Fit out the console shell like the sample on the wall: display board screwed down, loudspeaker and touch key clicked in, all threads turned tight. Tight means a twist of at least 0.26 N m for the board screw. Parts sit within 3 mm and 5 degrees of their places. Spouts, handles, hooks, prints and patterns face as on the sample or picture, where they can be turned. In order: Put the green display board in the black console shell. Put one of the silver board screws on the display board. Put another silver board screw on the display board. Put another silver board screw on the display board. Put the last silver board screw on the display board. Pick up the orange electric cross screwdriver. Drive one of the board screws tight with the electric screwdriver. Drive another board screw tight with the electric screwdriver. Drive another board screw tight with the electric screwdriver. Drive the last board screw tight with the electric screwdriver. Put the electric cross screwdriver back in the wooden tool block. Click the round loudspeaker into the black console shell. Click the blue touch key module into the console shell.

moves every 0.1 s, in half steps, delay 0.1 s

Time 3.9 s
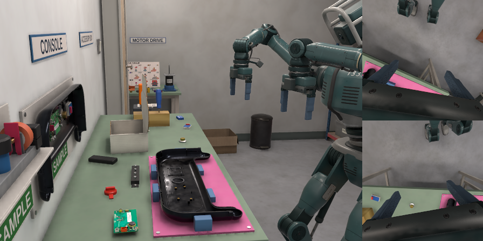C515 R564575629500600500538500407110e604508691 L596571535501600500537500407110e645527479

hold
R500494500 L500494500
R500480500e500482500 L500480500e500482500
R500464500e500464500 L500464500e500464500
R500452500e500454500 L500452500e500452500
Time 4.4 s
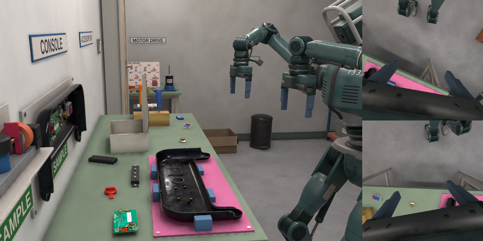C515 R564572629500600500538500407110e605507691 L595568535501600500537500407110e645526479

R500448500e502454500 L500448500e500452502
R500452500e502456500 L500452500e500456500
R500460500e500458500 L500460500e500460500
R500474500e496462500 L500474500e500466498
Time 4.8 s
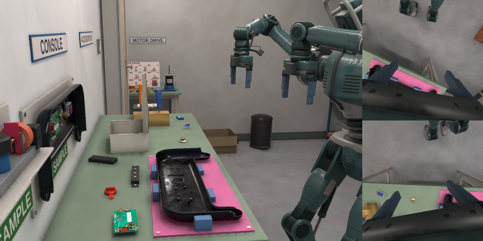C515 R564562629500600500538500407110e605497691 L596558535501600500537500407110e645516479

hold
hold
hold
hold
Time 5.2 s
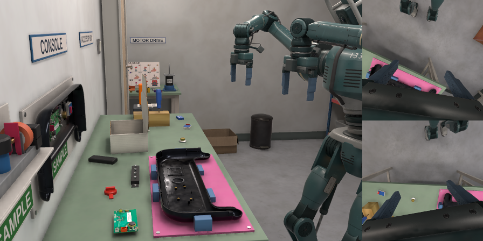C515 R564560629500600500538500407110e604492691 L595556535501600500537500407110e645511479

hold
hold
R500498502500502500500
R498498506500504500500
R498496512500508502500
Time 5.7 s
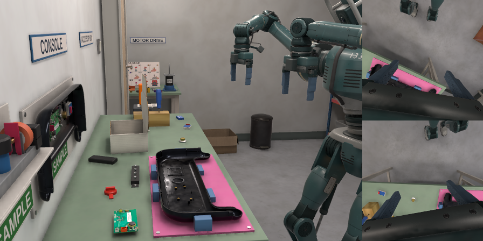C515 R564559629500600500537500407110e604492691 L595556535501600500537500407110e645511479

R496494520500514502500
R494492526498518502500e518502516
R494492530498522502500e522502520
R494492534498526502500e524506522
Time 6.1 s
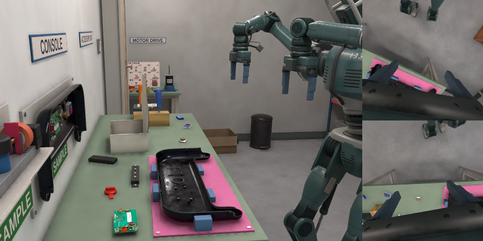C515 R563558634498600499527500404110e607493694 L595556535501600500537500407110e645511479

R496492540498530502500e526510526
R495492544496532502500e528516530
R497492544494534502500e530518530
R497496546494538500500e530522530
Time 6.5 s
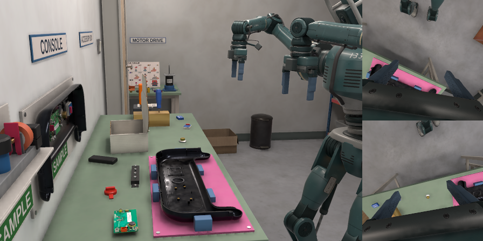C515 R562556642496600497505497400110e612495700 L595556535501600500537500407110e645511479

R499498546494540500500e530526532
R501500546492540498500e530530532
R504504542490540498500
R506510538488542496500
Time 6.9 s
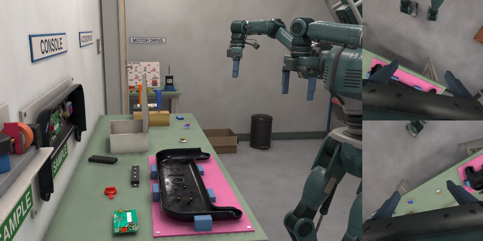C515 R562556652496600492476491403110e619501707 L595556535501600500537500407110e645511479

R506514532488542494500e520544528
R506516526488540492500e514548524
R506518520488538490500e510550522
R506520512488538488500e504554518
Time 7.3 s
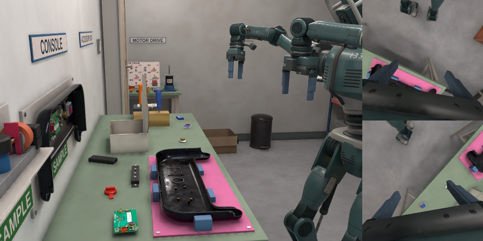C515 R563559658497599484448485416110e623510713 L596556535501600500537500407110e645511479

R504522504488536488500e498554514
R504524494490532488500e492554510
R502522488492530486500e484552506
R502522482492528486500e480550502
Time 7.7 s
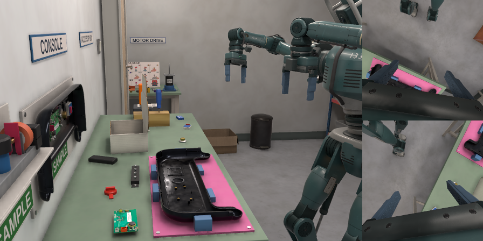C515 R564564658500597477427484433110e623522716 L596556535501600500537500407110e645511479

R500518474494526486500e474546498
R498516470496522486500e468540494
R496512466498520488500e464532490
R496508466502520488500
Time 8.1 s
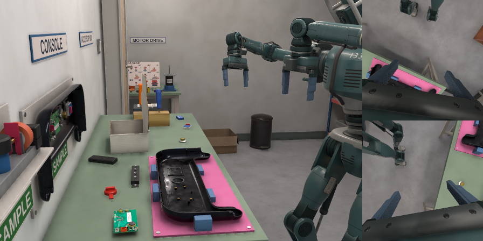C515 R564567653505596472416489447110e618531715 L596556535501600500537500407110e645511479

R496504464504518490500
R496502466506516492500e462512482 Le502500500
R496498466508516494500e464502480
R494494466510516494500e462494478 Le500500500
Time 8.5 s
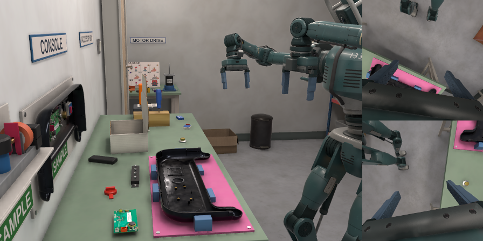C515 R563568646509596474409497459110e610536712 L595556535501600500537500407110e645511479

R494492470512516496500e462492476
R494490476512514498500e468488478 Le500502500
R496490478512514500500e472484478
R494486482514514502500e474482480
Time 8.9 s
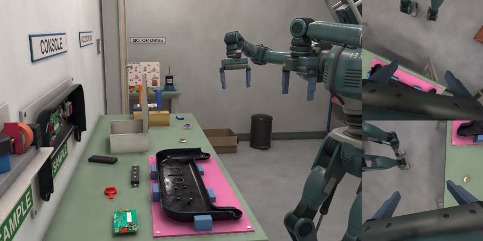C515 R562567639508598482405503470110e602535707 L595556535501600500537500407110e645511479

R494486486514514502500e476480480
R494486488512512502500e482476484
R494488492512512504500e484476484
R494486494512510504500e486478486
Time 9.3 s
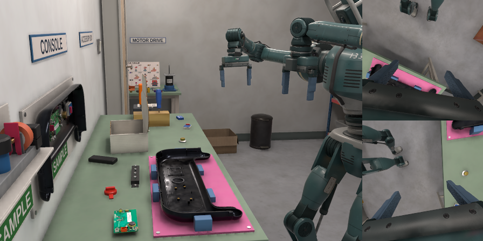C515 R561564636505599491402503480110e597530703 L595556535501600500537500407110e645511479

R496488496510510504500e488480486
R496490496508508504500
R498492498506506504500
R498492500506506502500
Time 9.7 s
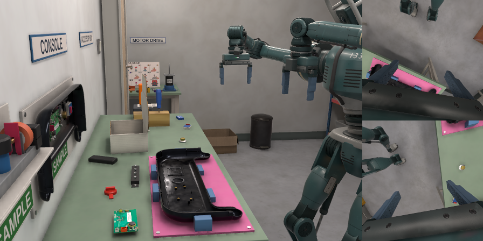C515 R560561635502600498401501487110e595526700 L595556535501600500537500407110e645511479

R498494500504504502500
R498498498502502502500e500490498
hold
hold
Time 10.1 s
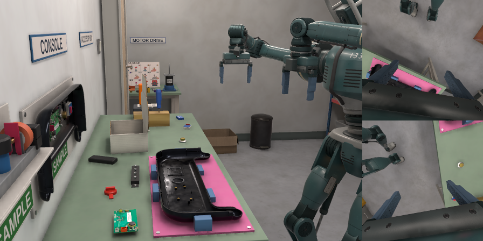C515 R559560635500600500401500489110e594525699 L595556535501600500537500407110e645511479

R500500502
hold
hold
hold
B503500499
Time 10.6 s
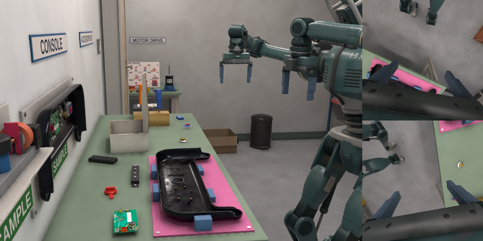C515 R559560635500600500401500489110e594525700 L596556535501600500537500407110e645511479

B511500495
B521501491
R496502498 B532501486
B543502482
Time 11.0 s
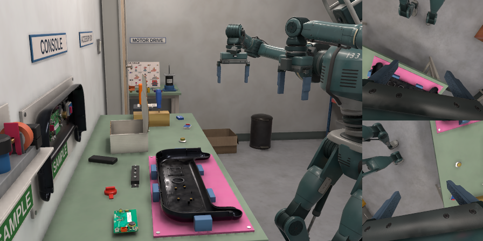C515 R555560635500600500400500491110e592525699 L589555535500600500536500407110e640511478

B551502478
B558502476
B563501473
B567501471
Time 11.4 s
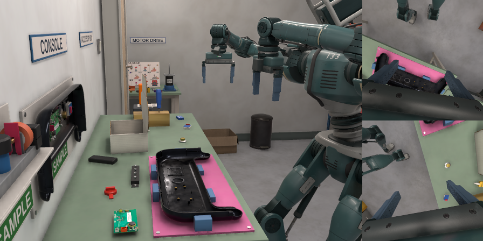C515 R537560634500600500400500497110e579525696 L565555532500600500529500404110e614511472

B569501470
B569501471
B567502472
B563502473
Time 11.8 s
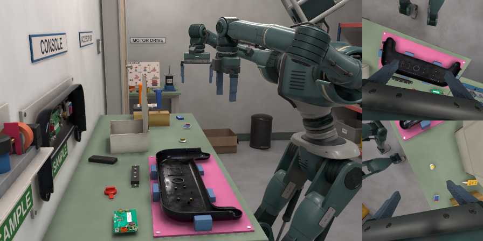C515 R514560635500600500400500506110e562525693 L533556531501600500521500402110e577511467

B558501475
B551501478
B543501481
B533501485
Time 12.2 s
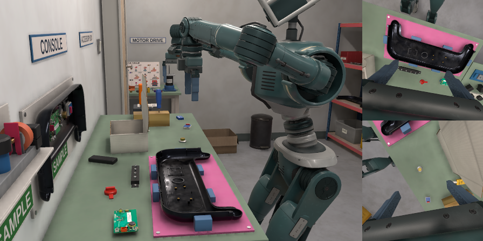C515 R495560638500600500401500513110e546525692 L506556532501600500514500401110e544511466

B523501490
B513501495
hold
hold
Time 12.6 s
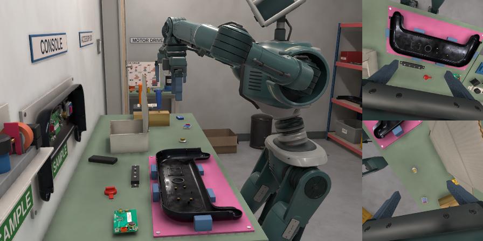C515 R489560639500600500401500516110e539525692 L497556533501600500511500401110e530511466

hold
hold
hold
L496506493500496500470
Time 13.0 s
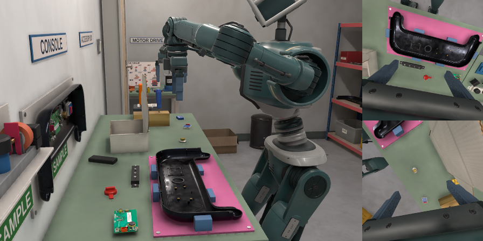C515 R489560639500600500401500516110e540525692 L498556533501600500511500401110e530511466

L493514481500490500500
L486526462500480500500
L478538446500470500500
L470552431500458500500
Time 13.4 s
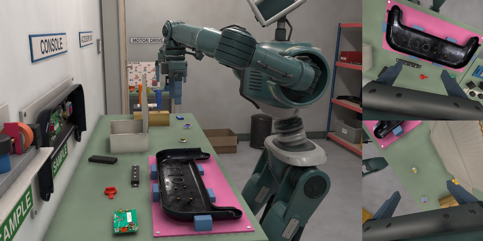C515 R489560639500600500401500516110e539525692 L495559528501600500522500402087e532513463

L466560418500452500500
L464564410500448500500
L462564411500448500500
L462564411498448501500e524524473
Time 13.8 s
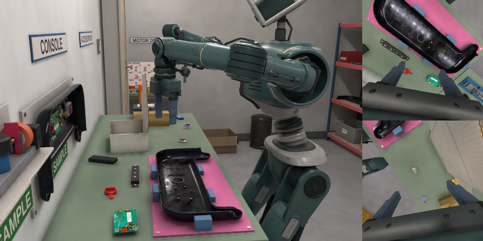C515 R489560639500600500401500516110e539525692 L488572511501600501554500416080e537520455

L462564411498448501500
L462562411499448502500
L464564410501450502500
L464564410500450500500
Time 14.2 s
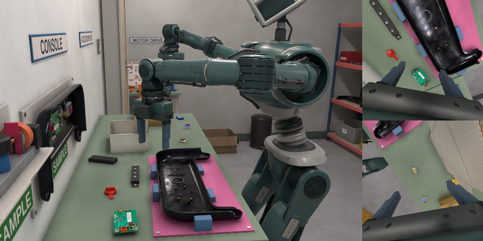C515 R489560639500600500401500516110e539525692 L479585492500600500582500443080e541526450

L464566410500448500500
L463564413498448501500
L462564411498448501500
L463564415498450501500
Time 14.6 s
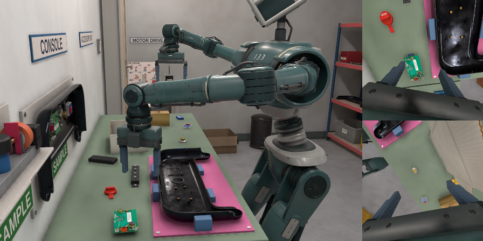C515 R489560639500600500401500516110e539525692 L471599473501600500597499477080e542533448

L467566420499452502500
L475564443499460502500
L485560465500470500500
L493544487500482500500
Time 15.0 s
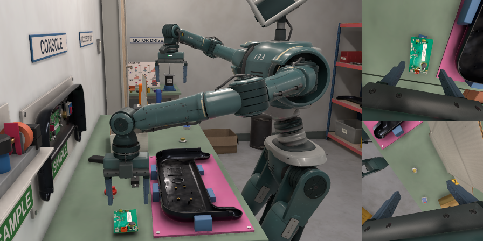C515 R489560639500600500401500516110e539525692 L465613458500600500600500510080e539539451

L497530497
L498514501499498502500
hold
hold
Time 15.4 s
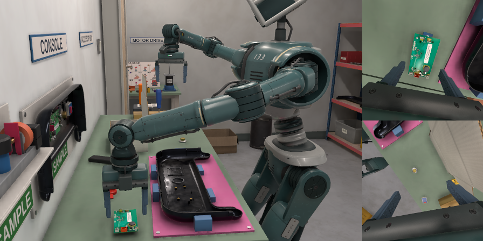C515 R489560639500600500401500516110e539525692 L464619457500600500599500516080e537543453

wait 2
L500506500
L498516501
L497524503
L497528503500498500500
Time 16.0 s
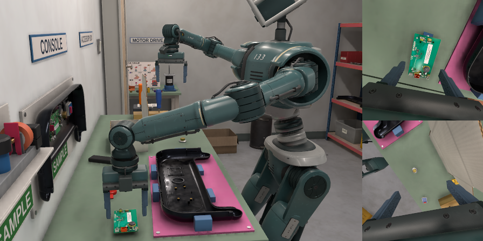C515 R489560639500600500401500516110e539525692 L464620457500600500599500516080e537544453

L497526503e488504511
L499520502e490502509
L498510501500500500500e495502505
Le498508501
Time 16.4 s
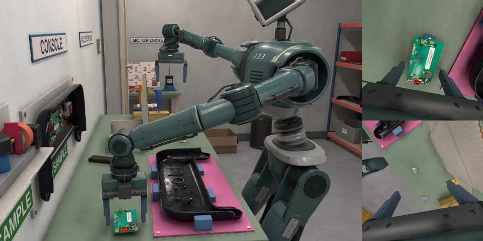C515 R489560639500600500401500516110e539524692 L463625458500600500599500517080e535545455

hold
L500498500
L500498500500500500476
hold
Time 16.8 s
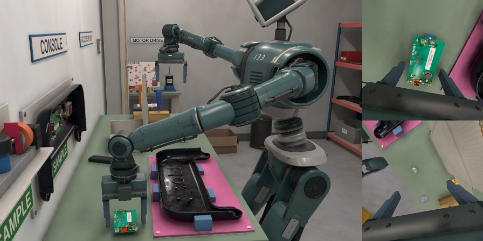C515 R489560639500600500401500516110e539525692 L464626458500600500599500517080e535546455

hold
hold
hold
hold
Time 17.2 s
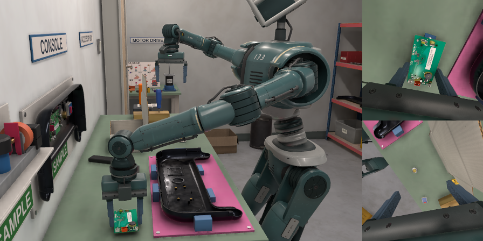C515 R489560639500600500401500516110e539525692 L464626458500600500599500517061e535546455

L498498501500500500495
L498490501
L500478500
L500456500
L503442505500502500500
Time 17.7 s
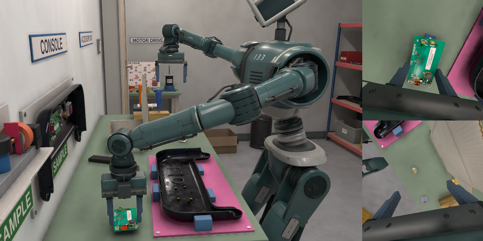C515 R489560639500600500401500516110e539525692 L463624458500600500599500517060e535545455

L518444528
L533460554500502500500
L547478577500504500500
L555492591502504499500
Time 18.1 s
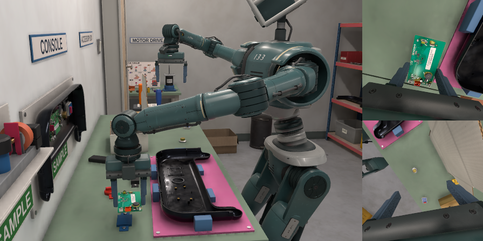C515 R489560639500600500401500516110e539525692 L467613463500600499599500515060e539539451

L558500596502504499500e513488488
L556500595502504499500e507488494
L549500584
L541500570500502500500
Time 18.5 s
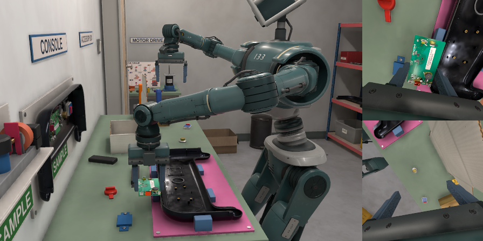C515 R489560639500600500401500516110e539524692 L479612483500600500599500512060e543536448

L529500546500502500500
L518500528
L507500513
hold
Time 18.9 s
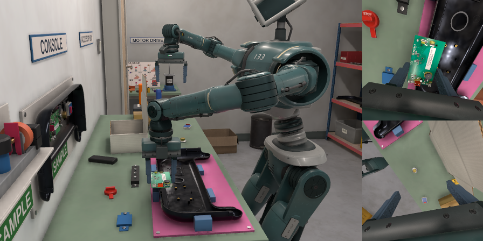C515 R489560639500600500401500516110e539525692 L486612493500600500599500511060e543536448

hold
L511500503
L524500506501502502500
L545500507501502504500
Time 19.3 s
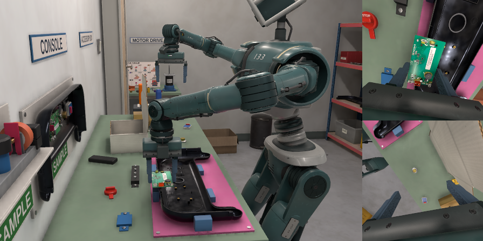C515 R489560639500600500401500516110e539525692 L486612494500600500599500511060e543536448

L558500510503500505500
L556510510503500505500
L546524509
L526540506501500502500
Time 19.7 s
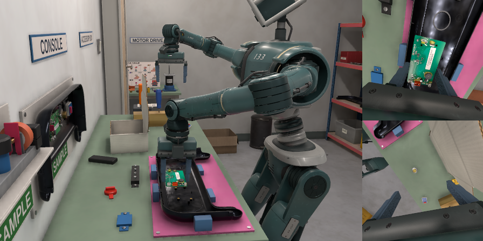C515 R489560639500600500401500516110e539525692 L496612496497600501599503510060e550537443

L513548503
L504542501e493508504
L500532500
L498518499
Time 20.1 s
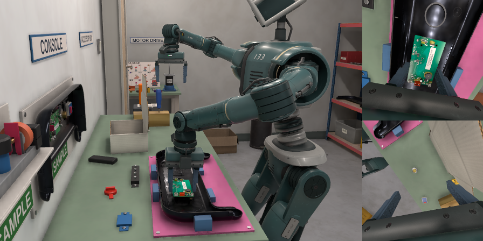C515 R489560639500600500401500516110e539525692 L501622497496600502599504510060e551540443

L499510498
L501504498
hold
L505504497
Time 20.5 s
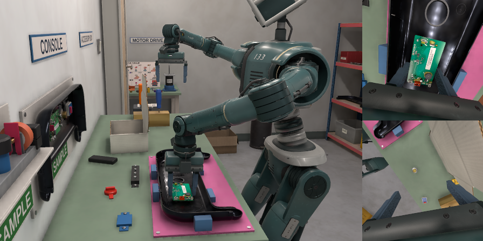C515 R489560639500600500401500516110e539525692 L501624497495600501599504510060e550540443

L505504495
L505504497499500498500
L501506498498500494500
L502508499498500492500
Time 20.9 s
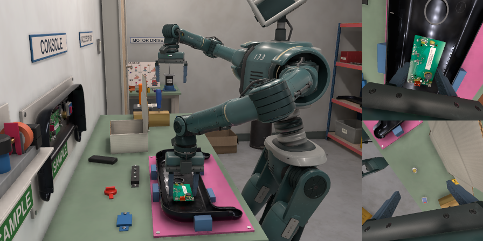C515 R489560639500600500401500516110e539525692 L502624496496600501599504510060e550540443

L502508499498500494500
L501506502
hold
hold
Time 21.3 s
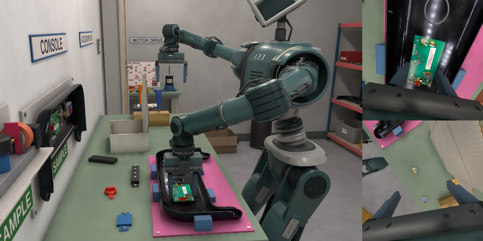C515 R489560639500600500401500516110e539525692 L502625496500600500599500510060e548540444

L499506502500500500510
L498506501500500500508
L500504500
hold
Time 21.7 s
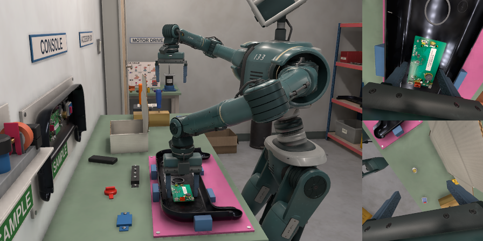C515 R489560639500600500401500516110e539525692 L501625496500600500599500510068e548541445

L500498500
L500492500
L500486500
L500474500
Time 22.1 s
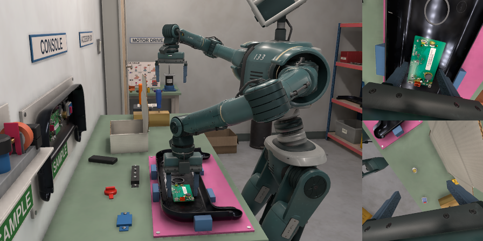C515 R489560639500600500401500516110e539525692 L502624496500600500599500510068e548541444

L500466500
L500470500
L500482500
L498490501
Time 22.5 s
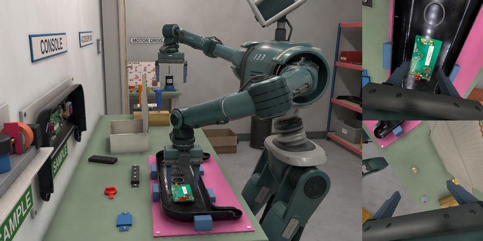C515 R489560639500600500401500516110e539525692 L502618496500600500599500510068e549538443

hold
hold
hold
L500492500500492500460
L498482501500482500460
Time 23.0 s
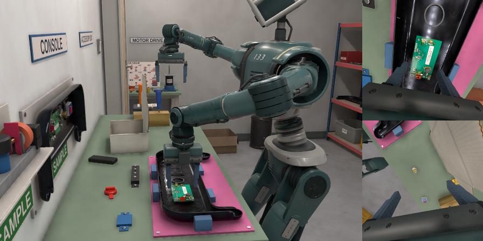C515 R489560639500600500401500516110e539525692 L501618496500600500599500510068e550538443

L493470506502464499460
L487468512502446499461
L473476522500426500500
L461490531500410500500e457496526
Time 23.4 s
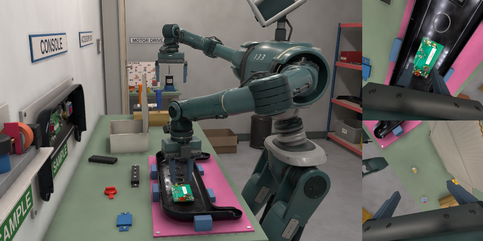C515 R489560639500600500401500516110e539525692 L500612497500600501594499534037e549537443

L454498537500402500500e451496533
L450500538501400502500e451498535
L450500538501400502500
L452500537501400502500
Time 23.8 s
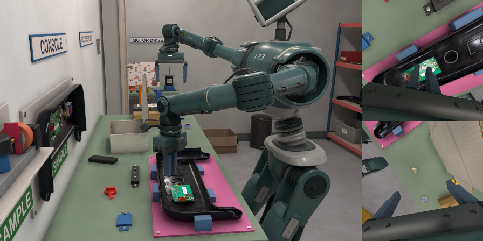C515 R489560639500600500401500516110e539525692 L491611505500600500551500586016e540536450

L452500537500398500500
L450500538500398500500
L450500538501398502500
L450500540501398502500e463502547
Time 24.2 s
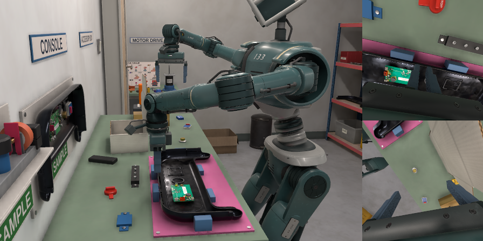C515 R489560639500600500401500516110e539525692 L481611513501600500480500598016e531538459

L452500539501400502500e462500551
L452500537501400502500
L451502535501400502500
L455504534500404500500
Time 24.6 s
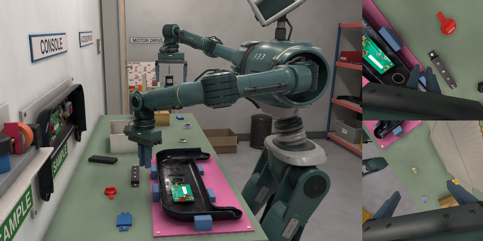C515 R489560639500600500401500516110e539524692 L470611521500600500420500559016e523539469

L468516527500418500500
L480526518501432502500
L489530507501454502500
L496524501500474500500
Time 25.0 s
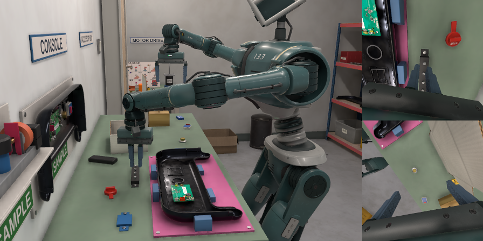C515 R489560639500600500401500516110e539524692 L463614527500600500400500502016e518542478

L498512499500488500500
L500504500
hold
hold
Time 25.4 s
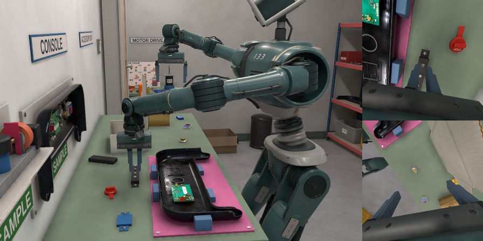C515 R489560639500600500401500516110e539524692 L462617527500600500401500490016e518543479

hold
L500506500
L500514500
L500522500
L498524501
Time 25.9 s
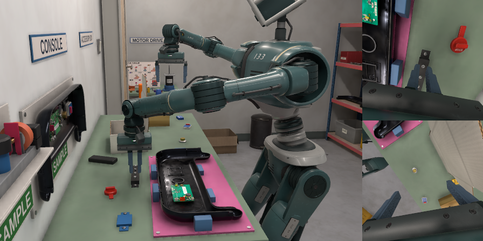C515 R489560639500600500401500516110e539524692 L462619527500600500400500490016e518544479

L498522501
L499518502
hold
L500504500
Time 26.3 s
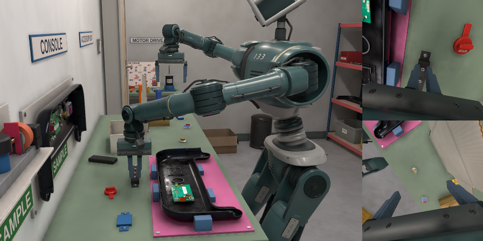C515 R489560639500600500401500516110e539524692 L462623528500600500400500490016e518547481

L499500498
hold
L500500500500500500491
hold
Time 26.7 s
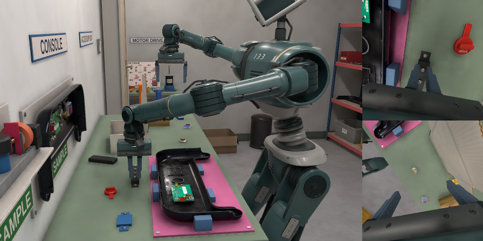C515 R489560639500600500401500516110e539524692 L462624527500600500400500490016e518547481

hold
hold
L500498500
L500490500500500500497
L500476500
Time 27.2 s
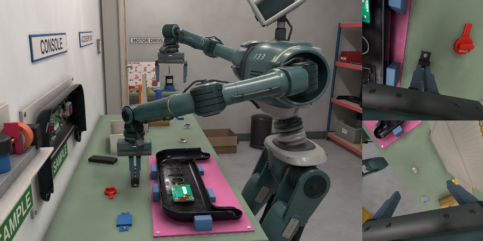C515 R489560639500600500401500516110e539524692 L462623527500600500400500490008e518547481

L500456500
L504442499
L521438493
L547446483e522460451
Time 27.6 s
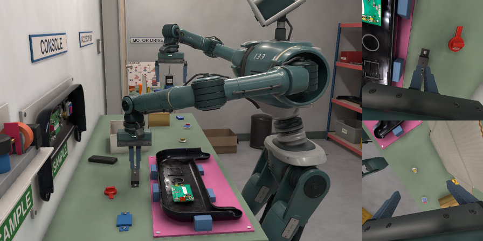C515 R489560639500600500401500516110e539524692 L463614527500600500400500490008e518543479

L577468472
L598488464
L609500459500498500500
L609502459
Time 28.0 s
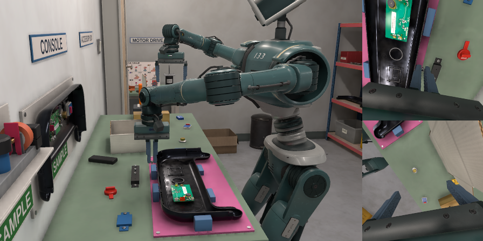C515 R489560639500600500401500516110e540524692 L480608521499600500400499490008e525536466

L606508462
L596516465
L568534476e537508468
L536548487
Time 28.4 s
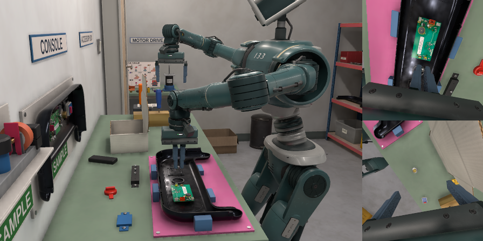C515 R489560639500600500401500516110e540524692 L501610513499600500401499489008e539536451

L513544495
L504532499
L500516500
hold
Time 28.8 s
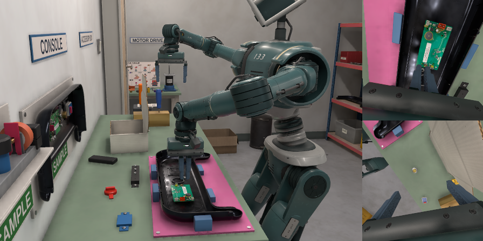C515 R489560639500600500401500516110e539524692 L504618512500600500401500489008e540539450

hold
L501508498
L501514498
L501514498
L499510498
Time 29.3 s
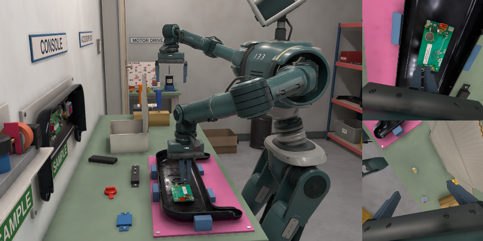C515 R489560639500600500401500516110e539524692 L504620511500600500401500489008e541540450

L500508500
L500508500
hold
hold
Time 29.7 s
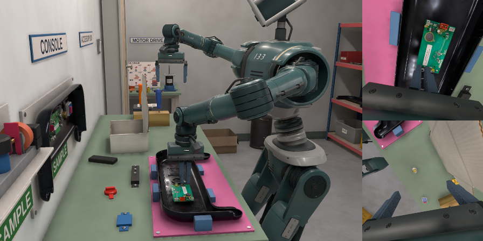C515 R489560639500600500401500516110e539524692 L504621511500600500401500489008e540541450

L500504500
L499502498
hold
hold
L502502499
hold
L502502501
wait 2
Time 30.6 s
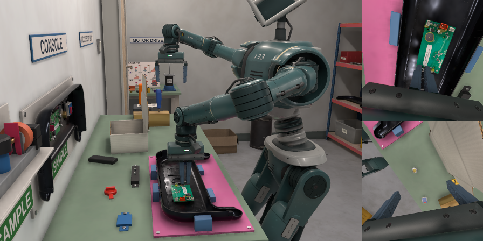C515 R489560639500600500401500516110e539524692 L504621511500600500401500489008e541541450

L499502502
L499500502
hold
L498498499
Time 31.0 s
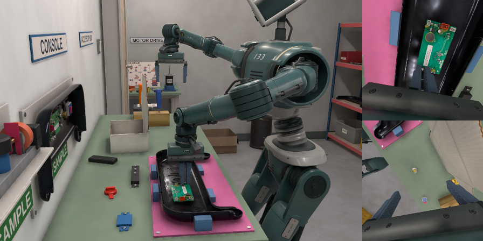C515 R489560639500600500401500516110e539524692 L504622511500600500401500489008e540541450

hold
L498500499
L500502500
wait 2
L500502500500500500508
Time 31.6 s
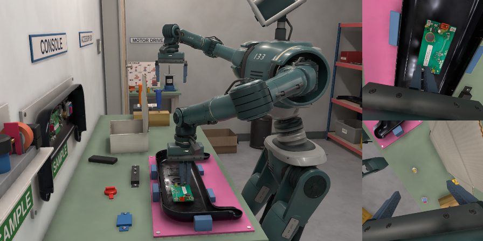C515 R489560639500600500401500516110e539524692 L504622511500600500401500489008e540541450

hold
hold
hold
L500494500
L500486500
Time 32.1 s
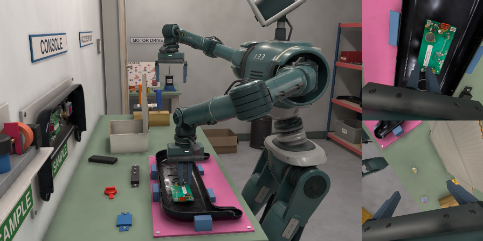C515 R489560639500600500401500516110e539524692 L504622511500600500401500489016e540541450

L500470500
L499452502
L480450511
L451464527e462480530
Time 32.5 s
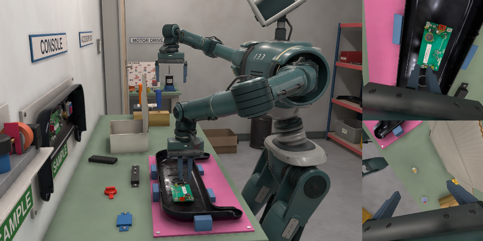C515 R489560639500600500401500516110e539524692 L504616511500600500401500489016e541539449

L426482542
L412492550
L406498553
L405500554
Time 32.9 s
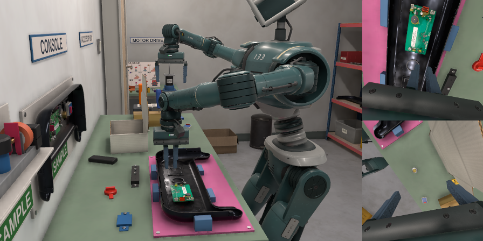C515 R489560639500600500401500516110e539525692 L490611519500600500401500489016e531537458

L405502554
L403500554
L417512546
L440532532
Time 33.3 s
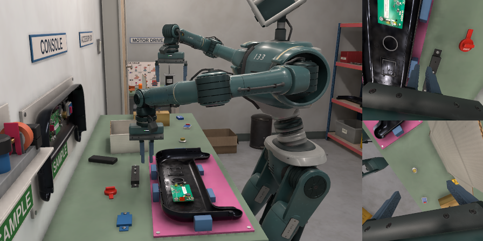C515 R489560639500600500401500516110e539525692 L470611531500600500401500489016e519539476

L465548517
L485552506
L496544501
L499532498
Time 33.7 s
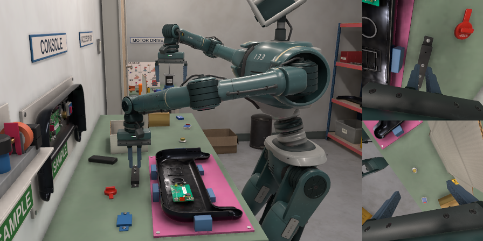C515 R489560639500600500401500516110e539525692 L461617536500600500401500489016e515545487

L499518498
L500508500
hold
hold
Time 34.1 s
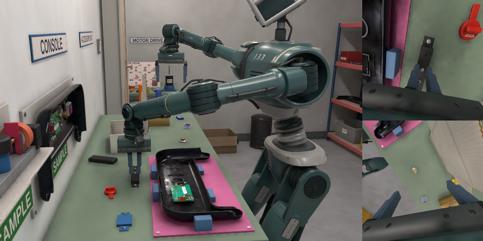C515 R489560639500600500401500516110e539525692 L461623536500600500401500489016e516547487

hold
L499500498500500500491
hold
hold
hold
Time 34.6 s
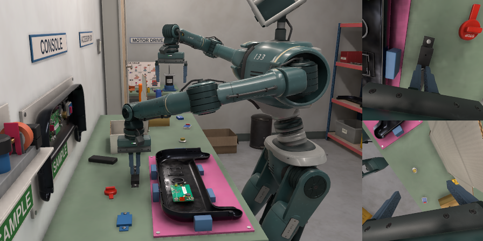C515 R489560639500600500401500516110e539525692 L461623536500600500401500489009e516547487

L500494500
L500484500500500500497
L500466500
L501446502
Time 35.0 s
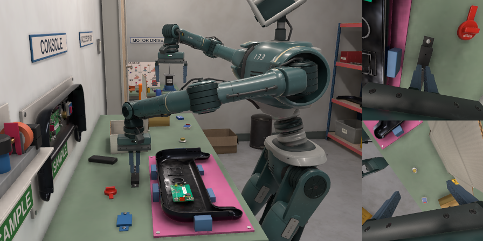C515 R489560639500600500401500516110e539525692 L461621535500600500401500489008e516547487

L510436489
L527440470
L549460444
L565482423e546474407
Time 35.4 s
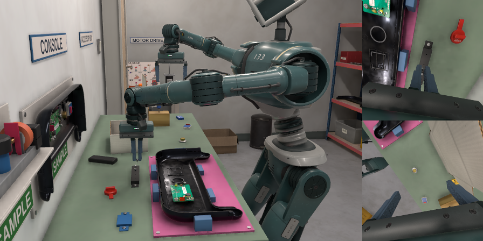C515 R489560639500600500401500516110e539525692 L465609531499600500401499489008e517540481

L576496410
L579500407
L581502407
L579502407
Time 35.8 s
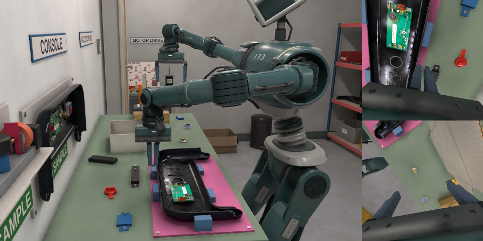C515 R489560639500600500401500516110e539525692 L480608513499600500401499489008e529536461

L576504412
L573510415
L557526433
L535546460
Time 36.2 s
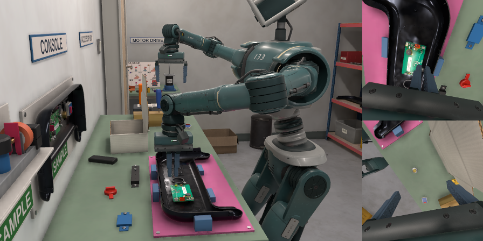C515 R489560639500600500401500516110e539525692 L496609494499600500401499489008e548536445

L514550484e507510496
L505542495
L499524498
hold
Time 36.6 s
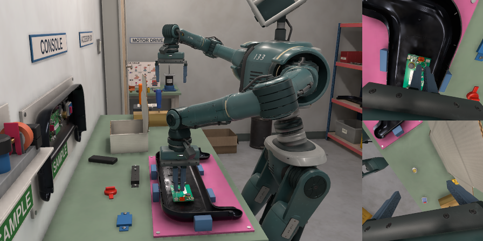C515 R489560639500600500401500516110e539525692 L499618491500600500401500489008e552538442

hold
hold
L499504502
L497510503
L496512501
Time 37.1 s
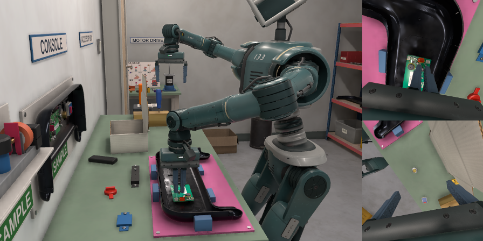C515 R489560639500600500401500516110e539525692 L499619491500600500401500489008e552539442

L498508501
L500506500
L500508500
L500506500500500500504
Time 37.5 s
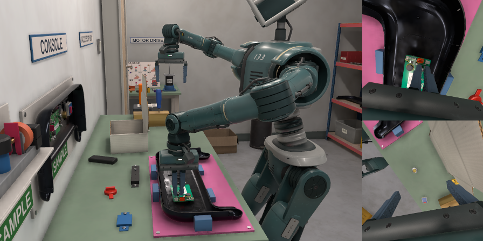C515 R489560639500600500401500516110e539525692 L498621491500600500401500489008e551540443

hold
hold
hold
hold
L500504500500500500510
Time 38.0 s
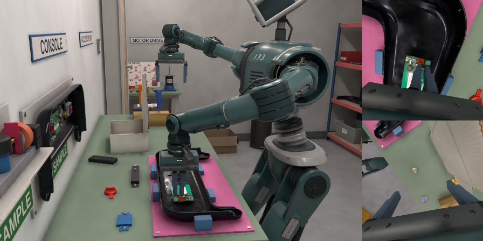C515 R489560639500600500401500516110e539525692 L498621491500600500401500489008e551540443

L500504500500500500508
hold
hold
L500494500
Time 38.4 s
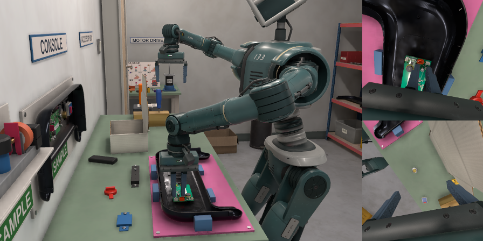C515 R489560639500600500401500516110e539525692 L498622491500600500401500489016e551540443

L500484500
L499468502
L497450505
L483448523
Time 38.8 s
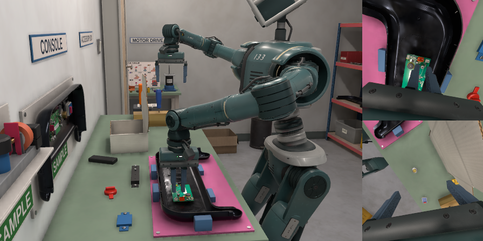C515 R489560639500600500401500516110e539525692 L498617491500600500401500489016e551539442

L462464551
L444484577
L436496587499500498500
L433500592e414500576
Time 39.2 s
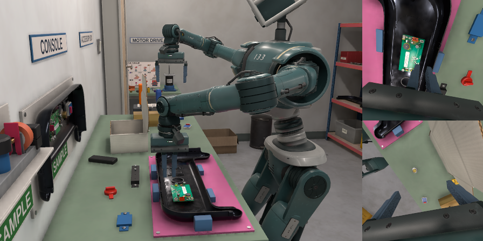C515 R489560639500600500401500516110e539525692 L490611503500600500401500489016e543537448

L433500592e420500583
L433500592
L434500594
L433500592
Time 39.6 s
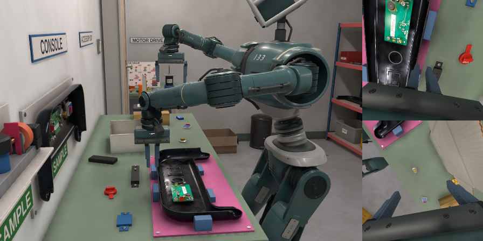C515 R489560639500600500401500516110e539525692 L476611523501600499401501489016e526538465

L433500592
L441510582
L455528564
L472544536
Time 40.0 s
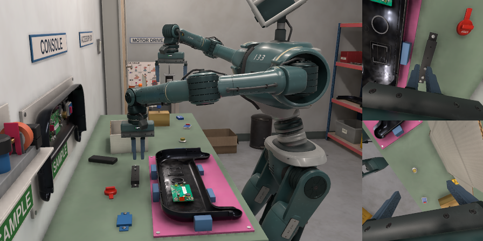C515 R489560639500600500401500516110e539525692 L463612541501600499401501489016e515541486

L487552514
L496546501
L499534498
L499520498
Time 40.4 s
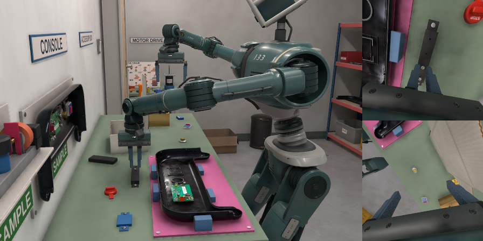C515 R489560639500600500401500516110e539525692 L460622544500600500401500489016e514547494

hold
hold
hold
L500500500500500500491
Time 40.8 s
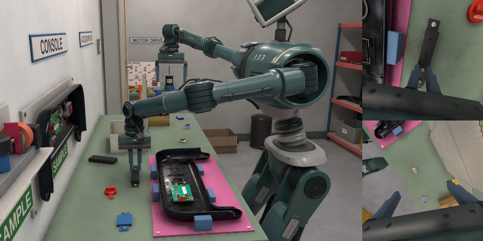C515 R489560639500600500401500516110e539525692 L460623544500600500401500489016e514548495

hold
hold
hold
L500494500
L500484500500500500497
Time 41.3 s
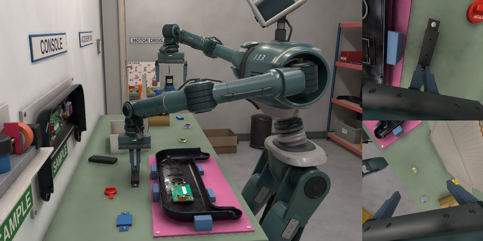C515 R489560639500600500401500516110e539525692 L460623544500600500401500489008e514548495

L500466500
L500444500
L512436489
L527440470
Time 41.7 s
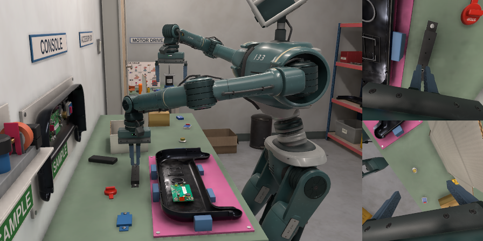C515 R489560639500600500401500516110e539525692 L460617544500600500401500489008e514544493

L547460444
L567480425
L579496413500500500500
L582500408e558486398
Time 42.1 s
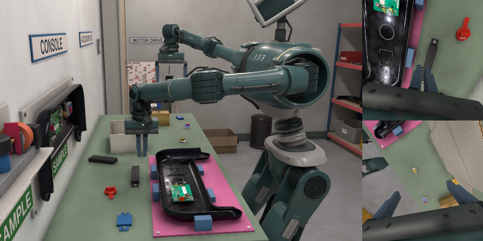C515 R489560639500600500401500516110e539525692 L468608536500600500401500489008e518538478

L582502408e568484406
L582502408
L582502408
L582502408
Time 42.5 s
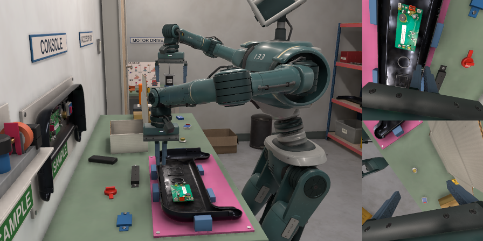C515 R489560639500600500401500516110e539525692 L487607514499600500401499489008e533535457

L579506413
L576510418
L559524435
L535546460
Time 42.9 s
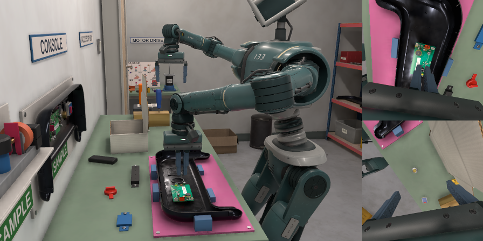C515 R489560639500600500401500516110e539525692 L503608496499600500401499489008e553536441

L514552482
L505542495
L502524499
L500510500
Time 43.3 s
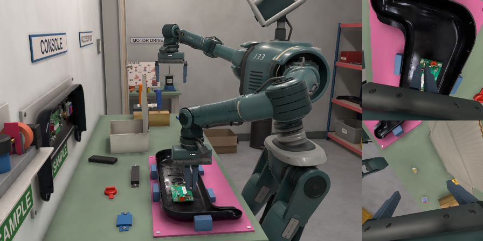C515 R489560639500600500401500516110e539525692 L508618490500600500401500489008e558539439

L498502501
hold
hold
hold
L500504500
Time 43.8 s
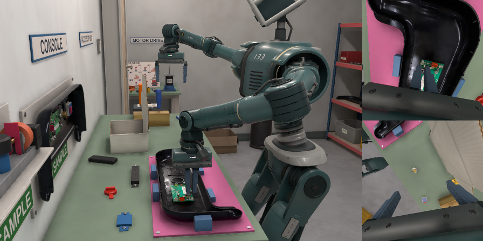C515 R489560639500600500401500516110e539525692 L508619490500600500401500489008e558540439

L499508498
L501510498e498498501
L502510499e498498501
L500508500e498500501
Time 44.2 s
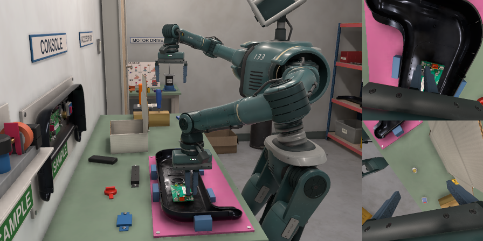C515 R489560639500600500401500516110e539525692 L508621490500600500401500489008e558540439

L500508500e498500501
hold
hold
hold
L500502500500500500508
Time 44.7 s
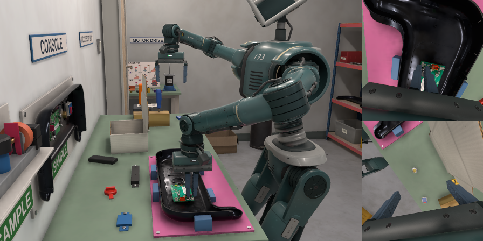C515 R489560639500600500401500516110e539525692 L508622490500600500401500489008e557540439

hold
hold
hold
L498494501
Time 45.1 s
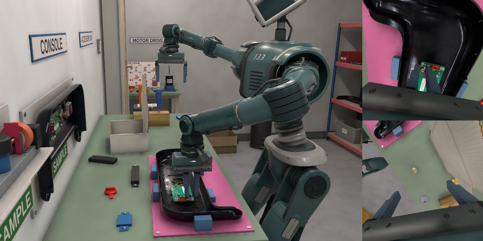C515 R489560639500600500401500516110e539525692 L508622490500600500401500489016e557540439

L500484500
L498466501
L497448505
L481450523
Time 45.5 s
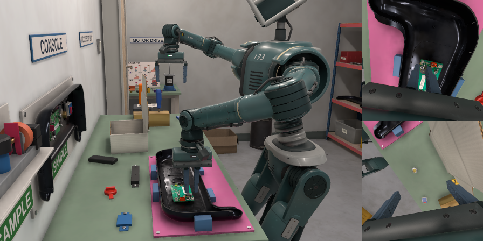C515 R489560639500600500401500516110e539525692 L508617490500600500401500489016e558539439

L460468552
L439484576
L430494587e402496561
L429500591e403496573
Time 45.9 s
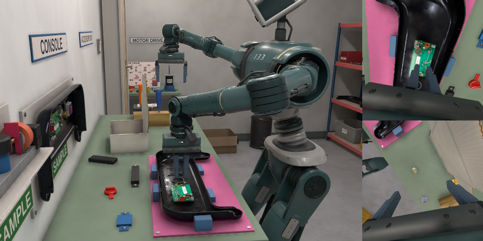C515 R489560639500600500401500516110e539525692 L499611502500600500401500489016e548537444

L429500591
L429500591
L429500591
L429500591
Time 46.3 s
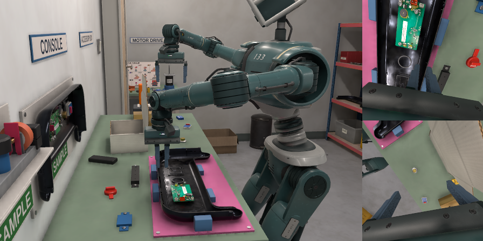C515 R489560639500600500401500516110e539525692 L484611521500600499401500489016e529537460

L429500591
L428500589
L428502589
L436510581
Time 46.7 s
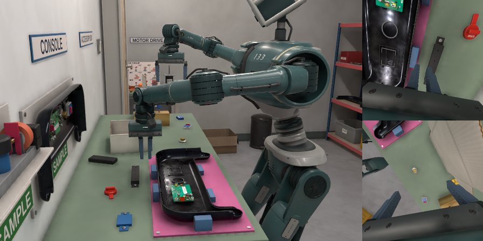C515 R489560639500600500401500516110e539525692 L469611541501600500401500489016e517540481

L450526563
L468544537
L485552512
L494548500500502500500
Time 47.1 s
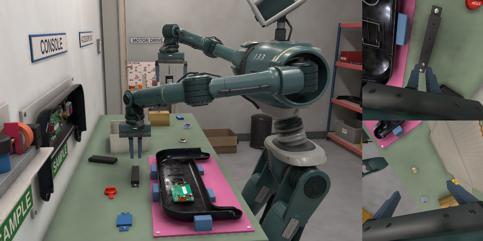C515 R489560639500600500401500516110e539525692 L460617553500600500401500489016e512544500

L499534498
L500520500
hold
L499502498
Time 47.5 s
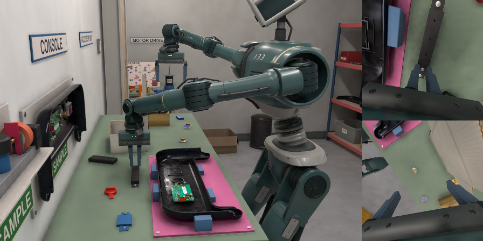C515 R489560639500600500401500516110e539525692 L459623553500600500400500490016e513549503

hold
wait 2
L500500500500500500491
hold
hold
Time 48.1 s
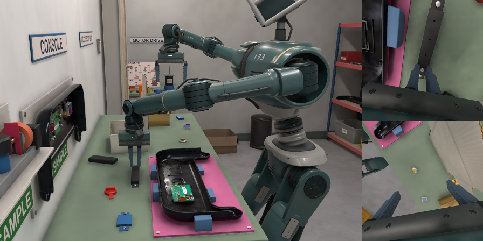C515 R489560639500600500401500516110e539525692 L459623553500600500400500490014e513549503

hold
L500496500
L500486500500500500497
L500466500
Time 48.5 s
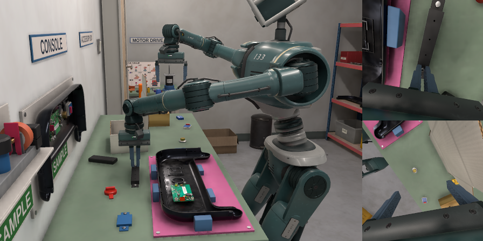C515 R489560639500600500401500516110e539525692 L459623553500600500400500490008e513549503

L500444500
L508436490
L525440471
L546458447501498502500
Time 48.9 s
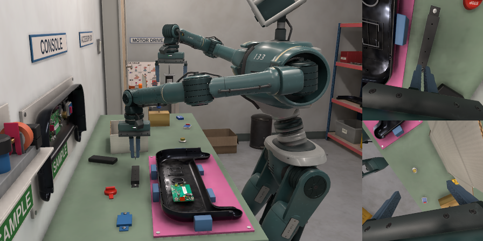C515 R489560639500600500401500516110e539525692 L460613552500600500400500490008e512543499

L563480426
L574496412
L578502409e548482392
L580502409
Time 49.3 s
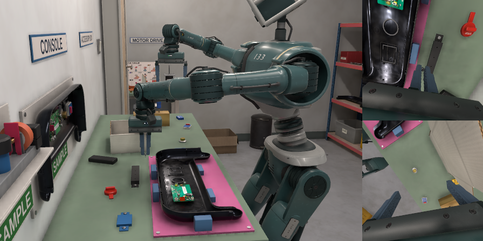C515 R489560639500600500401500516110e539525692 L472607538499600500401499489008e518538479

L580502409
L576506410
L571512417
L556526436
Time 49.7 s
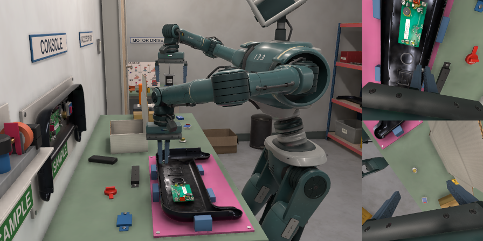C515 R489560639500600500401500516110e539525692 L488608518499600500401499489008e531536458

L533546460
L514552482
L505542495
L502524499
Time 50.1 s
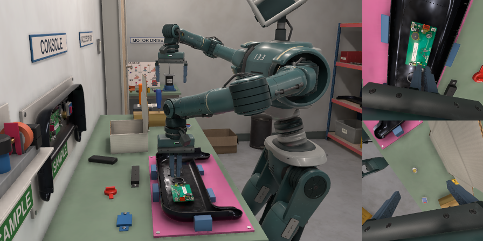C515 R489560639500600500401500516110e539525692 L496616509500600500401500489008e540539450

hold
hold
hold
L498506501
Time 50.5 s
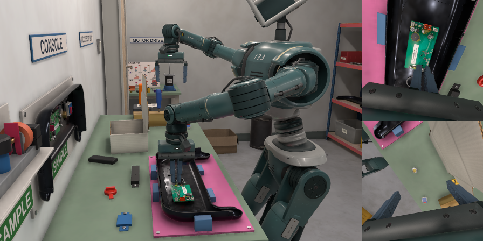C515 R489560639500600500401500516110e539525692 L497619509500600500401500489008e539541451

L498510501
L500510500
L500508500
L500508500
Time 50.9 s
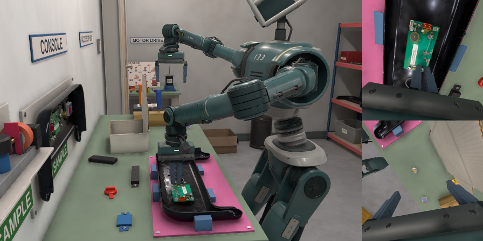C515 R489560639500600500401500516110e539525692 L496620509500600500401500489008e539541451

L500508500
L502508499
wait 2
L499506498
L499502498
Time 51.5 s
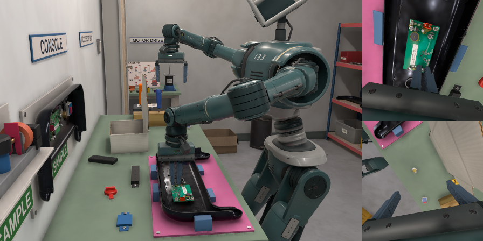C515 R489560639500600500401500516110e539525692 L496621509499600500401499489008e539542451

hold
L501502498
hold
L504502499
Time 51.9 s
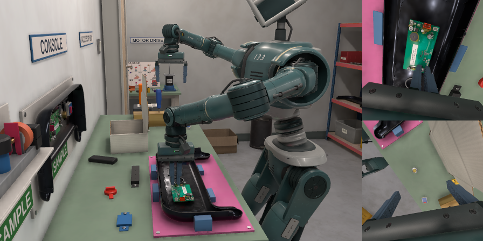C515 R489560639500600500401500516110e539525692 L496621509500600500401500489008e539542451

L502502501
hold
L499500502
L499500502
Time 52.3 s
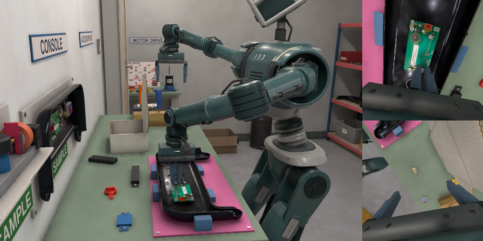C515 R489560639500600500401500516110e539525692 L497621509500600500401500489008e539542451

L497500503
hold
L498498501
L498498499
L499500498
L500502500
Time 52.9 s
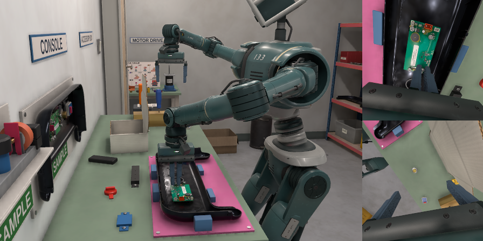C515 R489560639500600500401500516110e539525692 L496621509500600500401500489008e539542451

L502504499
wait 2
R501500510500504500460 L502504499499500498508
R504500522500510500460 L502502499
R507502542500518500460 L502492499e498488501
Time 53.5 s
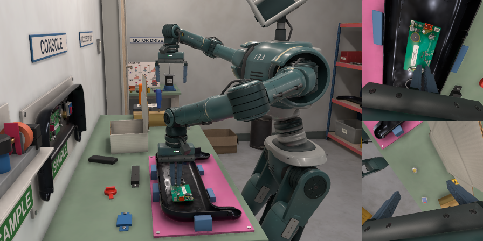C515 R489560640500600500401500517108e540525692 L496621509500600500401500489008e539542451

R510502563500526500465 L500476500
R514502587500536500500 L500450500
R515504606500542500500 L501430498500502500500
R518504617500548500500 L505422480
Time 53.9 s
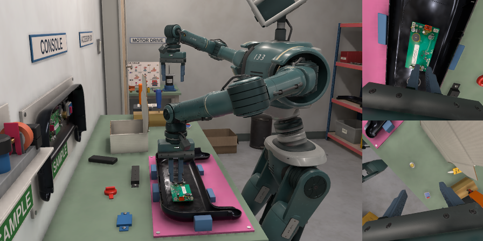C515 R491561653500600500406500535072e548529696 L496616509500600500401500489016e539539451

R519504621500550500500 L510424458500502500500
R519504621500550500500 L518438427500502500500
R517504622500550500500 L524456403500504500500
R518504624499552498500 L527468392
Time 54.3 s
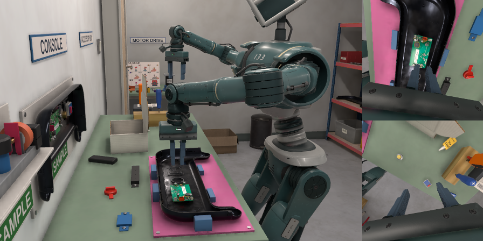C515 R495561678500600499424500565064e562535700 L498601500500600500400500491016e548533444

R518502624502552499500 L526470392499502498500
R518504624502550499500 L522472403499502498500e572494475
R518504624500550500500 L521478420
R516504624500550500500 L514486445500502500500
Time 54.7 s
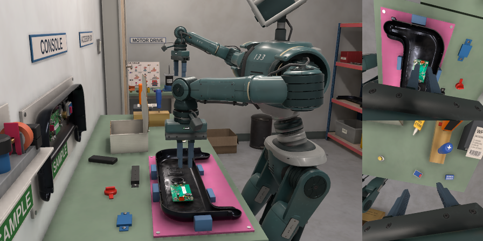C515 R499562704500600500454500589064e568537701 L503594478500600500400500493016e566532436

R516504624502550499500 L508492467
R513504621502550499500 L502496485
R513504612502548499500 L500498494
R511502596502540499500
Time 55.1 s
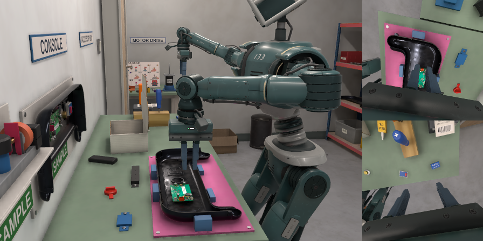C515 R503563730500600499489501599064e567536701 L506592470500600501400500494016e573533434

R508502577502530501500 L500500500
R503502551502520501500
R500500531502512499500
R498498515502506499500
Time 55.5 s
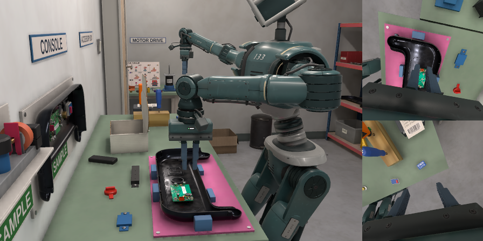C515 R506564747500600499513501599064e559533700 L506592470500600500400500494016e573532434

hold
hold
R498500501
hold
B499500501
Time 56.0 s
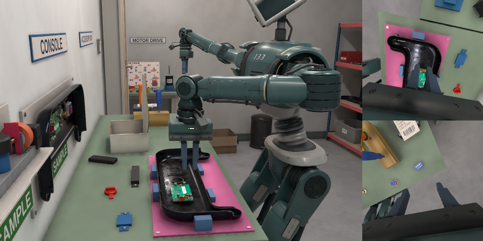C515 R506563749500600500516500599064e557532699 L506592470500600500400500494016e573532434

B500500510
B501500525
B502500543
B502500557
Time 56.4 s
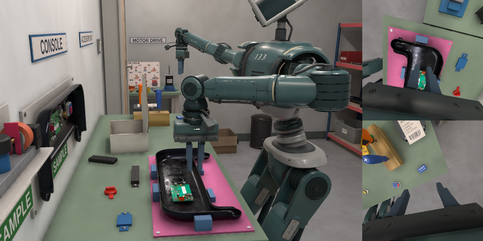C515 R497563745500600500511500599064e553532698 L510592466500600500401500490016e577532434

B502500565
B502500567
B503500564
B502499554
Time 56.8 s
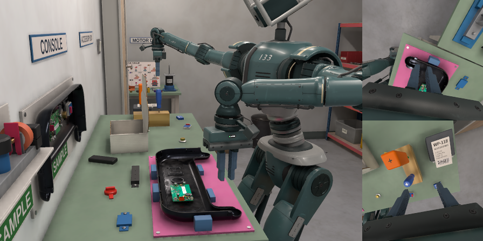C515 R469563726500600500495500600064e530532688 L527592453500600500404500473016e601533433

B502499540
B501500522
hold
hold
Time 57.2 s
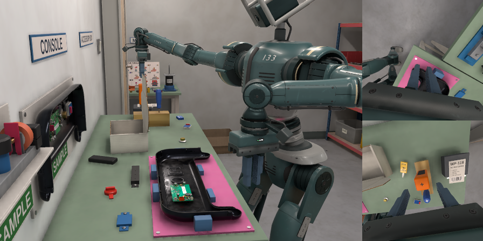C515 R449563709500600500482500598064e514532679 L542592446500600500408500461016e617533435

hold
hold
hold
R500508498
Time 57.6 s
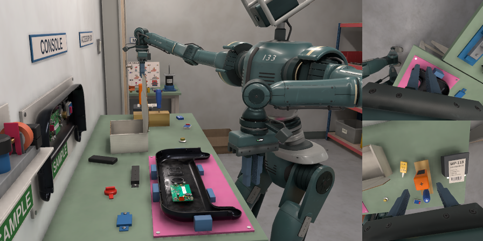C515 R450563709500600500483500598064e515532680 L541592446500600500408500462016e616533434

R502518498500502500500
R504532498500504500500
R504542496500506500500
R500550498
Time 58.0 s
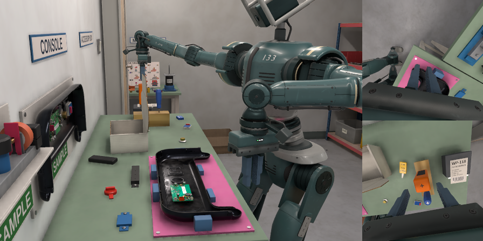C515 R450568709500600500484500599064e517534681 L541592446500600500408500462016e616532434

R500556500
R500562502
R500564504
R500562504
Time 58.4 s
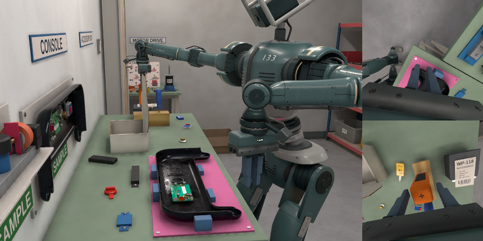C515 R450581709500600500485500599064e520535683 L541592446500600500408500462016e616532434

R500556502500502500500
R500542502
R500526502
R500512500
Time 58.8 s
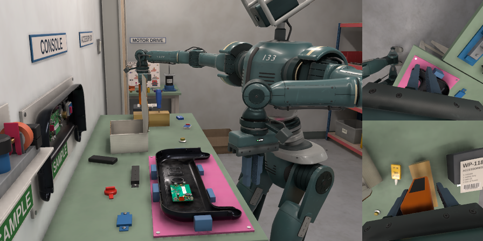C515 R450591709501600500486500599064e521536683 L541592446500600500408500462016e616532434

hold
hold
hold
R500498500500500500460
R500498500500500500460
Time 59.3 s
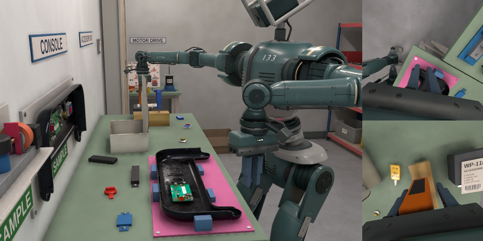C515 R450592709500600500486500599064e521536683 L541592446500600500408500462016e616532434

R500500500500500500460
R500500500500500500460
R500500500500500500460
R500500500500500500490
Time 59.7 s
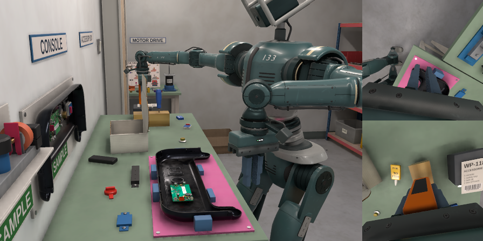C515 R450592709500600500486500599042e521536683 L541592446500600500408500462016e616532434

R500494500500500500490
R500484500500500500490
R500460500
R500434500
R502412496
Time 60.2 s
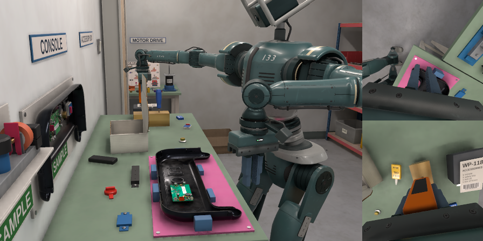C515 R450589709500600500486500599042e521536683 L541592446500600500408500462016e616533434

R507404491500498500500
R517422469
R535460439
R549488414e566520529 Le500500498
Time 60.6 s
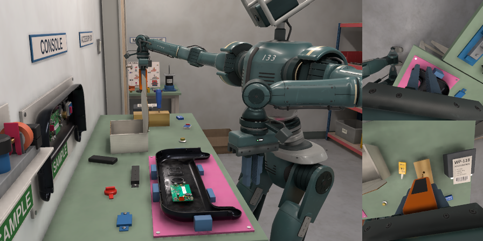C515 R452571707500600500486500599042e521535683 L541592446500600500408500462016e616532434

R561498397e566524525
R564498383498498498500
R564498377e553502516
R562498373e541494511
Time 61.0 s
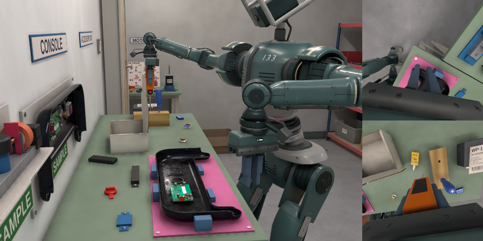C515 R463569686499600501485499599042e535539689 L541592446500600500408500462016e616532434

R560498372e526496506
R559498370498498498500e504500500
R555498370e492500499
R551500370e472498494
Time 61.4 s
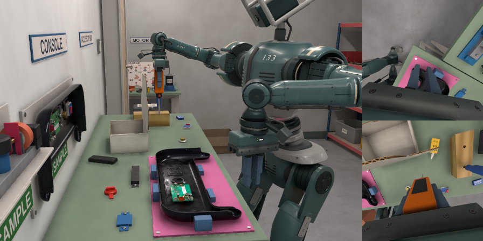C515 R475569660499600501484499599042e540538690 L541592446500600500408500462016e616532434

R549498370
R547498367
R543498365500498498500
R541498365
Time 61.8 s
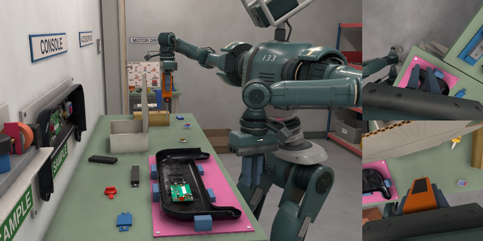C515 R485568633499600500484500599042e532537688 L541592446500600500408500462016e616533434

R539498365
R537498365e386476425
R533498364e383470404
R529496362e387468385
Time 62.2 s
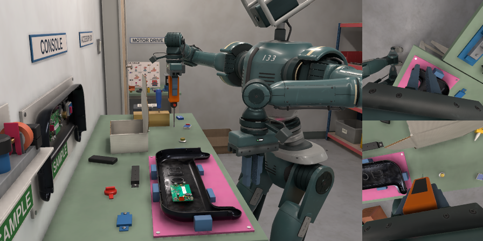C515 R493568605499600500483499599042e509533676 L541592446500600500408500462016e616533434

R527498362500498498500e396472369
R525498362e413472361
R523498361
R521498359
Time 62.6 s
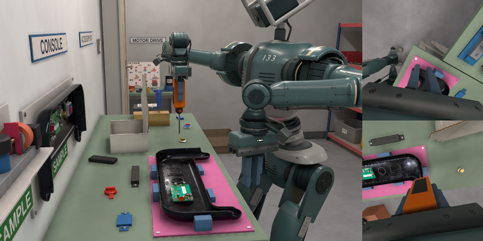C515 R499568577500600501482499598042e488527650 L541592446500600500408500462016e616533434

R517500359
R515504359
R511508360498498500500
R509510360
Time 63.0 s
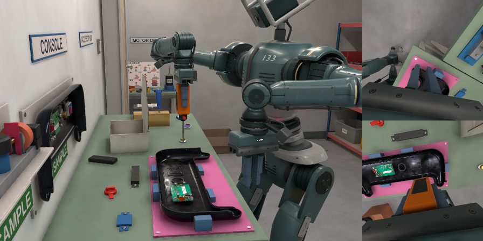C515 R502568548500600500482499598042e480523619 L541592446500600500408500462016e616533434

R505518362
R502528370
R500540402
R501550436
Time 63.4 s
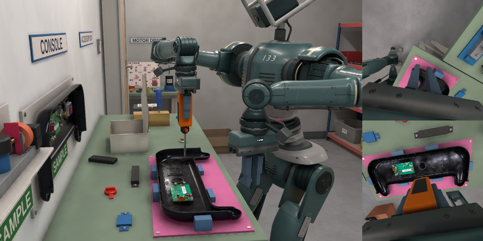C515 R503572520500600500481500598042e483524592 L541592446500600500408500462016e616533434

R501546468
R501534488
R500518498
hold
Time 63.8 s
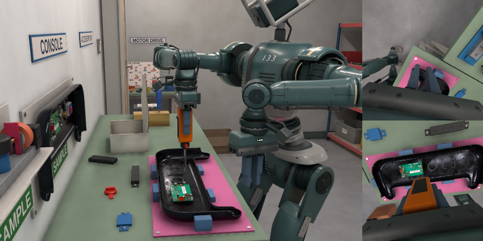C515 R503581511500600500481500598042e485528585 L541592446500600500408500462016e616533434

hold
hold
R498504496
R497512492
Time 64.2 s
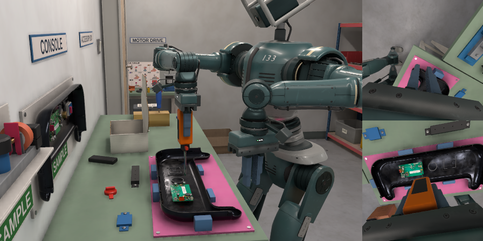C515 R504582511500600500481500598042e485529585 L541592446500600500408500462016e616533434

R497516492
R499514492500500502500
R498512496
R498510498
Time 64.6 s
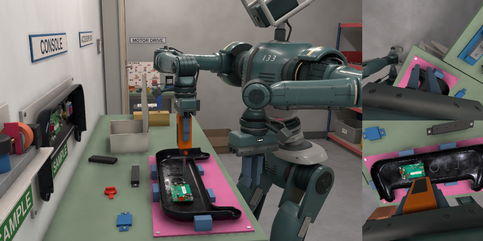C515 R503585510499600500481500598042e485530583 L541592446500600500408500462016e617533434

R500506500
hold
hold
hold
R500506500
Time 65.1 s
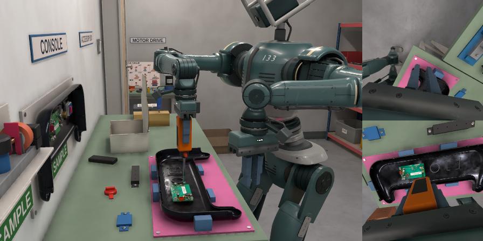C515 R503587510499600500481500598042e485531583 L541592446500600500408500462016e617533434

R500512500
R498512500
hold
R498512500
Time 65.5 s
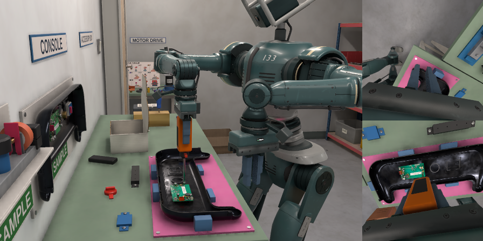C515 R503587510499600500481500598042e485531583 L542592446500600500408500462016e617533434

hold
hold
hold
hold
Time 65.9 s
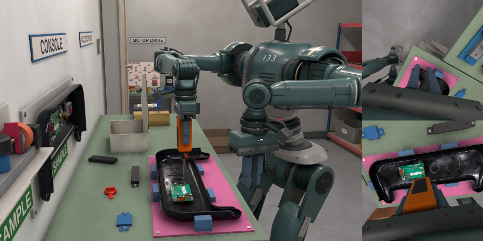C515 R503587510499600500481500598042e485531583 L542592446500600500408500462016e616533434

hold
R498512500
hold
hold
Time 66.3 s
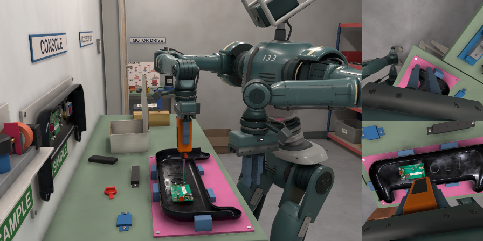C515 R503587510499600500481500598042e485532583 L542592446500600500408500462016e616533434

hold
hold
hold
R498512500
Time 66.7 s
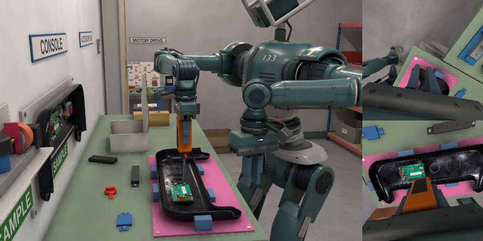C515 R503588510499600500481500598042e485532583 L542592446500600500408500462016e616533434

hold
hold
hold
hold
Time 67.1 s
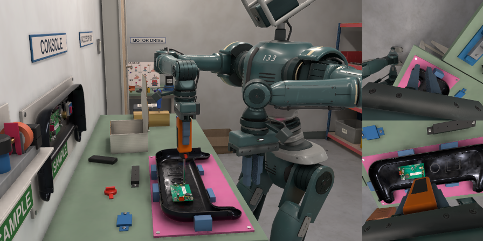C515 R503588510499600500481500598042e485532583 L542592446500600500408500462016e616533434

hold
hold
R500512500
hold
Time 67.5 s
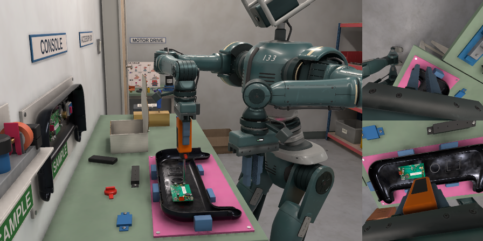C515 R503588510499600500481500598042e485532583 L542592446500600500408500462016e616533434

hold
hold
hold
hold
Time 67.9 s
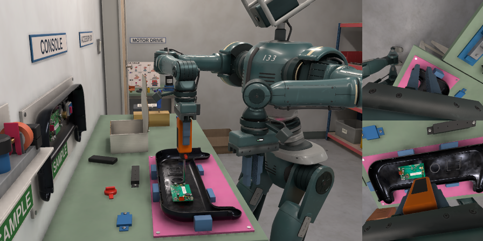C515 R503588510499600500481500598042e485532583 L542592446500600500408500462016e616533434

R498510500
hold
hold
hold
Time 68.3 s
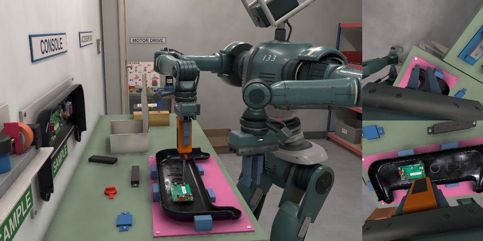C515 R503588510499600500480500598042e485532583 L542592446500600500408500462016e617533434

hold
hold
hold
hold
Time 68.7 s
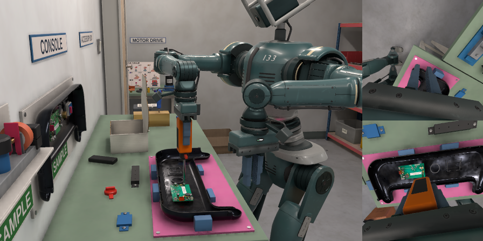C515 R503588510499600500478500598042e485532583 L542592446500600500408500462016e617533434

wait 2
R498504500
R498500500500502500500
R498500500500490500500
R498498500500478500500
R498494500500478500500
R500490500500486500500
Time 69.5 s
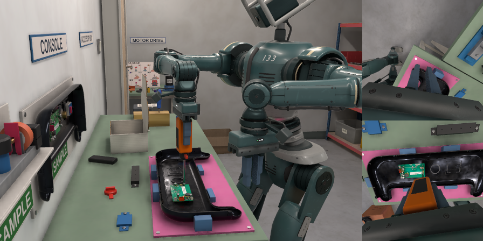C515 R503588510499600500470500595042e485532583 L541592446500600500408500462016e616533434

R500484500500494502500
R500482496
R498484480
R493488459
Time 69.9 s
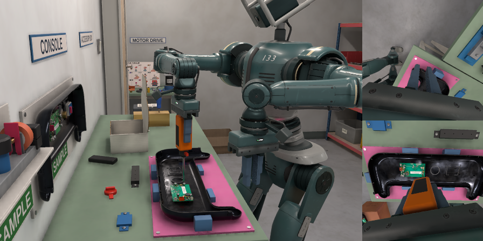C515 R503586509499600500464500593042e485531583 L541592446500600500408500462016e616533434

R489492441
R484494430498500500500
R485496433
R487498441
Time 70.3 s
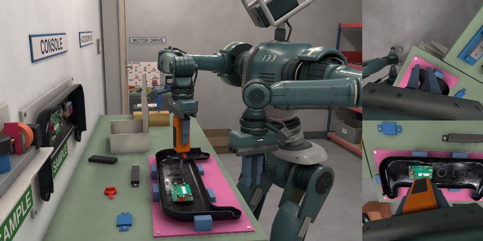C515 R500584498499600500464500593042e491530573 L541592446500600500408500462016e616533434

R491502461
R496504480
hold
R500500498
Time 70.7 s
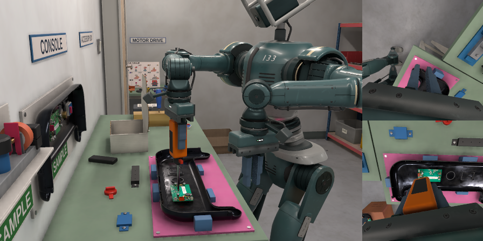C515 R498585489499600500464500593042e496531565 L541592446500600500408500462016e616533434

hold
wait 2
R498502502
R498504502
R498506502
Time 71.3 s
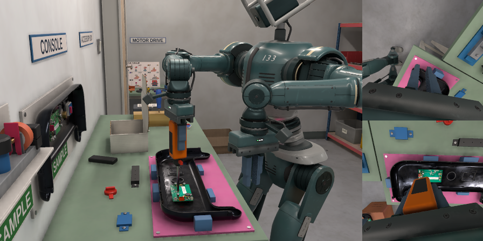C515 R498585489499600499464500593042e496531565 L541592446500600500408500462016e616533434

R500508502
R500512500
R500516500
R498512500500500500500
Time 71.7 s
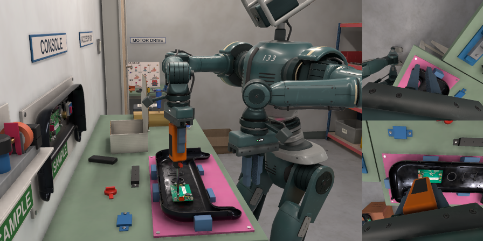C515 R498587489499600500464500593042e496532565 L541592446500600500408500462016e617533434

hold
hold
hold
hold
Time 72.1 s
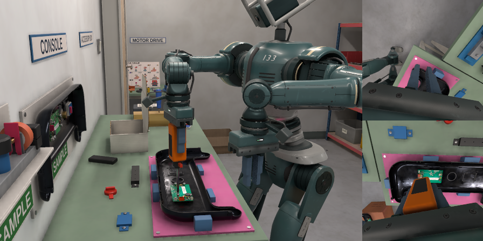C515 R498587489499600499464500593042e496532565 L542592446500600500408500462016e617533434

R500514500
hold
hold
hold
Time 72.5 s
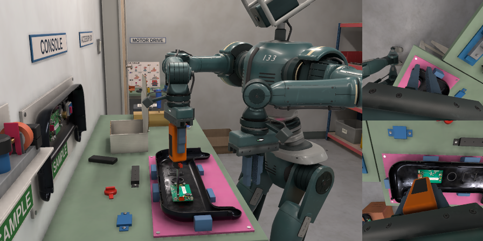C515 R498587490499600499464500593042e496532565 L542592446500600500408500462016e616533434

hold
hold
R498512500
hold
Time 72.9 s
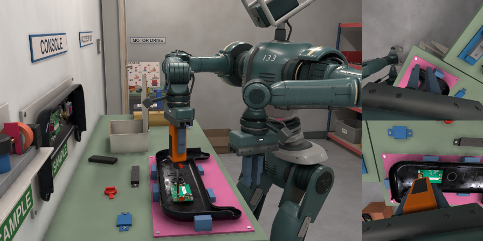C515 R498588490499600499464500593042e496532565 L542592446500600500408500462016e616533434

hold
hold
R498512500
hold
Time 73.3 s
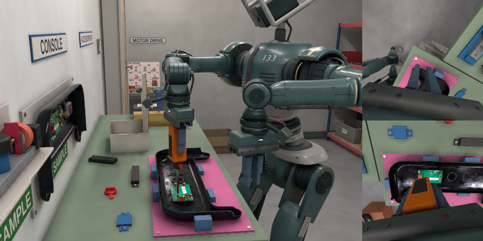C515 R498588490499600499464500593042e496533565 L542592446500600500408500462016e616533434

hold
R500512500
hold
hold
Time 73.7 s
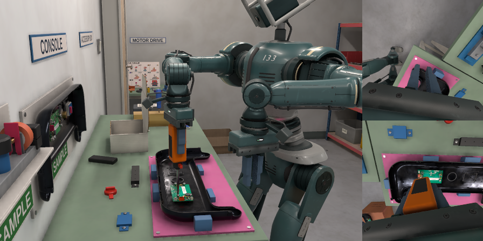C515 R498588490499600499464500593042e496533565 L542592446500600500408500462016e616533434

R498512500
hold
hold
hold
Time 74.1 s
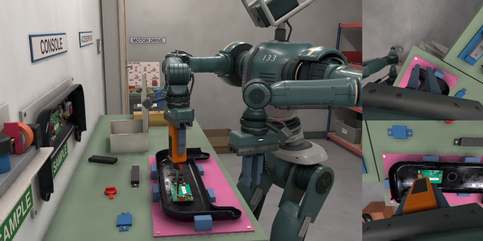C515 R498588490499600499464500593042e496533565 L542592446500600500408500462016e616533434

hold
hold
hold
hold
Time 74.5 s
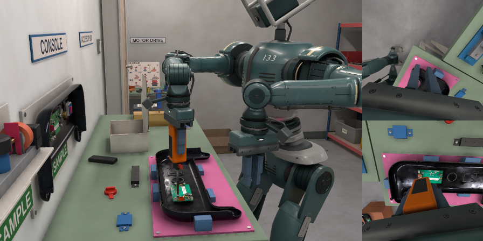C515 R498588490499600499463500593042e496533565 L542592446500600500408500462016e617533434

hold
hold
R498512500
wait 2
R498506500
R498500500500504500500
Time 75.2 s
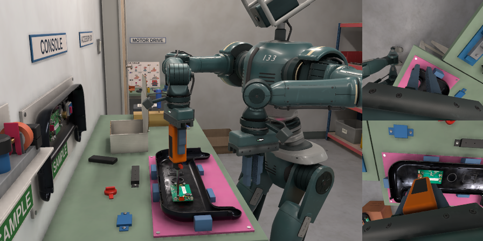C515 R498588490499600499461500592042e496533565 L542592446500600500408500462016e617533434

R498500500500490500500
R498498500500476500500
R500494500500478500500
R500490500500486502500
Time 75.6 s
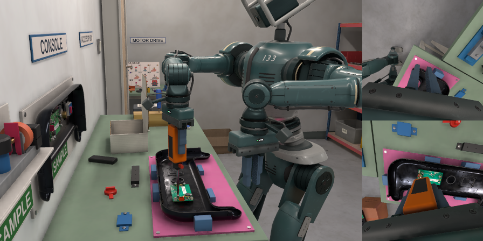C515 R498588490500600499453501589042e496533565 L541592446500600500408500462016e616533434

R502482498
R508478499
R530482498
R550492498
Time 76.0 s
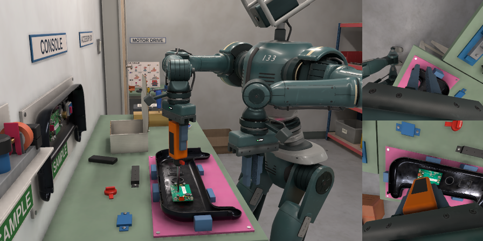C515 R499585489499600499448500586042e496531565 L541592446500600500408500462016e616533434

R546498498
R528502498
R512502499
hold
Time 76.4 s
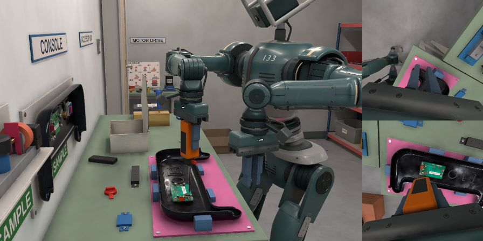C515 R507585489499600499448500586042e497531564 L541592446500600500408500462016e617533434

hold
hold
R500502502
R502504500
R500508500502500500500
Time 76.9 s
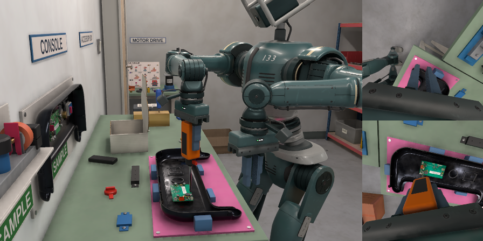C515 R507586489499600499448500586042e497531564 L541592446500600500408500462016e616533434

R500510500
R500512500
R500514502
R500514502500500500500
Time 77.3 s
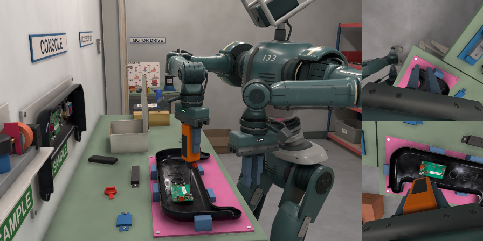C515 R508587489499600500448500586042e497532564 L541592446500600500408500462016e617533434

hold
hold
hold
R500514500
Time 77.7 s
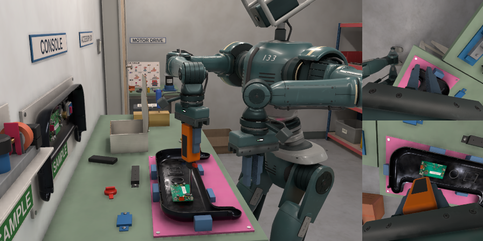C515 R508587489499600499448500586042e497532564 L542592446500600500408500462016e616533434

hold
R500514500
hold
R498514500
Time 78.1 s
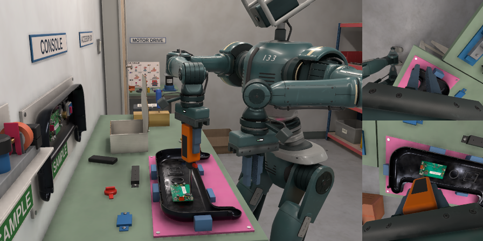C515 R508587489499600499448500586042e497532564 L542592446500600500408500462016e616533434

hold
R500514500
hold
hold
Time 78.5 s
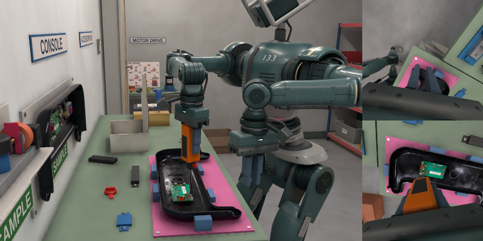C515 R508588489499600500448500586042e497532564 L542592446500600500408500462016e616533434

hold
hold
R500514500
hold
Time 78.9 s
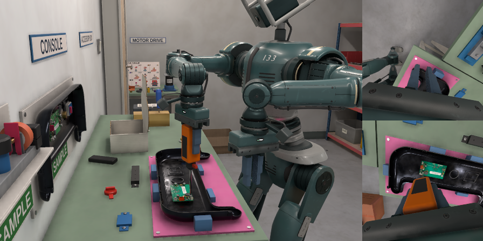C515 R508588489499600500448500585042e497532564 L542592446500600500408500462016e616533434

hold
hold
hold
hold
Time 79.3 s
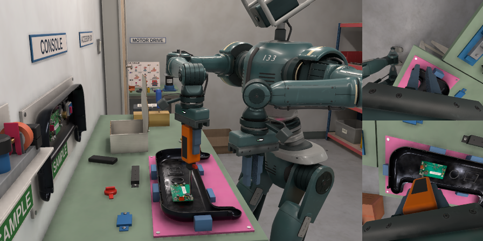C515 R508588489499600500448500585042e497532564 L542592446500600500408500462016e616533434

hold
R498512500
hold
hold
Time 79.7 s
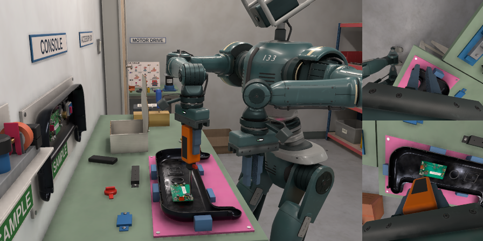C515 R508588489499600500447500585042e497532564 L542592446500600500408500462016e616533434

R500514500
hold
hold
hold
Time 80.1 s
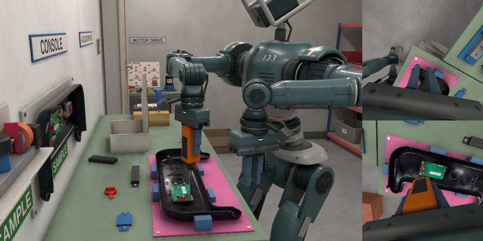C515 R508588489499600499446500584042e497532564 L542592446500600500408500462016e617533434

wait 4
R498506500
R498500502500504500500
R498498502500490500500
R500498500500476500500
R500494500500478500500
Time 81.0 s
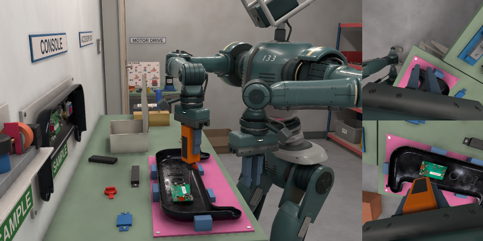C515 R508588489499600499443500582042e497532564 L541592446500600500408500462016e617533434

R500488500500486500500
R500482500
R498482504
R488484519
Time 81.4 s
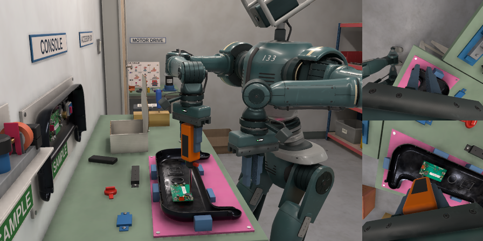C515 R507586489499600499434500575042e497532564 L541592446500600500408500462016e616533434

R477488538
R466492553
R463496561
R463498561
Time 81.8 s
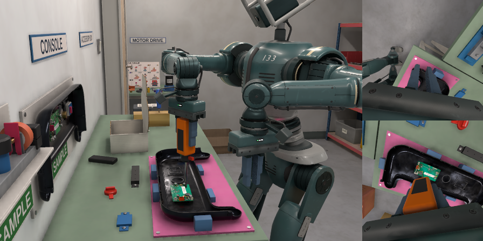C515 R503584496499600499434500575042e492530571 L541592446500600500408500462016e617533434

R468500554
R479502534
R491504517
R498502506
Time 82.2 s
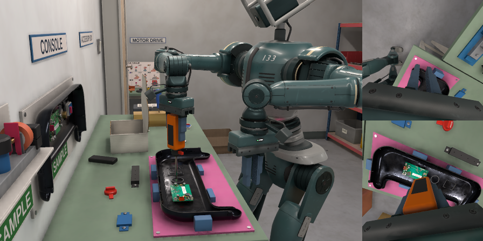C515 R496584507500600499434501575042e486531582 L541592446500600500408500462016e617533434

hold
R500498500
hold
R500498500
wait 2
R500502502
R500504502
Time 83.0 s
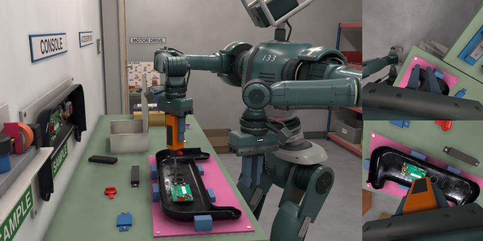C515 R496585507499600499434500575042e486531583 L541592446500600500408500462016e617533434

R500508500
R500508500
R500512500
R500514500
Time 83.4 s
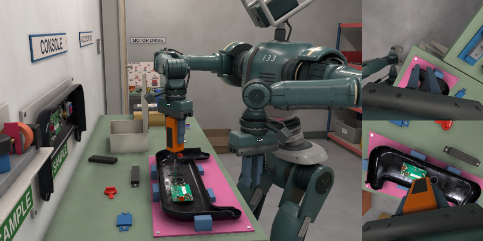C515 R496587507499600499434500575042e485532583 L541592446500600500408500462016e616533434

R500512500
hold
hold
hold
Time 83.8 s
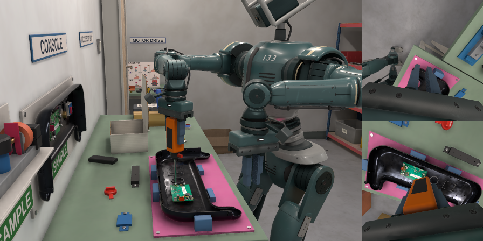C515 R496587507499600499434500575042e485532583 L542592446500600500408500462016e616533434

hold
R500514500
hold
hold
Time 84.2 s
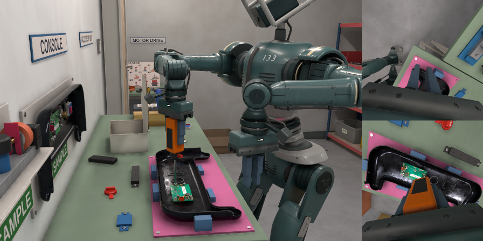C515 R496587507499600499434500575042e485532583 L542592446500600500408500462016e616533434

hold
hold
hold
hold
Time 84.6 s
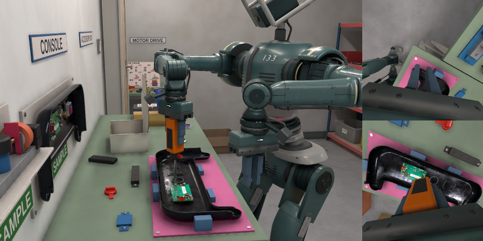C515 R496588507499600499434500575042e485532583 L542592446500600500408500462016e616533434

hold
R500512500
hold
hold
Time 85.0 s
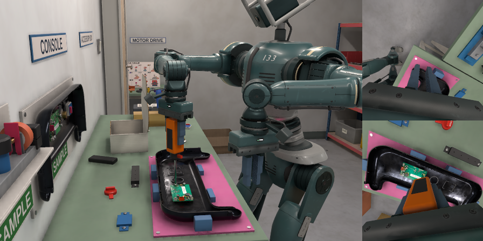C515 R496588507499600499434500575042e485532583 L542592446500600500408500462016e616533434

R498512500
hold
hold
R500512500
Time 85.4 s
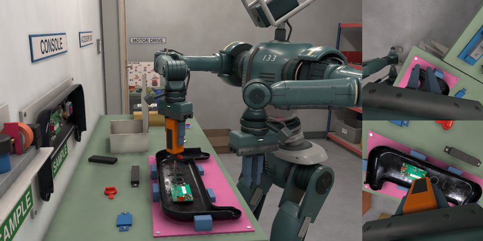C515 R496588507500600499434500575042e485532583 L542592446500600500408500462016e617533434

hold
hold
hold
R500512500
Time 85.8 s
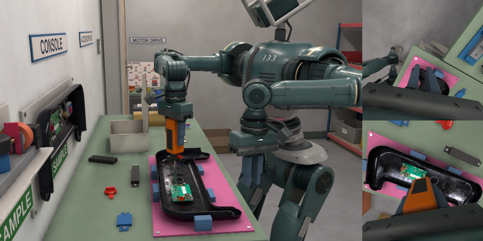C515 R496588507499600499434500575042e485533583 L542592446500600500408500462016e616533434

hold
hold
hold
hold
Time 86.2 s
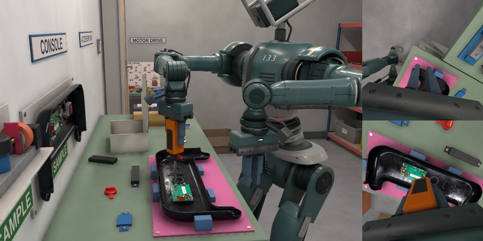C515 R496588507499600499434500575042e485533583 L542592446500600500408500462016e616533434

hold
hold
hold
hold
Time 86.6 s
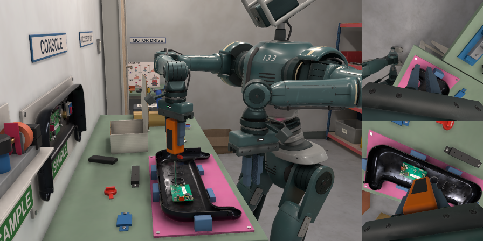C515 R496588507499600499433500574042e485533583 L542592446500600500408500462016e617533434

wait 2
R498506500
R498500502500504500500
R498498502500490500500
R498498500500476500500
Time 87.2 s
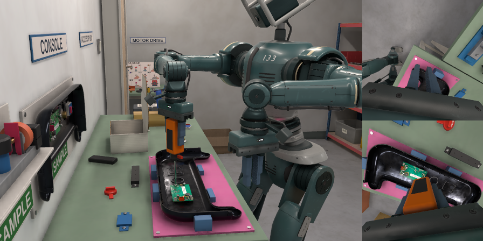C515 R496588507499600499432500573042e485533583 L541592446500600500408500462016e617533434

R500494500502478500500
R500488500500486502500
R500480500
R500470502500500500500
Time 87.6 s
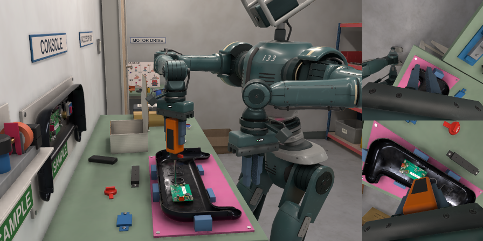C515 R496587507499600499422500563042e485532583 L541592446500600500408500462016e616533434

R502452506
R503436518500504500500
R504434554500508500500
R505442591502512500500
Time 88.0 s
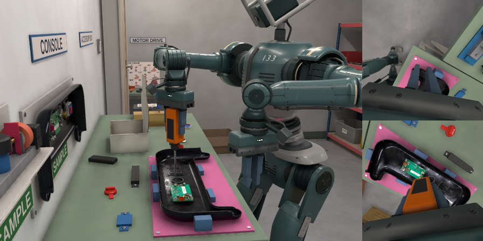C515 R496578509499600499423500564042e485527584 L541592446500600500408500462016e616533434

R502460619502512500500
R501476631500512500500
R501488637500514498500
R499490636502514498500e497500632
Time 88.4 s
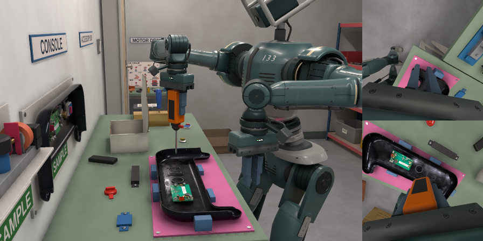C515 R496569531499600499429500570042e480524605 L541592446500600500408500462016e617533434

R497494636502514498500e511500635
R493496636502514500500e523508638
R489500636502514498500e537514639
R487502635502514498500
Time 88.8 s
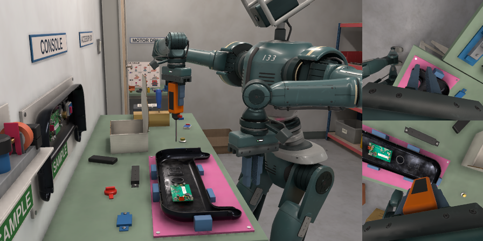C515 R495568560499600499436500577042e482525634 L541592446500600500408500462016e617533434

R485502635500512498500
R483502635500512500500
R481502635502514500500
R477502635502514500500
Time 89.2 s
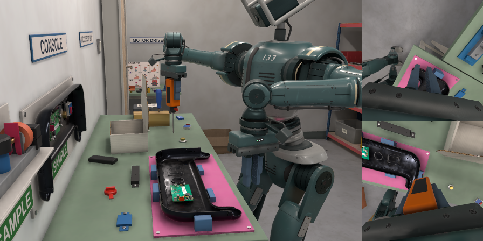C515 R492568588499600499444500583042e496529662 L541592446500600500408500462016e617532434

R473502634500514498500
R471502632500514498500
R469502632500514500500
R465502632500512500500e593518542
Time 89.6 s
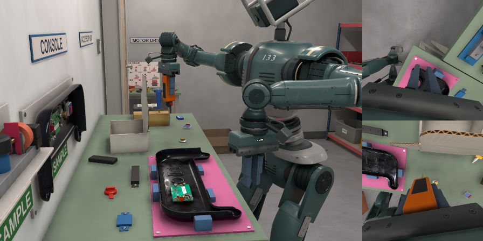C515 R486568616500600500453500588042e518534682 L541592446500600500408500462016e617532434

R461500631500512500500e578520528
R459500631502514500500e561514519
R455500631502514500500e541508511
R453502631500514500500e529496508
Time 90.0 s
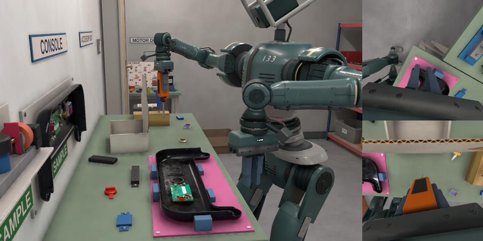C515 R479569644500600500462500592042e535538689 L541592446500600500408500462016e617533434

R451502629500514500500e519490508
R449502628502514502500e500490500
R446502628502514502500e482496497
R444502626502514500500
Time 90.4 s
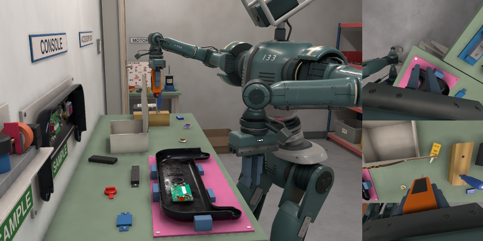C515 R469569671500600499471501596042e539537690 L541592446500600500408500462016e616533434

R442502622502512500500
R440502618502512502500
R448504602502512504500
R457504583502510502500
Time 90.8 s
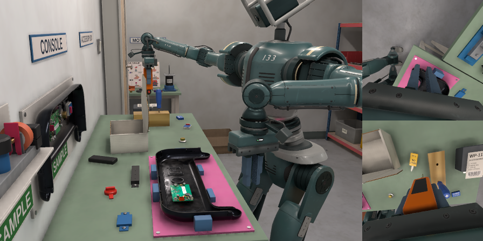C515 R457570696500600499480501598042e529535687 L541592446500600500408500462016e617533434

R471502556
R481502533502502500500
R491500517
hold
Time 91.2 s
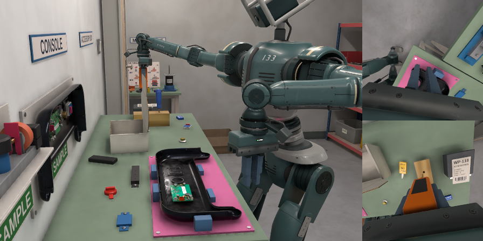C515 R451571709499600500485500599042e519534682 L541592446500600500408500462016e617533434

hold
hold
R502508498500502500500
R502518498
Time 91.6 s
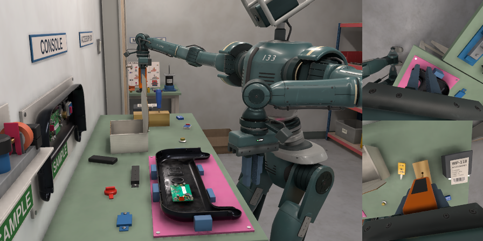C515 R450571710499600500485500599042e518534682 L541592446500600500408500462016e617533434

R502522498
R502522498
R500524498
R500526500
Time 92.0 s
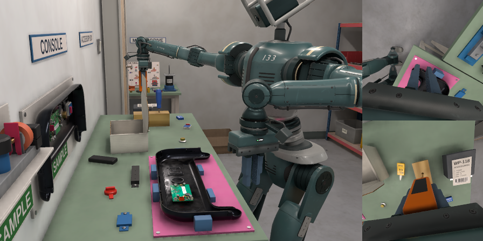C515 R451575709499600500486500599042e520535683 L541592446500600500408500462016e616533434

R500534500
R500542500
R500548500
R500548500
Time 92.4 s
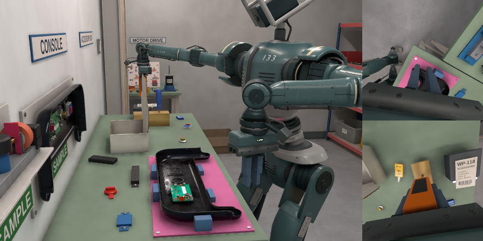C515 R451583709499600500486500599042e522535684 L541592446500600500408500462016e616533434

R500538500
R500524500
R500510500
R500502500
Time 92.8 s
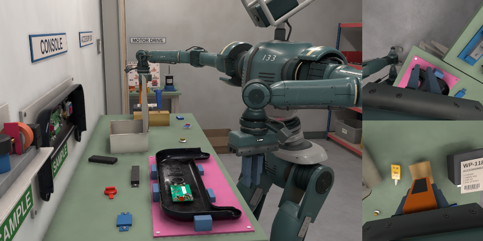C515 R451592709499600500486500599042e522536684 L541592446500600500408500462016e616533434

hold
hold
R500502500500500500514
hold
R500500500
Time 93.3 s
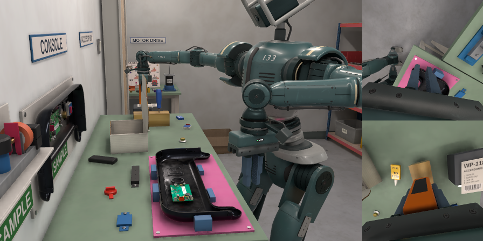C515 R451592709499600500486500599043e522536684 L541592446500600500408500462016e616533434

hold
R500494500
R500484500
R500466500
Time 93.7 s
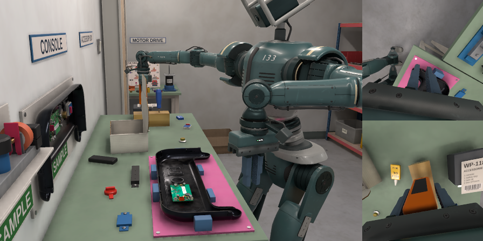C515 R451592709499600500486500599056e522536684 L541592446500600500408500462016e616533434

R502442500
R502422500
R500410500
R501410490
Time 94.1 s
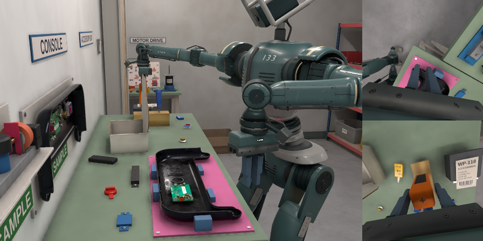C515 R451581709499600500486500599056e521535684 L541592446500600500408500462016e616533434

R506418474
R509442445
R513472413
R516496401
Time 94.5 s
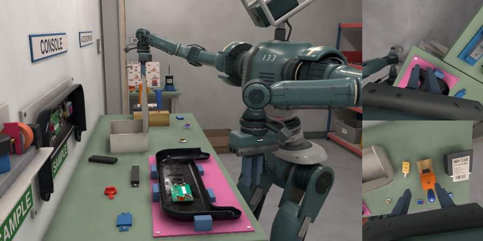C515 R451564703499600500486500599056e520534683 L541592446500600500408500462016e616533434

R516506407e525508512 Le500500498
R510506429
R506504452
R504504474
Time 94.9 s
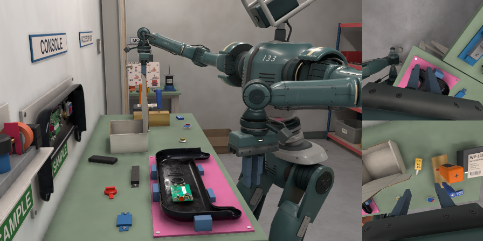C515 R454563685498600500486499599056e526535685 L541592446500600500408500462016e617533434

hold
hold
hold
B499502496
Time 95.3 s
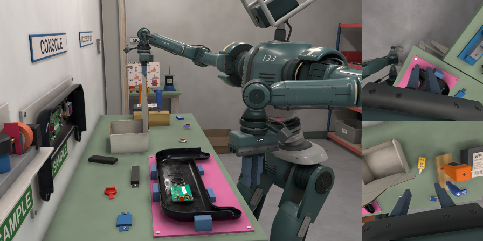C515 R454564682499600500486500599056e526535686 L541592446500600500408500462016e616533434

B496508483
B492516466
B489523450
B486529439
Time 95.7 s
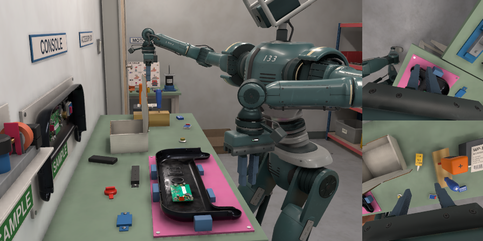C515 R462564686499600500491500600056e534535687 L538592446500600500406500466016e613533431

B485532433
B486531433
B487528440
B489522452
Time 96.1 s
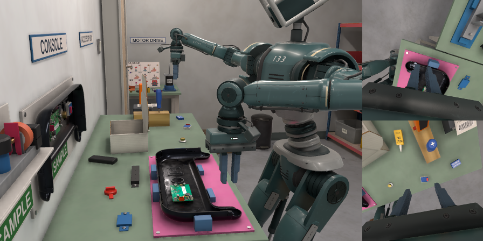C515 R498564699498600500510500600056e568535686 L527592449500600500401500484016e597533421

B493515467
B497507485
hold
hold
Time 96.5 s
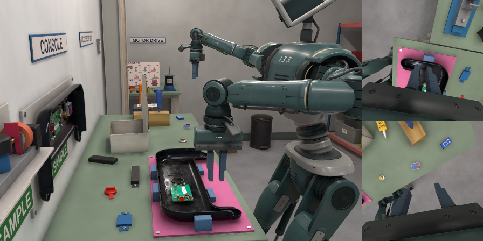C515 R518564703498600500520500598056e587535683 L521592452500600500400500495016e588533416

hold
hold
hold
R497506490500500500482
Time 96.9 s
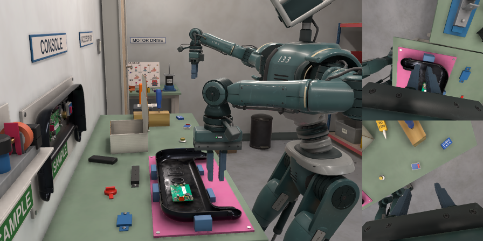C515 R517564703499600500520500598056e586535683 L521592452500600500400500495016e588533416

R494516479
R491530459
R486544440
R483558420499498498500
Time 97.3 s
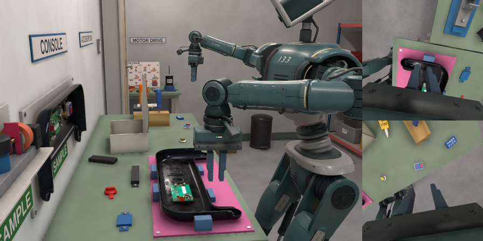C515 R516569697498600500520500598038e588535683 L521592452500600500400500495016e588533416

R480566408
R476570403
R476570403500498500500
R478570402
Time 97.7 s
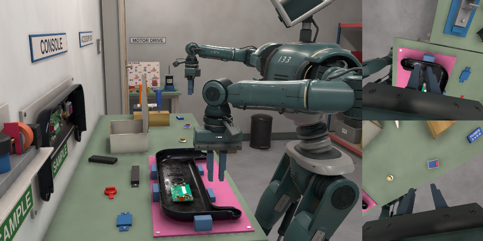C515 R512583678499600500519500598038e588535683 L521592452500600500400500495016e588533416

R478570402499498498500
R476570403
R476572403500498500500
R479572404500498500500
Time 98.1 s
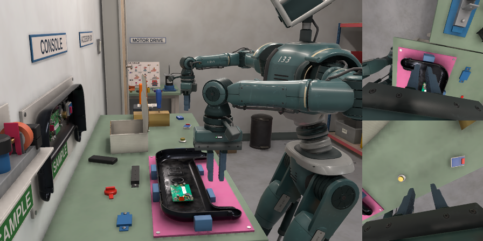C515 R507598657500600500517500599038e579536683 L521592452500600500400500495016e588533416

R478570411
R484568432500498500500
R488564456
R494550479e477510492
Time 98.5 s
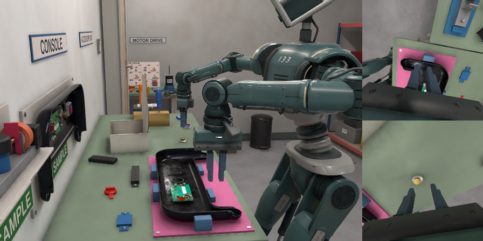C515 R503613640500600500515500599038e567541680 L521592452500600500400500495016e588533416

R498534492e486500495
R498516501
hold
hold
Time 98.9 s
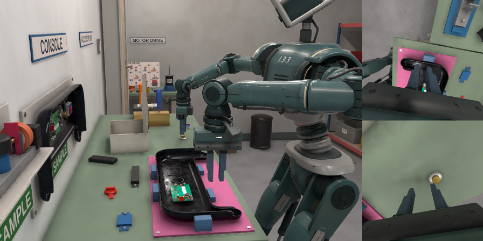C515 R503619638500600500515500599038e563542678 L521592452500600500400500495016e588533416

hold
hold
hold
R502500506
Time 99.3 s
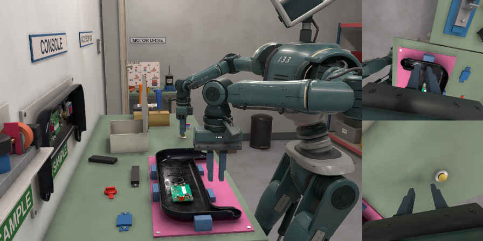C515 R503619638500600500515500599038e563542678 L521592452500600500400500495016e588533416

R500500515
R500500531
R501500543
R501500549
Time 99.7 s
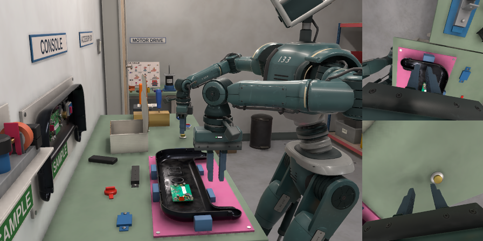C515 R503619643500600500515500599038e565542679 L521592452500600500400500495016e588533416

R500500546
R501500535
R500500523
hold
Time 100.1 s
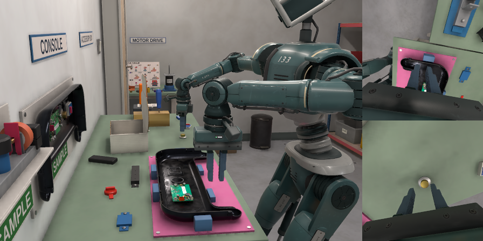C515 R503619651500600500515500599038e569541680 L521592452500600500400500495016e588533416

hold
R500500500
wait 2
R500508500
R500516500
R500526500
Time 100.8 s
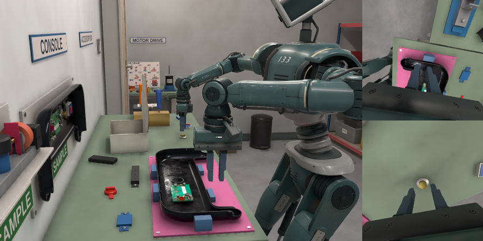C515 R503620652500600500515500599038e569541680 L521592452500600500400500495016e588533416

R501532502498500501500
R501530502
R500522500
R500512500
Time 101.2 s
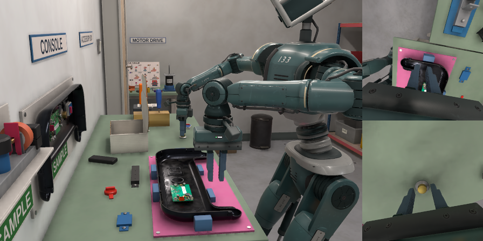C515 R503626653500600499515501599038e568542680 L521592452500600500400500495016e588533416

hold
hold
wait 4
R498498499
hold
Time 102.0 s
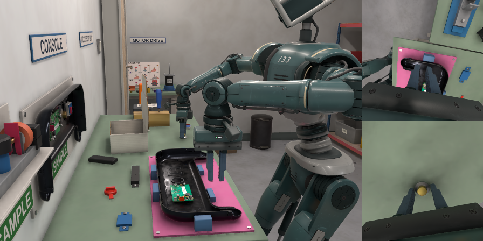C515 R503627653500600499515501599038e568542680 L521592452500600500400500495016e588533416

hold
hold
R500502500499500498462
hold
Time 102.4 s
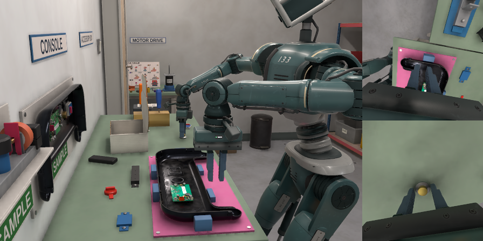C515 R503627652500600499515501599038e567542680 L521592452500600500400500495016e588533416

hold
hold
hold
hold
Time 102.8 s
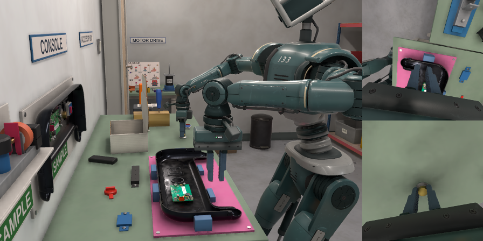C515 R503627652500600499515501599019e567543679 L521592452500600500400500495016e588533416

R500494500
R502484499
R500464500
R500442500
R501428487
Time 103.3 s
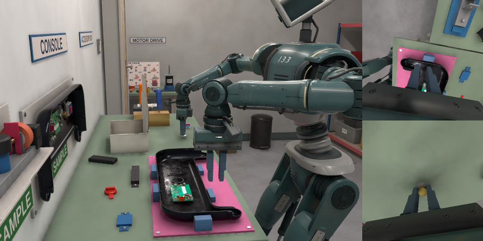C515 R503623652500600499515501599019e568542680 L521592452500600500400500495016e588533416

R501426465
R498438436
R496458408
R494472392502498499500
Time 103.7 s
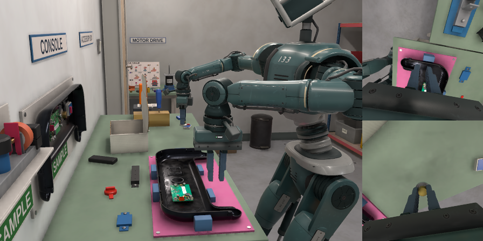C515 R503609645500600499516501599019e569540680 L521592452500600500400500495016e588533416

R495474386e430504471
R494474384
R495474386
R495476386
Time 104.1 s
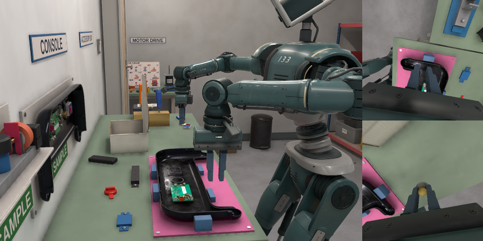C515 R502603622500600500515500599019e555541674 L521592452500600500400500495016e588533416

R495474386
R494480384
R494492384e422500425
R494504384
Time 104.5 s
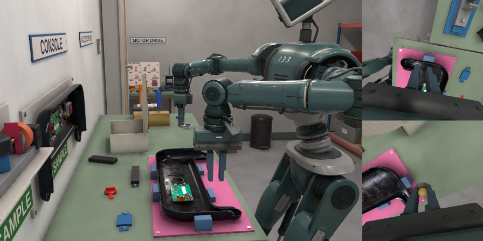C515 R500598597500600500515500599019e538543663 L521592452500600500400500495016e588533416

R494514384500500500500
R495520386
R495522386
R495522386
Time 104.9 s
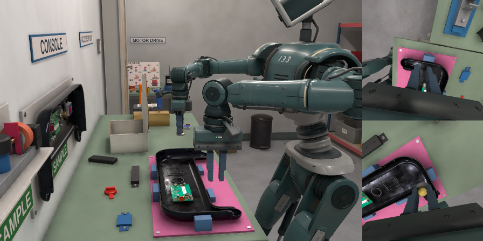C515 R499600572500600500515500599019e524544644 L521592452500600500400500495016e588532416

R494524384
R494524384
R494522384
R493524388
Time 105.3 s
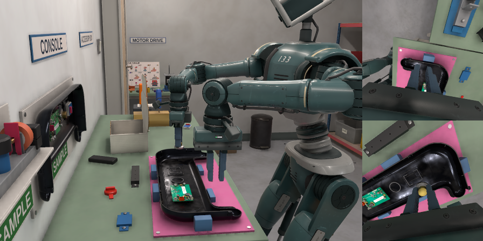C515 R498605551500600500515500599019e516548621 L521592452500600500400500495016e588532416

R493528394
R495538417
R497550449
R496552478
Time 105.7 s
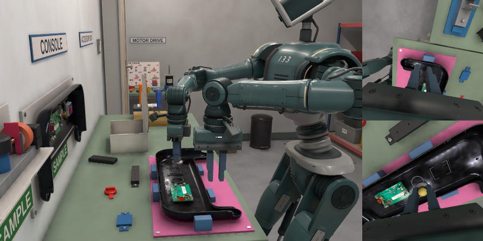C515 R497611526500600500515500599019e515551599 L521592452500600500400500495016e588532416

R496540493
R498524501
hold
R501502502
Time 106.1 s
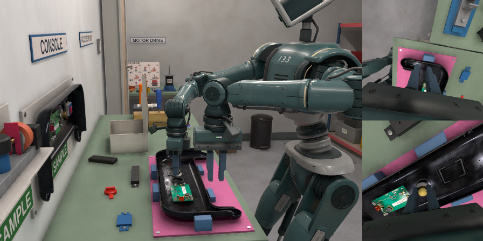C515 R497620523500600500515500599019e517555595 L521592452500600500400500495016e588532416

hold
hold
R502506501500500492500
R503512503498500486500
R502514501499500488500
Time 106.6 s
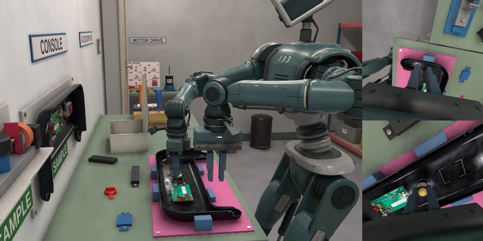C515 R497621523502600500515500599019e517556595 L521592452500600500400500495016e588532416

R500510500498500492500
R500508500499500496500
R498508501
R496506501
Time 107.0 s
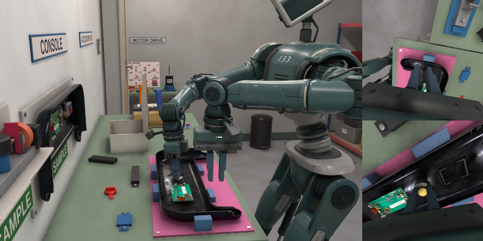C515 R497623523509600498515500599019e517558595 L521592452500600500400500495016e588532416

R494502500
R496502501502500508500
R496504501502500516500
R498504501502500516500
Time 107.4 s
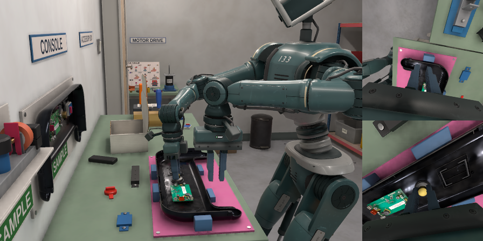C515 R497624523508600499515500599019e517558595 L521592452500600500400500495016e588532416

R498502501
hold
R498502501501500502500
hold
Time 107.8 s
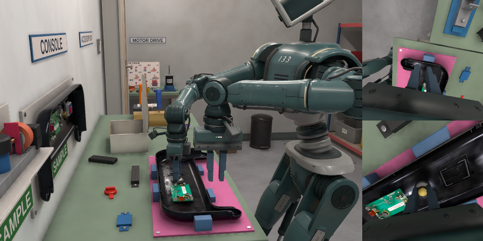C515 R498624523501600500515500599019e517558595 L521592452500600500400500495016e588532416

hold
R498506501
R498512501
R500520500
R498528501
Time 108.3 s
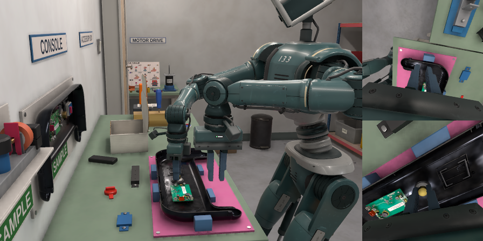C515 R498624523500600500515500599019e517558595 L521592452500600500400500495016e588532416

R498534501
R498540501
hold
R498538501
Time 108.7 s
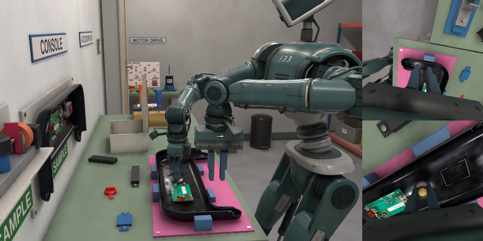C515 R498625523500600500515500599019e517558595 L522591452499600500400499495016e588532416

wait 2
R498526501
R500516500
R500508500
R500502500
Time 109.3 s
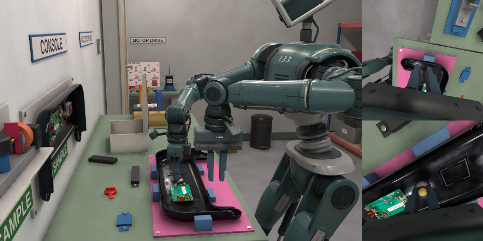C515 R498625523500600500515500599018e517558595 L521592452500600500400500495016e588533416

R500498500
R500494500
hold
hold
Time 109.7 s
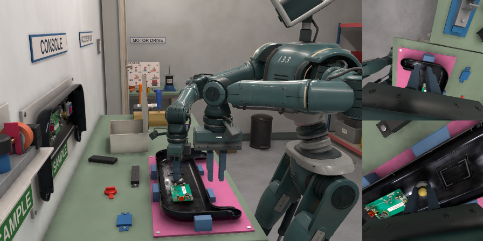C515 R498624523500600500515500599019e517558595 L521592452500600500400500495016e588533416

hold
hold
R499500498
R499504498
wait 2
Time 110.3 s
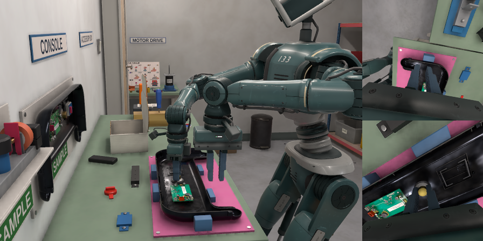C515 R498625523500600500515500599019e517558595 L521592452500600500400500495016e588532416

hold
hold
R500502500500500500535
hold
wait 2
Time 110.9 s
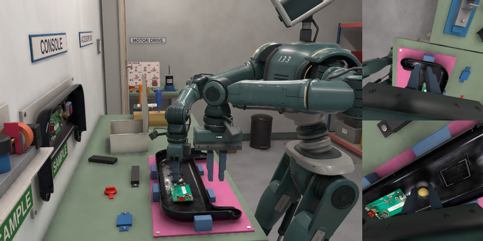C515 R498625523500600500515500599026e517558595 L521592452500600500400500495016e588532416

hold
hold
hold
hold
R500494500
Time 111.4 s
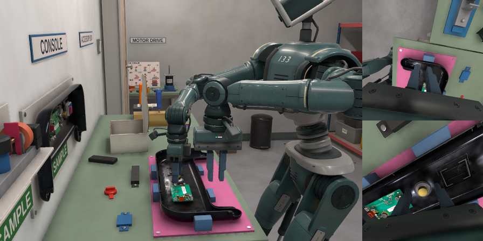C515 R498625523500600500515500599054e517558595 L521592452500600500400500495016e588532416

R500484500
R501466502500498500500
R501446502500496500500
R501438520500490500500
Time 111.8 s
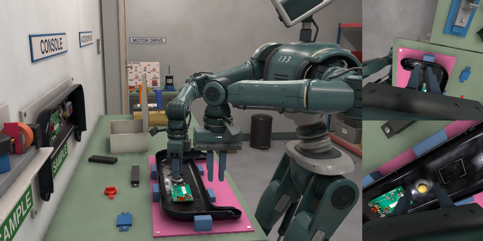C515 R498620523500600500514500599054e517556596 L521592452500600500400500495016e588532416

R503444551500482500500
R505456583500478500500
R507468604500474500500
R509478613501474498500
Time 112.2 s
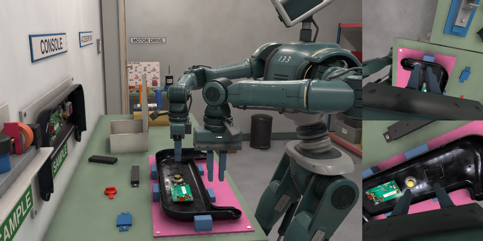C515 R498609536500600499501501600054e515550607 L521592452500600500400500495016e588532416

R510480617501474498500e517478613
R508480618500472500500
R508480618500472500500
R508478618499472498500
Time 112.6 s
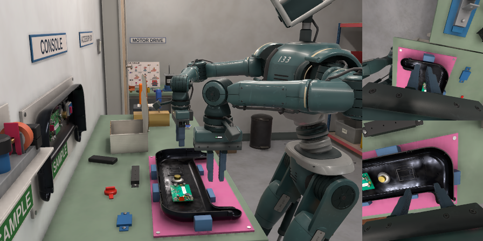C515 R500604560499600500481500598054e518546631 L521592452500600500400500495016e588533416

R510478617501474498500
R510480615502474499500
R510480615500474500500
R508484616500472500500
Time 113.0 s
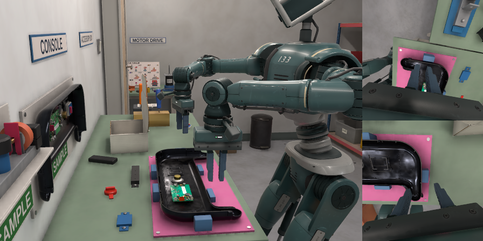C515 R502600585500600500462500592054e529543652 L521592452500600500400500495016e588533416

R508494616500472500500
R508504616500472500500
R508512616500474500500
R508516616500474500500
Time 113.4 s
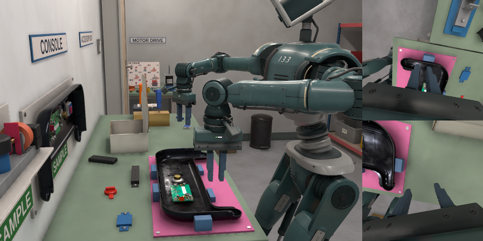C515 R503599610500600499444500583054e546541669 L521592452500600500400500495016e588533416

R508518616502472499500
R508518618500472500500
R508518618500472500500
R506516616500472500500
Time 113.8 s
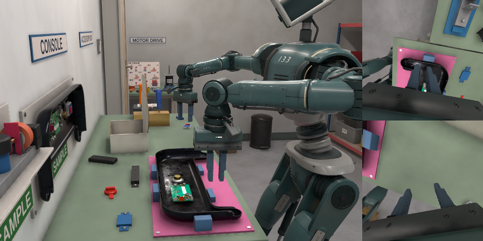C515 R505603635500600500429500571054e564540679 L521592452500600500400500495016e588533416

R506516616500472500500
R506516616501472502500
R508518616501472502500
R508518616501474502500
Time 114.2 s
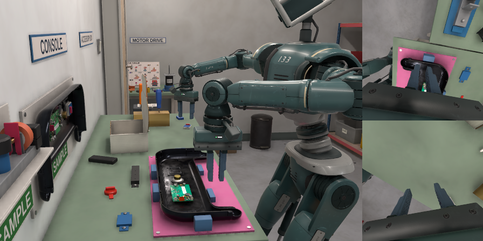C515 R507606660500600500416500555054e577538682 L521592452500600500400500495016e588533416

R508518618501474502500
R507518614500472500500
R506522610502472499500
R503530590502476501500
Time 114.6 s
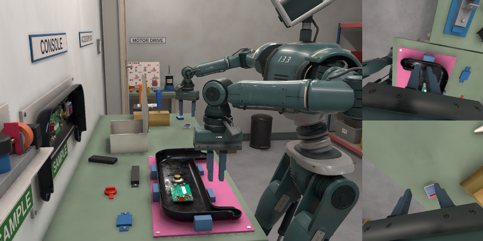C515 R509610684500600499407501538054e582536683 L521592452500600500400500495016e588533416

R503542559502482501500
R502544531501488502500
R501538510500492500500
R499522502
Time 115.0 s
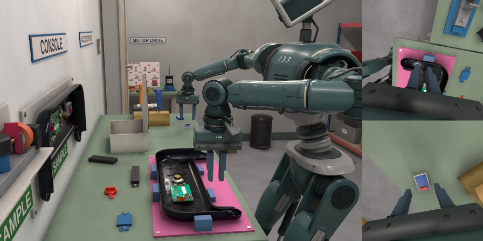C515 R509618696500600500404500526054e580538683 L521592452500600500400500495016e588533416

R500510500
hold
hold
hold
R499508498
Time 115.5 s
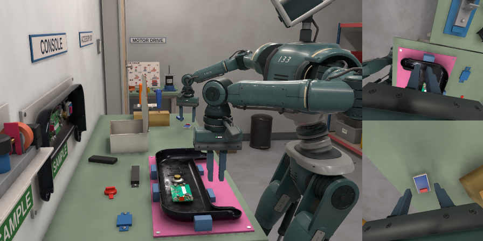C515 R509620696500600500403500525054e578538682 L521592452500600500400500495016e588533416

R499516498500498500500
R499526498
R499532498500498500500
R499530496501498502500
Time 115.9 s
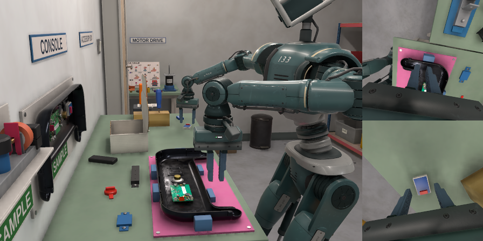C515 R509623696500600500403500525054e577539682 L521592452500600500400500495016e588533416

R499522498
R501510498500498500500
R500502500
hold
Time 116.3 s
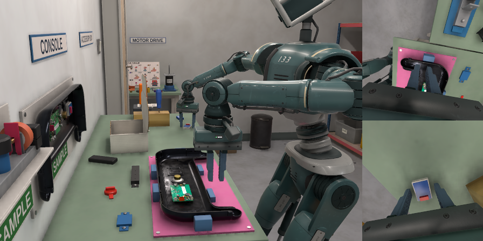C515 R509628695500600500403500523054e576540682 L521592452500600500400500495016e588533416

hold
R500500500500500500473
hold
hold
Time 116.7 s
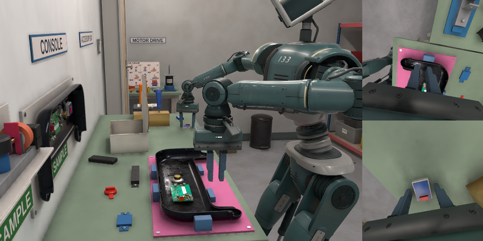C515 R509628695500600500403500523047e576540682 L521592452500600500400500495016e588533416

hold
hold
hold
R500498500
R500488500
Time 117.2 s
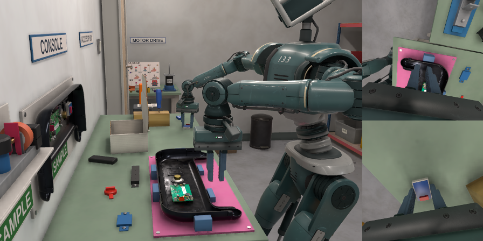C515 R509628695500600500403500523035e576540682 L521592452500600500400500495016e588533416

R499474498500504500500
R499450498500510500500
R501432496500518500500
R499434471500530500500
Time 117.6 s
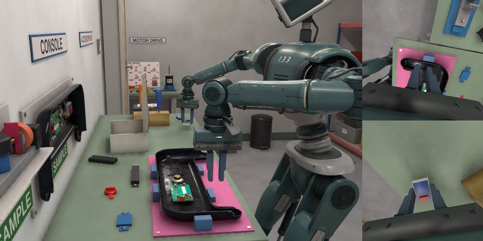C515 R509621695500600500404500528035e578538682 L521592452500600500400500495016e588533416

R497448441499542498500
R492470409499552498500
R489490389499558498500
R489500379499560498500
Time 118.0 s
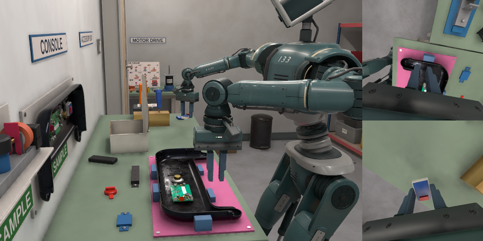C515 R508611681500600501418499557035e581536683 L521592452500600500400500495016e588533416

R490500376499560498500
R490500376499560498500
R489502379499562498500
R489502379499562498500
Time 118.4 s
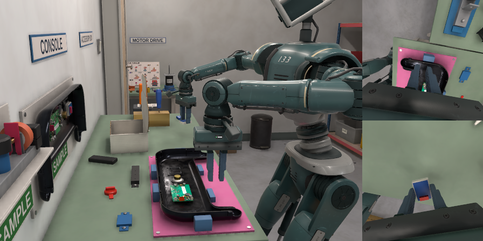C515 R506611655500600501449499586035e575539682 L521592452500600500400500495016e588533416

R489500379500560500500e435516480
R491500378500560500500
R489498381500562500500
R489500381499562498500
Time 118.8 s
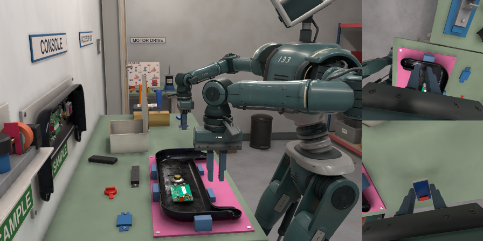C515 R503611629500600501491499600035e562543678 L521592452500600500400500495016e588533416

R487500379500562500500
R488500377500560500500
R489500379500560500500
R489500379500560500500
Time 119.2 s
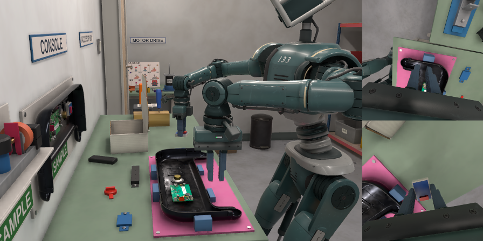C515 R501611603500600500534500594035e545548667 L521592452500600500400500495016e588533416

R489500379500562500500
R489500379500562500500
R489500379500560500500
R489500379500560500500e446512398
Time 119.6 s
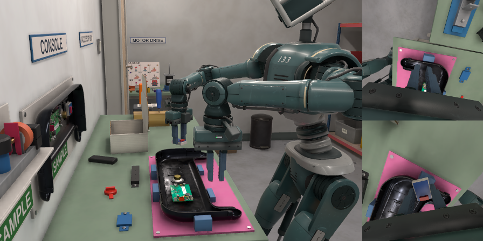C515 R499611577501600500571499570035e529554649 L521592452500600500400500495016e588533416

R489500379501560502500
R488502383501560502500
R490508391498556501500
R493526419498546501500
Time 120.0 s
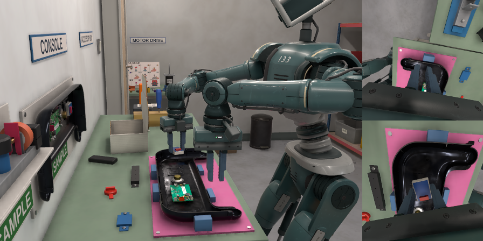C515 R496612552501600501594499534035e519557626 L521592452500600500400500495016e588532416

R494542454499534502500
R497544482498522501500
R499532496500512500500
R500518500
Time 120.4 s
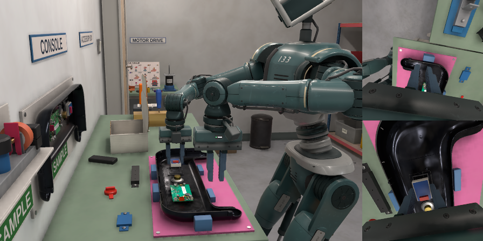C515 R496619543500600499599500512035e518561615 L521592452500600500400500495016e588532416

hold
hold
hold
R500504500497500495500
R499510498493500489500
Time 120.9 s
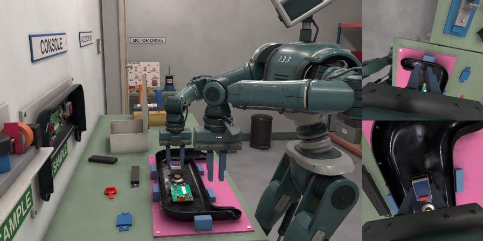C515 R496621543500600500599500512035e518562615 L521592452500600500400500495016e588532416

R499512498493502487500
R499510498494500491500
R500508500497500497500
R501508502
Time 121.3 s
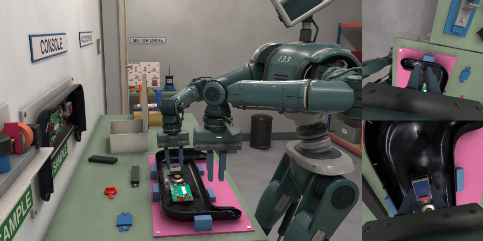C515 R496623542508600495599493511035e519564615 L521592452500600500400500495016e588532416

R497506503
R493502504
R493504504504500507500
R497506503508500514500
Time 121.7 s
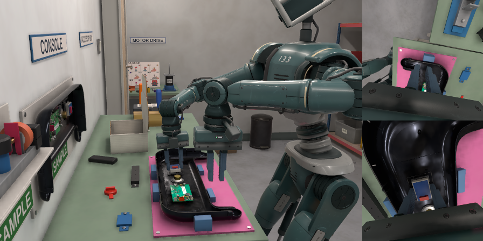C515 R495624543508600495599493511035e519564615 L521592452500600500400500495016e588532416

R499506502508500514500
R500504500
hold
hold
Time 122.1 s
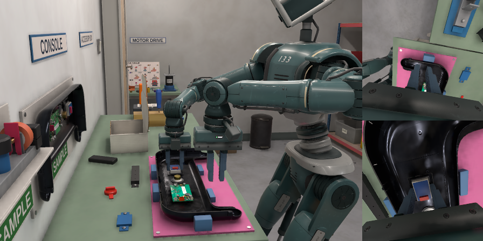C515 R495625543500600499599500511035e519564615 L521592452500600500400500495016e588532416

hold
R500508500
R500512500
R500520500
R500528500500500500500
R500534500
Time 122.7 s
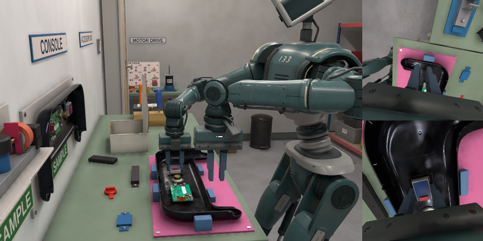C515 R495625543500600499599500511035e519564614 L522592452500600500400500495016e588532416

R500538500
R498538501
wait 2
R500526500
R500516500
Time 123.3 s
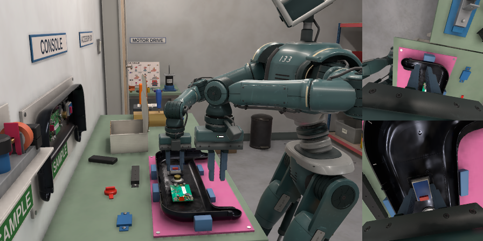C515 R495625543500600500599500511035e519564614 L522592452499600500400499495016e588532416

R500508500
R499502498
R499498498
R499496498
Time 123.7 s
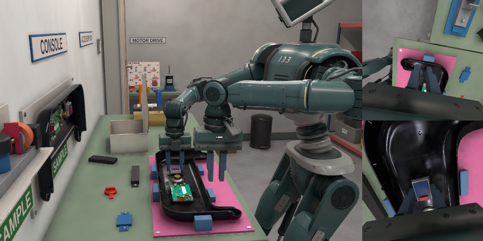C515 R495625543500600500599500511035e519564614 L521592452500600500400500495016e588533416

R499494498
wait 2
R499496498498500501500
R499498498
R499500498
R499504498
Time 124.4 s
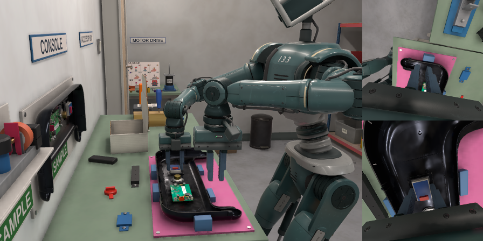C515 R495625543500600501599500511035e519564614 L521592452500600500400500495016e588532416

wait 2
R500502500
hold
R500502500498500501528
hold
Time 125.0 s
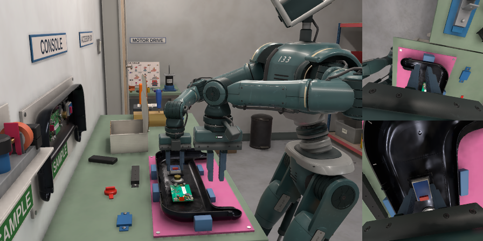C515 R495625543500600500599500511035e519564614 L521592452500600500400500495016e588532416

hold
hold
hold
hold
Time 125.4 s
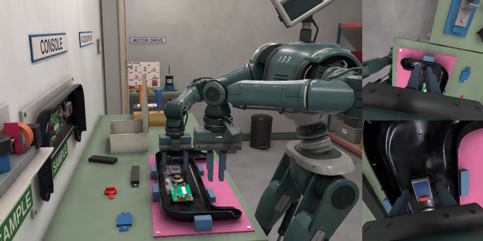C515 R495625543500600500599500511063e519564614 L521592452500600500400500495016e588532416

R500498500
R500490500
R500478500
R500458500
R503442503
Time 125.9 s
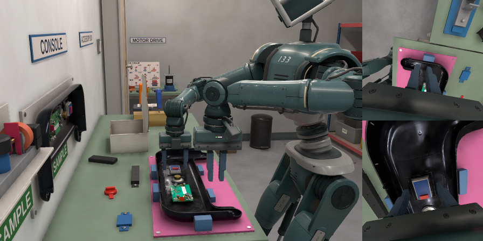C515 R495623543500600499599500511063e519563615 L521592452500600500400500495016e588532416

R510428516
R521422534
R538428556
R550440574
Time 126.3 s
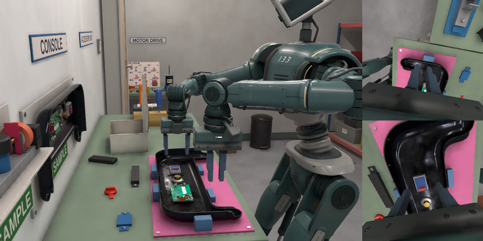C515 R498609546499600499599501511063e518558619 L521592452500600500400500495016e588532416

R555446585
R555450585501500498500
R549456574
R541464560
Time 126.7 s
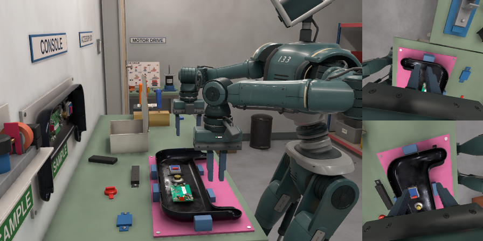C515 R508596562500600499599501511063e522553636 L521592452500600500400500495016e588532416

R527474540502500499500
R517486525
R507494513
hold
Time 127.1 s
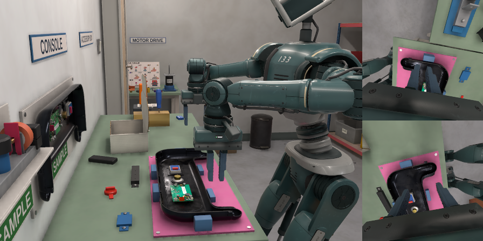C515 R515591572499600500599501511063e526550645 L521592452500600500400500495016e588532416

hold
hold
hold
hold
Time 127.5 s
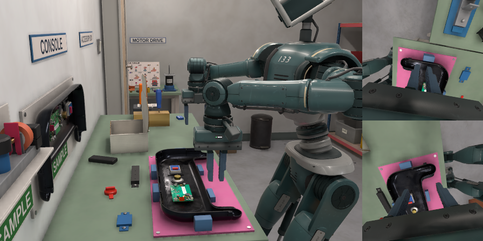C515 R515590572500600500599500511063e526550646 L521592452500600500400500495016e588532416

hold
hold
hold
hold
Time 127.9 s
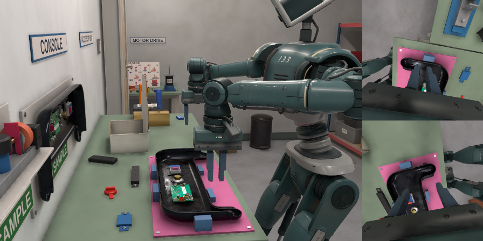C515 R515590572500600500599500511063e526550646 L521592452500600500400500495016e588532416

done
